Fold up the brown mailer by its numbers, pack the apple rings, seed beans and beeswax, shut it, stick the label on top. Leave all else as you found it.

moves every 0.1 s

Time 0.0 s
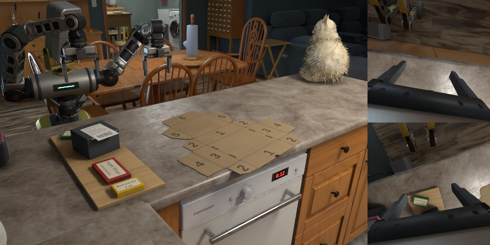C523 R398586559500600500587500549110e330548578 L466598628500600500587500550110e441559694

hold
R500499500 L500499500
R500495500e500495500 L500495500e500495500
R500490500e500489500 L500490500e500490500
R500486500e500484500 L500486500e500485500
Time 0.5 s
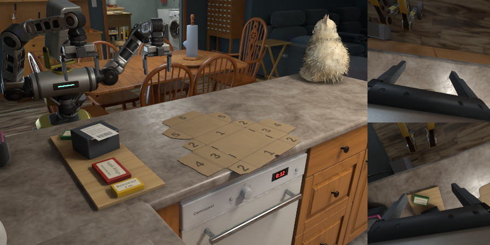C523 R398583559500600500587500549110e331546578 L466596628499600500587500550110e441557694

R500482500e500481500 L500482500e500482500
R500477500e501480500 L500477500e500479500
R500474501e502480500 L500474500e499477499
R500475500e501480500 L500475500e499478499
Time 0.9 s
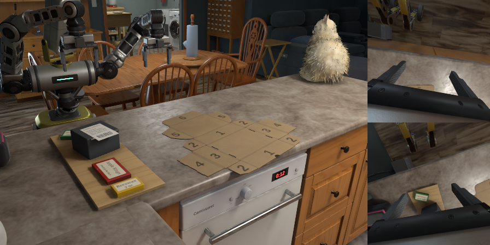C523 R398573560500600500587500549110e331538578 L467586628499600500587500549110e441548693

R500479500e500480500 L500478500e500479500
R500481500e500480500 L500480500e500480500
R500481500e500480500 L500482500e500480500
R500480500e500480500 L500481500e500480500
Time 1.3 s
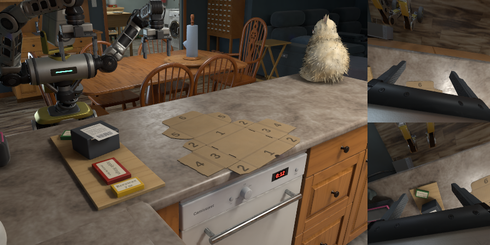C523 R398564560500600500587500549110e331529578 L466577628499600500587500549110e441539693

R500479500e500480500 L500479500e500480500
R500480500e500480500 L500480500e500480500
R500482500e500480500 L500482500e500480500
R500480500e500480500 L500480500e500480500
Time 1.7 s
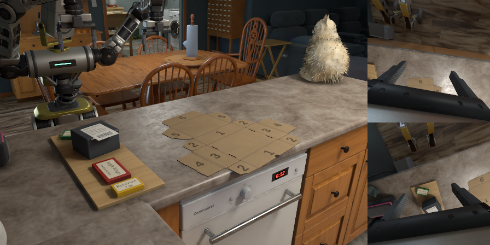C523 R398556560500600500587500549110e331520578 L466568628499600500587500549110e441530693

R500480500e500480500 L500480500e500480500
R500480500e500480500 L500480500e500480500
R500481499e500480500 L500481500e501480500
R500480500e500479500 L500480500e501480500
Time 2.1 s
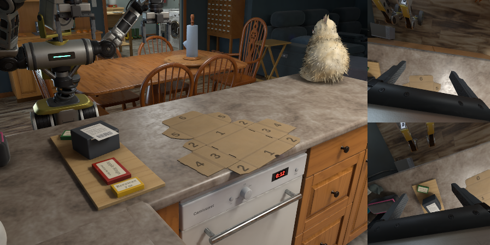C523 R398547559500600500587500549110e331511578 L466559628499600500587500550110e441521693

R500479500e500479500 L500479500e500479500
R500479500e500479500 L500479500e500479500
R500480500e500479500 L500480500e500479500
R500479500e500479500 L500479500e500479500
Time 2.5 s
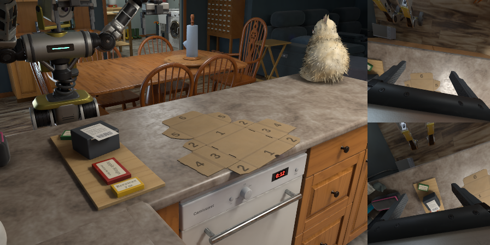C523 R398537559500600500587500549110e331502578 L466550628499600500587500549110e441512693

R500479500e500479500 L500479500e500479500
R500480500e500479500 L500480500e500480500
R500482500e499479500 L500482500e501480500
R500485500e498479499 L500485500e501481501
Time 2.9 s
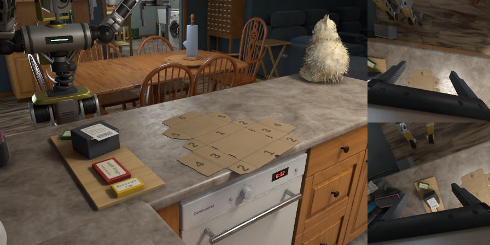C523 R398529559500600500587500549110e331493578 L466541628499600500587500549110e441503693

R500489500e498483499 L500489500e501486501
R500494500e499491500 L500494500e501493501
hold
hold
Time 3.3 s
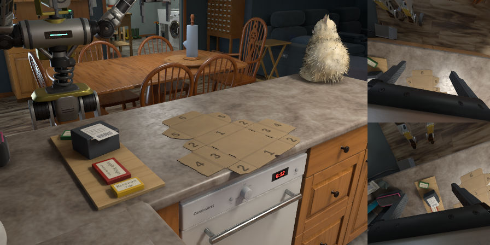C523 R398526559500600500587500549110e330488578 L466538628499600500587500550110e442499694

hold
B500500503
B501500509
B501500516
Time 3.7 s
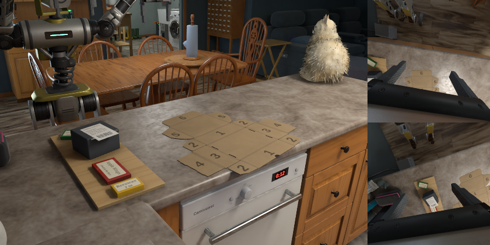C523 R399526560500600500586500551110e331488578 L467538630500600500586500551110e441499695

B501500523
R501499501 B502500530
B502500536
L500500501 B502500542
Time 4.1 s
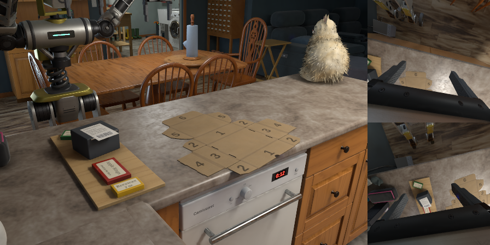C523 R407525565500600500582500557110e338488577 L468538639499600500582500558110e437499702

B503500548
B504500554
B504500559
B503500564
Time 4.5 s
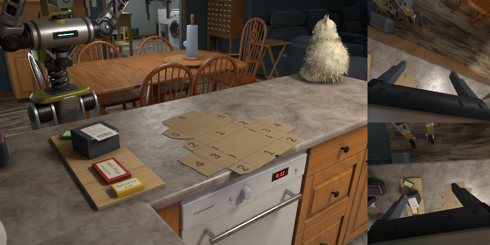C523 R422526576500600500570500572110e350488575 L468538661499600500569500572110e427499716

R500500501 B504501568
B504501572
B504500575
B505500578
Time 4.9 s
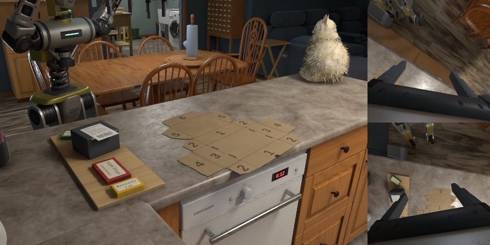C523 R434526592500600500555500584110e366488577 L463538684499600500554500584110e410499731

L499499501 B505500580
B505500581
B505501583
B505501584
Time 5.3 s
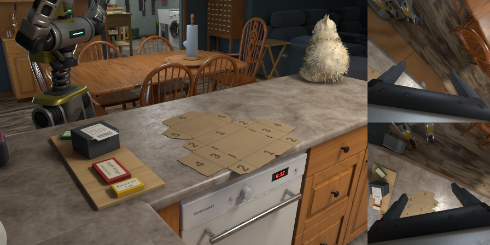C523 R447526617500600500529500596110e383488583 L449538714499600500528500596110e388500743

B505500583
B505500582
B505500581
B504501580
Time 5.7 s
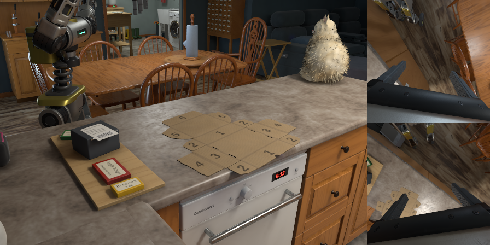C523 R452526642500600500504500600110e399488593 L429538736500600500504500600110e363500749

B504501577
B504500574
B504500571
B504500567
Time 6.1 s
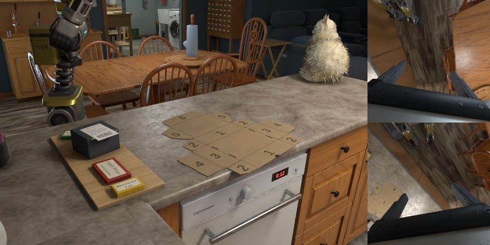C523 R451526664500600500482500598110e410488605 L408538751500600500481500598110e340500749

B504500563
L501500500 B504500558
B503500552
B503500546
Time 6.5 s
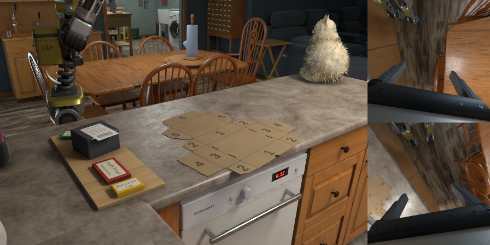C523 R447526680500600500467500594110e417488616 L392538759500600499466500594110e323499745

B502500541
B502500535
B502500528
R501500499 B502500521
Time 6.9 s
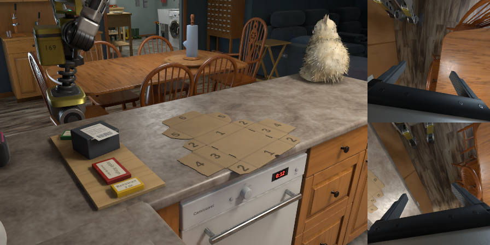C523 R443526691500600500456500590110e420488624 L378538762500600499455500589110e312499741

L501500499 B501500514
R501500499 L501500499 B500500508
L501500500 B503500502
B511500500
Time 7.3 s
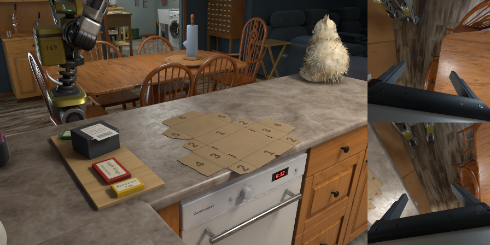C523 R443525692500600500454500589110e422488625 L377538763500600500454500589110e310499740

B522500500
B534500500
L502501501 B544500500
B552500500
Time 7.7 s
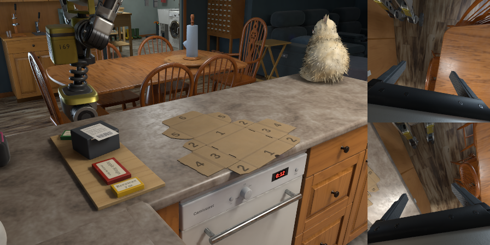C523 R455525698500600500454500589110e434488632 L389538769500600500454500589110e322499747

B559500500
B563500500
B565500500
B564500500
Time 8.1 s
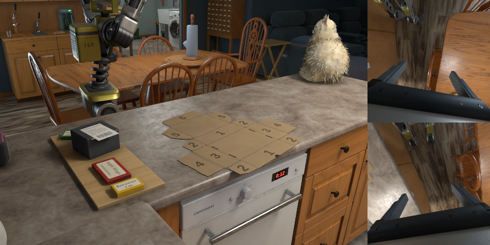C523 R479526711500600500454500589110e458488644 L413538782500600500454500589110e347499759

B561500500
B557500500
B551500500
B542500500
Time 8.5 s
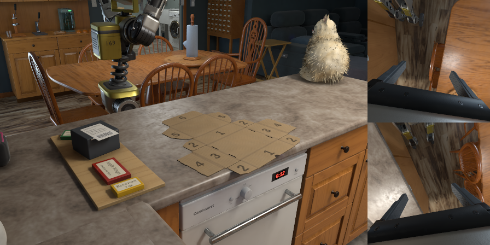C523 R504526724500600500454500589110e481488656 L438538795499600499454500589110e369499771

B532500500
B521500500
B509500500
R498499499 B501500497
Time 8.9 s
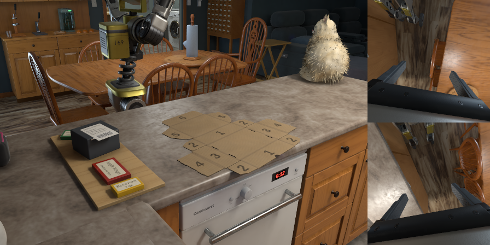C523 R511526727500600500454500589110e490488661 L445538798499600499454500589110e378499776

B499500491
B500500484
B502500477
B503500469
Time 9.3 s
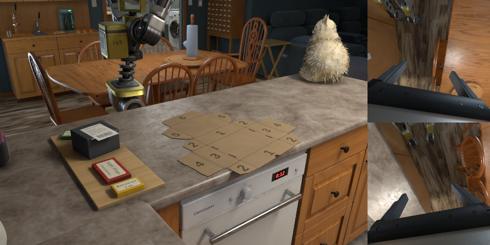C523 R513525723500600500458500591110e489488657 L450538797500600500458500591110e383499777

L501500500 B503500462
R500500499 B503500456
B503500450
B503500445
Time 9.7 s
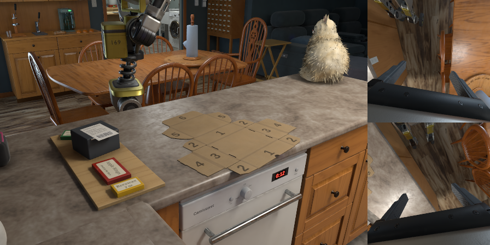C523 R520526709500600500473500596110e487488649 L470538792500600500472500596110e398499783

B504500439
L500500499 B504500434
R501500499 L501500499 B504500430
B505500427
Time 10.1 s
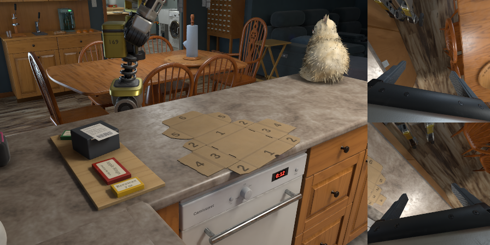C523 R527526689500600500493500600110e482488638 L494538781499600500492500600110e421499786

B505500424
R500500500 B505499421
B505499419
B505500417
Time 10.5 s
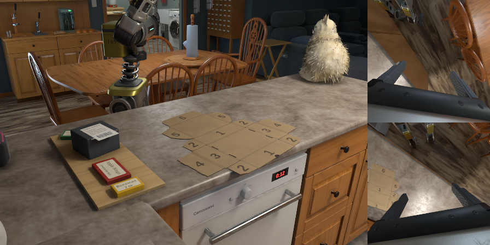C523 R529526664500600500517500598110e473488626 L520538761499600500517500599110e450499784

B505500417
B505499417
B505499418
B504500419
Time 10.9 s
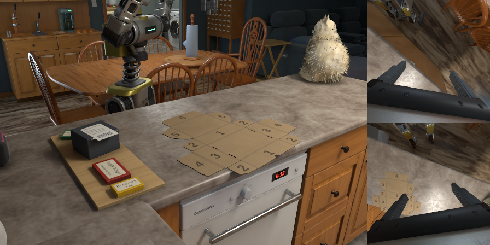C523 R525526639500600500542500591110e461488615 L540538734499600500541500591110e478499775

B504500421
B505500424
B505500428
B504500431
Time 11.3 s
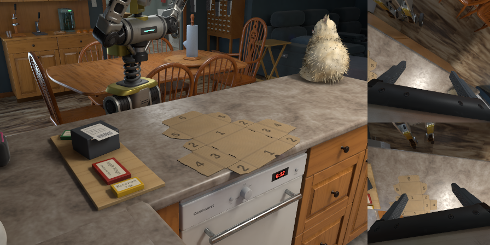C523 R517526620500600500559500581110e447488609 L551538711499600500559500581110e501499760

B504499435
B504499441
B503500446
B502500452
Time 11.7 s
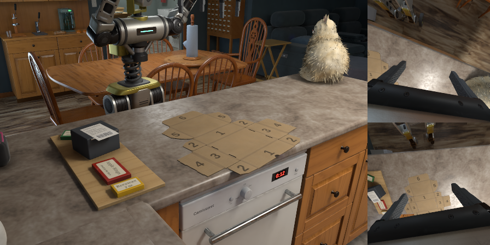C523 R506526604500600500573500568110e436488607 L557538687499600500573500569110e517499745

B502500458
R500500501 B502500464
L500500501 B502500471
B502500478
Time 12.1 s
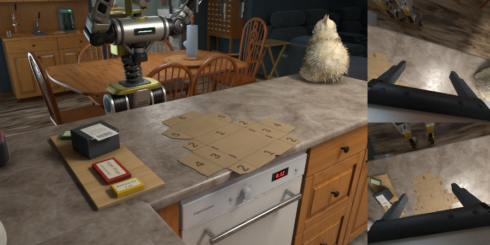C523 R498526595500600500581500559110e429488606 L558538671499600500580500559110e525499734

B501500485
R501500501 L500500501 B500500493
hold
hold
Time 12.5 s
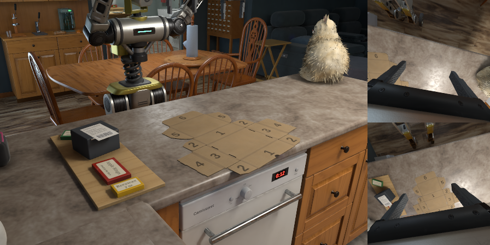C523 R496526594500600500582500557110e427488606 L558538669499600500582500558110e527499732

hold
hold
hold
L501501500
L505502500499500499500
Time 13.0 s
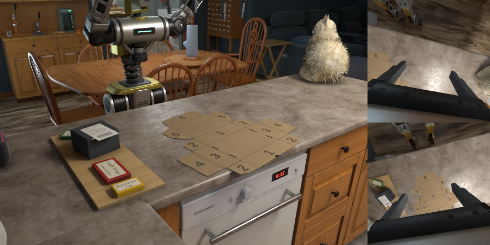C523 R496526594500600500582500557110e427488606 L558538669500600500582500558110e527499732

L509504500497500498500
L514505500495500497500
L518507500494500496500
L523510500494500495500
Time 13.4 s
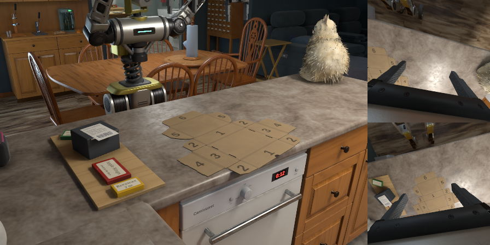C523 R496526594500600500582500557110e427488606 L564540669504600494582501558110e529503735

L527512499493501494500
L530514498492502493500
L533516497491502492500
L536518495490502491500
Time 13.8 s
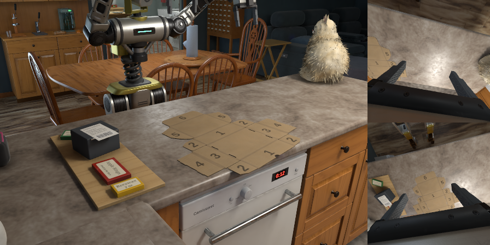C523 R496526594500600500582500557110e427488606 L579547668515597480583499556110e533511738

L538519493490503489500
L539521490490504488500
L539523486490505486500
L538524481490507485500e516536502
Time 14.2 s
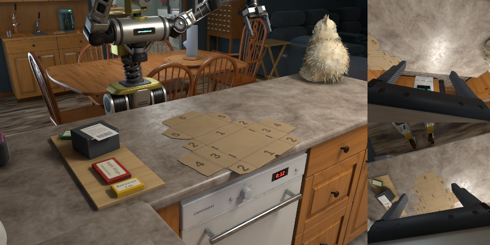C523 R496526594500600500582500557110e427488606 L596557663531588464586491550110e539523741

L536523475491509484500e518539498
L534522468491510482500e518539493
L531520460490510479500e518539488
L526516453490511478500e517539485
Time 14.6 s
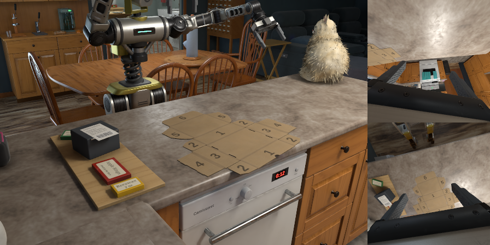C523 R496526594500600500582500557110e427488606 L610567648546571447588472539110e547541739

L521511448490512476500e516535480
L516505446490511475500e515533478
L510499445490511476500e513529475
L504493445489510476500e511523474
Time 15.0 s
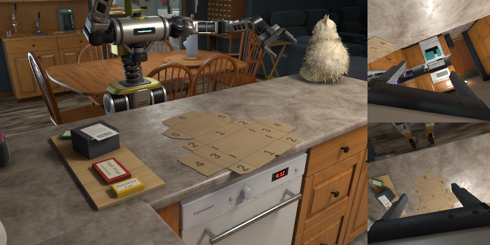C523 R496526594500600500582500557110e427488606 L617568625556543429579447531110e554556729

L499489447489510476500e509520474
L493487448490511477500e508517473
L488486450490512477500e507515472
L481486450491514478500e506512471
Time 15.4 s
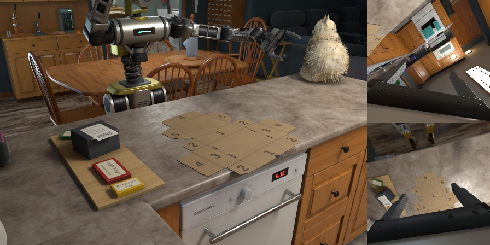C523 R496526594500600500582500557110e427488606 L614563605554515417564428528110e557564716

L473488451494515479500e505510470
L467491452495517479500e504508470
L460496453497519479500e503506470
L454502454501520479500
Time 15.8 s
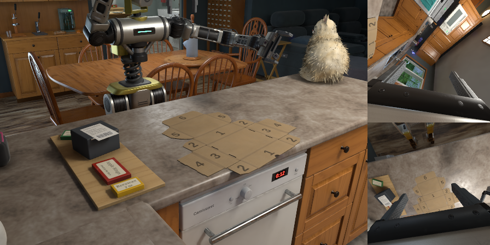C523 R496526594500600500582500557110e427488606 L600560583532495405545413520110e559567703

L449508456504521479500
L446514460506522479500e500500469
L445521465508523480500e498501470
L446530469512522480500e498496469
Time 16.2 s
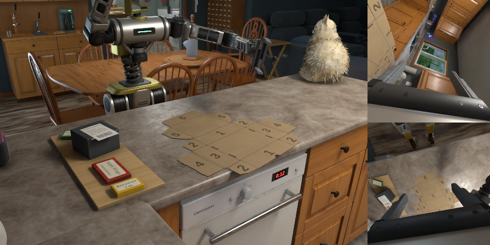C523 R496526594500600500582500557110e427488606 L574567563493501400515401498110e560567689

L450533474514521479500e497493470
L456538481516520479500e496493472
L464541487518518479500e495491474
L472542492519515479500e495489474
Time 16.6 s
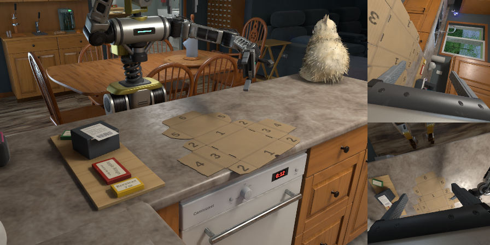C523 R496526594500600500582500557110e427488606 L557582556471527408485404476110e558564677

L481540496520513478500e494488475
L490538500520510478500e494487476
L498535503520508479500e492489478
L505530506519506479500e492490481
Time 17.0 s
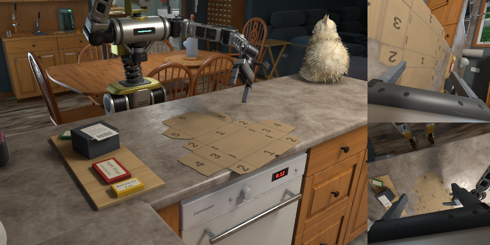C523 R496526594500600500582500557110e427488606 L552599555472562427451425455110e555559666

L511525507518503479500e493488482
L516519507517502480500e492488483
L520512508515500481500e493487484
Re499497500 L521507508513499481500e493489487
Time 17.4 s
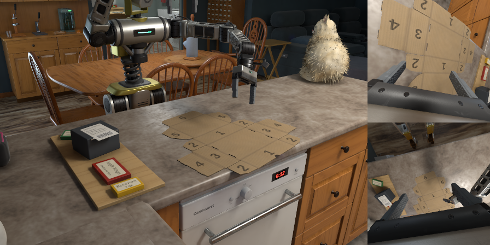C523 R496526594500600500582500557110e428489606 L560608559496586449430461441110e552554659

L521504508512499483500e493491488
L520500506510498485500e494491489
L520498506509497486500e494494492
L518496505507497487500
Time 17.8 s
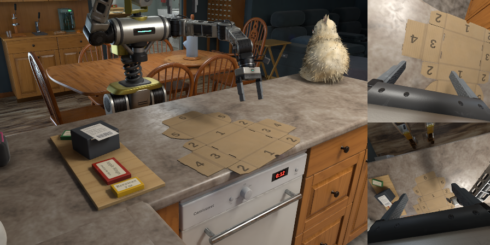C523 R496526594500600500582500557110e427488606 L569608562517591463426487434110e549550654

L514495504505498490500
L511495503504498492500
L508496503503498494500
L505498501502499497500
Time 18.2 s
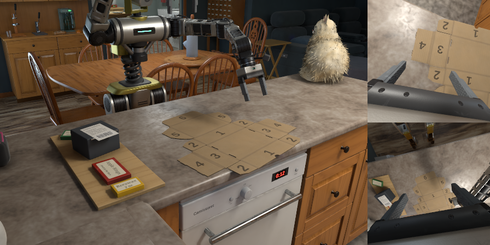C523 R496526594500600500582500557110e427488606 L573606563528591469427499432110e548548652

L502499500501500499500
hold
hold
R500508491502508500460e498505488 L500514500500500500460
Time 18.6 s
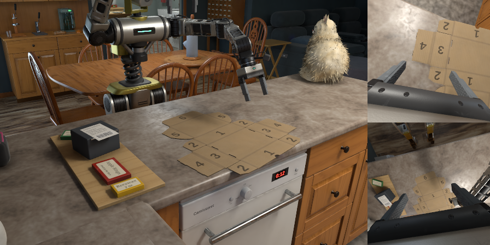C523 R496526594500600500583500556110e427488606 L573606563529591469427500432110e547548651

R500518480505519499460e496510477 L500529500500500500460
R500530466508530499460e494515467 L500536500500500500460
R499538458511538499460e492520461 L500532500499500499460
R500541455512542498460e489526456 L500519500499500499460
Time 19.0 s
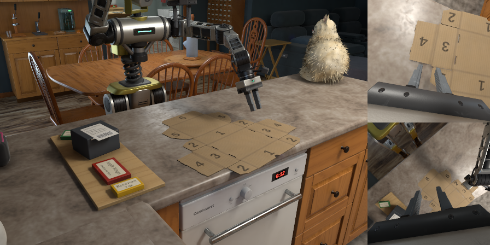C523 R496537581504599511598494518038e425494593 L573619564529590469427500432032e547554651

R500541453511543498462e488530457 L499507500500500500468
R500542453511542498500e488530464
R501542454510542498500e488531468
R502541454509542497500
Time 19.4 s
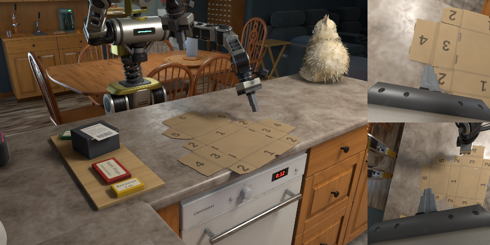C523 R497556561517596521589494455000e421508576 L573621564529590469427500432000e546555650

R502541453508541495500e485528475
R502543453507539493500
R502544454505538492500e482526481
R502544454502538492500e483523485
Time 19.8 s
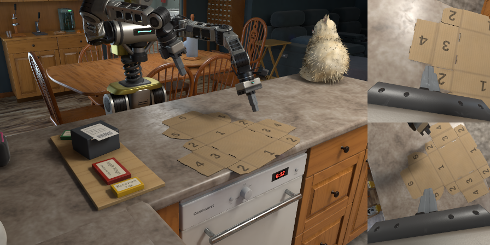C523 R498577538540591513540495408000e414520566 L573621564529590469427500432000e547555650

R502543454500537491500e485524487
R501543455499536490500e488524489
R501544454499536490500e495525491
R500544454499537490500e500528492
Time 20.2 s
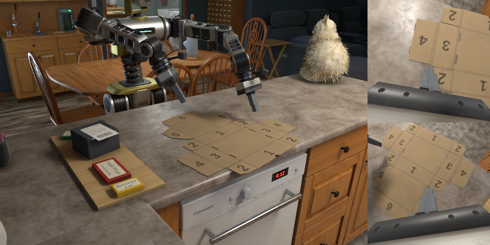C523 R498595520552585490492494401000e410531561 L573621564529590469427500432000e547555650

R499544454498537490500e505530494
R499543454498536490500e512533497
R499541456498534490500e520536499
R500533464498528492500e521531503
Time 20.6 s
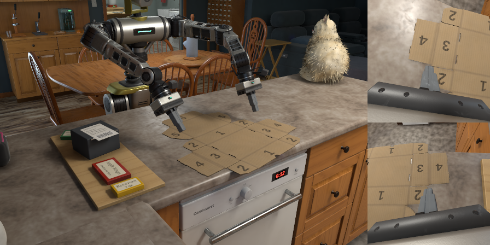C523 R497616498549577458437498423000e414546559 L573621564529590469427500432000e547555650

R500523475499520494500e518524504 Le500501500
R501510487499511497500e511514503
R501502496
L500500500
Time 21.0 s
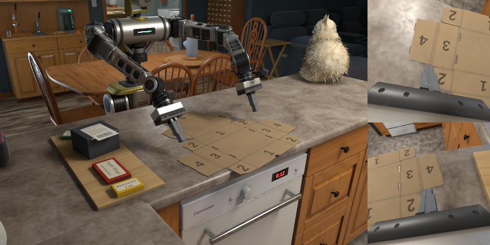C523 R497620493546574451426500432000e419553561 L573621564529590469427500432000e547556650

hold
hold
R502515508503499503500 L496515506505500504500
R503528515505499505500 L493529511508499508500
R503526511504499504500 L495527508506499506500
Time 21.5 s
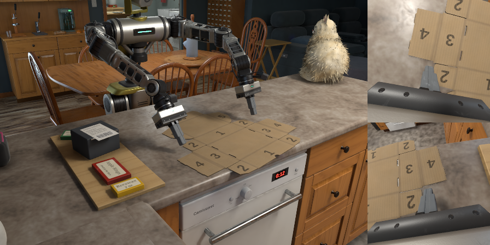C523 R498626497543578454427500431000e421556562 L572627566524594475427500431000e545559649

R501514503 L498515503
R501507501 L499506500
R501504502 L499504499
R503502503 L497502497
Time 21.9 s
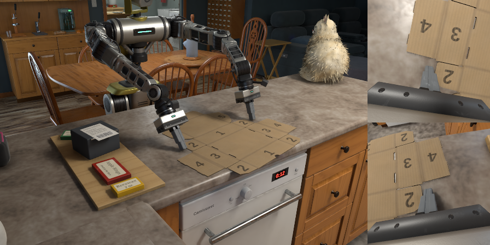C523 R498630497542579455427500431000e423559562 L571631567522595476427500431000e544561648

R505502505 L496501496
R506502506 L496500495
R505502506 L497500496
R503502507 L497500500
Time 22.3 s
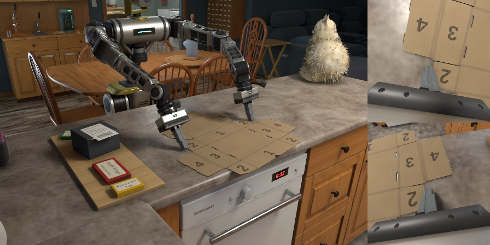C523 R500630499542579455427499431000e423558563 L569632565522595476427500431000e542561646

R499502508501500501500 L496500504501501501500
R495502514503500502500 L492500508
R490503519504500503500e485491495 L489500512501501502500
R486503524505501504500 L485500516502501502500
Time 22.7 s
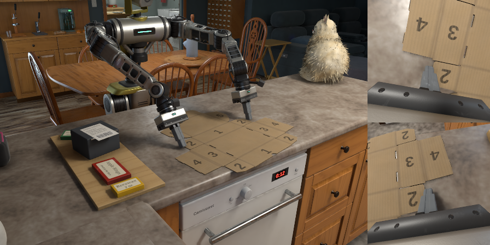C523 R497630503539581456427499432000e420555561 L567632569521595478427500432000e545560650

R482503529506501504500e479489493 L483500520502502503500
R479503534507501505500e475490493 L480500524502502504500
R476503538508502506500 L478500528503502504500
R474503541509502506500 L476500530504503504500
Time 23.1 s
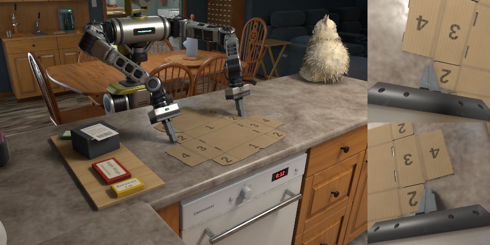C523 R488631515532587462425499434000e411549559 L559632579517597481425500433000e552557658

R472503543510502507500 L474501532504503504500
R470503545510502507500 L472501534504503504500
R469503547510502507500e476498498 L472501536504503504500
R469503547510502507500e477499499 L472500536505503505500
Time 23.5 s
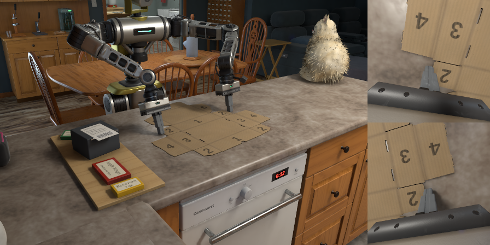C523 R475631533522594472423499437000e400545557 L549632594512598486423501437000e556556668

R469503547510502507500e481496500 L471501536505503505500
R470503546510502507500e484494501 L472501535504503505500
R471503545511502507500 L473501534504503505500e505495516
R472503542511502507500 L474501532504503504500e504495514
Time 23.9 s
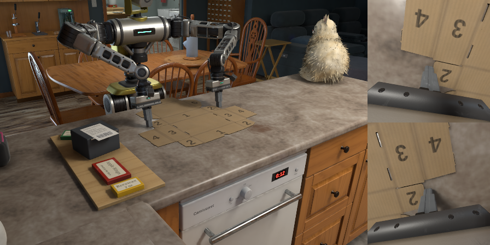C523 R463631549513598482421499439000e393543558 L539632607507599492421500439000e559554677

R474503539510502506500 L476501529504502504500e503500513
R478503535508502505500 L479501526504502504500e503502513
R480503532508502504500 L481501523503502503500e502502510
R483503527507501504500 L483500519503502503500e501500506
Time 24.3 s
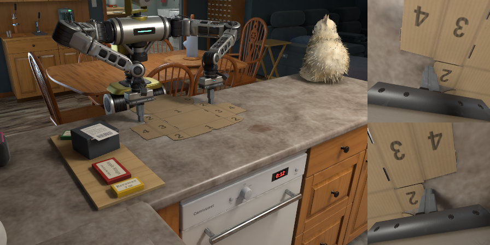C523 R452632564503600494419499442000e388541558 L530632620503600498419501442000e560554682

R486503522506501503500 L486500516
R490502517 L490500510501501502500
R493502512503500502500 L494500506
R494502505e494506500 L499500505
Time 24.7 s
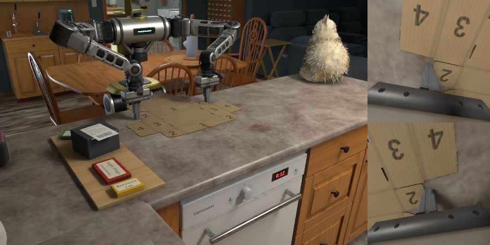C523 R448632570500600498418499443000e386541558 L526632625501600500418501443000e561554684

R493501500502500500500e487507501 L504499505
R491496497e485505502 L506495505
R495491498e489502502 L504489503500500500540
R506486508501500499500 L497485499500499501540
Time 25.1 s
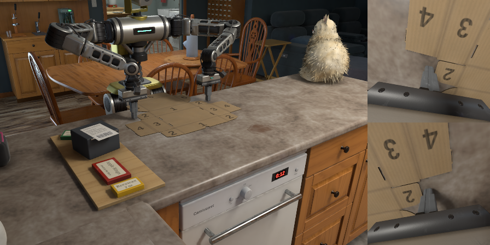C523 R445630570500600500418500443000e381544559 L528630627500600500418500443000e561553687

R518484519502500497500 L489484494499497502540
R529490531504500495500 L477488487497494503540
R534498538505500494500 L469494483496492504540
R523501526503500496500 L479499488497494503520
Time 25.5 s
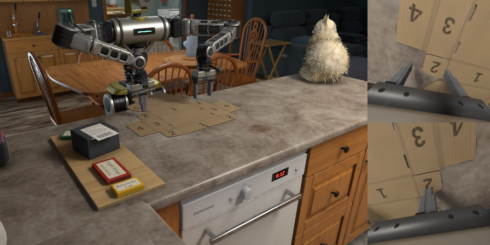C523 R456626582507600505418508443000e389544558 L519625622496600496423494436080e561552682

R508500509 L493500496
L499500500
hold
hold
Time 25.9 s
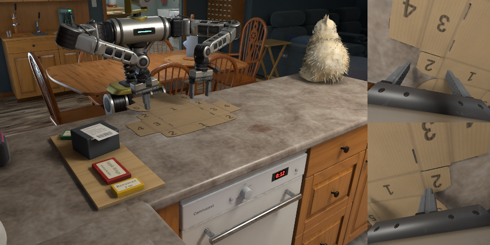C523 R458626585508599506418510443000e391544558 L517625621495600495424493435090e560553681

hold
hold
R501508498 L497511498
R502516497500499499500 L495521496500499500500e497507489
R501517498 L497518496
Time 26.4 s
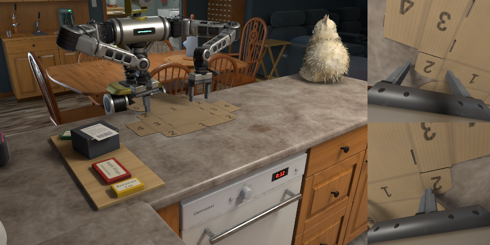C523 R458629584509599506419510443000e392546557 L516629620495600495425493434090e560555679

R500513499 L498508497
R500508500 L495503497
R500510500 L492501494501500501500
L493497494503500506500
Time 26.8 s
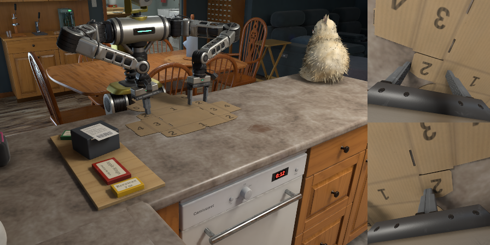C523 R458631584509599505419511442000e392547557 L514631619495600496425494434091e559556676

L496493496505502513500
L495489497506506521500
L495486499504509527500
L497483500494511533500
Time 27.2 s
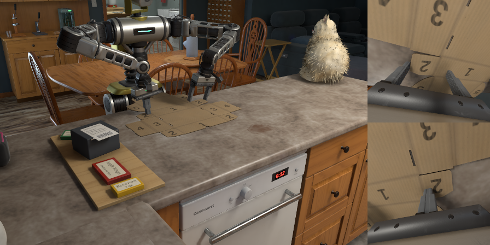C523 R458631584509599505419510442000e392547557 L513627619469595505424479439091e560557679

L498481501483510537500
L500482502475504538500
L501485502471499536500
L499490505471493531500
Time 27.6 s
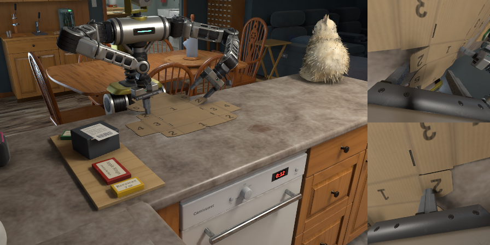C523 R458631584509599505419510442000e392547557 L513620621425564482446425461090e560565699

L494495508473488526500
L486498505480488517500
L481499499488490509500
L479499494495495504500
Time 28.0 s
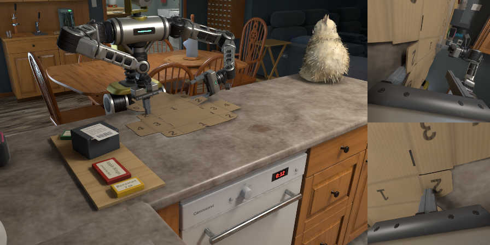C523 R458631584509599505419510442000e392547557 L509619623417534456472406480090e557571713

L481500492
L483501490500500501500
R501507500 L486500489
R503492499501500500500e500492500 L492500493
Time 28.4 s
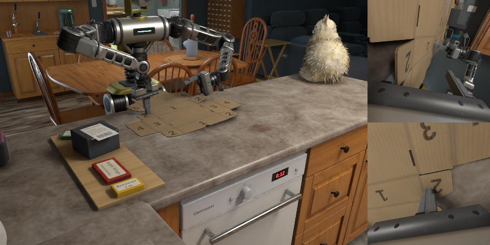C523 R458631584509599506419510442000e392547557 L501619619418530452475405482090e556573711

R510477497503500500500 L498500497
R533478491508501500500
R556490485514501499500 L500500500
R564498482516501499500
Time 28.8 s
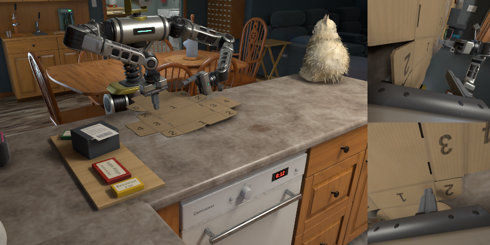C523 R472624580509598517418517445000e401546557 L500619618418530452475405482090e556574710

R561500483515501499500
R553499486513501499500
R544499488511501499500
R528507492507501499500
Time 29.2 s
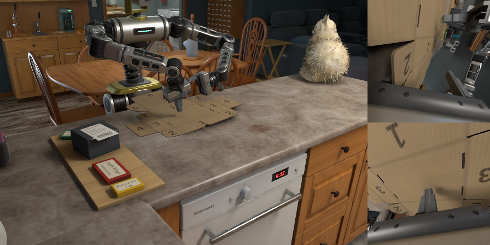C523 R496624574510592537418529451000e421555561 L500619618418531452475405482090e556573710

R511518497
R502521499
R500517499
R499514499
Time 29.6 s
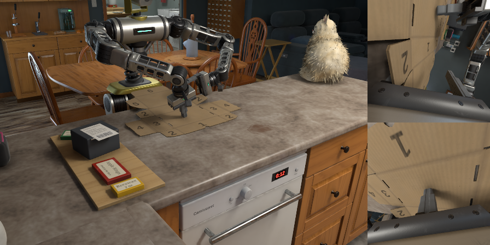C523 R499630573511591540418530452000e425560564 L500619618418531452475405482090e556574710

R499514499
R499513499
R499513499
hold
hold
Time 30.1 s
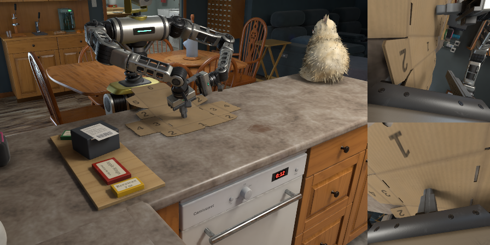C523 R499630573511591540418531452000e425560564 L500619618418531452475405482090e556574710

L503495496506500504500
L506489493511500508500
L509483489513499509500
R499513499 L510481486514498510500
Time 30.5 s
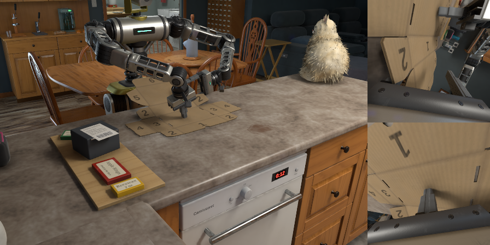C523 R499630573511591540418531452000e425560564 L502615616415529456484406469090e557573707

L511481483513497509500e505491486
L512483481512496507500e504493485
L515486477512496507500e503495483
L516490475513496508500e502497479
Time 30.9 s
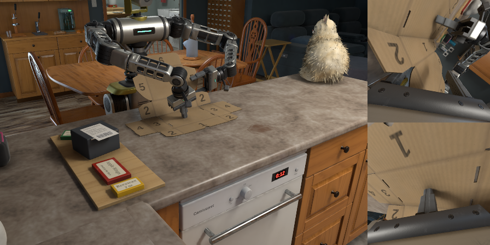C523 R499630573512591539418531452000e425560563 L507608609414527458497413451090e559570700

L516495475514497508500e500501477
L515500477513498508500e498505477
L513503481509499507500e498504479
L509504487505499504500
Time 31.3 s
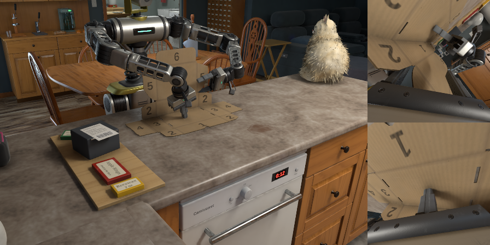C523 R499630573512591539418531452000e425560563 L512606602412525461507423436090e559571690

L502503497499499499500
R497513500500500502500 L494501508493499495500
L488502518487499492500
L484505524484500489500
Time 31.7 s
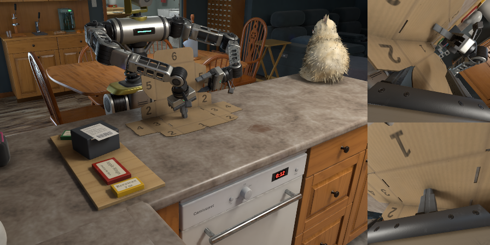C523 R499630573512591539418531452000e425560564 L510607604413526458503419442090e559570695

L485511526485503489500
L490515525488506489500
L508515528493506489500
L527514531498504488500
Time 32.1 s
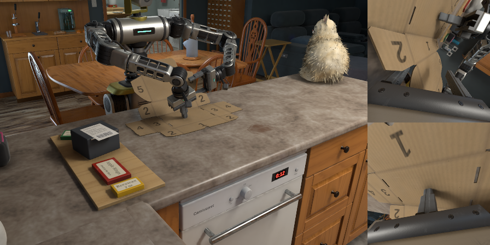C523 R499630573512591540418531452000e425560564 L507612616415533458485411458090e559569706

R497514500497500500500 L538509530502503483500
R497514501495500499500 L539504523504503479500
R497515501493500497500 L530504502505503481500
R497515501493500497500 L521507479506503483500
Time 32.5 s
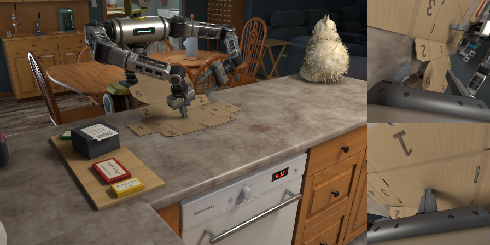C523 R499631573516593533419532450000e422559562 L522614625426557464460420455090e559562714

R497515501494500497500 L522511458508504480500
R497515501495500498500 L528514445510505474500e506493432
R497515501497499500500 L531514440511505471500
L532513439511505471500
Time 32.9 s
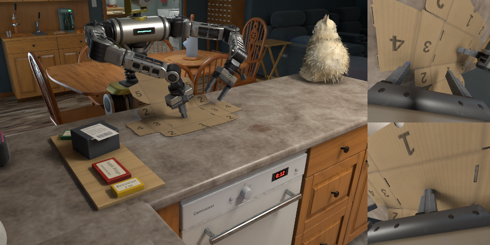C523 R499631573521594526421532448000e419557561 L533619604450584478432446450090e561560687

L533514439511505471500
L532512441510505471500
L525509453508504477500
L518506467506503484500
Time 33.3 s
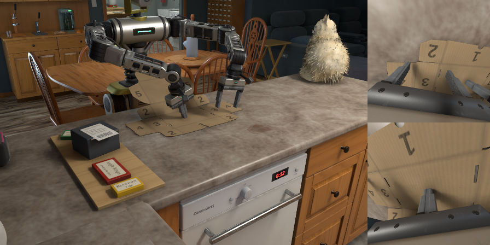C523 R499631573521594526421532448000e419557561 L546624581485599495414485451090e549556654

L510504482503501491500
hold
hold
hold
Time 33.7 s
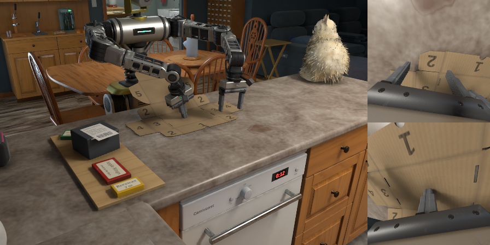C523 R499631573521594526421532447000e419557561 L548624577493600498413493451090e545556648

L501502499
hold
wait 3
L502503498
hold
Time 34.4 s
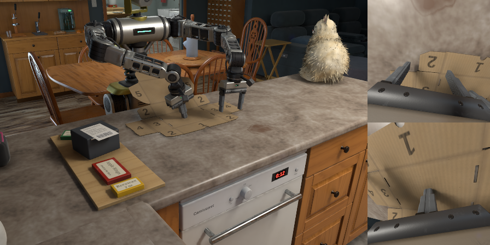C523 R499631573521594526421532447000e419557561 L548625577493600498413493451090e545556648

hold
hold
L501501494500502500500
L501502489500503500500
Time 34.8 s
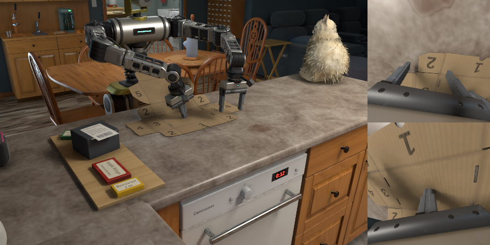C523 R499631573521594526421532447000e419557561 L548625576493600497413493452090e544556647

L499511490
L497520494
L498518497
L499510497
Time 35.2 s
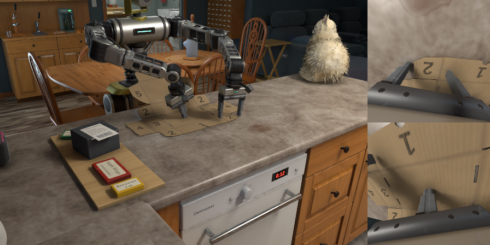C523 R499631573521594526421532447000e419557561 L547631573493600498412493453090e540560644

L496504495
L492502493499500500500
L494498494494500499500
L497494496487499499500
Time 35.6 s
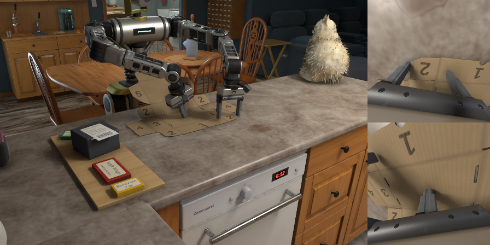C523 R499631573521594526421532447000e419557561 L546630572495600492412492453090e541560645

L498491496479495502500
L498488495473491507500
L499484496472490519500
L500482498473492531500
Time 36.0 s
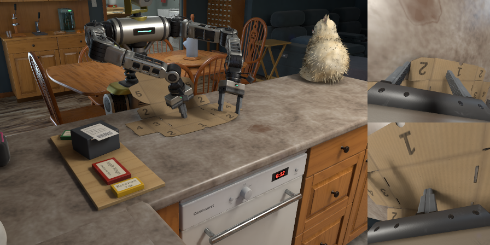C523 R499631573521594526421532447000e419557561 L546624571482587454423459451090e554560664

L501484500476496537500
L504486500479501537500
L507491497484504531500
L507497493488505525500
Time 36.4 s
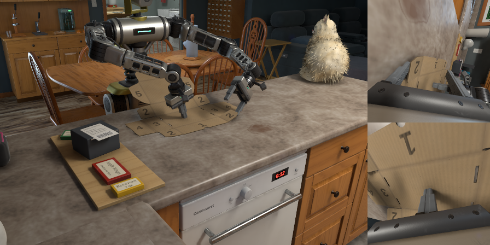C523 R499631573521594525421532447000e419557561 L548619571446553434455416470090e554575674

L505499491490506522500
L500500487491502517500
L494500482492497510500
L490501481495496505500
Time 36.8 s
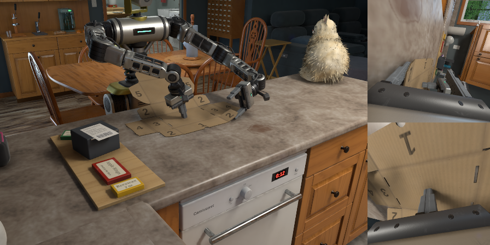C523 R499631573521594526421532447000e419557561 L547619566436532430473406482090e547582664

L488501483
L487501485500500500500
L486500488500502500500
L488496494497505499500
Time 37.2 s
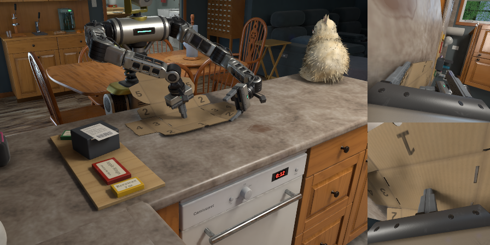C523 R499631573521594525421532447000e419557561 L542619561436530430473405483090e545583660

L489492500493509495500
L490485505490510493500
L489480509488510492500
L488479513488508492500
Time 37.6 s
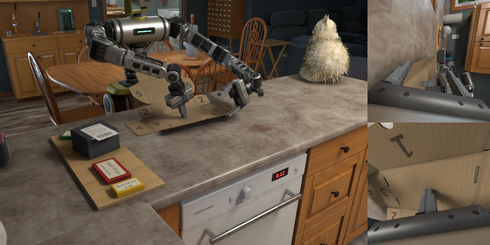C523 R499631573521594526421532447000e419557561 L538613564430529434461408501091e546582663

L487481515489506492500
L485484518489505492500
L483487520487505491500
L483493522486504490500
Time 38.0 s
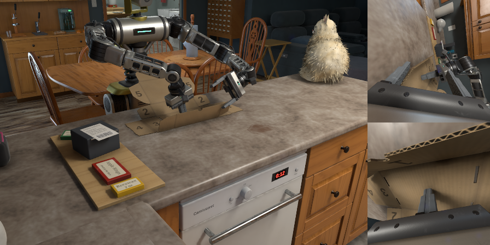C523 R499631573521594526421532447000e419557561 L532607572430527434448417520090e551583675

L483498524485502490500e506506535
L484503523486501491500e503506534
L486506520488501493500
L489508516491501495500
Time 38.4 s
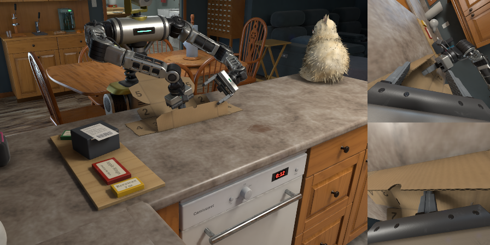C523 R499631573521594526421532447000e419557561 L526608581434522429438430536090e552586689

L491509512496501497500
L502504496506501503500
L515498477517502511500
L527502468524500514500
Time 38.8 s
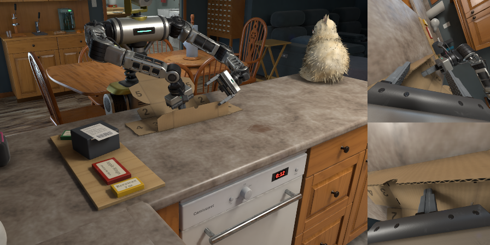C523 R499631573521594525421532447000e419557561 L530607576431525432444422528090e552586686

L533509469526497514500
L540513482523495510500
L544513500518495504500
L544512511518495497500
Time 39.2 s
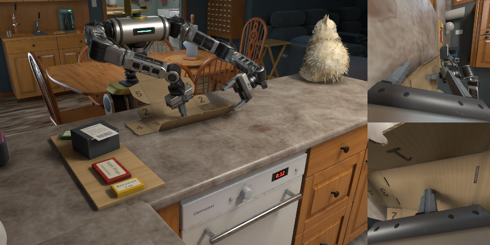C523 R499631573521594526421532447000e419557561 L547612572432537437453412499090e551579669

L539510514520495491500
L527507510516496491500
L513504504
L504502500502500499500
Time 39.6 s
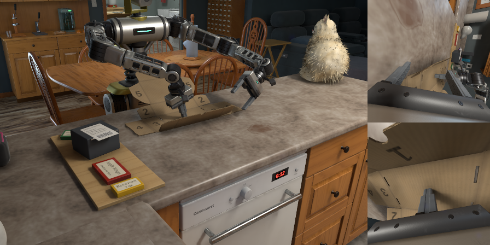C523 R499631573521594525421532447000e419557561 L556614576438554443446418481090e553572668

hold
hold
hold
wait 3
L511525504503501490460
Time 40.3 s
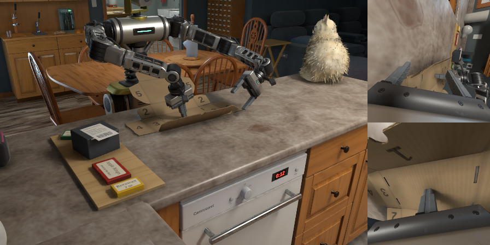C523 R499631573521594525421532447000e419557561 L556615576439556443444419481087e553572667

L518544508506501482460
L501533498507501489460
L480512486507500499460
L475498492511500506468
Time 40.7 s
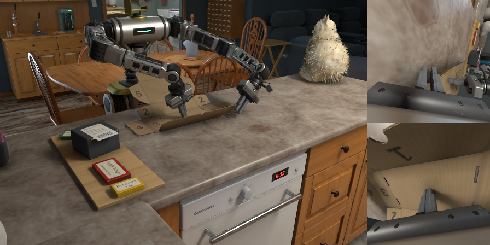C523 R499631573521594526421532447000e419557561 L553625575446568451435429473000e551573664

L480493506515500509500
L482488513513500506500
L477487513508500501500
L472488509505500498500
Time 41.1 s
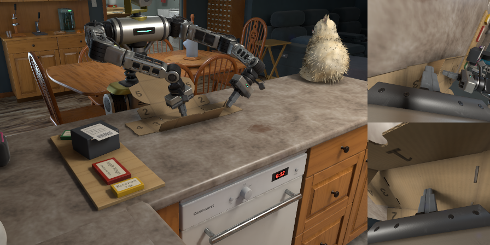C523 R499631573521594525421532447000e419557561 L544620580442572462439431461000e553570667

L467492503504500497500
L467498495504500495500
L469505489504500493500
L474511484505501493500
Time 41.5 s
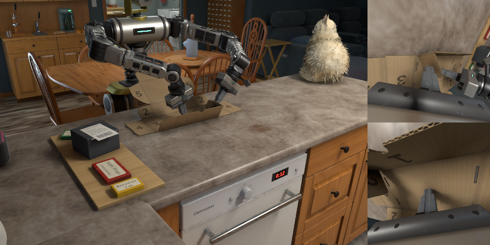C523 R499631573521594525421532447000e419557561 L530620577449579467433439457000e555566668

L481515481505501493500e489494474
L490515480504500494500
L496514483503500496500
L499510490
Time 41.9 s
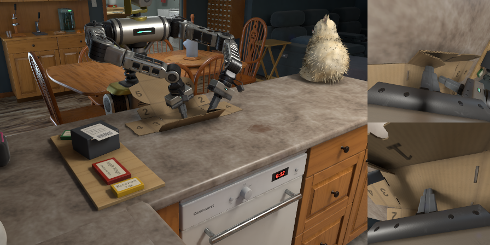C523 R499631573521594525421532447000e419557561 L525625570455585472428447455000e549565657

L501503498
L505492511499500502500
L510484522498499503500
L515483528497499504500
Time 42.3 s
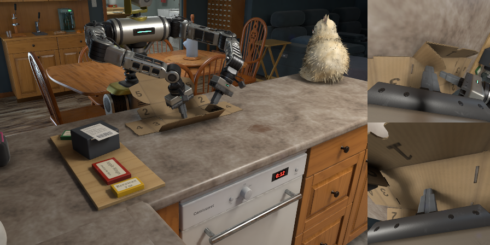C523 R499631573521594525421532447000e419557561 L528621577453583470430444455000e553564662

L519486530497500504500
L530495534497501506500
L538503539497501508500
L532508543497500507500
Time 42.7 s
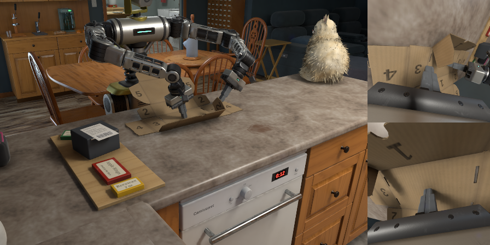C523 R499631573521594526421532447000e419557561 L541619593446577465435436459000e559565680

L516510545497500506500
L496514547497500504500
L482517549498500503500
L475518550499501503500
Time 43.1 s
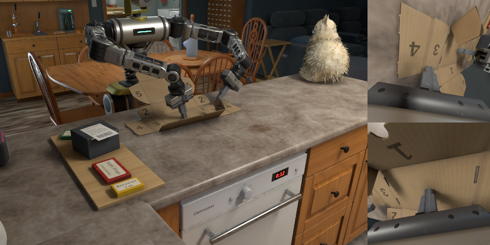C523 R499631573521594525421532447000e419557561 L537625615442572462439431462000e560566701

L475517547499501503500
L480514537499500503500
L484510524
L479506503
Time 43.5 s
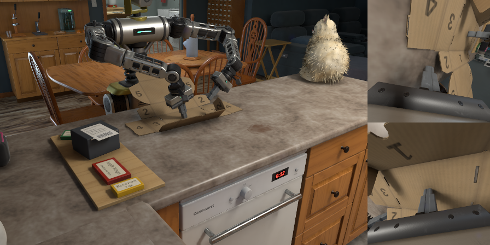C523 R499631573521594525421532447000e419557561 L527630629440570461441428462000e557564716

L474501486
L482495480e504501483
L495488481
L502482479501500499500
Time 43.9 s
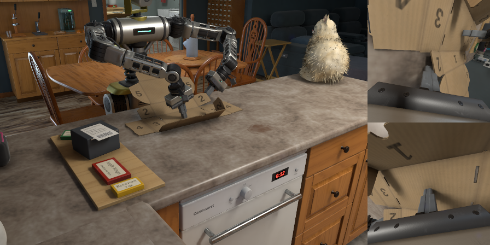C523 R499631573521594525421532447000e419557561 L521626621440570462441429462000e559565711

L501479476502500497500
L494480472502500496500
L487485470503500496500
L481494471504500495500
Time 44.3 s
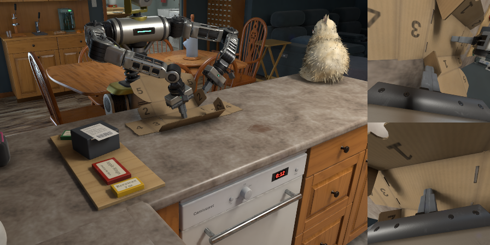C523 R499631573521594525421532447000e419557561 L517618610444575465437434460000e560564700

L479502474504500493500
L478510480504500493500
L479515485504500493500
L482519492504499494500
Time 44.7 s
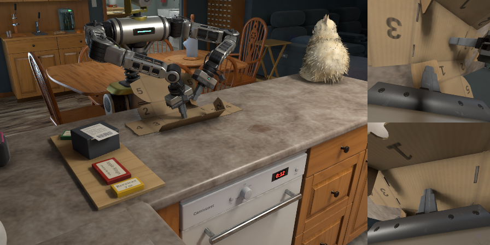C523 R499631573521594525421532447000e419557561 L508622602453583470430444456000e560565686

L486519497503499496500
L492512500
L498505500
hold
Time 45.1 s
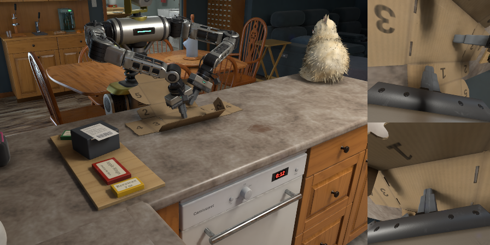C523 R499631573521594525421532447000e419557561 L504626602455585471429447454000e559566682

hold
L513488500499500501500
L525476501498500503500
L531476503498500504500
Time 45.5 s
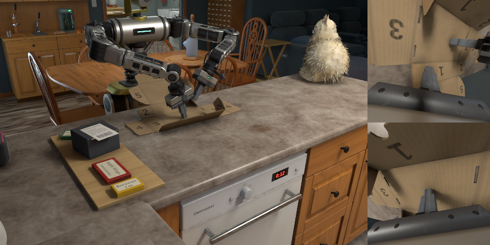C523 R499631573521594525421532447000e419557561 L511620603453583469430444455000e560564686

L532481502
L535486492505501496500
L535491481511501489500
L519495473514500484500e493480452
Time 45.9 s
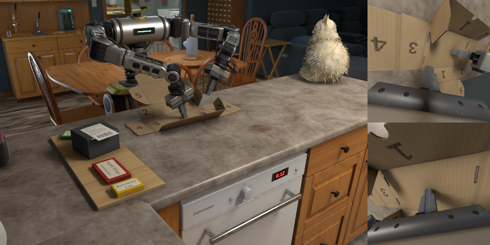C523 R499631573521594525421532447000e419557561 L525614598461589478425455451000e560560683

Re502504501 L501500471515500482500
L488506471514501482500
L482514473512501484500
L486528482509500489500
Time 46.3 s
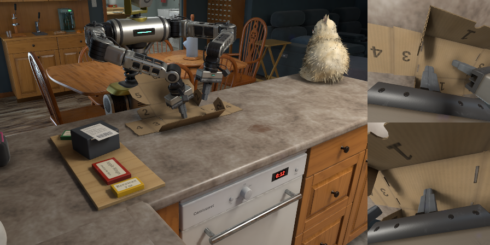C523 R499631573521594526421532447000e419556561 L519618587484599497417485446000e552554659

L494539492505500494500
L500535498
L501524498500500499500
L501517498
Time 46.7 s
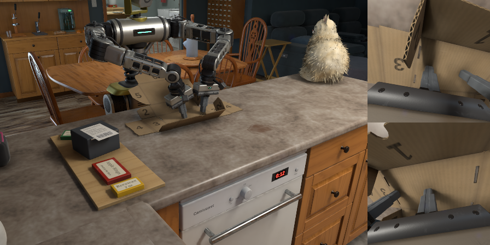C523 R499631573521594525421532447000e419556561 L519630586488599500417490446000e548559652

R498512502 L500514499
R497500501 L501510499
R493486498501500501500 L501512499
R476479484502502497500
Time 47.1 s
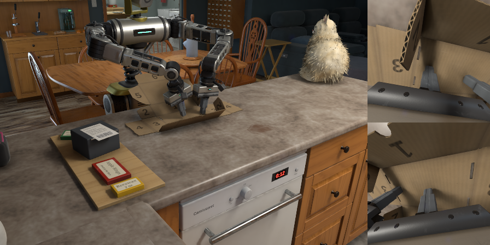C523 R497627572521594526421532448000e418555560 L519631586488599500417490446000e547560652

R461479467502503493500
R453483459503503490500
R453486457504503489500
R456491454505502486500
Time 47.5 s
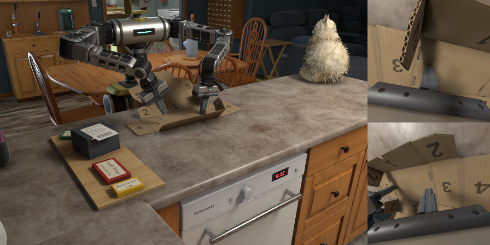C523 R476619555537588529425547453000e392554557 L519631586488599500417490446000e547560652

R463495450506502484500e457511507
R477503448506501483500
R493510450504500484500
R508516458502499488500
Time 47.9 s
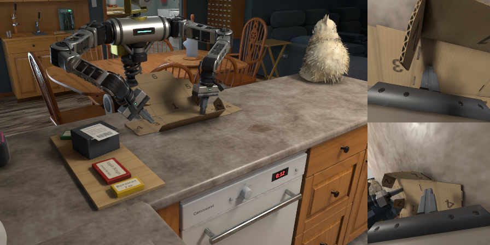C523 R468620533558574534438567459000e382561559 L519631586488599500417490446000e547560652

R518517464500499491500
R521517470500500493500
R513511483
R506505494
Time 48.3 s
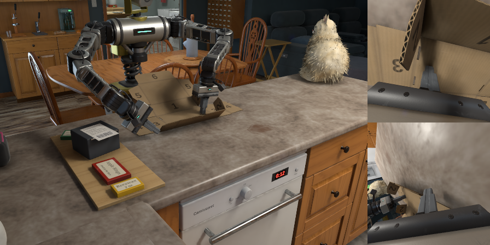C523 R474625524564569535444572459000e397569559 L519631586488599500417490446000e547560652

hold
hold
hold
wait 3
R501503498
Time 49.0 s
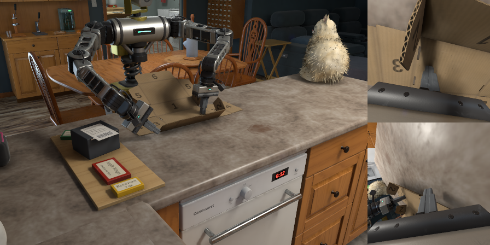C523 R474625523563569534444572459000e397569559 L519631586488599500417490446000e547560652

hold
R502503498
hold
hold
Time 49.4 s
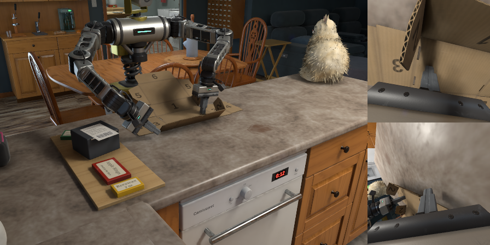C523 R474626523563569534444572459000e398569559 L519631586488599500417490446000e547560652

R503503498497499498500
R506505498496498497500
R517505506499499500500
R528502515504500503500
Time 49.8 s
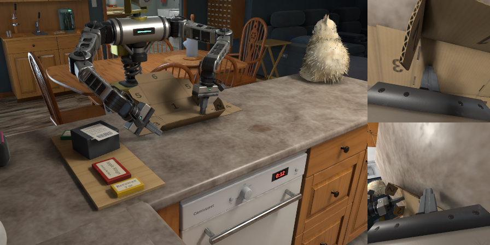C523 R476627523565569533447572455000e399570560 L519631586488599500417490446000e547560652

R519497520507500504500
R504491519507500505500
R497486521503500505500
R499484525500500504500
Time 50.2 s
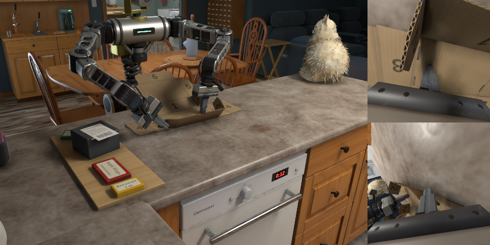C523 R482623534559571538441571461000e397566559 L519631586488599500417490446000e547560652

R505486528498500504500
R513489530498500504500
R520496528497500505500
R524504524496500507500e517487498
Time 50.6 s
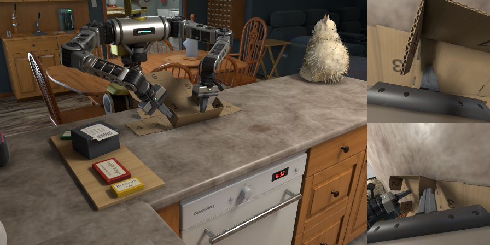C523 R486618546555576535436565458000e393561558 L519631586488599500417490446000e547560652

R526512517496499508500
R525516510496499507500
R521517503497500506500
R517515498497500504500
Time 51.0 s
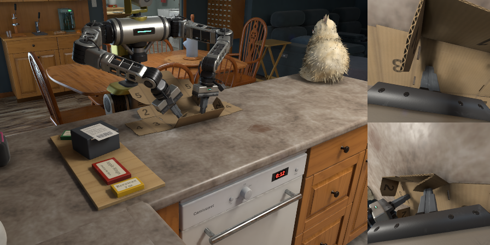C523 R496623552546583530430555454000e405559558 L519631586488599500417490446000e547560652

R510510496
R502503497500500501500
R489492499501501499500
R477482499502501497500
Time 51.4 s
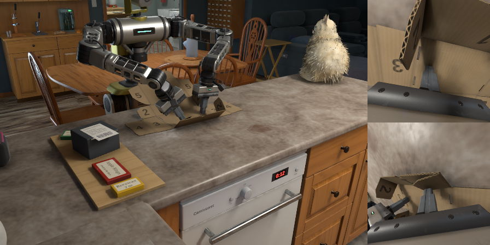C523 R498625552545585529430553453000e406558558 L519631586488599500417490446000e547560652

R469481497503500496500
R466486495503499496500
R456495489504499495500
R447504485505500494500
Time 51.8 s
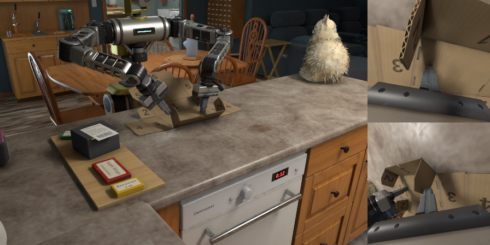C523 R480617550551580533434560456000e388557558 L519631586488599500417490446000e547560652

R446510493505500494500
R451512507504500494500
R458515525503500496500
R463517538503500497500
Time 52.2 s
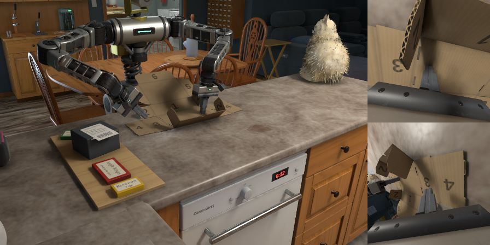C523 R458622553558573537439568460000e366560564 L519631586488599500417490446000e547560652

R466518545502499498500
R467517544502500498500
R474514536502500498500
R485510526
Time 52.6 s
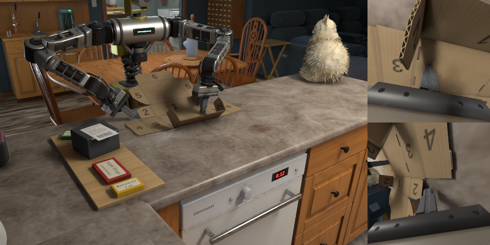C523 R444629571560570538442571461000e350560574 L519631586488599500417490446000e547560652

R507506520e502498498
R525502518501500500500
R526495508
R519489497
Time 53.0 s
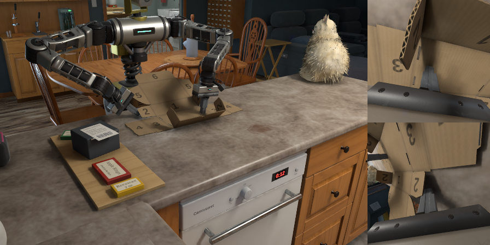C523 R449630579560570539442572462000e353560571 L519631586488599500417490446000e547560652

R518482490499500502500
R522479489498500503500 L500512500
R529481494498500504500
R533485499498500505500
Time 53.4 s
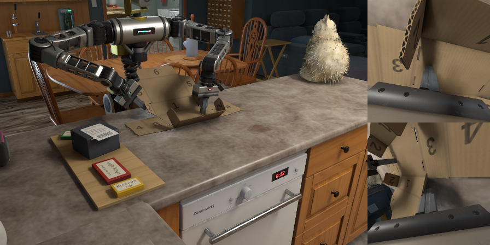C523 R458620576558573537439569460000e359558567 L519631586489599500417490446000e547560652

R536494504497500506500
R535502507496500507500
R529509510495500507500
R522515512495500507500
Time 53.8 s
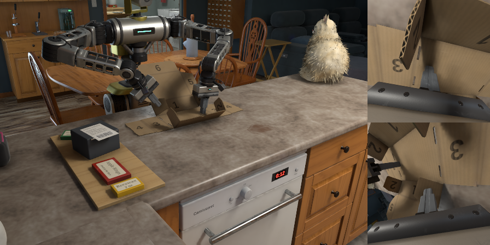C523 R472620580550580533433560456000e376556560 L519631586488599500417490446000e547560652

R515519512496500506500
R510519510497500504500
R505513505
hold
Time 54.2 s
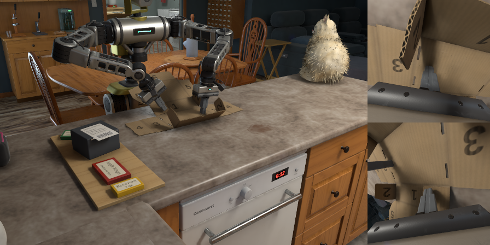C523 R477626584545585529430553453000e385557558 L519631586488599499417490446000e547560652

hold
hold
R494488490501500499500
R488476481502500497500e476489504
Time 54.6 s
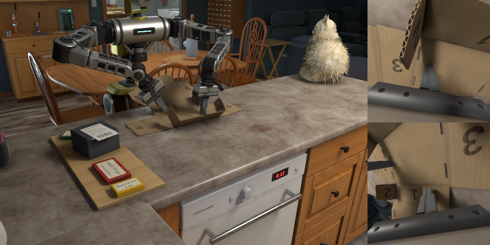C523 R476625583545584529430554453000e383556558 L519631586488599499417490446000e547560652

R483474476503500496500
R481479475502498497520
R475480474496489498500
R471479476489477498500
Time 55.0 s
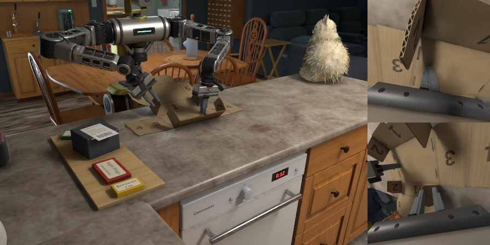C523 R467614573547582532436557448020e371553561 L519631586488599499417490446000e547560652

R480475486482466499500
R495473495478457499540
R506480501476453499540e523484492
R510490503475453498540
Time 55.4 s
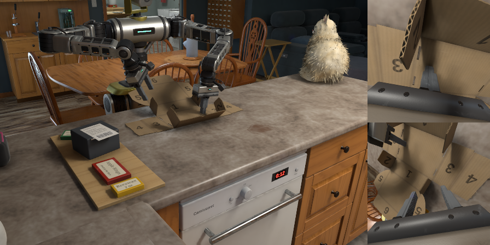C523 R462603570531591528482535408060e374548561 L519631586488599499417490446000e547560652

R511497504475453498540
R513501504477455498521
R512502502481464499500
R509502501487475499500
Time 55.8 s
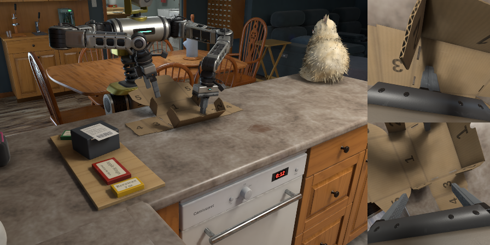C523 R467602572520597512544502410110e384545558 L519631586488599499417490446000e547560652

R504502500493487500500
R502502499498496500500
hold
hold
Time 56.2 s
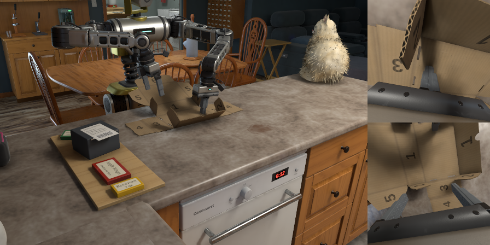C523 R468603572520598508555496417110e386544558 L519631586488599499417490446000e547560652

hold
R500515503493501496500
R500527507486501491500
R501524507485501490500e491506500
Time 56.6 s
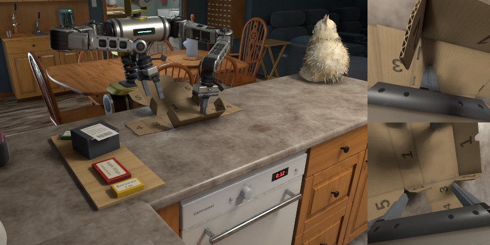C523 R467610574528596495553480418110e384546558 L519631586488599499417490446000e547560652

R502514502488500492500e494503500
R506505493498500498500e503499500
R510499484506500504500
R513495479508500505500
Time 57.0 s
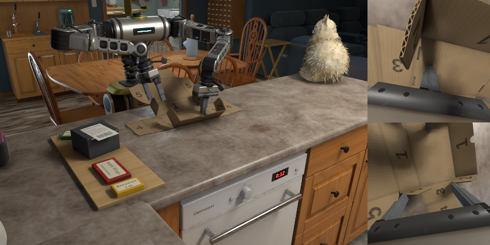C523 R470611571529596494553479418110e385546558 L519631586488599499417490446000e547559652

R513497479507500504500
R513499479504500502500
R513501479
R513503479498500499500
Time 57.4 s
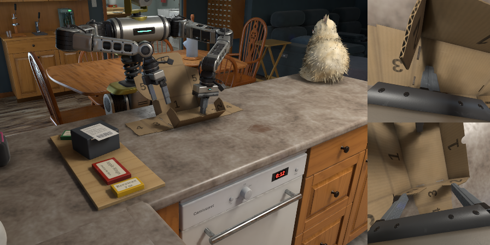C523 R476610562526596498553484417110e390546557 L519631586488599499417490446000e547559652

R513505479496500498500
R512508481496500498500
R510510483
R507511489502500502500
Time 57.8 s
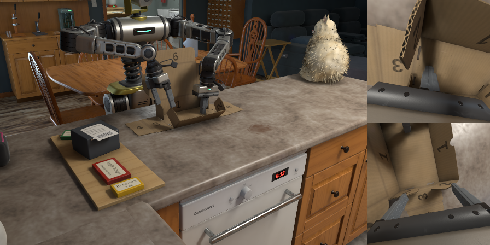C523 R480612556528596496553481417110e393548557 L519631586488599499417490446000e547559652

R503511494506500504496
R500509500
R497507504500500501486
R496508507499500501500
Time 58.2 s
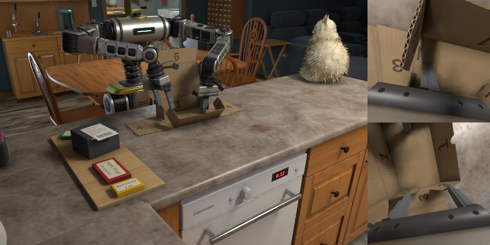C523 R480613556526597499553485417092e395549557 L519631586488599499417490446000e547559652

R496509508499500503484
R497511510500500506500
R499511510502501508486
R499513511505501512500
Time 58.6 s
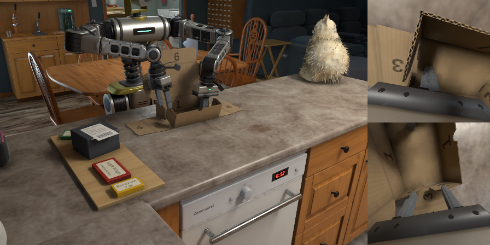C523 R479614560518598500553490416061e398548557 L519631586488599499417490446000e547559652

R501514509507500513490
R500518507506500510500
R498520504 L500510500
R497520501 L500500500
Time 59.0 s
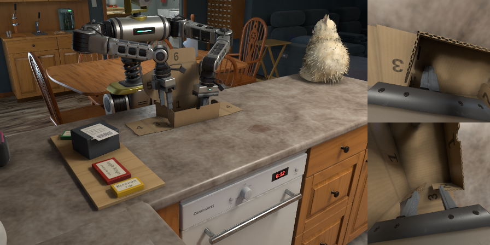C523 R480615562509599506554500416050e405548558 L519631586489599499417490446000e547560652

L500486500
R496519500 L500465500501500500500
L503450500501500499500
L514454507501500498500
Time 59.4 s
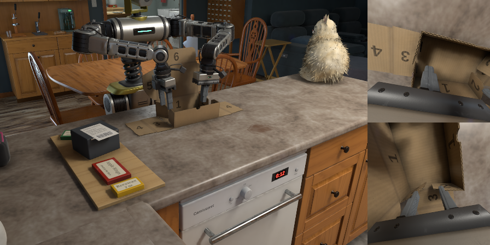C523 R480615563509599506554500416050e405549558 L520615587490599500416491446000e549553653

L528466514500500497500
L543484523500500496500
L552500530500499495500
L553515531500498496500
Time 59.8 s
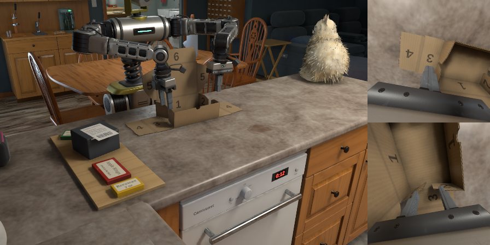C523 R480615563509599506554500416050e405549558 L539610599496600499417496445000e556548666

L549525529500496497500
L546532529500495497500
L543532527500495498500
L534527522500496498500
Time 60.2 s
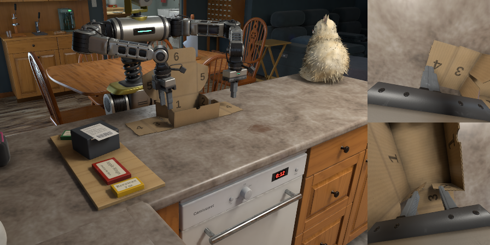C523 R480615563509599506554500416050e405549558 L558622612500600499421499439000e560553681

L524519515500497498500
L513510507
hold
hold
hold
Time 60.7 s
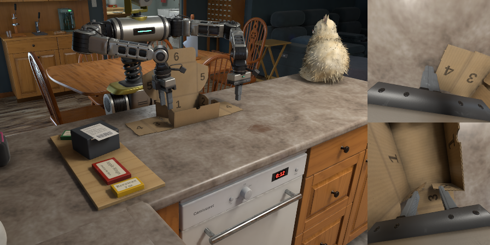C523 R480615563509599506554500416050e405549558 L562626615501600498422500438000e561554686

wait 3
L500501497
hold
hold
L501501498
hold
L500502498
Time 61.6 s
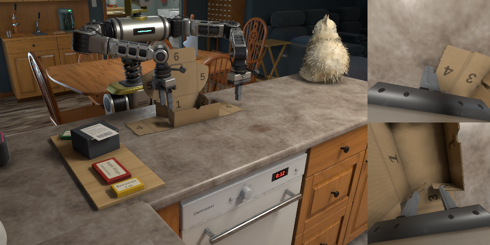C523 R480615563509599506554500416050e405549558 L562626615501600498422500438000e561554685

L499511496
L497520495
L498517496
L499509496
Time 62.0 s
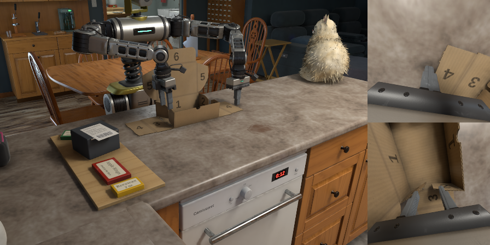C523 R480615563509599506554500416050e405549558 L561631614501600498422500438000e560557684

L496504495e499499494
L492501494501501501500e499497492
L494498494506501504500
L498496496512500507500
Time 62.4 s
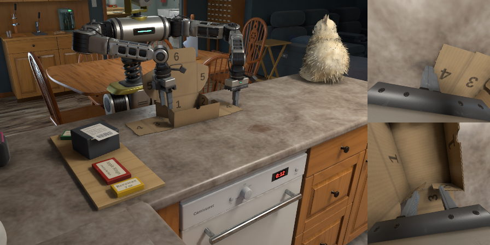C523 R480615563509599506554500416050e405549558 L559632612500600500421500438000e560556680

L499494496514503509500
Re501503500 L498492496514506510500
L495489495511507509500
L492486493506506508500
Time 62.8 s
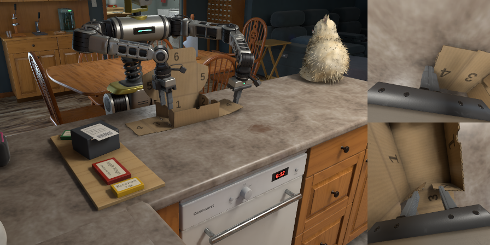C523 R480615563509599506554500416050e405548558 L559629612488597520418502443000e556556668

L489484492499502510500
L487484491493497513500
L483486492488494517500
L478489493483493521500
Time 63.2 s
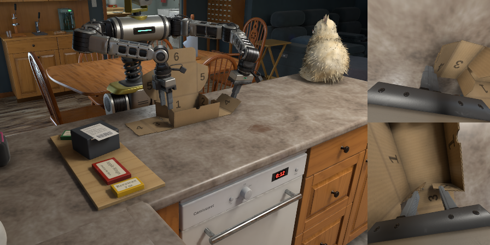C523 R480615563509599506554500416050e405548558 L554621610470594513420482443000e557555671

L477500494482493522500
R496516500500500502497 L479510495483494519500
R496515499 L481519497490497508500
L485522499497500497500
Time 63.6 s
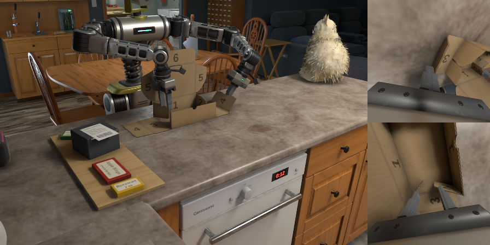C523 R480616563508599506554501416047e405548558 L545623608449585490432452445000e560562683

L488521500504503487500
L486521502510505482500
R499514500500500501500 L486519499510505484500
L496506496507502488500
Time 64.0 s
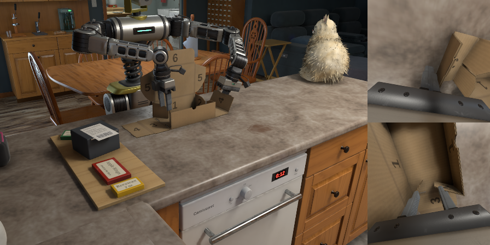C523 R479616562508600506554501416047e405548558 L541630609465594498422470445000e559561678

L499497498
L498491498500500500500
L497485496497499504500
R499515501500500501497 L495482495495498509510
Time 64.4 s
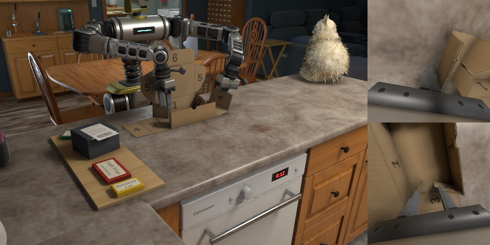C523 R479616562507600506554501416048e405548558 L539626608469595500421475444000e559559678

R499515501502500502500 L492481494493497517508
R499516502503500502500 L488482492490496524524
L484485490490494527500
R499517503 L479488488492494526525
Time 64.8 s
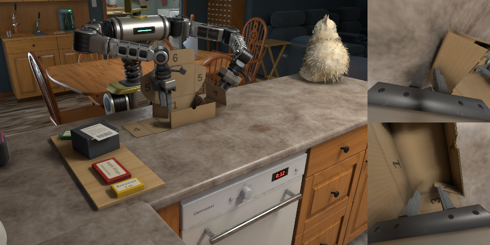C523 R480616563506599508554503416045e406548558 L535618605442580485437445445024e560562684

L474490486500496519500
L471491485508498512510
L472494486516503503500
L478497488522508495500
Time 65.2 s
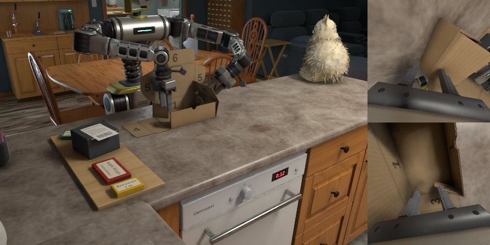C523 R480616562507599508554503416045e405549558 L525614600428568486452437440052e558565676

L483500488525512488500
R497515501501500502500 L488504489525515483496
L492510488519515481500
L497519490514514481500
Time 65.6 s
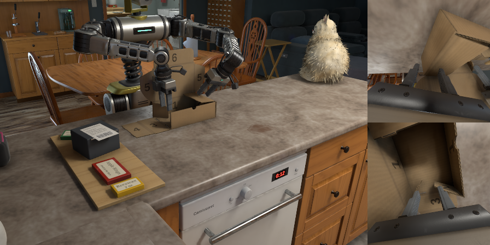C523 R480616562507599508554503416045e406549558 L518614595446580527429473435047e546559651

L501522494511512483500
L502524497509510485490
L505520501507507489500
L506516503504505493489
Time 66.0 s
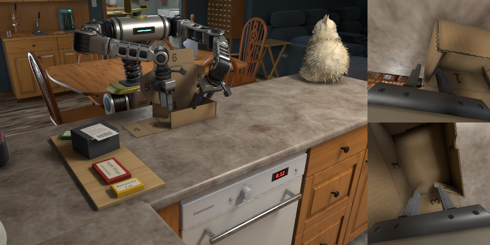C523 R480616562507599508554503416045e406549558 L518621594467583544416496445038e536559639

L508514503
L508511503501500498488
L508508503
L511506504
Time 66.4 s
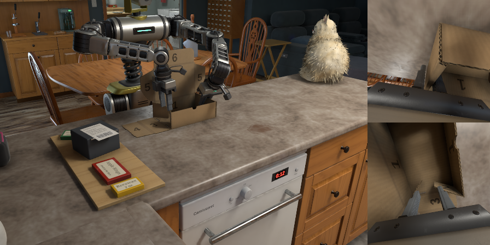C523 R480617562507599508554502416045e406549558 L519624595470584546416499446017e535561639

L511506504
L510505504501501498500
R495515500
hold
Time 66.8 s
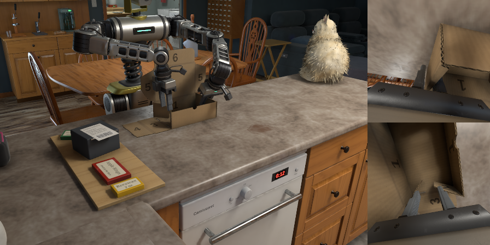C523 R480616563508599508554502416044e406549558 L520625595469584545416498446017e535561639

hold
L509505504501500498491
hold
L511507505
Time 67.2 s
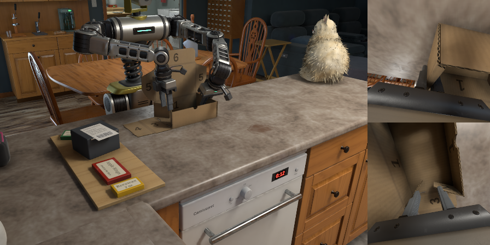C523 R481617563508599508554502416044e406549558 L520625595469584545416498446009e535561639

L510510505
L510514505
L510519505501501499496
L510522505501501498508
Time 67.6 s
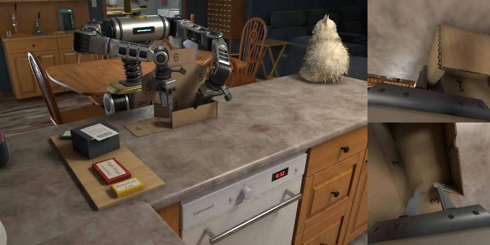C523 R481616563509599508554502416044e406549558 L520626595469584545416498446009e535561639

L510526505
hold
L509515505
hold
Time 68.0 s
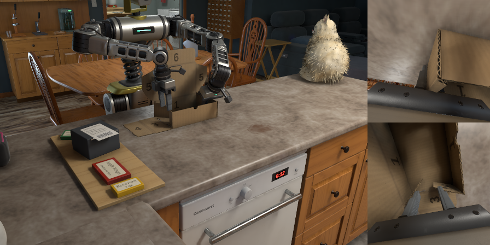C523 R480617563508599507555502416044e405549558 L520629595471585543416499446010e535563640

L508513506
hold
hold
L508514506504501501504
L508516506
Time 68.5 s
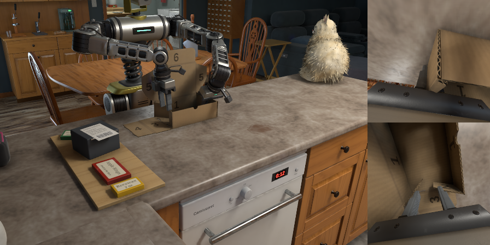C523 R480617563508599507555501416044e405549558 L520629595471586543416498446009e535563640

L508517506
L508518506
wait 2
L504512504
L501506502
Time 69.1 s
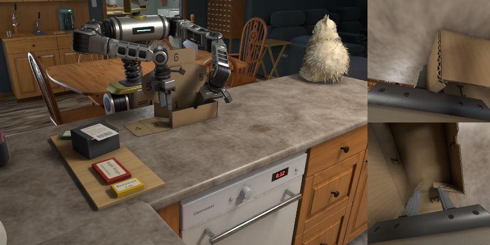C523 R480617563508599507555501416044e405549558 L520629595471586543416499446009e535563640

L500502501
L501499501
L501498502
L500499502504501501508
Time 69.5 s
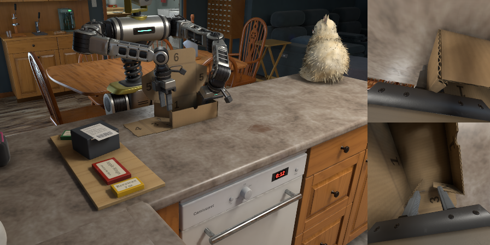C523 R480617563507599507554502416044e405549558 L521629594471585543416499446009e535562640

hold
L500502501
L500505501
L500509501
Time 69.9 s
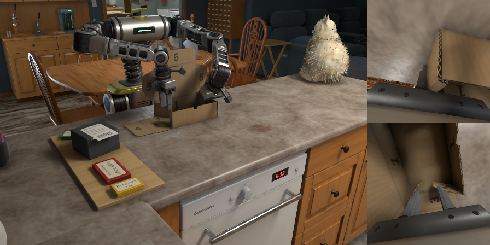C523 R480617563507599507555502416044e405549558 L520629595471585544416499445009e535563639

L500513501
L500516501
L500517501
hold
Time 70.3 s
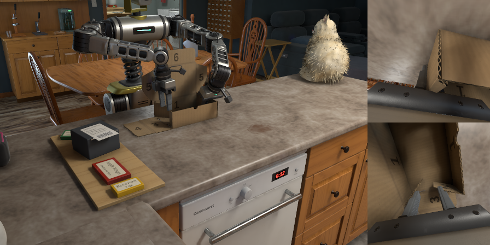C523 R480617563508600506555501416045e405549558 L521629594471586543416499445010e534563639

hold
L500515502
L500514502
L499510502505502501500
L499504503506503500500
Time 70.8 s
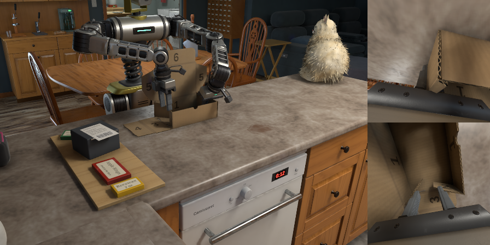C523 R480617563508600506555501416044e405549558 L521629594472586543416499445009e535563639

L499501503507505498500
L500499503508506497500
L499499503
L499501503506505498500
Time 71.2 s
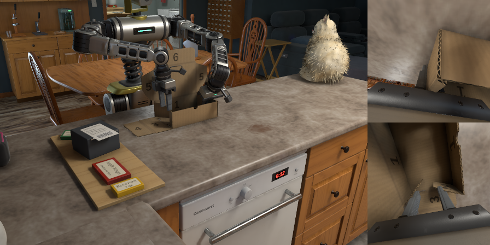C523 R480617563507599507554502416044e405549558 L521628594474585545416502446010e534562639

hold
L499504503
L498508503
L498511504
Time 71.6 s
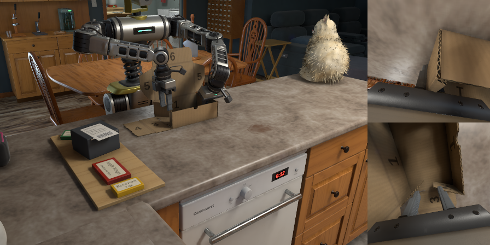C523 R480617563507599507554502416044e405549558 L521629594473585545416502446010e534562638

L498514504
L498518504505504499510
L498520504
L498521504
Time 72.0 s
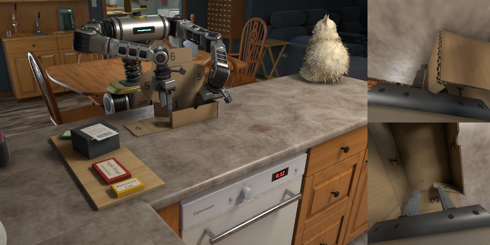C523 R480617563508600506555501416045e405549558 L521630594474586544416502447021e533563638

hold
L497519504506503501500
L497518505507503501490
L497518505
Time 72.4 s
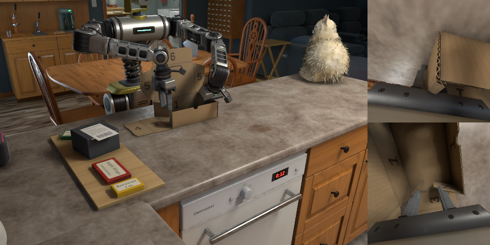C523 R480617563508600506555501416045e405549558 L521630594475587542415502447011e534563639

hold
hold
R497509499 L496512505508503503500
R497504499 L496507505507502503500
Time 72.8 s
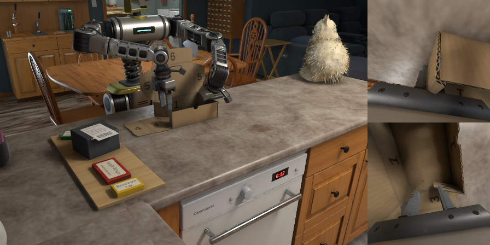C523 R480617563507600506555501416045e405549558 L521630594475587543415502447011e534562639

R498501499 L496503505
R498499498 L497500505507503501500
R499500498 L497501504
L497502504
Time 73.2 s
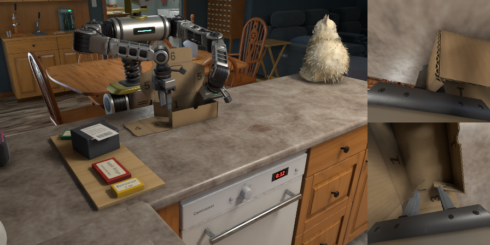C523 R479616563505599509554504416045e405548558 L521629594474586545415502447012e534562639

hold
hold
hold
L498503503504502500497
L499504503
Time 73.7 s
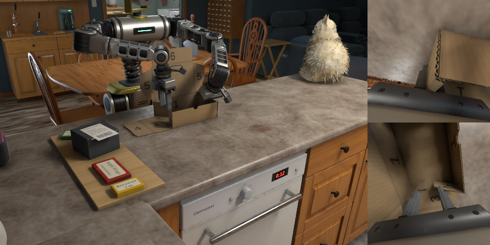C523 R479616563505599509554505416045e405548558 L521629594474585546415502447012e534562638

hold
hold
hold
L499507503
L499510503
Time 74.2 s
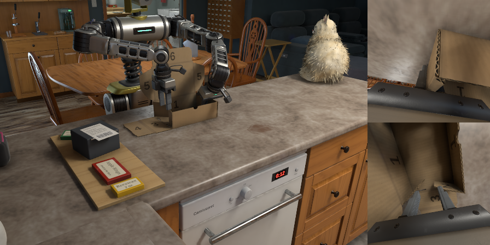C523 R479616563505600508554504416045e405548558 L521629594474585545415502447011e534562639

L499514503
L499517504
L499519504
L499521504
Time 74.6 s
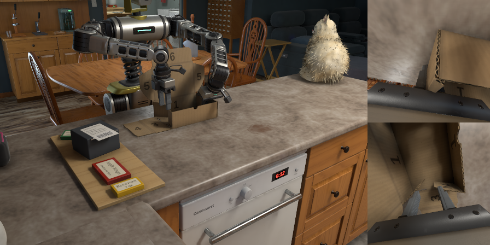C523 R479616563505600508554504416045e405548558 L521629594474586544415502447011e534563639

hold
hold
hold
hold
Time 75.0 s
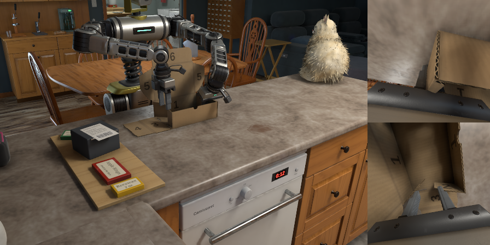C523 R479616563505600508554504416045e405548558 L521630594475587543415502447011e534563639

hold
hold
hold
L498518504507502501505
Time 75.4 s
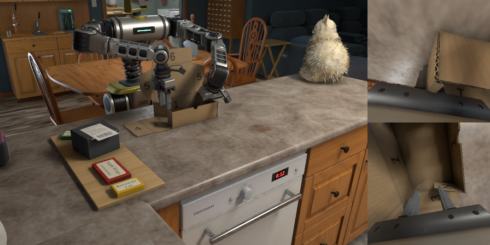C523 R479616563505600508554504416045e405548558 L521630594475587543415502447011e534563639

L498518503507502502503
L498519503
hold
L498519504
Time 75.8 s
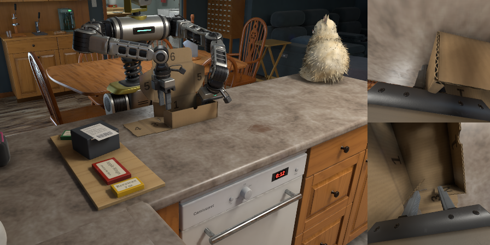C523 R479616563505600508554504416045e405548558 L521630593476587542415502448014e534563639

L498519505508501502500
hold
hold
hold
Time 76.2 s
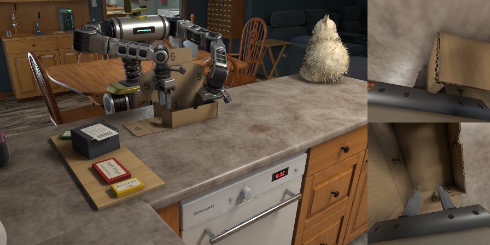C523 R479616563505600508554504416045e406548558 L521630593476587542415502447014e534563639

hold
hold
hold
hold
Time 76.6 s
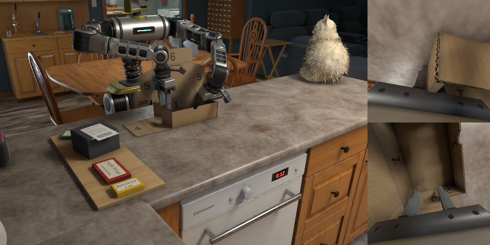C523 R479616563505600508554504416045e406548558 L521630593476588542415502447014e534563639

hold
hold
L498517506509502503494
hold
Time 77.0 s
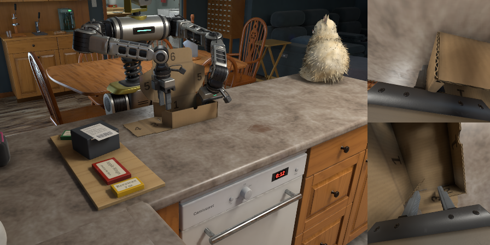C523 R479616563505600508554504416045e405548558 L521630593476588542415502447011e534562639

L498516506
L498516506509502502500
L498516506509502502497
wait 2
R495490493500507501460 L498509506508500504500
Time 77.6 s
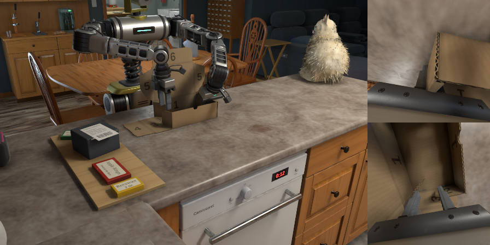C523 R478615563505600508553504415045e405548558 L521630593476588542415501448010e534562639

R486480487500515501460 L497503506507499506500
R472485478500527501460 L498502506
R460496472500538502500
R457505470500544503500
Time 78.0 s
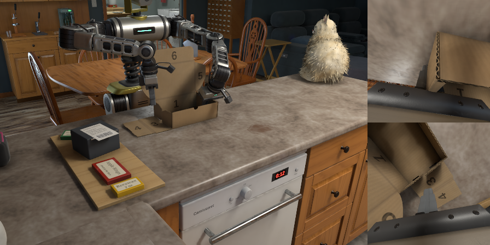C523 R467610554506600506518505402000e393545557 L521629593472586543415499447010e534563639

R460513473500545503500e467499504
R464520476499546503500 L498505505504500502500e496502496
R467523479499547503500
R468525480500547503500
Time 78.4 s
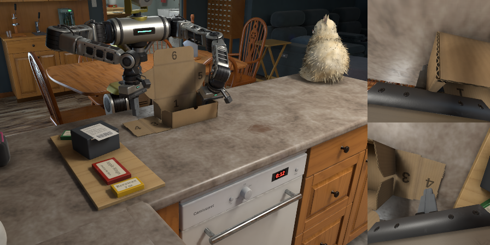C523 R451617543505600501450503414000e380546559 L521629594472586543415499447010e535562639

R469526481500546503500
R475520485499537503500
R483514490499525502500
R492508495499513501500
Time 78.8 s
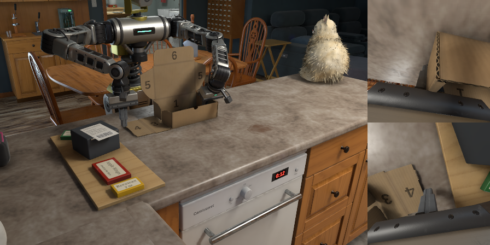C523 R440626537501600499412500453000e375549560 L521629594472586543415500447010e534562639

hold
hold
hold
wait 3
R500499500
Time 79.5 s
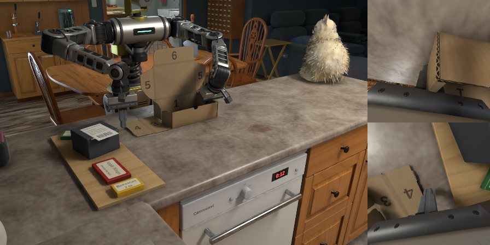C523 R439626537501600498410500456000e374549560 L521629594472586543415500447010e534562639

hold
hold
hold
R505511500501499500500
R508519499501498499500
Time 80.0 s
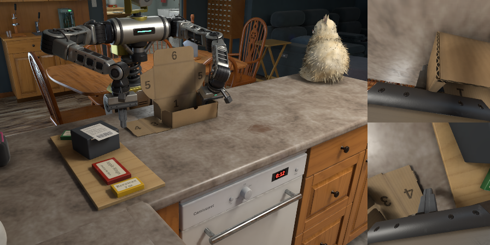C523 R440626537501600499410500456000e375550560 L521629594472586543415500447010e534562639

R506516499
R503508500
R506503503
R509501505500500501500
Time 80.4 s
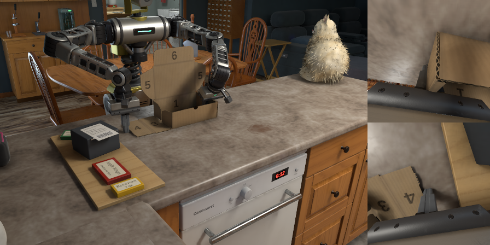C523 R442632537501600499411501454000e378552559 L521629594472586543415500447010e534562639

R508499504506500504500
R506496503512500507500
R506494502515497508500
R507492503515494507500
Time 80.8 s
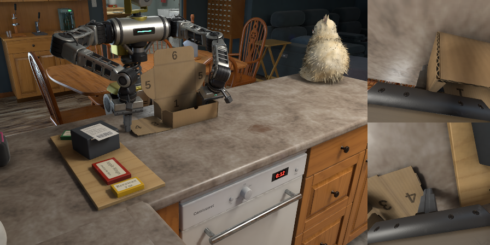C523 R443630538491599513412498453000e386553558 L521629594472586543416500446010e535562639

R509488504513493504500
R512484506510494501500
R514483507508498495500
R514483509509503488500
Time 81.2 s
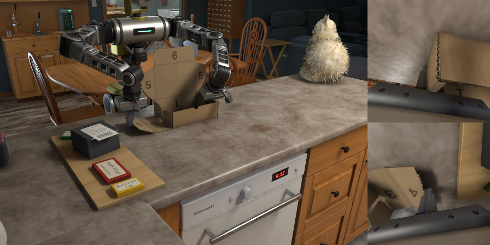C523 R445624539487596526416503446000e392552557 L521629594472586543416500446009e535562639

R515484513510506480500
R515489517512507475500
R515500519512507474500
R513511518509507477500
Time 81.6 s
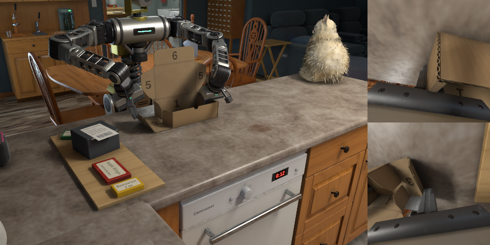C523 R451620545520589541418538458000e380555559 L521629594473586543415500447009e535562639

R510517515503504487500e484509505
R507521514496500499500
R507524515491497510500
R505521512488496516500
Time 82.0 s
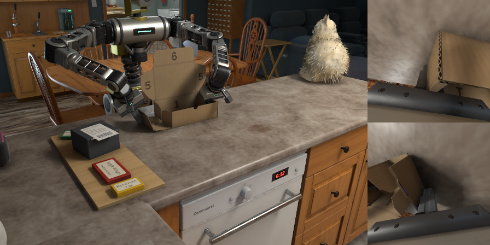C523 R454628552525589537419541457000e378557560 L521629594473586543415500447009e535562639

R503509505489497515500
R503504502492498511500
R504497501
R505491502500500500500
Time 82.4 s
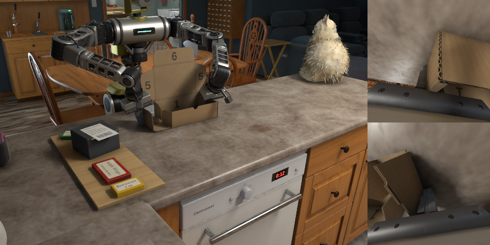C523 R454630553509596526416522450000e384555558 L521629594473586544415500447009e535562639

R507484503503501495500
R509480505506502491510
R512479507512503485508
R517480510518505479515
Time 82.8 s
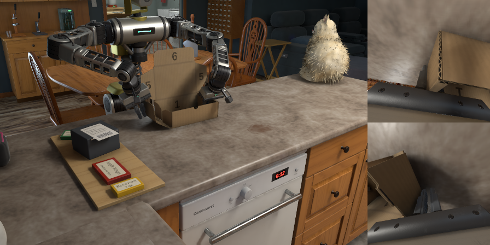C523 R457622555522591535418537455005e379555559 L522629594473586544415501447009e535562639

R517485511520506478500
R518487513520506481536
R522488517517505491500
R525488518513502502511
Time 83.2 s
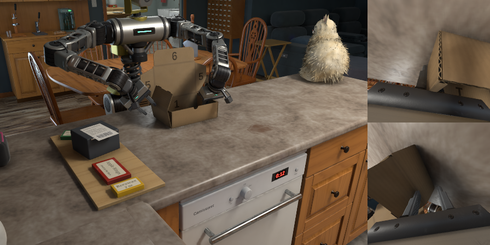C523 R463617560545571554428565475042e376561560 L521629594472586544416500447009e535562639

R524491517509497513500
R520494514505493521500e552487490
R518500511500488527500
R515504506495485530496
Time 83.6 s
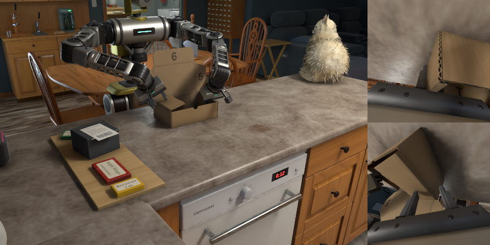C523 R474612568520574564415546474053e397557557 L521629594473586543415500447009e535562639

R512511500491485526500
R509517497489486520497
R504520496489488516500
R503520498491490513491
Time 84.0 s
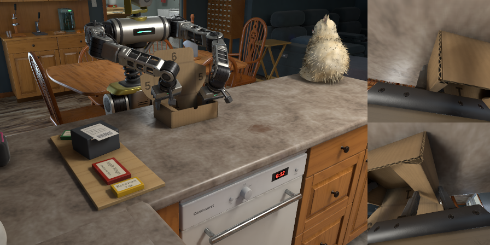C523 R477617567482583553413512452046e421554562 L521629594473586543416500446009e535562639

R500519498494493509500
R500517499497496504490
R498516498498498501490
R498513498500499499490
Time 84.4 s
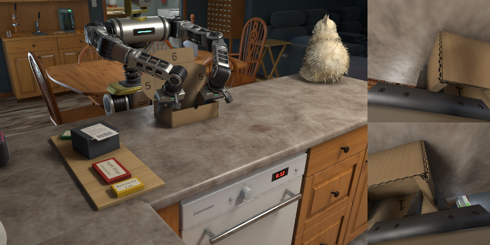C523 R476623566470584546416499446030e428556564 L522629594473586543416500446009e535562639

R496510497500499499490
R497510497500499499494
R497508498
R498506499500500500500
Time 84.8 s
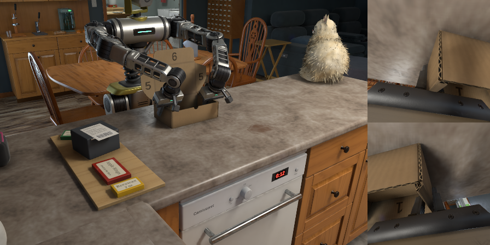C523 R475624565471584546416501445018e426557564 L522629594473586543416500446009e535562639

hold
hold
hold
R497505498499499501491
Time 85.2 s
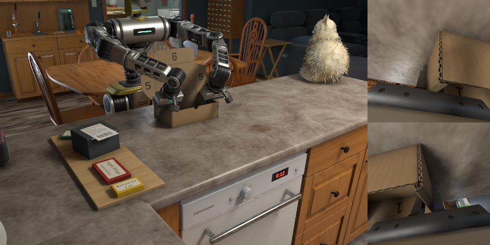C523 R475624565471584546416501446018e426557564 L522629594473586543416500446009e535562639

R496506497499499502500
R498507498
R498510499499498502500
R498514499
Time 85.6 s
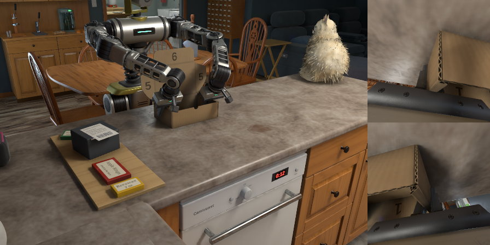C523 R474625565470584545416500445010e426557564 L522629594473586543416500446009e535562639

R499519499
R499521500
R499522500
hold
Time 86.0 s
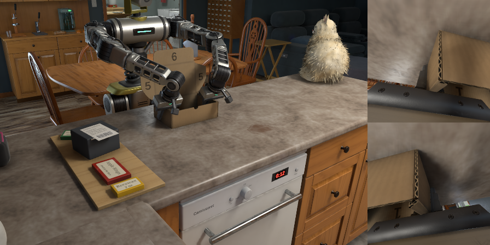C523 R474628564471585544416499445010e427559564 L521629594473586543416500446009e535562639

R498518502
hold
hold
R498517503503498505500
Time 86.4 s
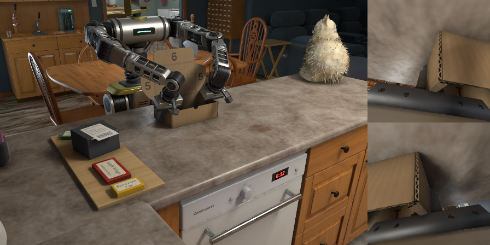C523 R474629564471586542417499445010e426558564 L521629594472586543416500446009e535562639

R497519502502498506503
R497520503
R497519503
hold
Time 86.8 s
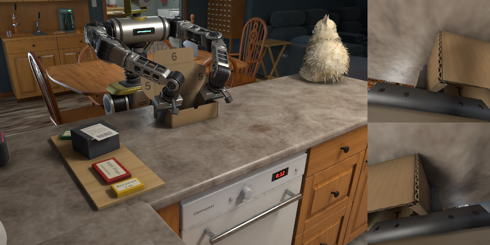C523 R474630563472587540416498445013e426558564 L521629594472586543416500446009e535562639

hold
hold
R496518504506497507496
hold
R496517504
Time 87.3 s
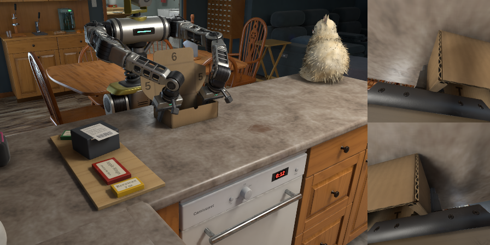C523 R474630563472588540417498445010e426558564 L521629594472586543416500446009e535562639

hold
hold
R496517504506498507497
hold
R496516504
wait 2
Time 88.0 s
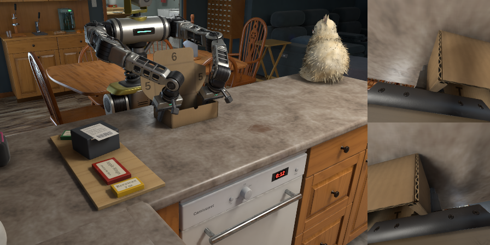C523 R474630563472588540417499445009e426558564 L521629594472586543416500446009e535562639

R496507504 L497502501
R496499504505498507517 L497500501504501503517
R496494504505498507500 L497496501
R497489503503498505500 L498491501501501501500
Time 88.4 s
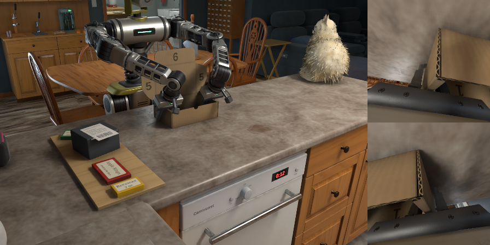C523 R474628564469585542417497444026e426558564 L521628595471584545416500446026e535562639

R502478496498500498500 L503478496496500497500
R506464490491502491500 L508465491489500493500
R506455488485502488500 L509455490483500490500
R505455490483501488500e473459494 L508454491482500489500
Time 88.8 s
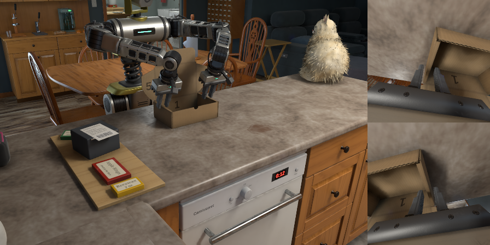C523 R476612560482594528416500446026e419547561 L524612591482594528416500446026e542551645

R503471494489500492500 L505471495489499493500
L502491498496500498500
L501502499500500500500
L500502499
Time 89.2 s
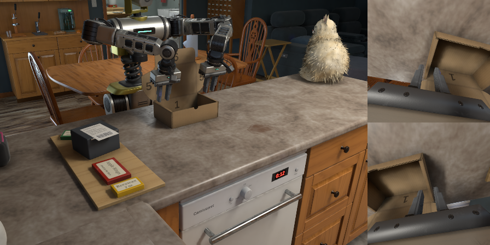C523 R477607559487597522416501446026e414540560 L525607590486597522416500446026e545545649

hold
hold
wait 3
L500500501
L500500502
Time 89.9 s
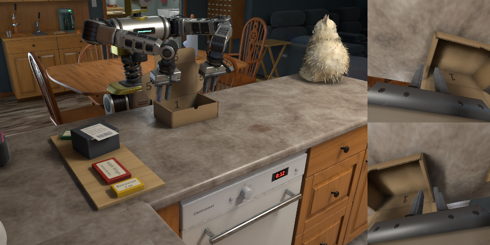C523 R477607559486597522416501446026e414540560 L524607590485596522416500446026e545545648

hold
hold
hold
R496490502499505500500 L507498513
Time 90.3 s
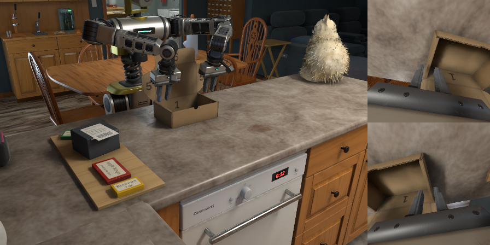C523 R476607560487597522416501446026e414540560 L525607591485596522416500446026e545545649

R492477504497510500500 L515496529
R486461508495516500500 L525494546
R482450510493521500500 L530493556
R480445510493523499500 L532491561
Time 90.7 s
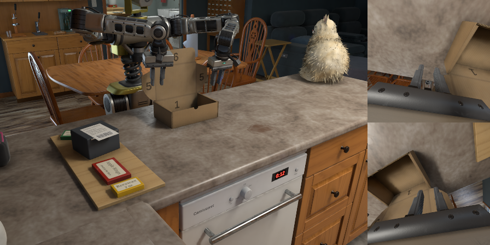C523 R470588563493598516404498471026e404530560 L536604612486597522416500445026e556543667

R479444510493523499500 L531491561
R479444510493524500500 L523489559
R479445510493524500500e475470515 L510485555e505495555
R479445510493524500500e477471517 L486477546e501492543
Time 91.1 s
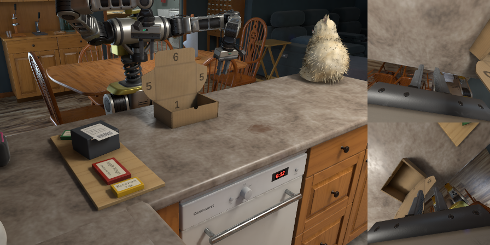C523 R461564567498600507400498507026e391517565 L543598637485597521416499445026e561542694

R480447510494522500500e481474517 L467474535e499492528
R484458507495518500500 L474482520
R489472505497512500500 L491494507501500500500
R495486502499506500500
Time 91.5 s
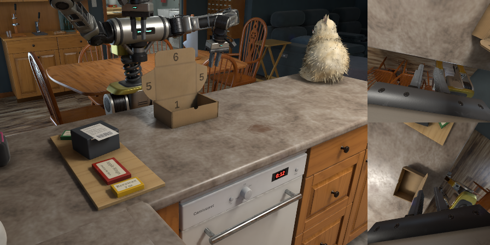C523 R454548570500600500404500529026e384509571 L534592644486597522416500446026e561540702

hold
L499500499
hold
hold
hold
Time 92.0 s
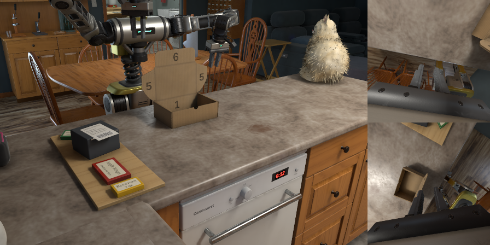C523 R454547570500600500405500531026e384508571 L534592644486596522416500446026e561540701

B500500502
B500500506
B500500512
B499500519
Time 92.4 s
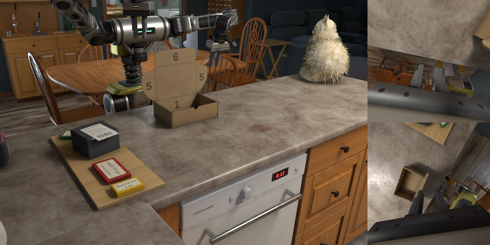C523 R456547570500600500404500529026e386508571 L534592646485596522417500444026e560540704

B499500525
L500500501 B499500532
R501500500 B499500538
B498500543
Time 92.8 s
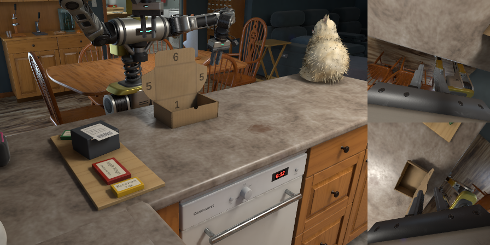C523 R464547573500600500402500521026e396508567 L536592654484596521422500438026e556540716

B498500548
L500500501 B498500554
B498500559
B498500564
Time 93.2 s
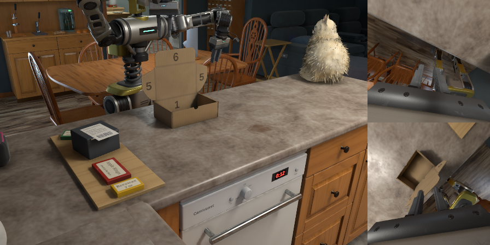C523 R481547580500600500400500503026e413508563 L537592673480596517434500425026e547540736

B498500568
B498500571
B498499574
R501500501 B498499577
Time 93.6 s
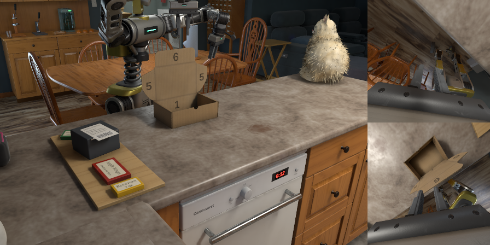C523 R497547591500600500401500485026e437508561 L535592693477596513449500414026e531540760

B497500579
L500500501 B497500581
B497500583
B498500584
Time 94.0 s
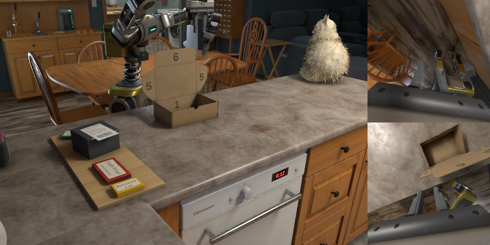C523 R515547610500600500408500461026e464508567 L527592718475596507472500404026e505540782

B498500584
B497500583
B497500583
B497500582
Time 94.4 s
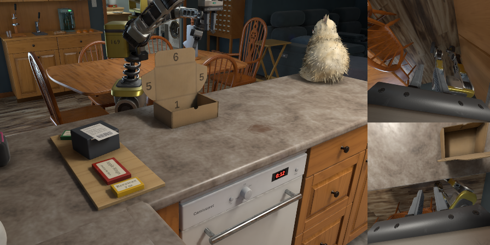C523 R529547637499600500423500436026e490508579 L509592744474597500501500400026e475540797

B498499580
B498499577
R500500499 B498500574
B497500572
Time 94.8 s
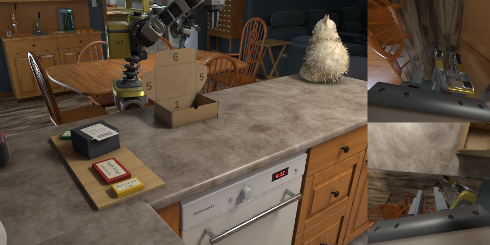C523 R534547661499600500440500420026e510508595 L490592760475596493524500403026e444540804

L500500500 B497500568
B498500564
B499500559
B499500555
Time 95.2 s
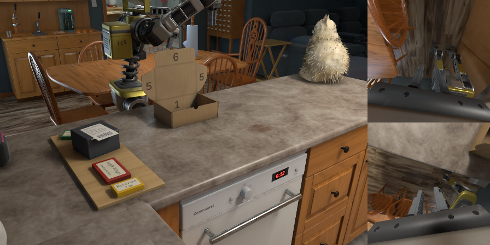C523 R534547682500600500457500410026e523508612 L471592770476597489543500410026e417540804

B498500550
B498500544
R500500499 B499500538
L501500500 B499500533
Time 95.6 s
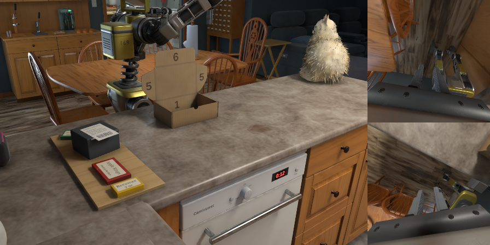C523 R531547696500600500470500404026e531508626 L457592775478597485555500417026e399540801

B499500527
R500500499 B499500520
L500500499 B500500513
L501500499 B500500507
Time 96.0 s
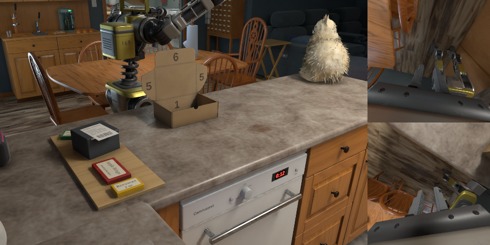C523 R529547702500600500477500403026e533508632 L450592776479597484560500420026e391540798

B497500502
B486500500
B472500500
B459500500
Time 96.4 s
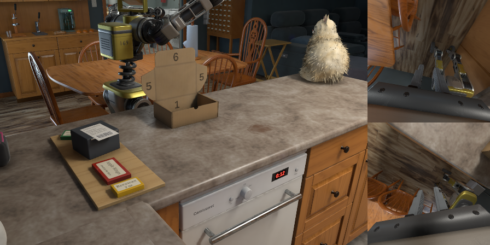C523 R526547699499600500477499403026e529508629 L446592773479596484561500421026e386540795

R497498498500500499500 B449500500
R499499499 B443500500
B440500501
B442500501
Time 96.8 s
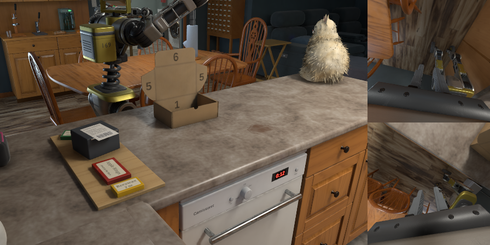C523 R506547684500600500477500403026e510508614 L427592757479596484561500421026e367540779

B447500500
B455500500
B466500500
B480500500
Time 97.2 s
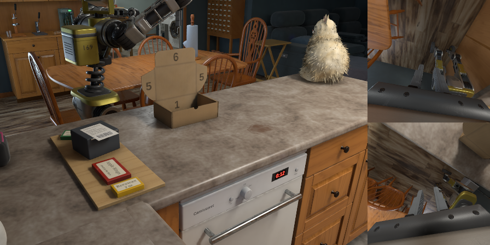C523 R490547670500600500477500403026e495508601 L410592744479597484561500421026e351540766

B494500499
B501500492
B502500481
R500500499 B500500469
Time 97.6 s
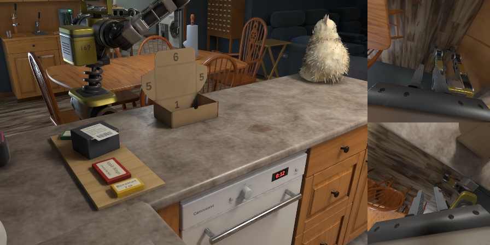C523 R490547667500600500475500403026e492508597 L413592743479596484559500419026e353540766

L500499499 B499500457
R500500499 B499500447
R501501499500501500500 B500500439
L501500499 B500500433
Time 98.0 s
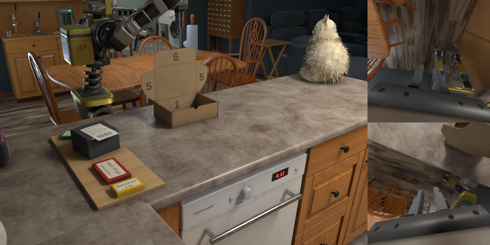C523 R493547651500600500459500409026e484508581 L428592738477596488545500411026e373540770

B500500428
B499500424
B500500423
B500500425
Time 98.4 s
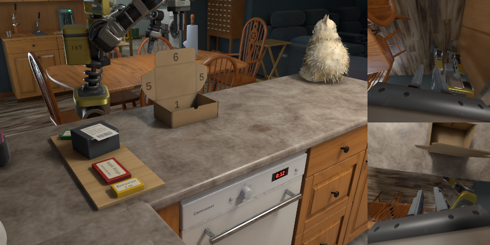C523 R492547629500600500442500419026e468508561 L446592727475596493527500404026e403539770

B500500428
B500500432
B500500439
B500500447
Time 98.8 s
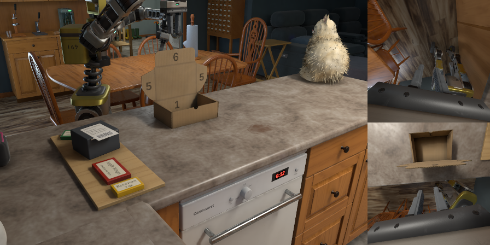C523 R487547605500600500424500435026e449508546 L465592711474596499503500400026e429539764

B500500457
L500500501 B500500468
R500499501 B500500479
hold
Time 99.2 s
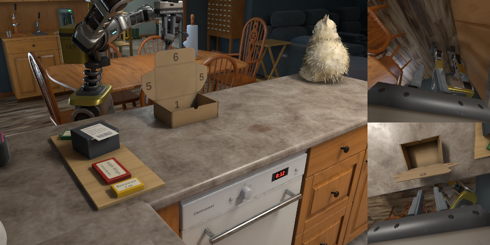C523 R482547595500600500418500443026e439508540 L472592703474596502493500400026e442539759

R500500502500499500500 L499500501
hold
R500500500
hold
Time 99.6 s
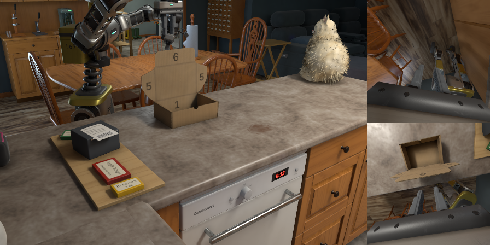C523 R482547595500600500418500442026e439508540 L471592703474596502493500400026e442540759

hold
hold
R496505489500500500540
R492512475500500500540
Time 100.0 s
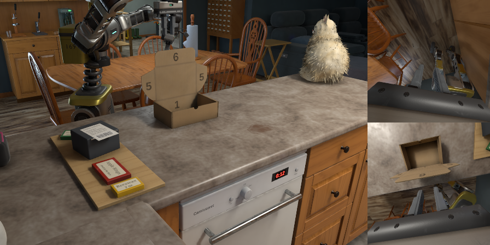C523 R482548593500600500418500442035e438509538 L471592703474596502493500400026e442540759

R488519459500500500540
R485524448500500500528
R483526444
R482526443
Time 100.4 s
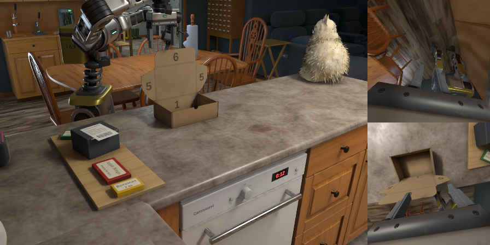C523 R476557572500600500418500442093e426521523 L471592703474596502493500400026e442540759

R483526443
R483526444
R483527443
R482527443
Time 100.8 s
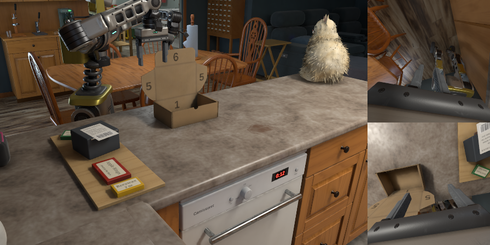C523 R468569547500600500418500442093e410539513 L471592703474596502493500400026e442540759

R483526443
R483526443
R483526443
R483526443e476527503
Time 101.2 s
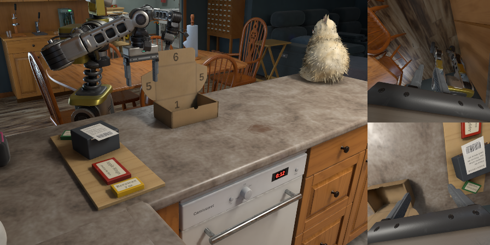C523 R461579525500600500418500442093e395553511 L471592703474596502493500400026e442540759

R484526443e481521503
R484526443e483512503
R483526442499501500500e486508503
R484525442e492505502
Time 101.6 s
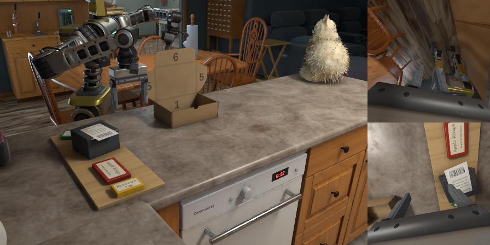C523 R453593498500600501418500443093e387560513 L471592703474596502493500400026e442540759

R484525442e496502501
R484526442e502497499
R484526442e508494498
R485524444e514490497
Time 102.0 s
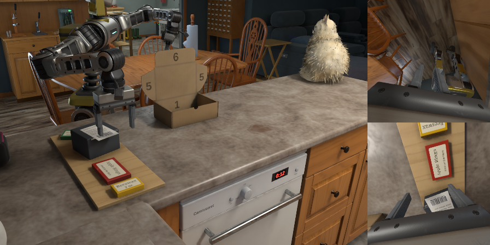C523 R447603476499600501418500443093e387560512 L471592703474596502493500400026e442539759

R488519454
R492513467
R498505482
hold
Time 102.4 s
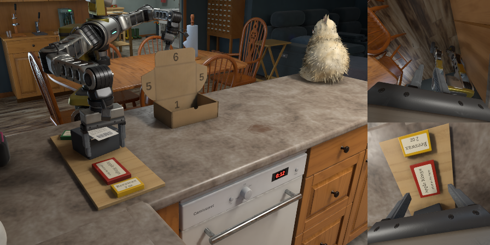C523 R441611458499600501418500443093e393555511 L471592703474596502493500400026e442540759

R501499499
hold
hold
hold
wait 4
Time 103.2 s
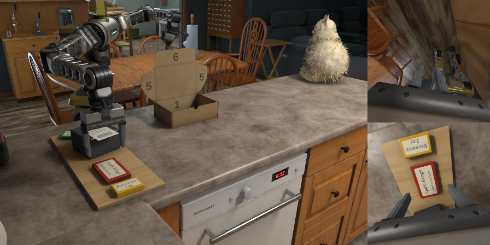C523 R442611458500600500418500443093e393555511 L471592703474596502493500400026e442540759

R504514499
R507529499500499500500
R505531499
R503526500
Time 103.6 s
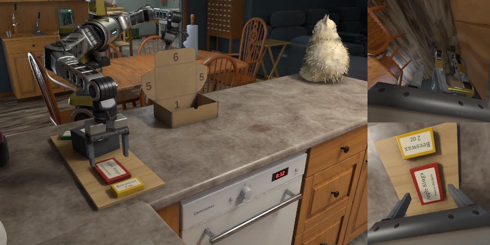C523 R444620458500600500418500442093e397554511 L471592703474596502493500400026e442540759

R501522500
R500519500
R500511500
hold
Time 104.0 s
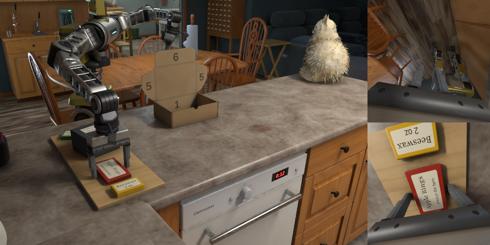C523 R444628458500600500418500442093e400553511 L471592703474596502493500400026e442540759

R500500500
R500500500500500500497
hold
R500500500500500500497
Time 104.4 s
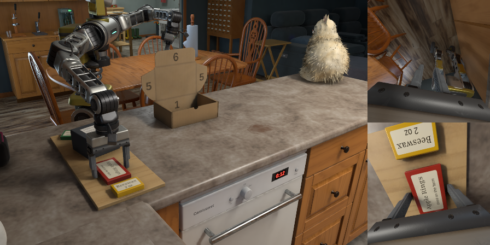C523 R444628458500600500418500442087e400553511 L471592703474596502493500400026e442540759

hold
R501500500500500500497
hold
R500500500500500500497
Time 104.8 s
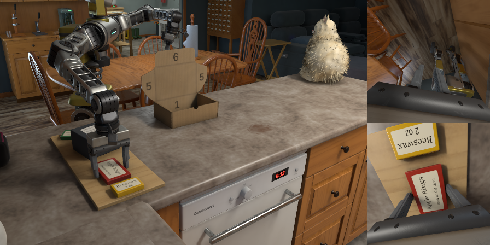C523 R444628458500600500418500442081e400552511 L471592703474596502493500400026e442540759

hold
R500500500500500500497
R500500500
R500500500500500500497
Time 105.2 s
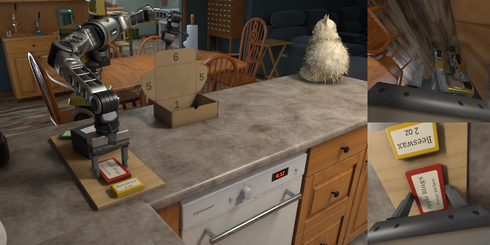C523 R444628458500600500418500442075e400553511 L471592703474596502493500400026e442540759

hold
R500500500500500500497
hold
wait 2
R501478501501500500500
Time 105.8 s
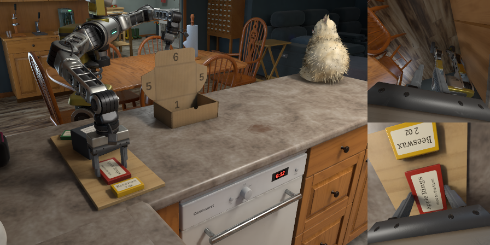C523 R444627458499600500418500442074e400553511 L471592703474596502493500400026e442540759

R503458503
R514461515
R528475530
R540487542
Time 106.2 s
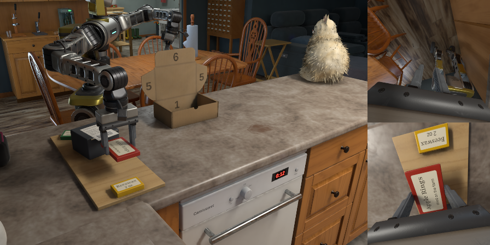C523 R452613467500600500418500442074e396553511 L471592703474596502493500400026e442540759

R544495549500501500500
R543497553
R540498556
R536497559500501500500
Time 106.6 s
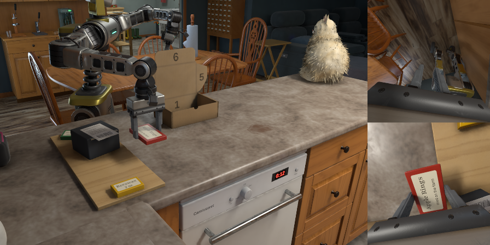C523 R470612491500600500418500443074e401551511 L471592703474596502493500400026e442540759

R532497561
R529497563
R527497564501501500500
R525497565
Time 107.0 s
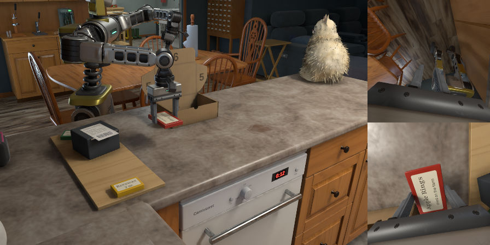C523 R481610515500600500417499444074e410547512 L471592703474596502493500400026e442539759

R523497565
R519497565
R514496566501501500500e531487511
R507497568
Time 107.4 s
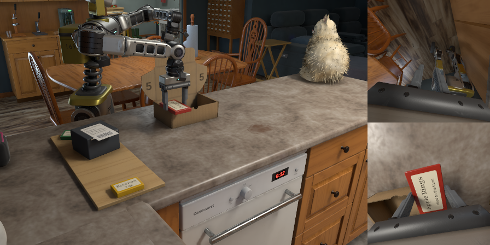C523 R490609548500600500416500445074e424542516 L471592703474596502493500400026e442540759

R503496566500501500500
R501497554
R500498539
R500499520501501499500
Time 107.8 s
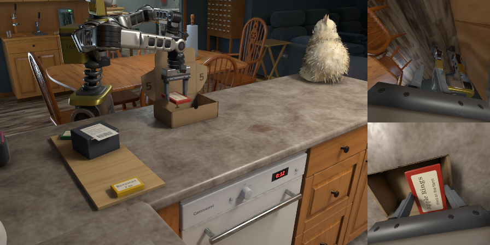C523 R490608569500600500416500446074e436539523 L471592703474596502493500400026e442540759

R500499506
hold
R500500499
hold
hold
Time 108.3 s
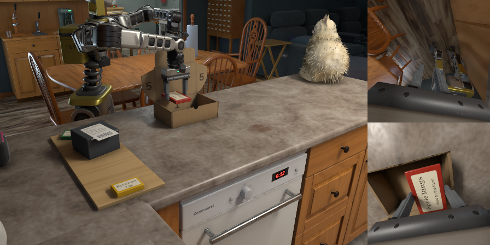C523 R490608569500600500416500446074e436539523 L471592703474596502493500400026e442540759

R501518499
R501536499500500501500e508510503
R500542499e509510504
R500539500
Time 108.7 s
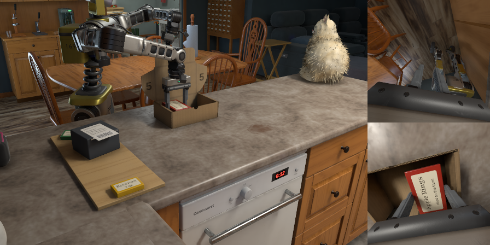C523 R490620569499600500416500446074e439542524 L472592703474596502493500400026e442539759

R500531500
R500522500500500500509
R500511500
hold
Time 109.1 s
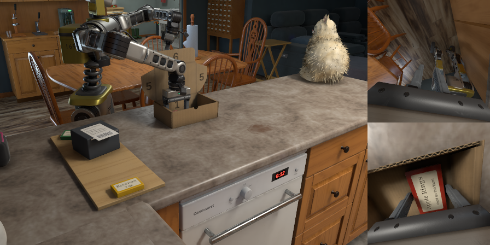C523 R490630569499600500416499446083e441546525 L471592703474596502493500400026e442539759

R500500500
hold
hold
R500488500
R500475500
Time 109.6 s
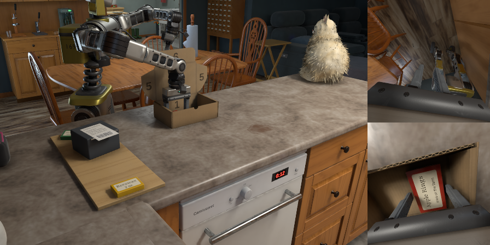C523 R490627569499600500416500446083e441546525 L471592703474596502493500400026e442539759

R500462500
R500452500500500499500
R500445501501502498500e487480495
R500443502502504496500
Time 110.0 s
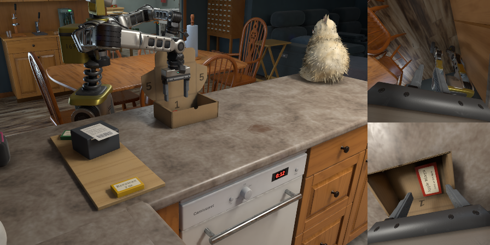C523 R490605569502600501415503448083e436539523 L471592703474596502493500400026e442539759

R500439504504508492500
R499435505506512488500
R499432505507514486500
R500432505507514486500e479486495
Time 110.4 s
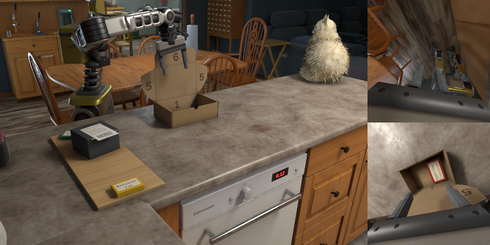C523 R490576571522597508409523465083e426534519 L471592703474596502493500400026e442539759

R500432505507514486500
R499435507507514487500
R495451521508514491500
R491470538510514497500
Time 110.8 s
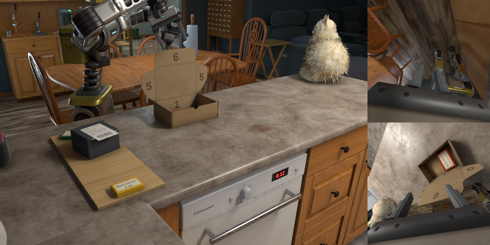C523 R489553576539591512410540486083e422527519 L471592703474596502493500400026e442540759

R487495549510514505500e517478516
R485513550508513511500e521479518
R489513531505508509500
R496506510502503504500
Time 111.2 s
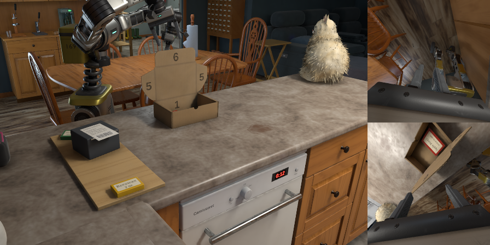C523 R483554594532594516405531506083e429519526 L472592703474596502493500400026e442539759

hold
hold
B500500501
B500500506
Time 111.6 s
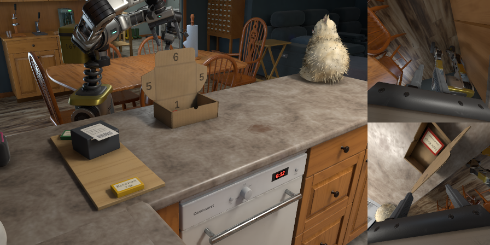C523 R483554595531594516405530506083e429519526 L471592703474596502493500400026e442539759

B500500516
B500500528
R501500501 L500500501 B500500540
B500500550
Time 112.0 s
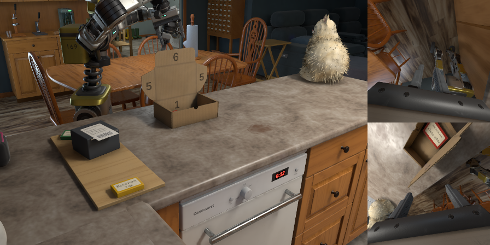C523 R487555604529594519405530497083e438519529 L465592711474596499503500400026e432539763

R500500501 L499500501 B500500558
B500500565
B500500570
R500500501 B500500574
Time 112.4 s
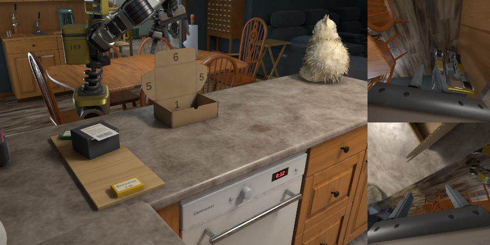C523 R492555622525594524407530481083e459519542 L451592724474596495520500402026e407540769

B500500577
B500500577
B500500575
B500500571
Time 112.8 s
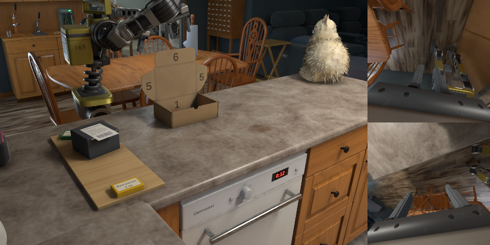C523 R494555648519594529414530459083e481519561 L430592736476597489542500409026e377540771

B500500566
B500500559
B500500551
B500500541
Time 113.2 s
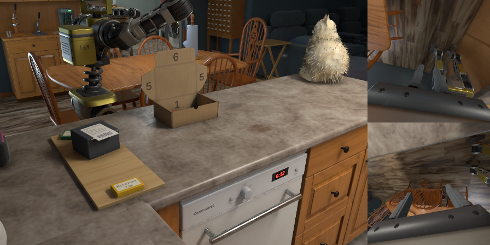C523 R491555667514594532423530444083e494519580 L412592743479597485558500419026e354540766

R500500499 B500500530
L501500500 B500500518
B501500507
R501500499 B508500501
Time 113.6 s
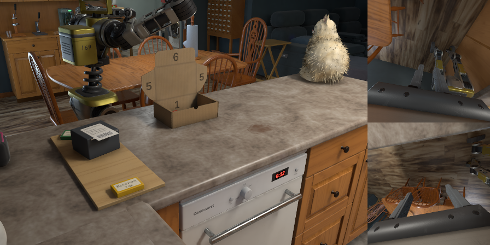C523 R489554673512594533426530439083e498519587 L406592744480597483563500423026e346540764

R501500499 L501500500 B520500500
B534500500
B546500500
B555500500
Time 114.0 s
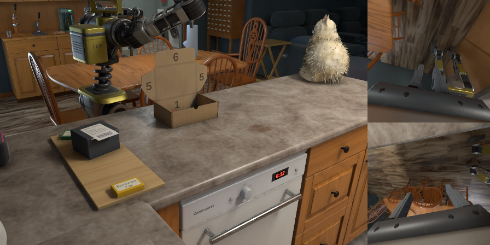C523 R502554684512594533426531440083e508519595 L419592755480597483563500423026e356539773

B559500500
B560500500
B557500500
B550500500
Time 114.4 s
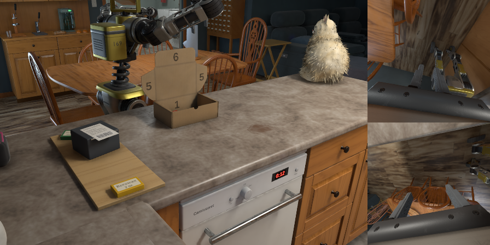C523 R522555701511594533426530439083e527519612 L438592772480596483563500423026e376539790

B540500500
B528500500
B514500500
B503500498
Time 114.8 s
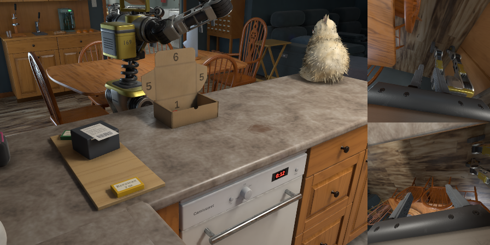C523 R530555708511594533426530439083e537519621 L447592779479596483563500423026e386539799

B499500494
R499499499 B499500487
B501500480
B502500474
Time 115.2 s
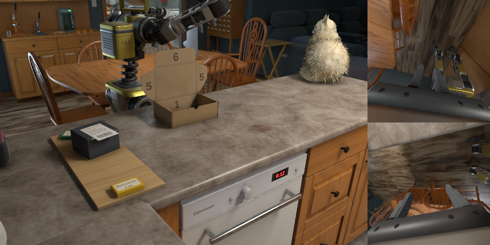C523 R530554703513594532424530443083e535519617 L451592778479596484560500420026e390539800

B502500468
R500500499 L501500499 B501500462
B501500456
B502500451
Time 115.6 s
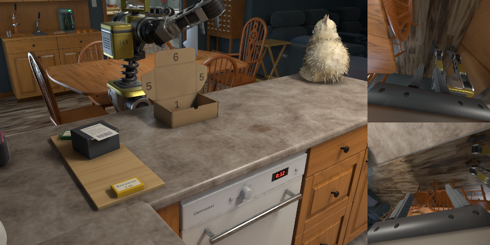C523 R533554690517594531417530453083e528519605 L464592774477596487549500413026e405539804

B502500446
B502500441
R500500499 B502500436
B502500432
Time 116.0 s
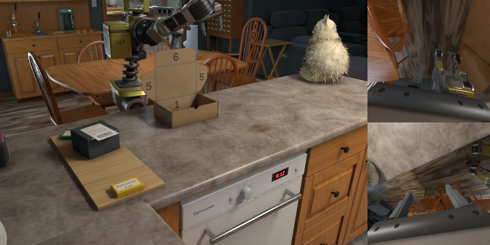C523 R535554671522594527410530469083e514519589 L482592766475596491532500405026e429539806

B502500429
B503500426
B503500423
R500500500500501500500 B502500420
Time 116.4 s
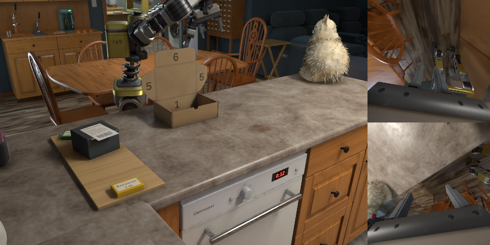C523 R532554647528594521405530491083e493519572 L502592752474596497510500400026e459539803

B502499418
B503499417
B503500417
L501500500 B503500417
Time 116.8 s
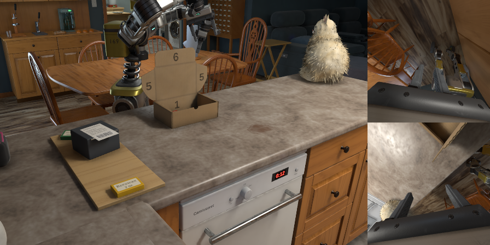C523 R522555622532594513406530516083e465519559 L520592731474596504484500401026e491539791

B502500417
B502500417
B503500418
R500500500 B503500420
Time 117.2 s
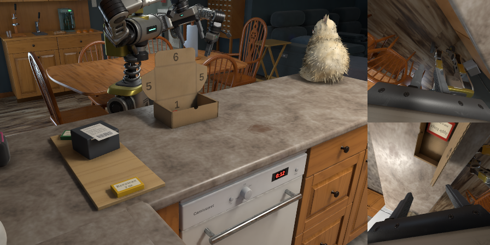C523 R506554600535594505413530539083e436519554 L532592706476596511460500408026e519539772

B502500422
B502500425
B502500428
B502500432
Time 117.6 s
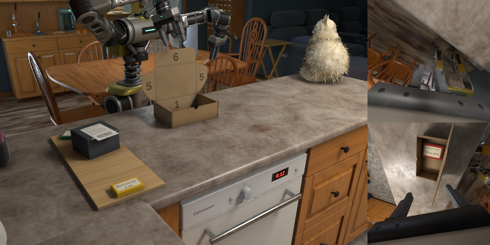C523 R487554585535594497424530558083e408519556 L536592683479596516440500420026e540539749

B502499436
B502499440
R500500500 B502500445
B502501450
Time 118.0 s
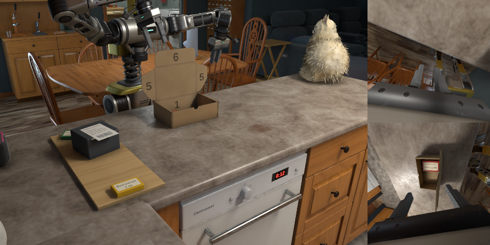C523 R471554576534594490436530570083e386519562 L536592663482596519427500432026e552539727

L500500501 B502500455
L500500501 B501500461
R500500500 B501500467
B501500473
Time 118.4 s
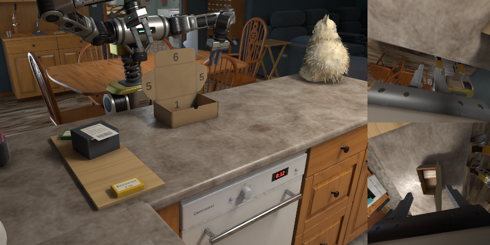C523 R459554572532594487444530577083e373519568 L535592652484596521419500441026e558539712

R501500500500499500500 B501500479
R501500500 B500500486
L500500501 B500500493
hold
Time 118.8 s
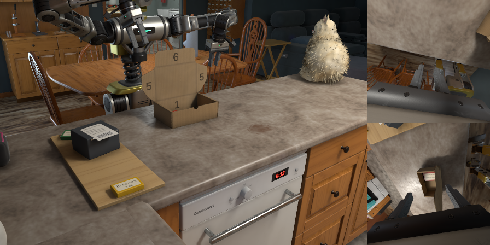C523 R456554572532594486446530579083e369519571 L534592648485596522417500444026e559539706

R501500500
hold
hold
hold
R492507493501502500497
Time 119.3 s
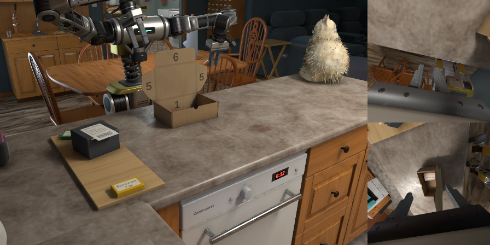C523 R456554571532594486446530579083e369519571 L534592648485596522417500444026e559539706

R483516485502504501496
R472526476504507502500
R465533469505510502497
R461537466506510502500
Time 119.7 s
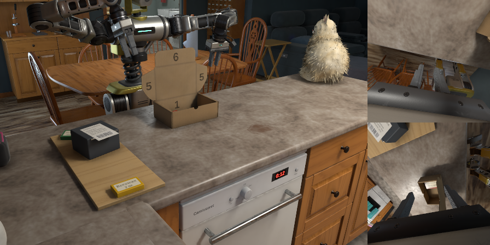C523 R445565562529595488454525585076e359529572 L534592648485596522417500444026e559540706

R461537466506510502500
R461536466505511502500
R461536466505511502500
R461536466505510503500
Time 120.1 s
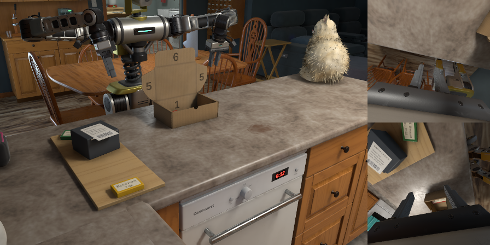C523 R428581546525597492468516593076e348541576 L534592648485596522417500444026e559540706

R462537466505510503500
R462537466505510502500
R461536466505510502500
R461536466505511502500
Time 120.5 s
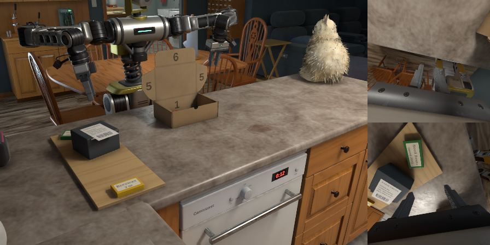C523 R411597531520598497482507598076e345547579 L534592648485596522417500444026e559540706

R464535467505510502500e505499497
R471528474504508502500
R480517482502506502500
R490509491
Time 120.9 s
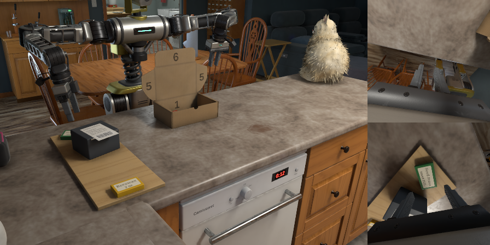C523 R398610520518598501494500600076e347547577 L534592648485596522417500444026e559539706

R497503497
hold
hold
R501499500
hold
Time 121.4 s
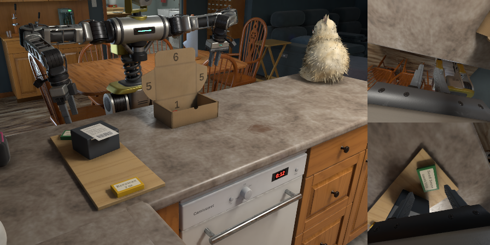C523 R397610519517598501495500600076e347547577 L534592648485596522417500444026e559539706

hold
hold
R501515501
R501530502500501500500
R500532502
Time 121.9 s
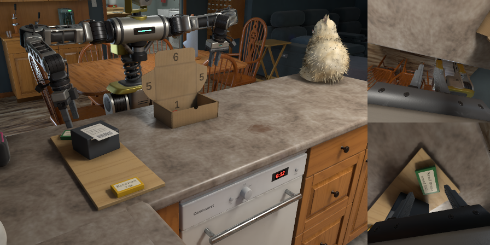C523 R398615519517599501495500600076e347548577 L534592648485596522417500444026e559539706

R500525501
R500521501
R500519501
R500512500
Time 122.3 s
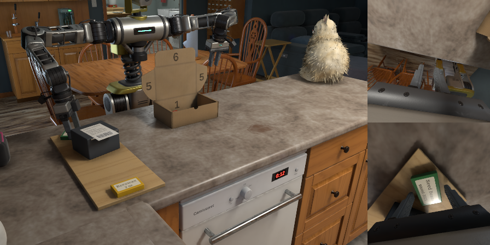C523 R398626520517599501495500600076e349549575 L534592648485596522417500444026e559539706

hold
hold
R500499500500500500497
hold
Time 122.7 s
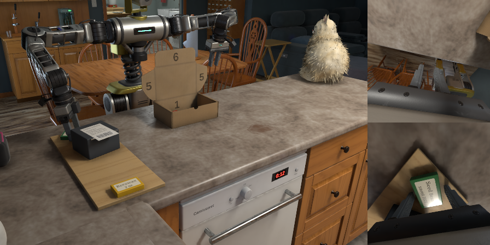C523 R398628520517599501495500600073e349549575 L534592648485596522417500444026e559539706

R500500500500500500497
hold
R500500500500500500497
hold
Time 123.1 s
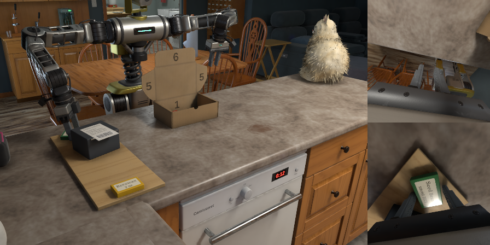C523 R398628520517599501495500600067e349549575 L534592648485596522417500444026e559539706

R500500500500500500497
hold
R500500500500500500497
hold
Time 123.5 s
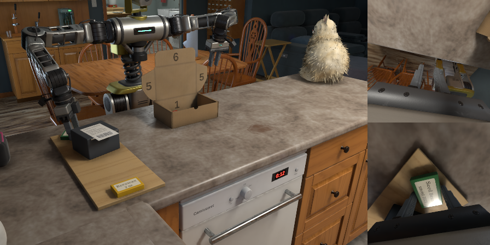C523 R398628520517599501495500600061e349549575 L534592648485596522417500444026e559539706

R500500500500500500497
hold
R500500500500500500497
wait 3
R500479500 L502497490500489499518
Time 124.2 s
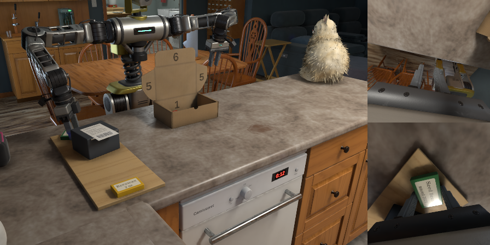C523 R398628520517598501495500600058e349549575 L534592648485596522417500444026e559539706

R502459501 L504494479499477497500
R515456505500498500500 L506491468499464495500
R530465511501495500500 L508489459498454494500
R544472515500493500500 L510489455498450494500
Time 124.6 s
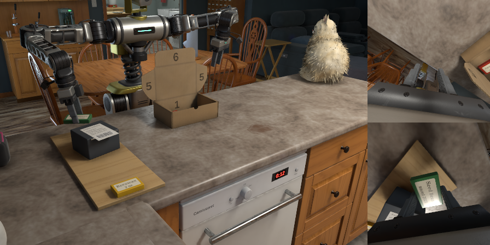C523 R404611522517598501492500600057e348547576 L537588635483598512456503410044e559537699

R553476519500492500500 L511488455498450493500e496487476
R557477521500491500500 L511488455498449493500e494484474
R557478521500491500500 L511488457498451494500e493486473
R556479522501492499500 L509490465498460495500e493488477
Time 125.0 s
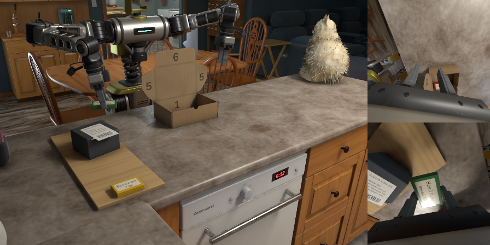C523 R428601531517599503479500598057e359542569 L542583615489599499529502404044e557531687

R556479522501492499500 L507493475499471496500
R555483523500491500500e539484486 L504496488499484498500
R554490525500491500500e540486488 L501499497
R552497528500491499500e540490490
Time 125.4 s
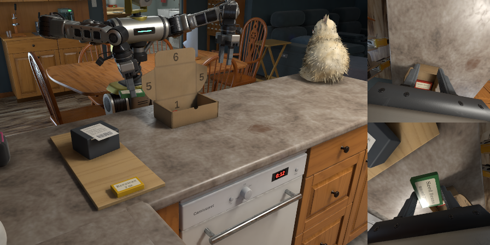C523 R452594542516599506467500594057e376535563 L543581609493600496555500416044e555529683

R550504530500492499500
R548512532500492500500
R548519534500491500500
R547522536500491499500
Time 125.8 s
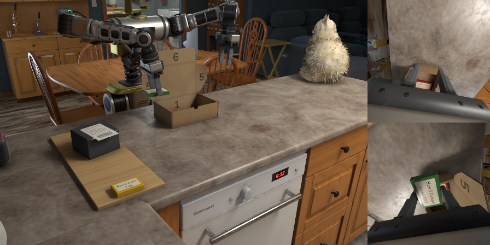C523 R474599556515599508455500589057e395534560 L543581609493600495554500416044e555528683

R544523535500492499500
R535519528500494499500
R524514520500495500500
R512507510
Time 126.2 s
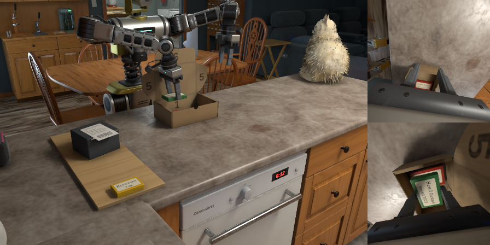C523 R489607569514599509446500584057e411538561 L543581609493600495554500416044e555528683

hold
hold
hold
hold
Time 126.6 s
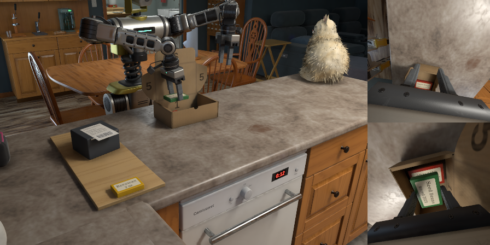C523 R490608569514599509445500584057e412538561 L543581609493600495554500416044e555528683

R500515499
R499531498500501499500e503511499
R499536499
R500532500
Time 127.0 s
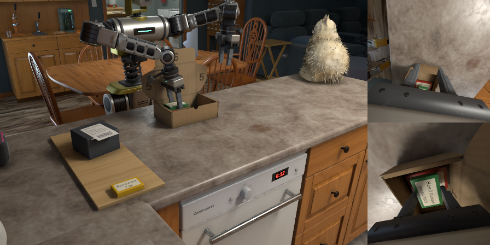C523 R490618569515598509446500584057e413542561 L543581609493600496554500416044e555529683

R500526501
R500518500500500500509
R500508499
hold
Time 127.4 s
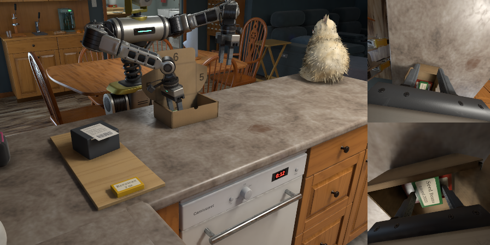C523 R490626569515598509446500584066e414547560 L543581609493600495554500416044e555529683

R500500500
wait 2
R499489500
R499477500
R500463500 L500500500
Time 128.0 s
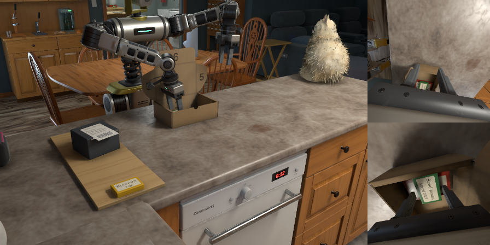C523 R490622569515598509446500584066e413544560 L543581609493600495554500416044e555529683

R499455498500499501500
R492455489498497502500
R484461477496494504500
R474468464493491506500
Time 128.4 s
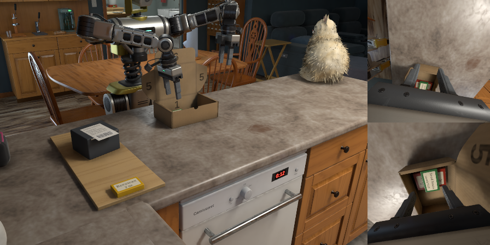C523 R486603564512599507442501581066e409535561 L543581609493600495554500416044e555529683

R468472457491488508500
R466472461490487509500
R468470472490487509500
R472466489489487509500
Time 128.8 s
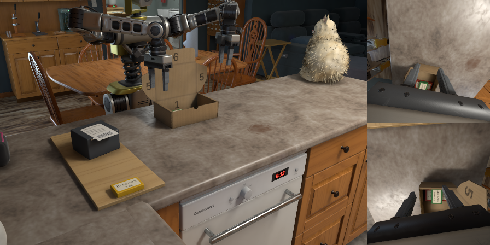C523 R472590548500600494427504569066e401529562 L543581609493600495554500416044e555529683

R476462505489487509500e487474509
R480458521490488509500e489470512
R482455534490488509500
R484453540490487509500
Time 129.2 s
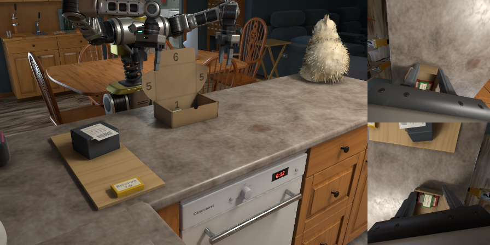C523 R464574553491597479417504555066e396517566 L543581609493600495554500416044e555529683

R484455541491488508500
R488463534493490507500
R492474524495493505500e501478515
R496487513497497503500e500485511
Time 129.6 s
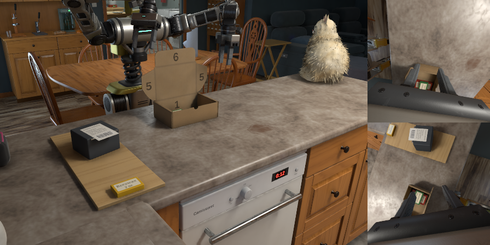C523 R457555570486592463408501539066e395506573 L543581609493600495554500416044e555529683

hold
hold
hold
hold
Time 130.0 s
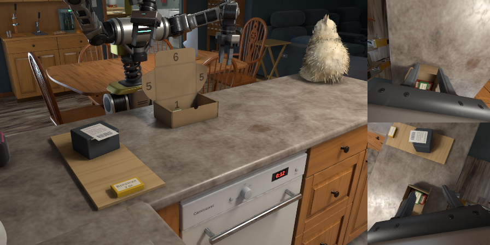C523 R457554571485591462408500538066e395504574 L543581609493600496554500416044e555529683

hold
R501500501
hold
hold
hold
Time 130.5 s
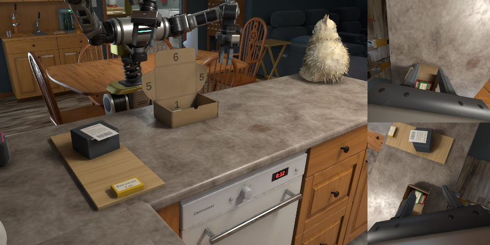C523 R457554571485591462408500538066e395504574 L543581609493600495554500416044e555529683

B500500502
B500500506
B500500512
R500500500 B499500519
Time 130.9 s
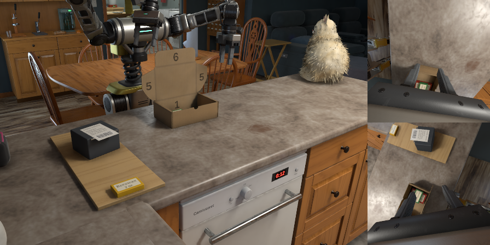C523 R460554571486591462407500536066e397504574 L545581611493600495557500418044e555529685

B499500526
L500500501 B499500532
R501500500 B499500538
R501500500500499500500 B498500544
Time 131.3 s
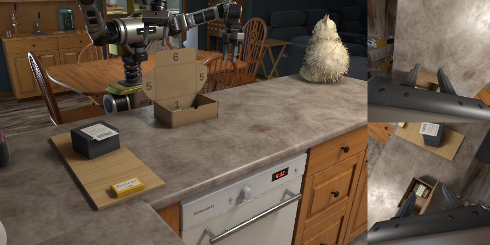C523 R470554575490591461403500526066e407504571 L551581624494600495565500424044e554529697

B498500549
L500500501 B498500554
B498500559
B498500564
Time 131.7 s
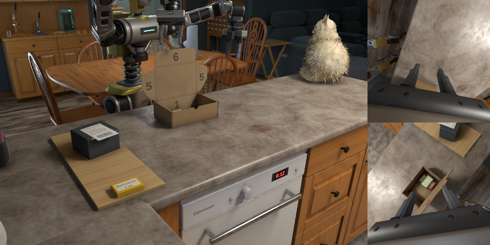C523 R486554584497591460400500508066e424504569 L557581646495600494577500436044e548529717

B498500568
R500500501 L500500501 B498500572
B498499575
B498499578
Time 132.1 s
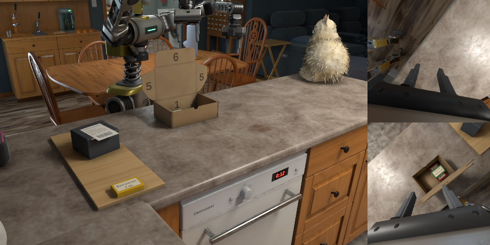C523 R505554599506591460401500486066e447504570 L560581675496600492589500455044e535529742

R500500500 B497500580
B497500581
B497500582
L500499500501499500500 B498500584
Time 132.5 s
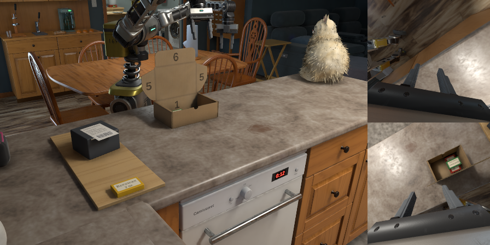C523 R521554620516591463408500462066e472504577 L556581707498600492598500479044e515529766

B498500584
L500500500500500500500 B497500583
B497500582
B497500582
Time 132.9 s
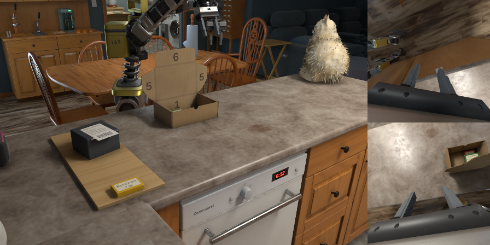C523 R531554641524591467419500442066e495504591 L545581735500600492600500502044e489529784

B498499580
B498499577
B498500574
B497500571
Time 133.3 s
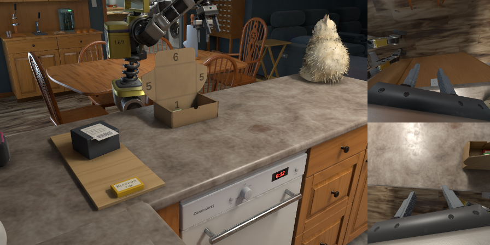C523 R536555669531591475437500422066e513504609 L525581763502600492596500528044e461529795

B497500567
B498500562
B499500558
B499500553
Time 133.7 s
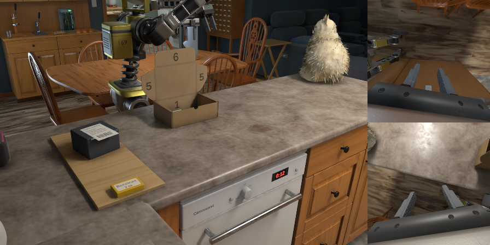C523 R535555689536591481452500412066e523504626 L506581779504600493589500545044e436529799

L501500500 B498500548
R500500499 B498500542
L500500499 B499500537
B499500531
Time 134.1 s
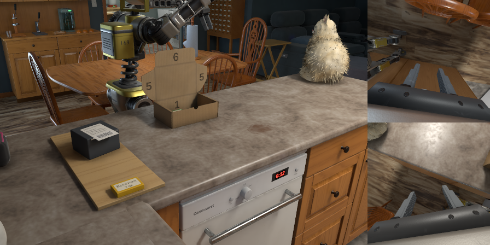C523 R532554702538591486464500407066e529504639 L492581787505600493583500556044e420529798

B499500524
B499500517
R500500499 L501500499 B500500511
R501500499
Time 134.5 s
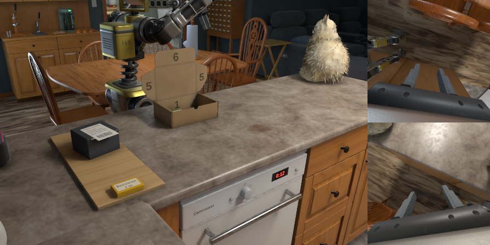C523 R530555706539591487468500405066e531504644 L487581790505600494580500560044e413529798

L501500500 B494500501
B483500500
B470500500
B459500500
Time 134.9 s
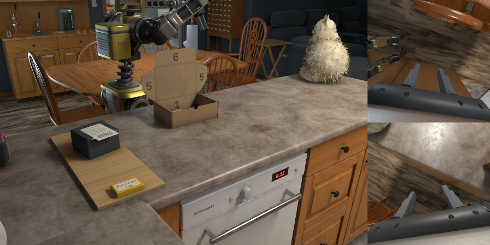C523 R524555701538591487468500405066e526505640 L480581784505600493580500560044e407529793

B449500500
B442500499
B438500499
B437500500
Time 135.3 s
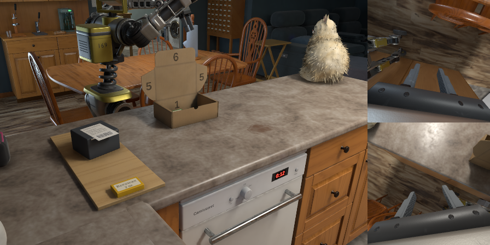C523 R504554684538591487468500405066e507505624 L461581768505600494580500560044e389529777

B439500500
B444500500
B450500500
B459500500
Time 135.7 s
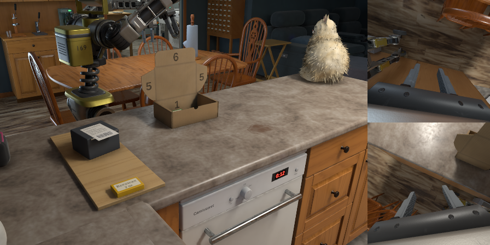C523 R485554668539591487468500405066e487505608 L442581752505600494580500560044e369529761

B470500499
B482500499
B494500499
B500500492
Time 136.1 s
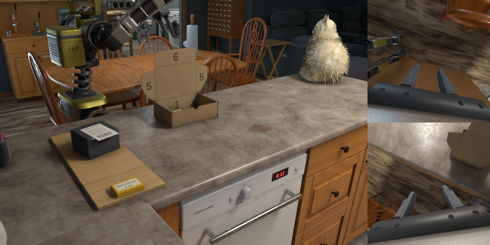C523 R480554663539591487468501405066e480505602 L437581748505600494580500559044e362529756

B502500480
R500500499500501500500 L501500499500501500500 B501500466
B500500455
R500500499 L501500499 B499500445
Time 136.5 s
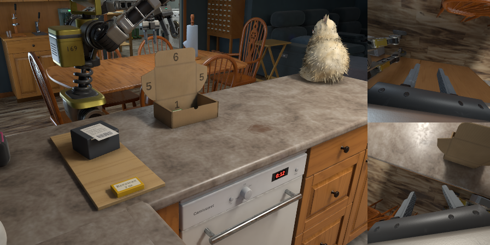C523 R483554654537591483458500409066e477504593 L448581742504600493586500551044e375529757

B499500437
R500500499 B499500431
B500500427
R500500499 L500500499 B500500425
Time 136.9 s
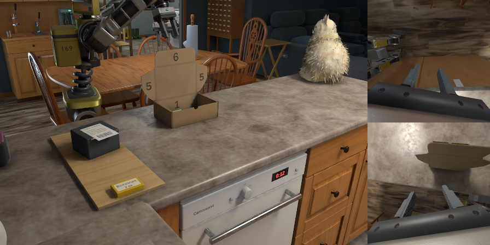C523 R484554629532591475438500421066e466504573 L471581722502600492596500529044e400529754

B500500425
B500500428
B500500433
B500500440
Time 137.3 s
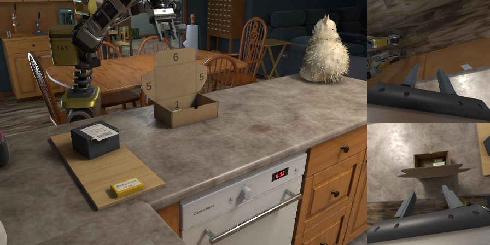C523 R480555606526591469423500436066e450505554 L488581700501600492600500508044e426529746

L500500501 B500500450
R500500501 B500500460
B500500472
L500500501 B500500485
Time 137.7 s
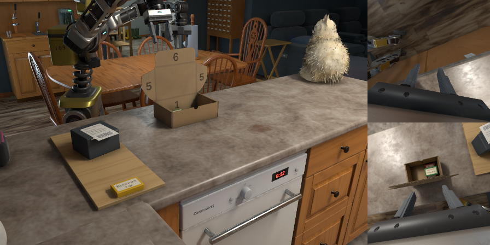C523 R476555594523591466416501445066e439505546 L494581687500600492600500497044e439529739

R501500502 L499500502
hold
hold
R500500499
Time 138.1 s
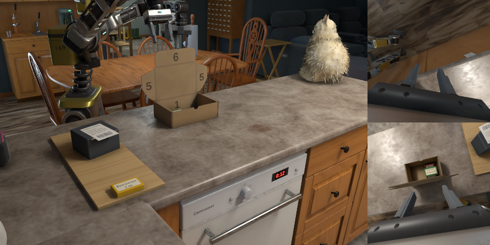C523 R477555595522591466416500445066e439504546 L494581687500600492600500497044e440529739

hold
hold
hold
R503499487500500500532e491496493
R507498472e484498482
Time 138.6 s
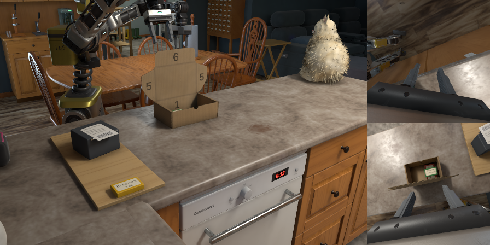C523 R477555594522591466416500445069e437504544 L494581687500600492600500497044e440529739

R511497456500500499500e481508471
R515496443499500498500e480517464
R516495437e479520463
R516495437499500499500e479521467
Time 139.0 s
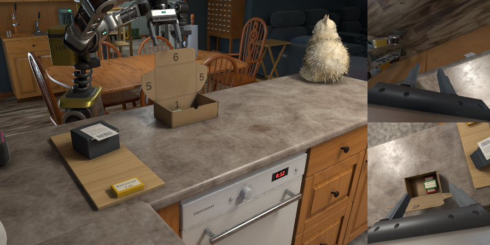C523 R483553570524591466416501445098e429510530 L494581687500600492600500497044e440529739

R516495437499500499500e480521472
R516496437499500499500e481520476
R514498438499500498500
R510501439
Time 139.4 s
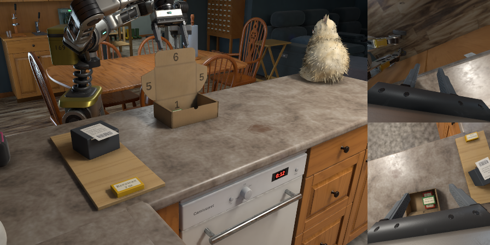C523 R490551542525590465416503445098e421519519 L494581687500600492600500497044e440529739

R505507441498500499500
R500513443
R493519445
R487525446500500500500
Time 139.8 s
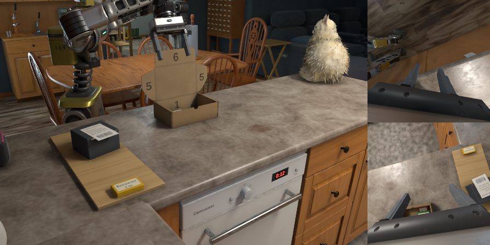C523 R490557517526590464416502445098e412530511 L494581687500600492600500497044e440529739

R483530448
R480533449
R479534450500500501500
R478534450
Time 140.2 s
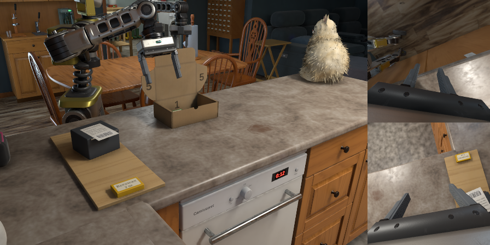C523 R483569497526590465417502445098e401546506 L494581687500600492600500497044e440529739

R479534449500500501500
R479534449
R479534450e484523501
R478534450500500501500e487521502
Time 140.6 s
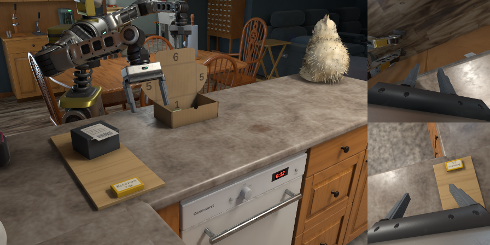C523 R473586472524591465417501445098e392557505 L494581687500600492600500497044e440529739

R479534450
R479534450500500501500
R479534450
R480532452500500500500e506486497
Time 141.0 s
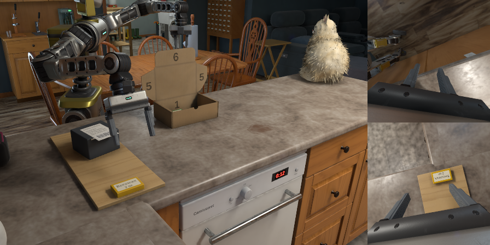C523 R463602450523591466417500445098e390560506 L494581687500600492600500497044e440529739

R484526461500500500500e510481497
R490517473
R496508486
hold
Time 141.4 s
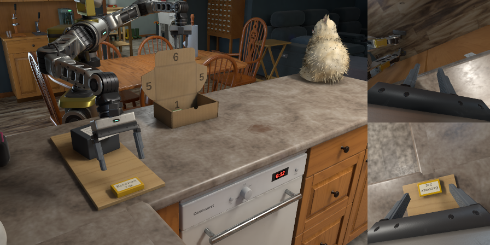C523 R458610437523591466417501444098e393554505 L494581687500600492600500497044e440529739

hold
hold
hold
R503515498500500501500
R505529497
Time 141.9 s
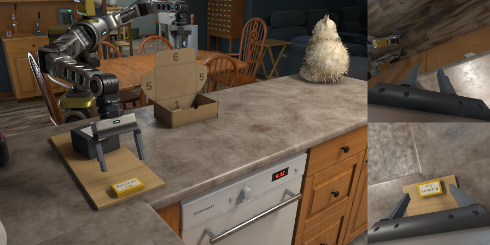C523 R458613437523591466417500444098e395553505 L494581687500600492600500497044e440529739

R505530497
R502525499
R500521500
R500519500e510503502
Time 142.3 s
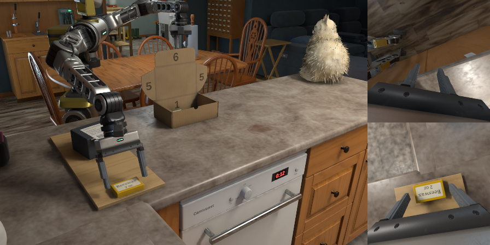C523 R460624436522591466417500445098e402552506 L494581687500600492600500497044e440529739

R501512499e505505501 Le500502501
hold
R499500500
R499499500500500500497
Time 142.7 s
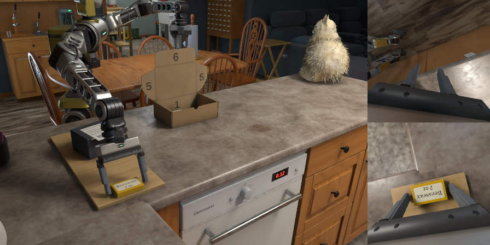C523 R460627436522591466417500444098e403553506 L494581687500600492600500497044e440529739

R499500500500500500496
R500500500500500500497
hold
R501500500500500500497
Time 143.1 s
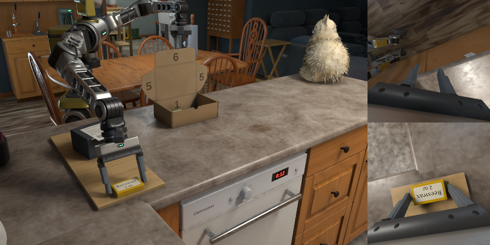C523 R460627436522591466417500444093e403553506 L494581687500600492600500497044e440529739

R500500500
R500500500500500500497
hold
R500500500500500500497
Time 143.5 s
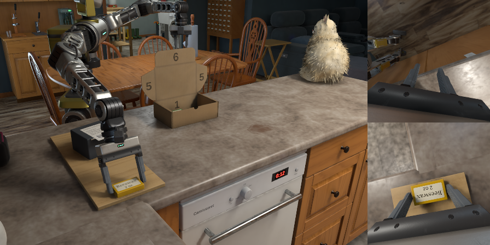C523 R460627436522591466417500445087e403553506 L494581687500600492600500497044e440529739

hold
R500500500500500500497
hold
R500500500500500500497
hold
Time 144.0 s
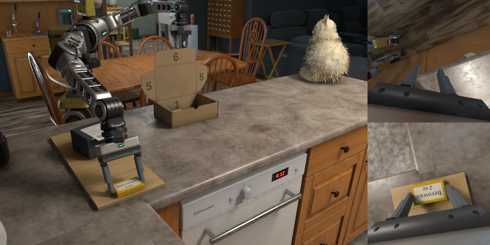C523 R460627436522591466417500445080e403553506 L494581687500600492600500497044e440529739

hold
hold
R501478501
R502458504500498500500
R507461520500494500500
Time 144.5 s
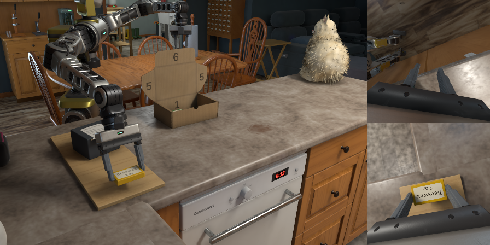C523 R460616437523591467418500443080e399553505 L494581687500600492600500497044e440529739

R513477538500489500500
R520488552500484500500
R523495561500481500500
R524498565500480500500
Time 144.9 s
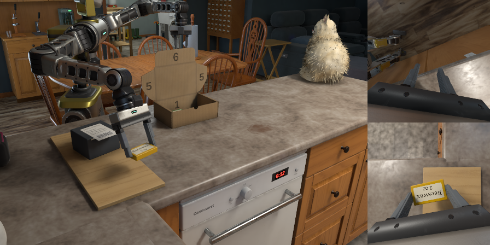C523 R468611457530591472432499427080e387555505 L494581687500600492600500497044e440529739

R524499566501480500500
R524499566501480500500
R524499567501479501500
R524499567501479501500
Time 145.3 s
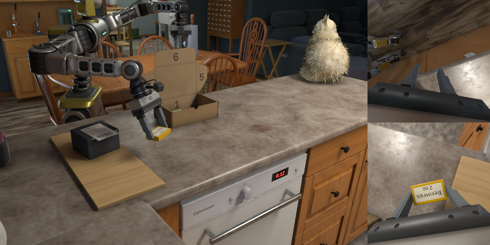C523 R479610490537591483461499408080e386554505 L494581687500600492600500497044e440529739

R524499566501480500500
R524499566501480500500
R523498566501480500500
R523498566501480500500
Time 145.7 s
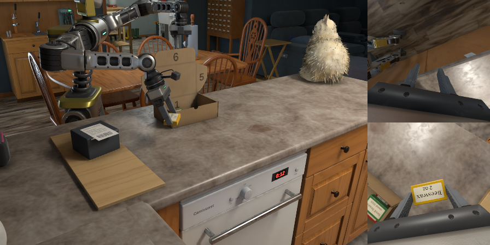C523 R489609519540592495490499401080e395552505 L494581687500600492600500497044e440529739

R522498565501480500500e534492504
R522498565501480500500e538488506 Le500499500
R522498565500480500500
R522497564500480500500
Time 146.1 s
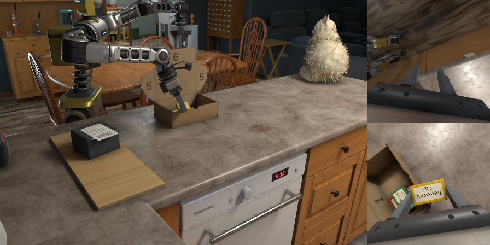C523 R499609547539592508520500402080e412548508 L494581687500600492600500497044e440529739

R521498565501480500500
R522497565501480500500
R521498562500481500500
R517498551500485499500e535493523
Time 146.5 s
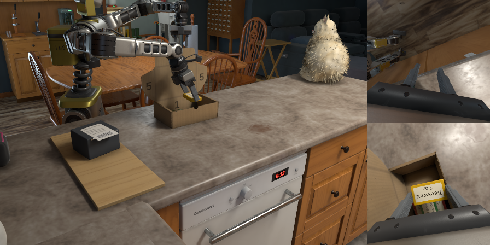C523 R508608575535592519548500412080e432545518 L494581687500600492600500497044e440529739

R512498537501489499500
R506498519501494500500
hold
hold
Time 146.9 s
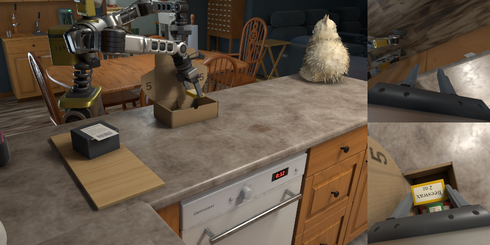C523 R510607582533592522554501416080e439543523 L494581687500600492600500497044e440529739

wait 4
R500500499
hold
hold
hold
R500518501500500499500
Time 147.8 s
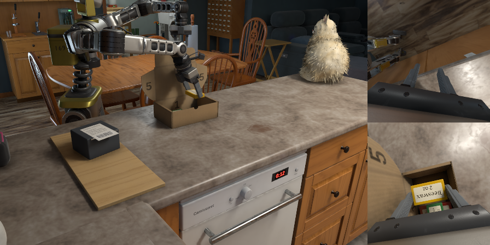C523 R510607582534592522554501416080e439543523 L494581687500600492600500497044e440529739

R499535502
R499541502
R500537501
R500530500
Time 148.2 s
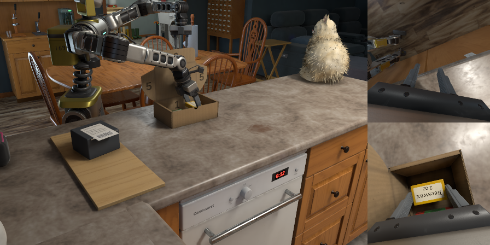C523 R510623583534591522554500416080e441550524 L494581687500600492600500497044e440529739

R500522500499500500509e505505504
R500511499
hold
R500500500
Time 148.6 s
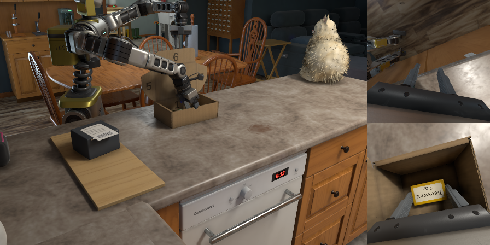C523 R510629582534591521554500416080e442551525 L494581687500600492600500497044e440529739

hold
hold
hold
hold
R500489500
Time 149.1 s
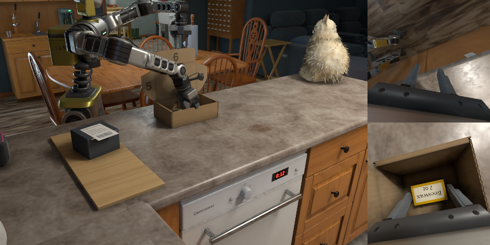C523 R510629583534592521554500416089e442551525 L494581687500600492600500497044e440529739

R500477500
R500463500
R499454499501501500500
R495452494502502501500
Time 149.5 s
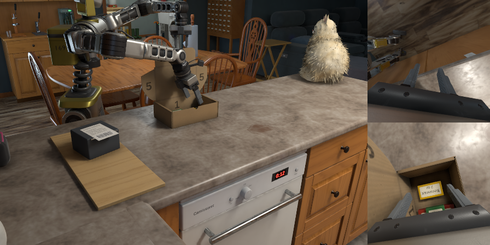C523 R509612582534591522553500415089e439546523 L494581687500600492600500497044e440529739

R489457487503504503500
R478466473507508506500
R467473460511512509500
R461477453514514511500
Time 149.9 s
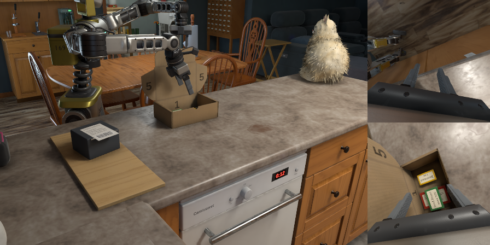C523 R500599571530592527543513410089e426544514 L494581687500600492600500497044e440529739

R460478451514514511500
R460478451513514511500
R461478453513515511500
R464478458513516511500
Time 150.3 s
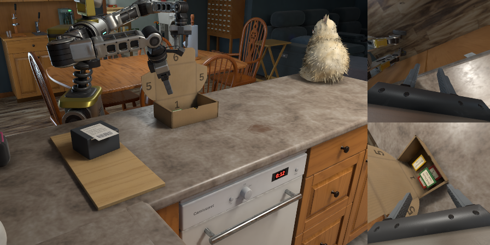C523 R481587548522588542515539409089e403549506 L494581687500600492600500497044e440529739

R468478466512518511500
R475478482510522511500
R482477499508525510500
R491477518506528510500
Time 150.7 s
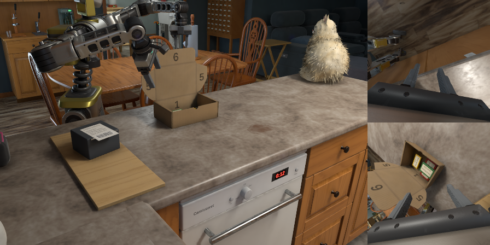C523 R471577543525585546478552417089e391552505 L494581687500600492600500497044e440529739

R498477533504531510500
R503478544501533509500
R506479551500534509500
R507479553500534509500e544475507
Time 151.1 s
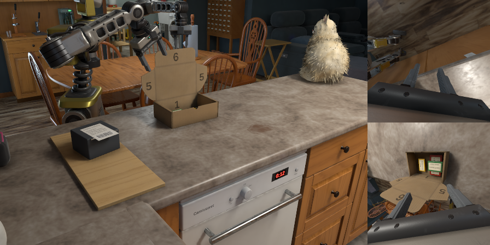C523 R472567563533588533435547440089e398549505 L494581687500600492600500497044e440529739

R507479553501535509500e551466512
R507478555501536509500e556457521
R506478558501536510500
R505480551500532509500
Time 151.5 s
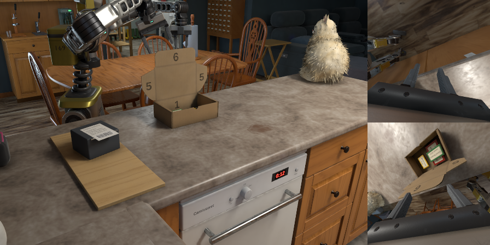C523 R475558587533593515408535482089e423530515 L494581687500600492600500497044e440529739

R503486539500525506500
R502492523501516503500
R501497509
R500499501
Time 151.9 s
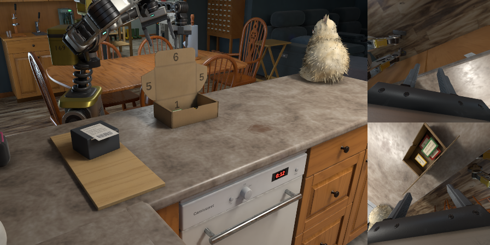C523 R476555595531595508405531500089e433521526 L494581687500600492600500497044e440529739

hold
hold
B500500504
B500500513
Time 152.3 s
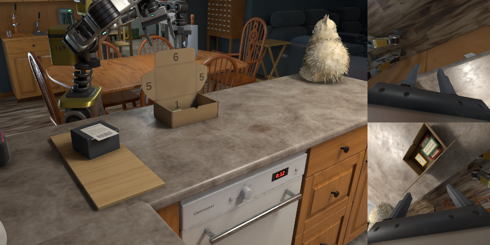C523 R476555596531594509405532499089e433521526 L494581688500600492600500498044e439529740

B500500525
R500500501 L500500501 B500500538
B500500549
R500500501 L499500501 B500500558
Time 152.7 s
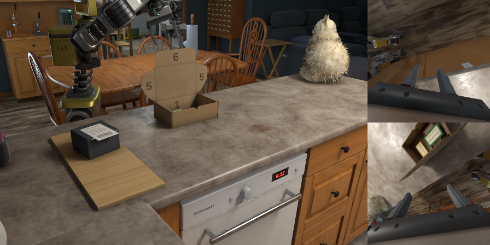C523 R480555609530595513406532487089e445521532 L486581703501600492599500511044e428529746

R500500501 L499500501 B500500566
R500500501 B500500571
B500500574
B500500576
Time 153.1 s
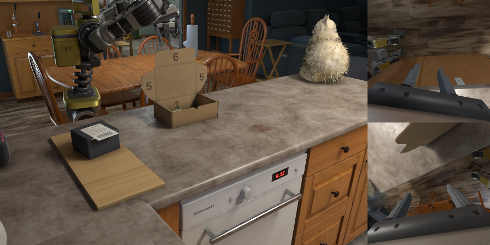C523 R483555629527595519410531470089e465521549 L471581722503600492596500529044e403529754

R500500500 L500500500 B500500575
B500500571
B500500565
B500500557
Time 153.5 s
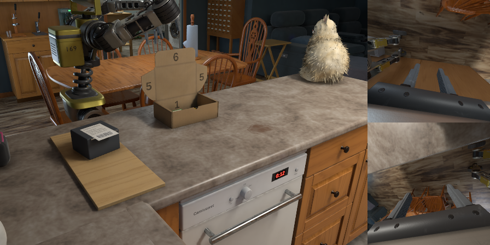C523 R481555655522595524420531449089e482521571 L447581742504600493586500551044e376529757

B500500548
R500500499 B500500538
L501500499 B500500526
B500500513
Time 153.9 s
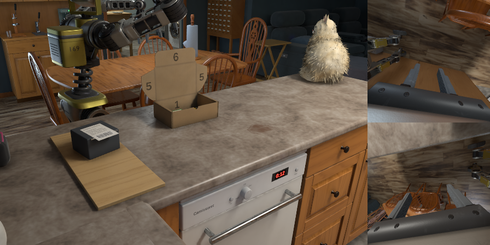C523 R479555666519595526426531441089e488521584 L436581749505600494580500560044e361529756

R501500498 L501500499 B504500503
B513500499
B526500499
B538500500
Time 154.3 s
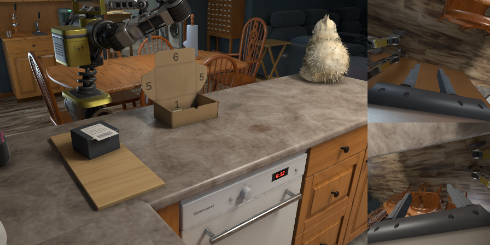C523 R483554668519594527426532441089e493521587 L440581752505600494580499560044e365529759

B548500500
B556500500
B561500500
B563500500
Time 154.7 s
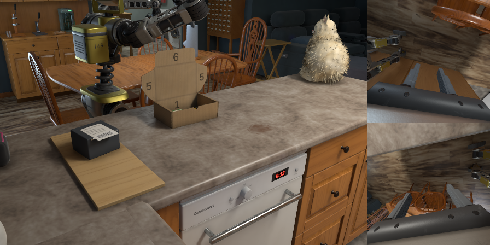C523 R504555686519594527426532441089e511521603 L461581770505600494580500560044e383529775

B562500500
B557500500
B551500500
B542500500
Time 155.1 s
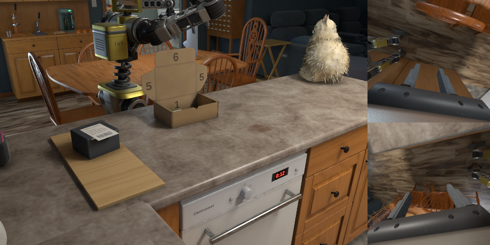C523 R523555702519595526426531441089e530521619 L480581786505600494580500560044e403529791

B531500501
L499499499 B519500501
B507500499
B500500496
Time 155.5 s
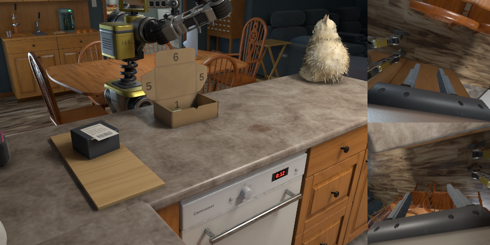C523 R528555707519595526425531441089e538521625 L485581790505600493580500560044e410529797

B499500491
B500500484
B501500477
L501500500 B502500471
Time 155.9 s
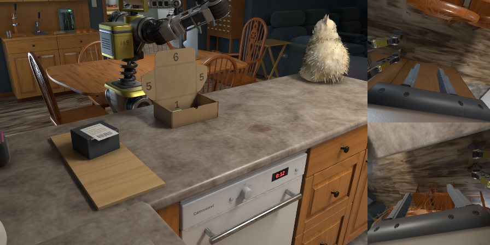C523 R529555701521595525422532445089e535521620 L491581787505600493583500555044e416529798

B502500465
B502500460
L501500499 B502500454
R500500499 B502500449
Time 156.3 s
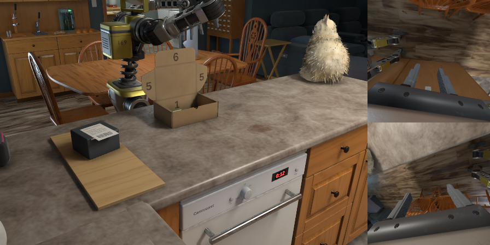C523 R532555690523594523417532454089e528521608 L504581779504600493589500546044e431529798

B501500444
B501500439
B502500435
B503500431
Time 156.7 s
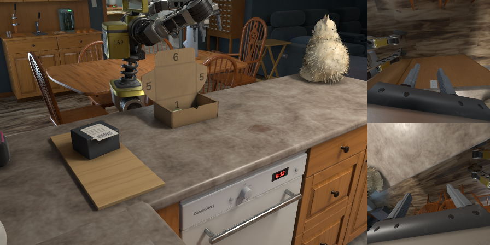C523 R533555668528594518409532473089e514521590 L524581761502600492597500526044e454529796

B503500428
B502500425
B502500422
L500500499 B502499420
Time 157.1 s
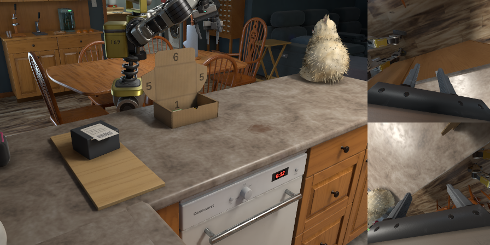C523 R529555643531594511405532495089e493521573 L542581736500600492600500503044e482529787

B503499418
R500500499 B503500417
B502500416
B502500416
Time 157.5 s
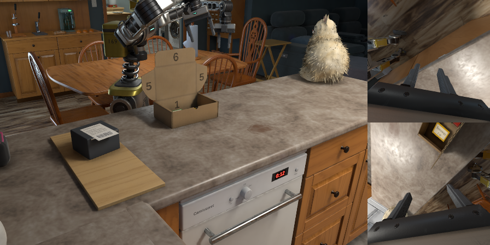C523 R518555619533594503407532519089e466521560 L555581705498600492597500477044e509529769

R499500500500501500500 B503500417
B503500417
B503500418
B502500420
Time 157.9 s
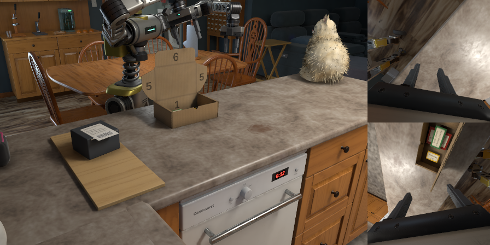C523 R502555598532594494415532542089e436521554 L559581672496600493589500454044e531529746

B502500423
B502499426
B502500429
B502500432
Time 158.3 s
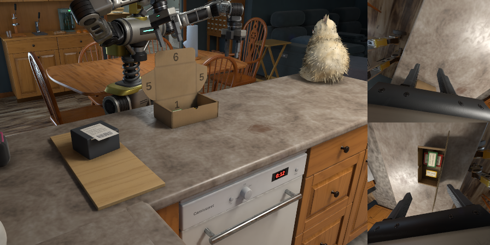C523 R483555583530594487427532560089e409521556 L555581643495600494576500435044e545529721

L500500501 B502500436
R501500500 B502500440
R501500500 B502500445
B502500450
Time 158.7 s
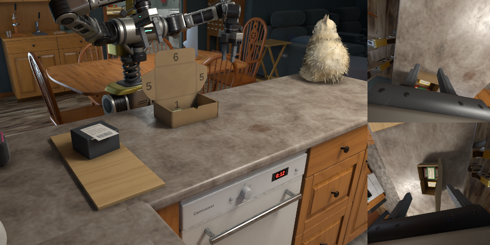C523 R466555575527594482439532572089e387521561 L548581621494600495563500422044e552529698

B502500455
L501500501 B501500461
B501500467
B501500473
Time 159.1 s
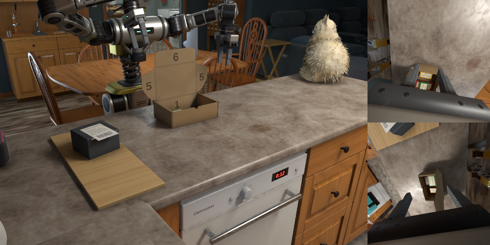C523 R455555572525594479447532579089e374521567 L542581608493600496554500416044e554529683

R501500500500499501500 B501500479
B500500485
R501500500500500500500 L500500501 B500500492
hold
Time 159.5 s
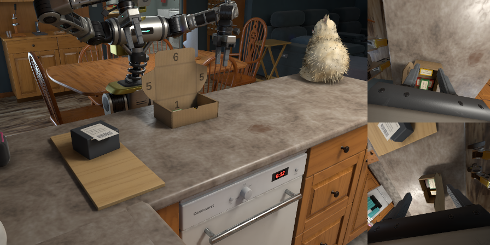C523 R451555571524595478450531581089e370521570 L539581604493600496551500414044e554529677

hold
R500500500
hold
hold
hold
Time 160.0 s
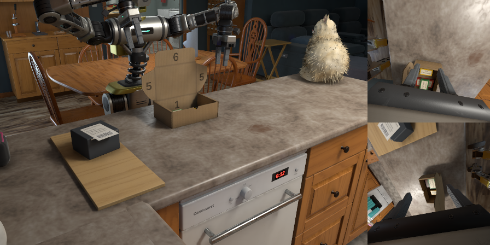C523 R451555571524595478450531581089e370521570 L539581604493600496551500414044e554529677

R503513499504500502460 L484500507500499500500
R506528498508500505460 L468500515500498500500
R510544498512499509460 L463500518500497500500
R513553497515498510488 L466500516500497500500
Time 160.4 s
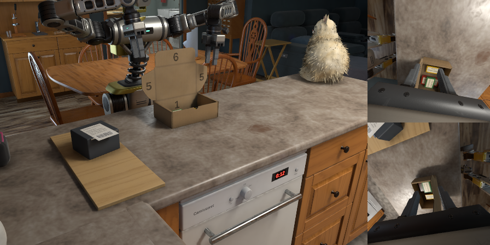C523 R454566570517598489447518583047e374524567 L528581609494600496553500415044e555528680

R511548497514499509500 L479500510
R507534498510500506500
R504517500505500503500
R501505500
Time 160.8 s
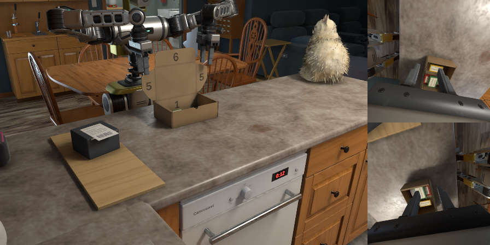C523 R458581569506600505446499584044e382531563 L523581612494600495554500416044e555527680

hold
hold
hold
R501515502498499499490 L498516500499499500490
R501529503497499499486 L496530501499497499486
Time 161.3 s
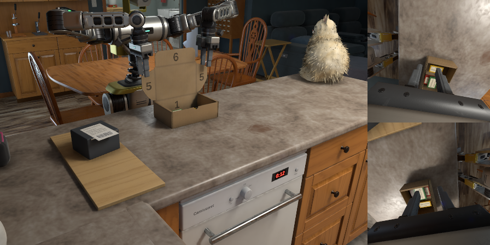C523 R458586570507600503445502584044e382531563 L522586612494600495555499417030e555528680

R502530502e501507498 L496531501
R502524500500500499472 L498524499500500500486
R501514500 L499514499
R500506500500500500485 L499506500499500500484
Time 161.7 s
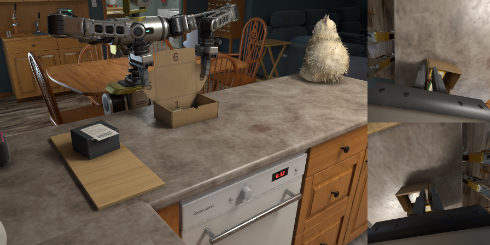C523 R458594570508600502445502583003e382535562 L521595611494600495556499417003e556532679

hold
R500501500500499500500 L501501500500501500500
R502501497500491501500 L502501496501509500500
R505501494500481501500 L504500493501519500500
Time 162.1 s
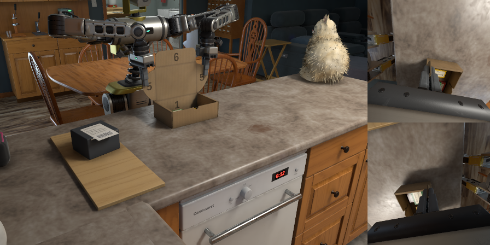C523 R459594569507600503437502578002e383535562 L522595611494600495548499412002e556533679

R510500491499468501500 L505500488501532499500e497501488
R514500490499458501500 L505500483500543499500e495501482
R518500491499452501500 L502500480500549499500
R520500493498449501500 L498500479500551499500
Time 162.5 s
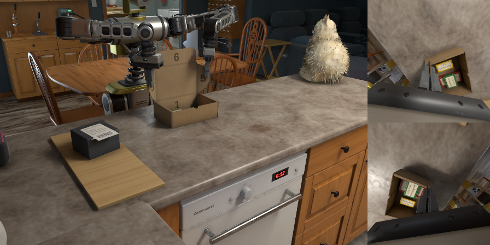C523 R465594565503600507403501526002e390536561 L523595604492600500485499401002e554534672

R520500498498449501500 L494500480500551499500
R520500501498451500500 L491500482500549499500
R517500503498456500500 L489500485500543499500
R514501504499464500500 L489501489500536499500
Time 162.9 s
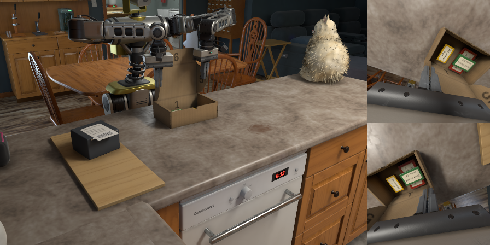C523 R473594566498600506409500458002e401538561 L519594596495600505425500434002e550536661

R509502504502475501500 L492502493502525501500
R505504503505485503500 L495504497506515504500
R502508502512493507500 L496508500512507508500
R499511502518498511500 L497512502518502512500
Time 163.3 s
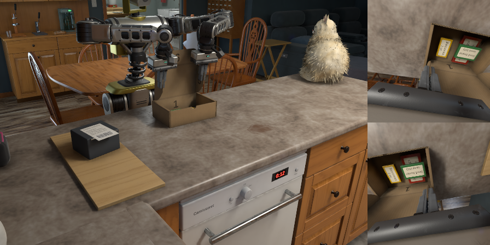C523 R474596567488598518419501441002e408541562 L517596595488598519414499450002e546538655

R498515504521500514500 L497515504522500514500
R497517505522500515500 L497517505523500514500
R495518507521500515500 L495518507522500514500
R495517507519500514500e531515512 L495518508521499513500e477523477
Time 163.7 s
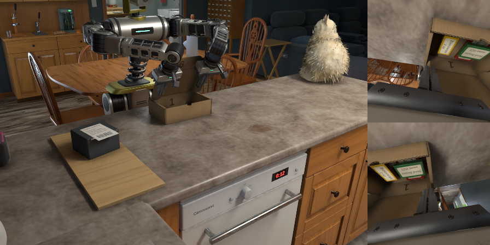C523 R473603570468581549419503442002e421550565 L516603597469581550414498449002e538548643

R496512505513500510500e524508510 L496514506515499509500e480515482
R497507503506501507500e513504507 L498508504509498504500e488507491
R497503501500504506500e505497503 L500504504505495500500
R497500499497506505500 L502502503503493497500
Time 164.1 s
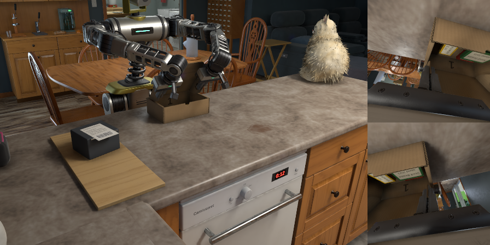C523 R472606571463573558416501445002e428552568 L515606599463572558416500446002e532552638

R498500499497504503500 L502501501502495497500
hold
hold
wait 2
R501500499499499500522
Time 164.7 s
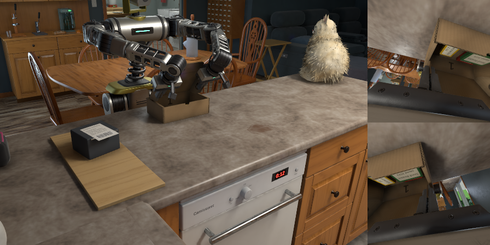C523 R471606570463572558414498449002e427552567 L516606599462572558418503443002e533552638

hold
hold
R500500500
R503501495497500498500
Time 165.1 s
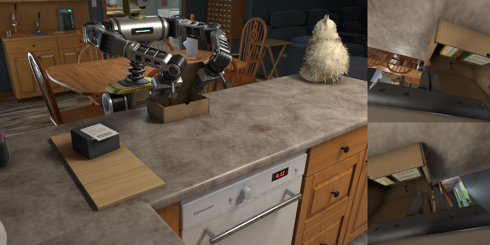C523 R471606570463573557415497448024e427551568 L515606599462572558418503443002e533552638

R509502485491499494500
R514502479488498491500
R516502477487498490500
R502502476486499490500
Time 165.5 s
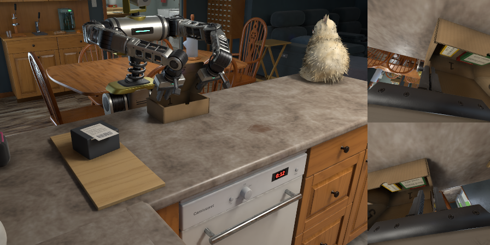C523 R476607564469583547416499447024e428549568 L515606599462572558418503443002e533552638

R476498474486500491500
R461490477487500490476
R463476488488501487500
R472461502490502484500
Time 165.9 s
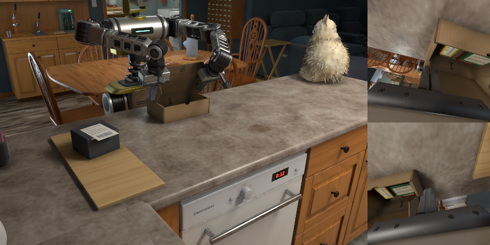C523 R465604554483594528416501446000e403539561 L516606599462572558418503443002e533552638

R480447515491502481500
R490442524493501480500e444477510
R502448529495501482500e463481511
R518461532497501486500
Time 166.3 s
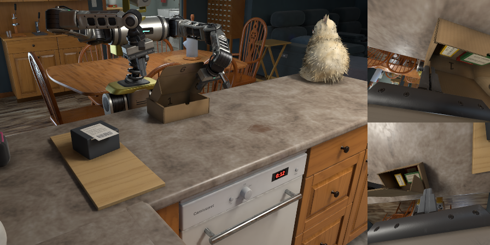C523 R459579562516598514417521448000e379530564 L516606599462572558418503443002e533553638

R540481535500501491500
R556495538503500494500
R562501538504500495500
R556505530503500496500 L501501500
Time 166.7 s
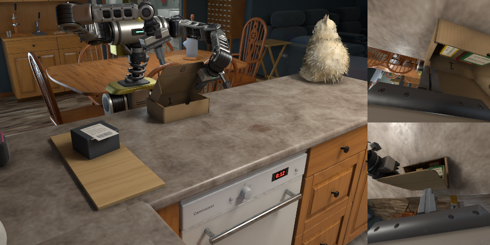C523 R480574578527595516420531449000e394526564 L516606599462572558418503443002e533552638

R540512510502500497500e535502501
R523514494 L500501500500500500522
R509509492
hold
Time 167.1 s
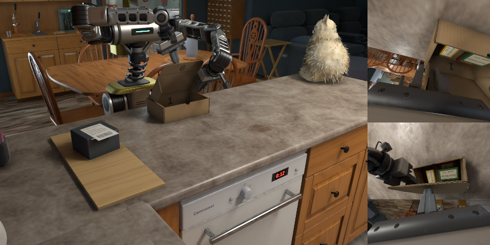C523 R492578580529594518421534449000e404527564 L516606599462572558418503442024e533552638

hold
R500501500 L502500496497500499500
L508502486492502496500
L512503478487503494500
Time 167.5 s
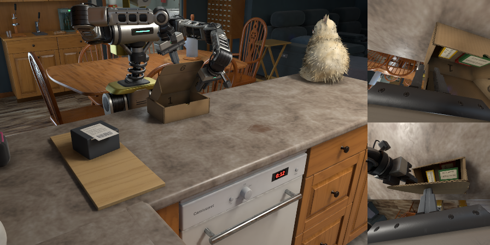C523 R492578580529594518421534449000e404527564 L517607597465576554418502443024e532551638

L513503474485503492500
L519501482485503492500
L530499503486502492500
R501501499 L536497522487500492500
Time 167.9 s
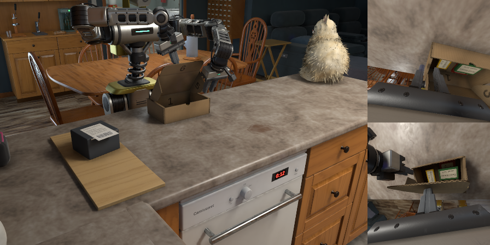C523 R492578580529594518421534449000e404528564 L526607591477590537415500447024e537547642

R503505496 L526495530486499492500
R505509493 L512495531486500491500
R505512491 L499495532486500491500
R505514491 L487495533485500491500e520483550
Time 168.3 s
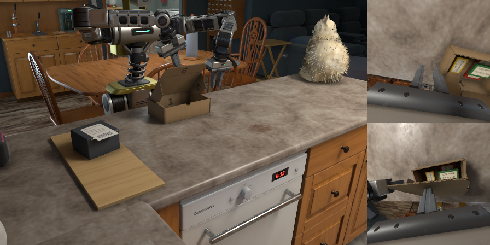C523 R493580578529594518421534449000e405529564 L533605603488597519416500446024e552539665

R506515491 L479494534485501490500
R506517491 L472494534484501490540
R506520490 L465495532483501490540
R506521491 L455499518486500491540
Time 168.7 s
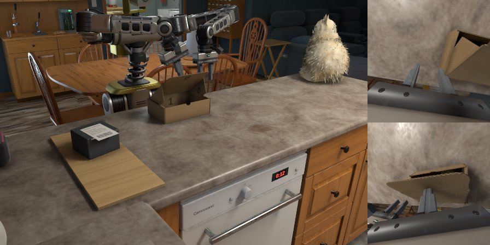C523 R496588573529594518421534449000e408533563 L521602619506599491416500446060e557534683

R505520492 L446505495491500494510
R503516493 L441510478495500497500e476492437
R501509496 L439512473496500498500e465494430
L448515477497500498500
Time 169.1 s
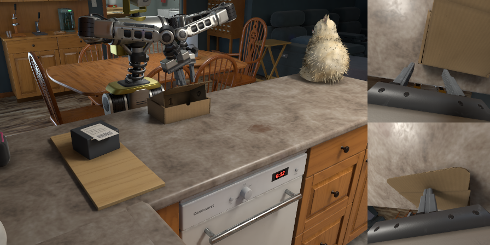C523 R498594571529594518421534449000e410537563 L497606612513597480416500446070e548530660

R500500500 L467520486498500499500
L486522493
L496519497
L500512499
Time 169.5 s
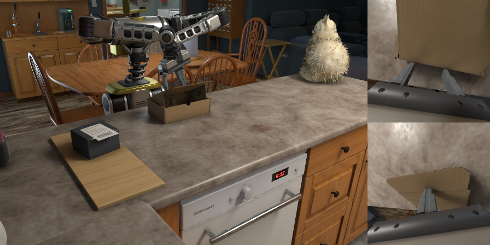C523 R498594571529594518421534449000e410537563 L487614608514597479416501446070e541535648

L500505500
hold
hold
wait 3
L501489500
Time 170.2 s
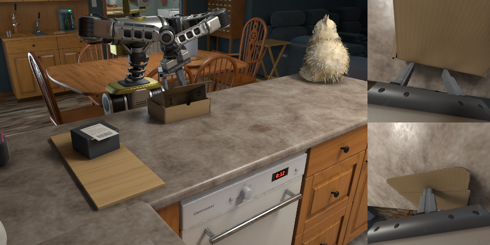C523 R498594571529594518421534449000e410537563 L487616608514597479416500446070e541536648

L501480500
L502489497500501500500
L503505495500502500500
L502513496
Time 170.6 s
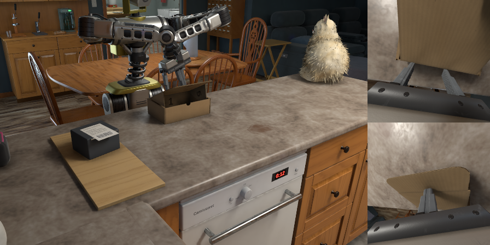C523 R498594571529594518421534449000e410537563 L488612607514597478415500447070e541534649

L501514499
L500508500
L500507500
hold
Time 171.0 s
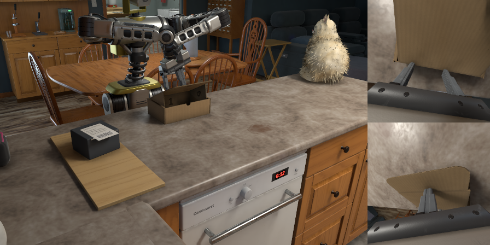C523 R498594571529594518421534449000e410537563 L488614607515596478415501447070e541536649

hold
L500507500
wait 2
R509513485
R517526470
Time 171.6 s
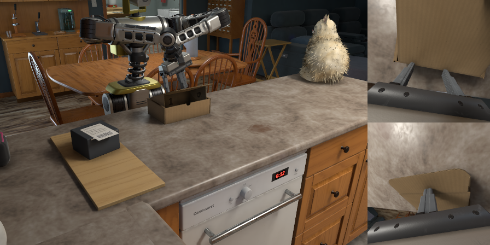C523 R500598567529594518421534449000e412538563 L488614607515596477415501447070e541536649

R519534464
R515535467
R508533479
R503529491
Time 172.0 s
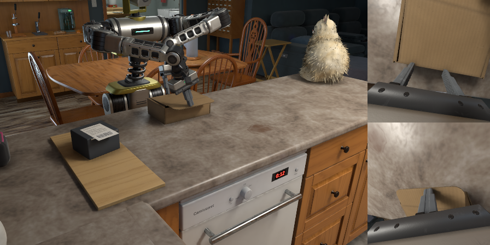C523 R505612556529594518421534449000e421549565 L489614606515596477415500447070e541536649

R501526498
R500525501500500500500
R499528501502500502500
R498529501504500503500
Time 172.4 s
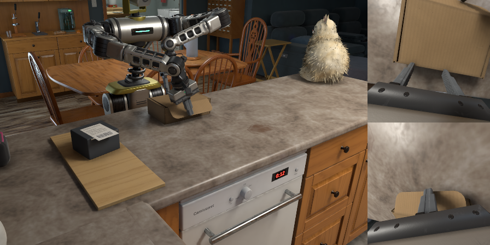C523 R505622556527594520420534450000e422554565 L489614606515596477415500447070e541536649

R498524502506500504500
R498518502506500504500
R499508503504500503500
R499497504503500502500
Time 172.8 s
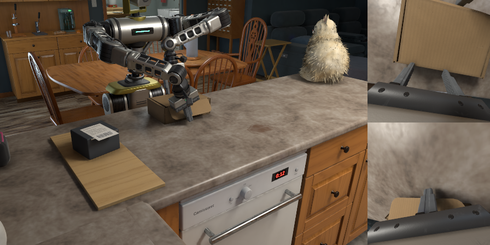C523 R505627556523594526419534452000e426559568 L488614606514596477415500448070e541536649

R498486505504500503500
R498478508506500503500
R496474511506500503500
R494474513505499503500
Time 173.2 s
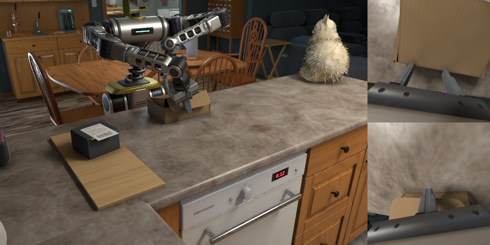C523 R503618559520593532417533455000e426556567 L488614607514596478415501448070e541536649

R493475516
R491479518502500501500
R491486519
R491492517
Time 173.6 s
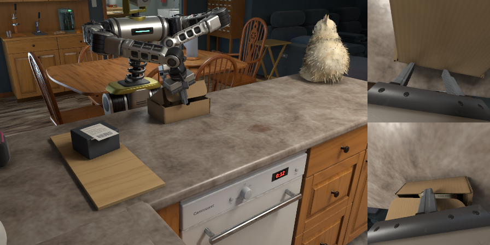C523 R499611565519592534417533455000e420551565 L488614607515596478415501448070e541536649

R494499513e490494497
R496504509
R498508505
R499511502 L501506499
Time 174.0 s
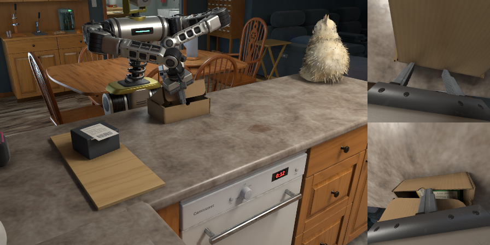C523 R497613568519592534417533455000e418550564 L488614607515596478415501448070e541536648

R500508501 L501495499501499502500
L503481495e502486507
L513468479500499501500
L520467467
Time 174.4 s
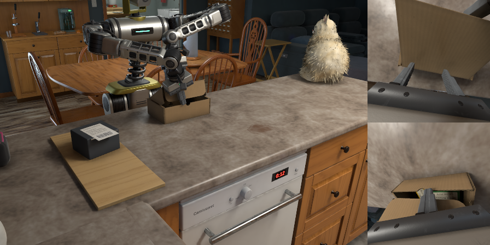C523 R498613568519592534417534455000e418550564 L492604601514597479416500446070e542531651

L517484473
L509504486
L505513493
L504513494
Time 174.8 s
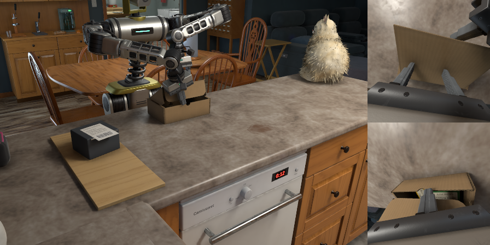C523 R498613568519592534417534455000e418550564 L496605595514597479416500446070e542532651

L503513495
R500503501 L503516495
R501500500 L503515495
R502496497 L501509498
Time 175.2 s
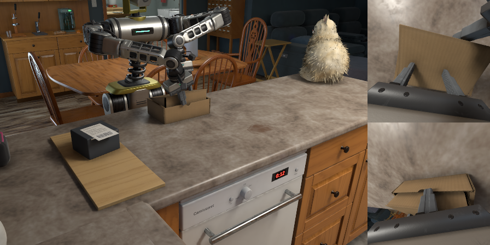C523 R498613567519592534417533455000e418550564 L497609593514597479416500446070e542534650

R506489491498500499500 L500506499
R511483485495500497500 L501506498
R511477484493500495500 L501509498
R508474487492500495500 L501511498
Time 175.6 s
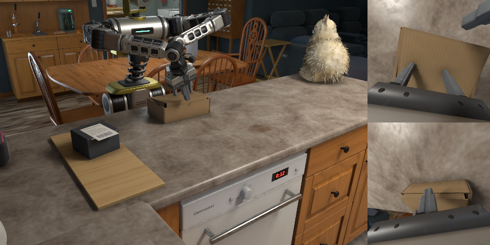C523 R502605561524593527419534453000e420547564 L497612593514597479416500446070e542536649

R504482493494500497500 L501510499
L500508499
R500501499 L500507499
hold
hold
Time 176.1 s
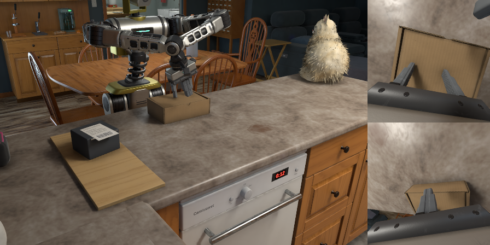C523 R503602560525594523419534451000e419544564 L497614592514597478416500446070e542537649

hold
hold
hold
R501501499
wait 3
L500495500
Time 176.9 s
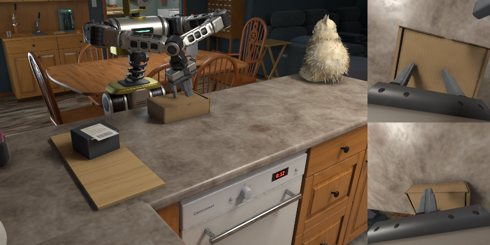C523 R503602560525594523419534451000e419544564 L497614592514597478416500446070e542537649

L502485501500500500460
R500500499 L507474505503500502460
L513468512506499504465
L519465516508499505500
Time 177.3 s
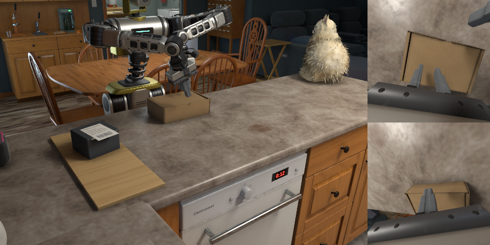C523 R503602560525594523419534451000e419544564 L500604595511598483416500446020e544533654

L519467516509500505500
L512479510506500504500e505490513
hold
hold
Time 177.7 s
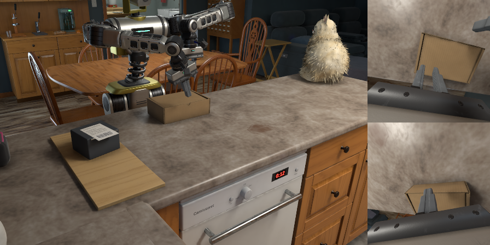C523 R503602560525594523419534451000e419544564 L506594599505599491416499446020e547529660

hold
B500500501
B500500511
B500500528
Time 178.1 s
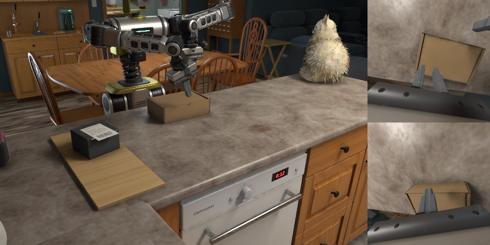C523 R504602560525594524420534450000e421544564 L506595600505599491417500445020e547529661

R501500501 L501500501 B500500545
R502500502 L501500502500500500500 B500500555
L501500501 B500500558
B500500553
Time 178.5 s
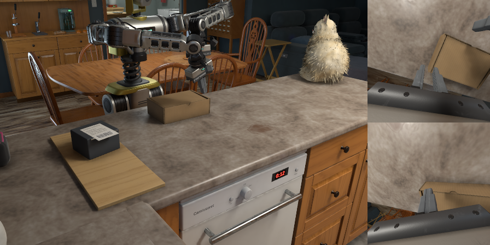C523 R521602573521594527429534439000e438544564 L517595613507599492426500433020e548529679

B500500540
B500500521
R499500499 L499500499
R498500498
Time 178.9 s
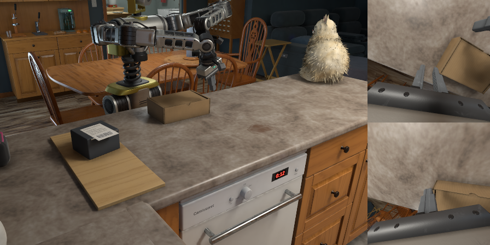C523 R529602581519594529434533433000e447544565 L522595620507599493432500427020e548529689

L499500499
hold
hold
hold
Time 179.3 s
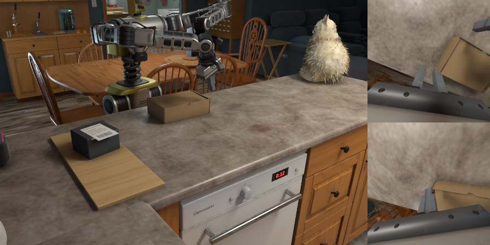C523 R528602580519594529433534433000e446544564 L522595619507599493431500427020e548529688

R498500498499500501530
R490500489496500504500
R479499478492500508500
R466499465486500513500
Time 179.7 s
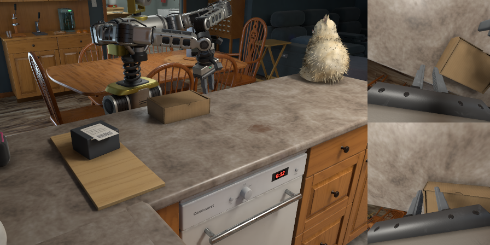C523 R522602573511597520431522431030e445542564 L522595619507599493431500427020e548529688

R457498455482499518500
R453497450480500519500
R452496449480500519500
R451495450480500520500
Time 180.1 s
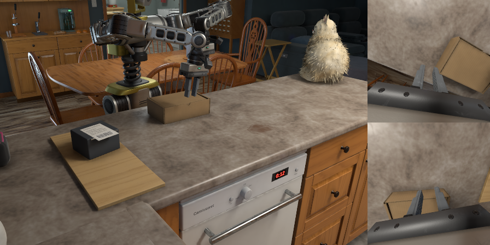C523 R502601551483598491431481430030e441536562 L522595619507599493431500427020e548529688

R452494450480500520500
R452494450480499520500e495489500
R452493450479499520500
R453493451479500520500
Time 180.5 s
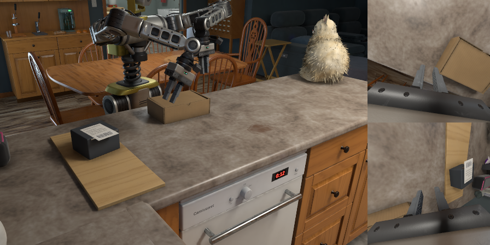C523 R481598530456581462443442442030e437531562 L522595619507599493431500427020e548529688

R453492451480500520500
R454492451480499520500e492508494
R454491451480499519500e490512492
R454491452480500519500e488517491
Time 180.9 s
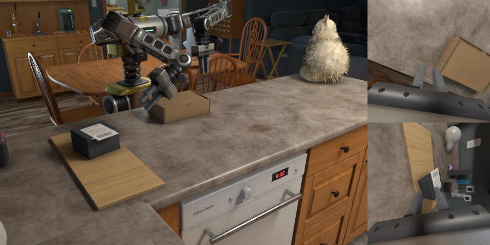C523 R461594508437551441464414464030e434534559 L522595619507599493431500427020e548529688

R457490455480500519500e487523490
R465493464484499516500e489522491
R475495474489499511500e490515494
R487497487494500505500e495509497
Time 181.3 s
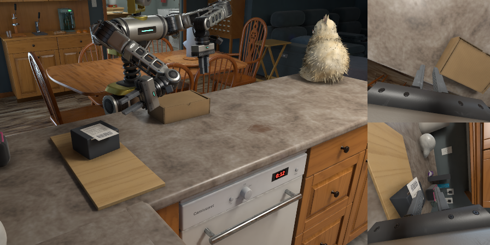C523 R447591494429524433483403484030e429542556 L522594619507599493432500427020e548529688

R497499496498500502500
hold
hold
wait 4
R500500501
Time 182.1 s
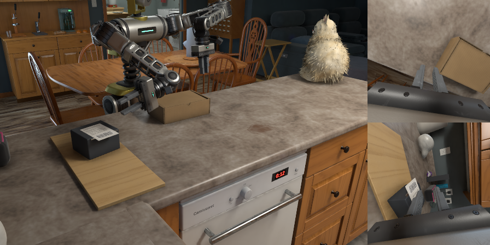C523 R447591493429522433484403484030e429543556 L522595619507599493431500427020e548529688

hold
hold
hold
R500516498498500501500
R500532497496499503500
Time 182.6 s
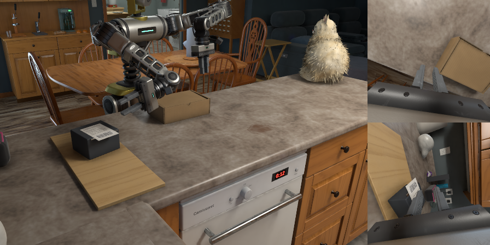C523 R447591493429522433484402485030e429545556 L522595619507599493431500427020e547529688

R501539496496499505500e513536504 Le500500499
R500535495496499504500e511537505
R493525491497499503500
R487514486
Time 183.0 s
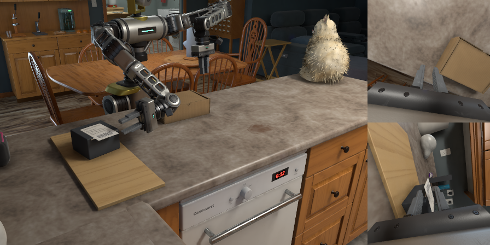C523 R446608490429513431491401491030e434559558 L522595619507599493431500427020e548529688

R483507483
R482504483
R488502489
hold
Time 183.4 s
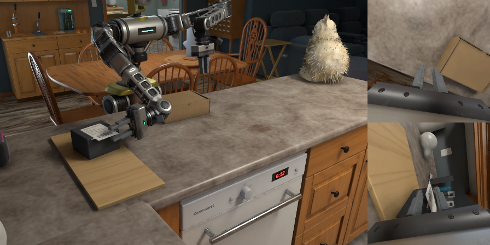C523 R439610484429513431491401491030e431561557 L522595619507599493431500427020e548529688

hold
R500500500499500500490
hold
hold
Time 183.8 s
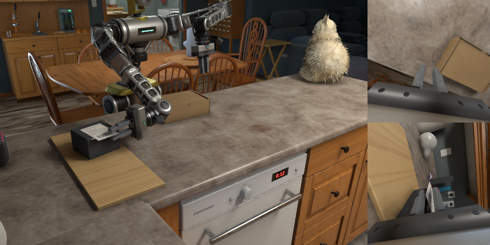C523 R439610484429512431491401492020e431561557 L522595619507599493432500427020e548529688

hold
R501500500500500500480
hold
R500499500
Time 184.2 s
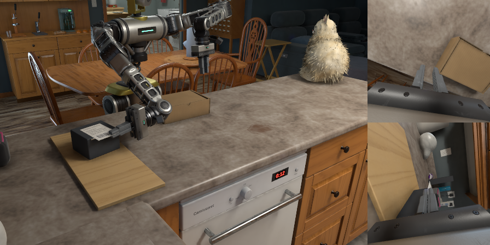C523 R439610484429512431491401492000e431561557 L522594619507599493431500427020e548529688

R500493500
R500486500
R500481500
R499478500
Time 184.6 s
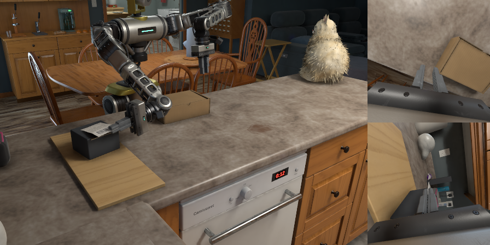C523 R439605484429512431491401492000e429557556 L522595619507599493431500427020e548529688

R500474500
R500472500
R500482500
R500494500
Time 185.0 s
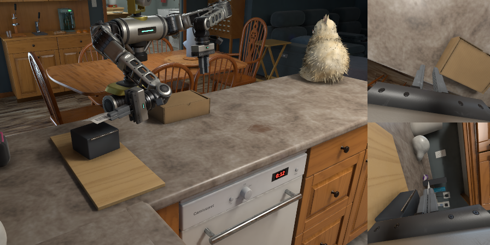C523 R439595484429512431491401492000e426550554 L522595619507599493431500427020e548529688

hold
R500500500
R501500503500499500500e496502498
R507500513500495500500
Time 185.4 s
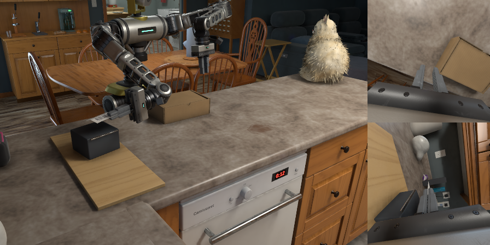C523 R439594484429512431491401492000e426550554 L522595619507599493431500427020e548529688

R514501526500490500500
R523501541500485500500
R530501553500481500500
R533500558500479500500
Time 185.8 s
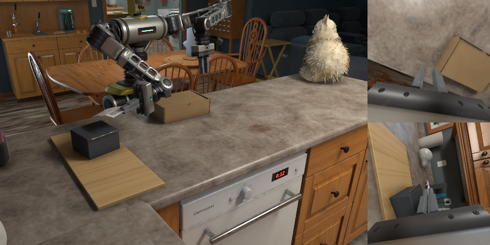C523 R449595501446512417493401490000e421545553 L522595619507599493432500427020e548529688

R534501559500478500500
R535501560500478500500e526486509
R536501561500479500500e540476516
R535501561499479500500e548476523
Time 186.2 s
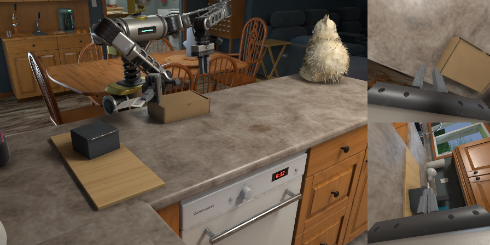C523 R464595528477513404496401488000e431538557 L522595619507599493431500427020e548529688

R534501561500478500500e551480530 L499499499500500500480
R534501561500478501500e551483535 L494495490500501502500
R534502562500479501500e550489541 L488492480500503505500
R535502562500479500500e546493544 L481487468501504508500
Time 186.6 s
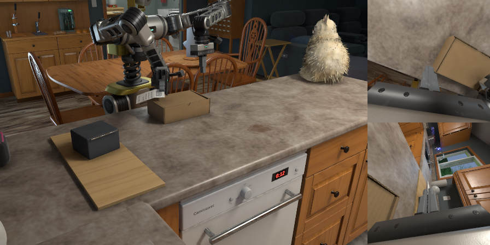C523 R478596555510512401501401488000e452531572 L519593615504600493430497429000e546529684

R535501562500478500500e540495546 L474483460502505510500
R534501563500478500500e535497547 L470482456501506511500
R533501561500479500500e528500544 L469486457501506511500
R527501551500483500500e520501536 L467493461501506510500
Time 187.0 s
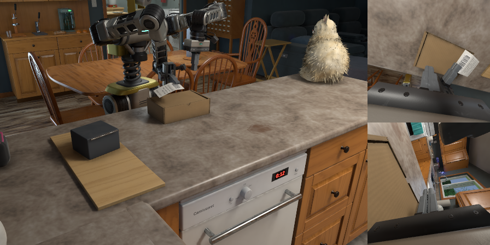C523 R491596579538512408504401489000e468530592 L509586599489599495426489434000e538531667

R519501536500488500500 L464503465501506510500
R510500519500493500500 L460512470501506510500
L458519475500505510500
L465518482500504508500
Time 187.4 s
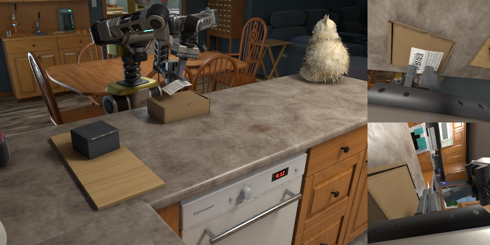C523 R498596593552512415506401490000e471530599 L490590583472596499423477441000e527538652

L476513488500503505500
L488507493500501503500
hold
L500500500
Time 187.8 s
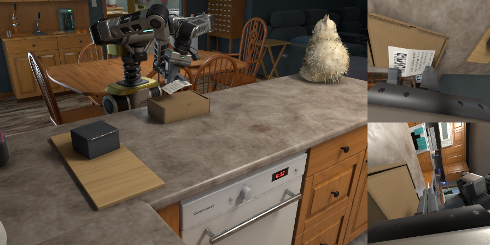C523 R498596593552512415506401490000e471530599 L483593579467594501422473443000e522542648

hold
hold
hold
hold
R501509503 L500506501
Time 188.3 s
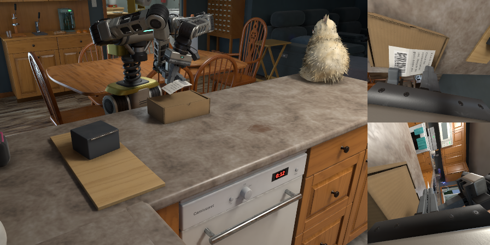C523 R498597593551512415506401490000e471530599 L483593580467594500423473443000e523542648

R502519506501500500500 L499513503
R504523506 L500519503
R505523504 L501523502499500500500
R504519503 L501525501
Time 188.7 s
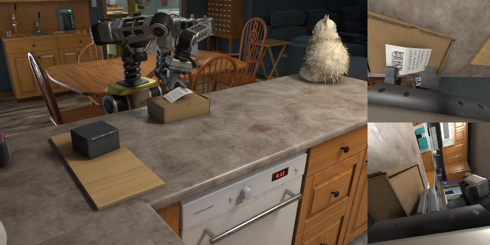C523 R500606595551512415506401489000e474538602 L483602581467594500423473443000e524545649

R503514503 L502524501
R502508501 L502523501
R501504500 L501520500
L501515500
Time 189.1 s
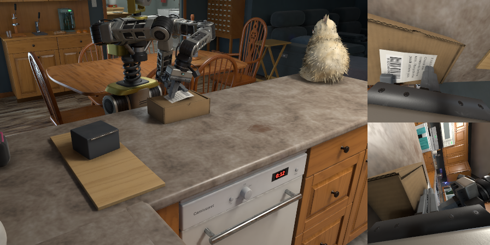C523 R501610595551512415506401489000e475542603 L484612581467594500423473443000e525551649

L500511500
L500507500
R500500500500500500510 L500504500
L500504500
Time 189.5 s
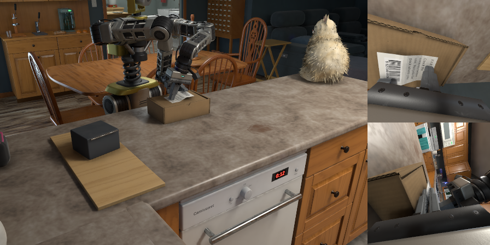C523 R501609595552512415506401489005e475542603 L484613581467594499423472443000e525552649

R500500500
hold
R500500500500500501500
R497500505503500502500
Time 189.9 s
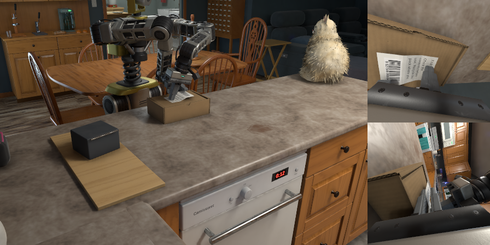C523 R500609596551513415507401489010e475542603 L484613581467594499423472443000e525552649

R493499511507500504500
R491498515510500506500
R490497517511500507500 L500502500
R490494517512500507500 L500494500
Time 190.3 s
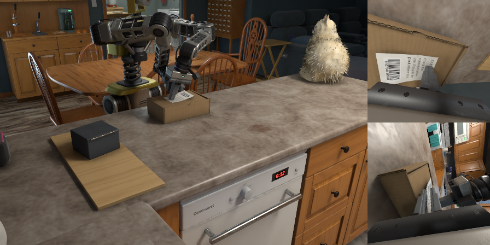C523 R496608603549530419516405474010e473538600 L484613581467594500423472443000e525552649

R490489516513500508500 L501485501501500499528
R490482516514500508500 L507481505504501493500
R491478516514500508500e484469486 L515486510508503488500
R492478513513500507500e483465492 L523495515510503485500
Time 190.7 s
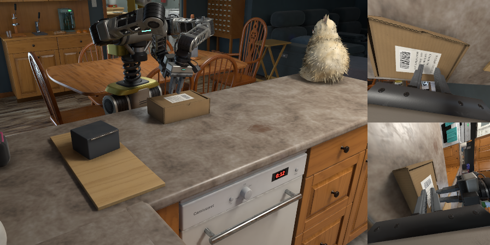C523 R492600610545552427527415455010e468528594 L488607584479597508418487444028e523546648

R494482511511500506500e483468493 L528504518509503486500
R497490507506500504500e490482497 L521512513506502491500
R499497502502500502500 L510517506
L503516502
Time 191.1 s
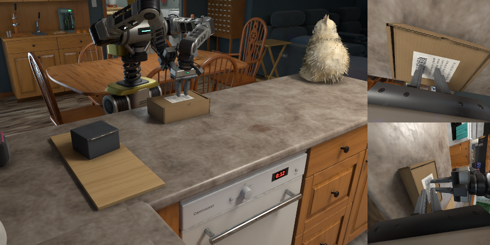C523 R491596612542561432531420448010e463519592 L496613589490598516417500445028e523545648

L501513501
R500500500 L500508500
L500507500
hold
hold
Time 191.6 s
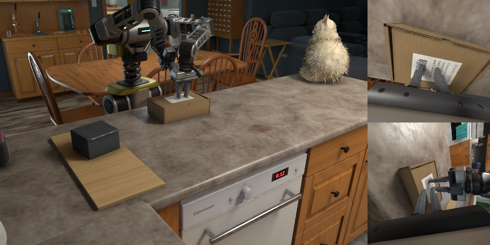C523 R490596612542560432531420448010e463519592 L496614589490598515417500445028e523547648

hold
hold
hold
R501501498
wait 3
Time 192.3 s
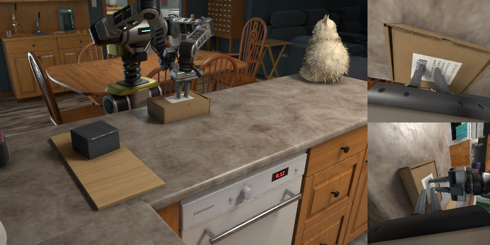C523 R491597612542560432531420449010e463520592 L496614589490598515417500445028e523547648

R500500499500500500540 L501494500500500500532
R500500499500500500540 L505481502
R500499500500500500535 L517469508499500499500
L530464514498500499500
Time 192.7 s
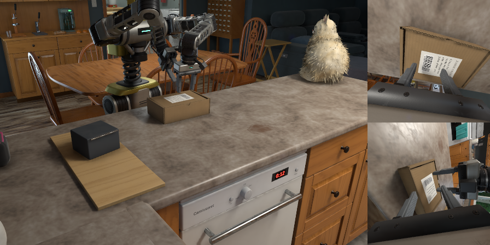C523 R490596612542560432531420448060e463519592 L501605591491599514417500445060e526542651

L537463516498500499500
L537465516498500499500
L529473513
L520481509499500499500
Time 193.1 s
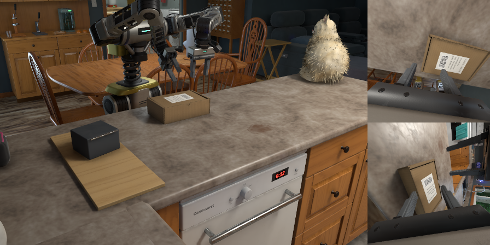C523 R491596612542560432531420449060e463519592 L515591598492599511417499445060e534534661

R500501500 L510491505
hold
L500500500
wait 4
R500499501
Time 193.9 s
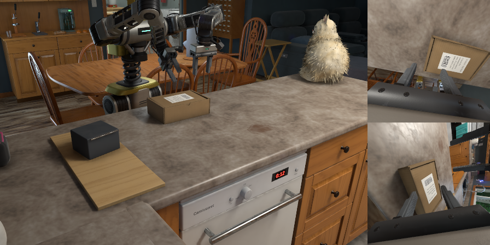C523 R491597612542560432531420448060e463520592 L517589598493599511417500445060e536533663

hold
hold
hold
hold
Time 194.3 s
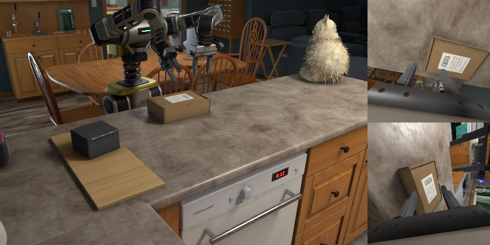C523 R491596612542560432531420448060e463519592 L517589598493599511417500445060e536533663

hold
hold
hold
hold
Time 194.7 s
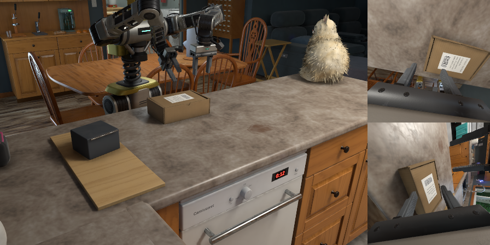C523 R491596612542560432531420449060e463519592 L517590598493599511417500445060e536533663

done
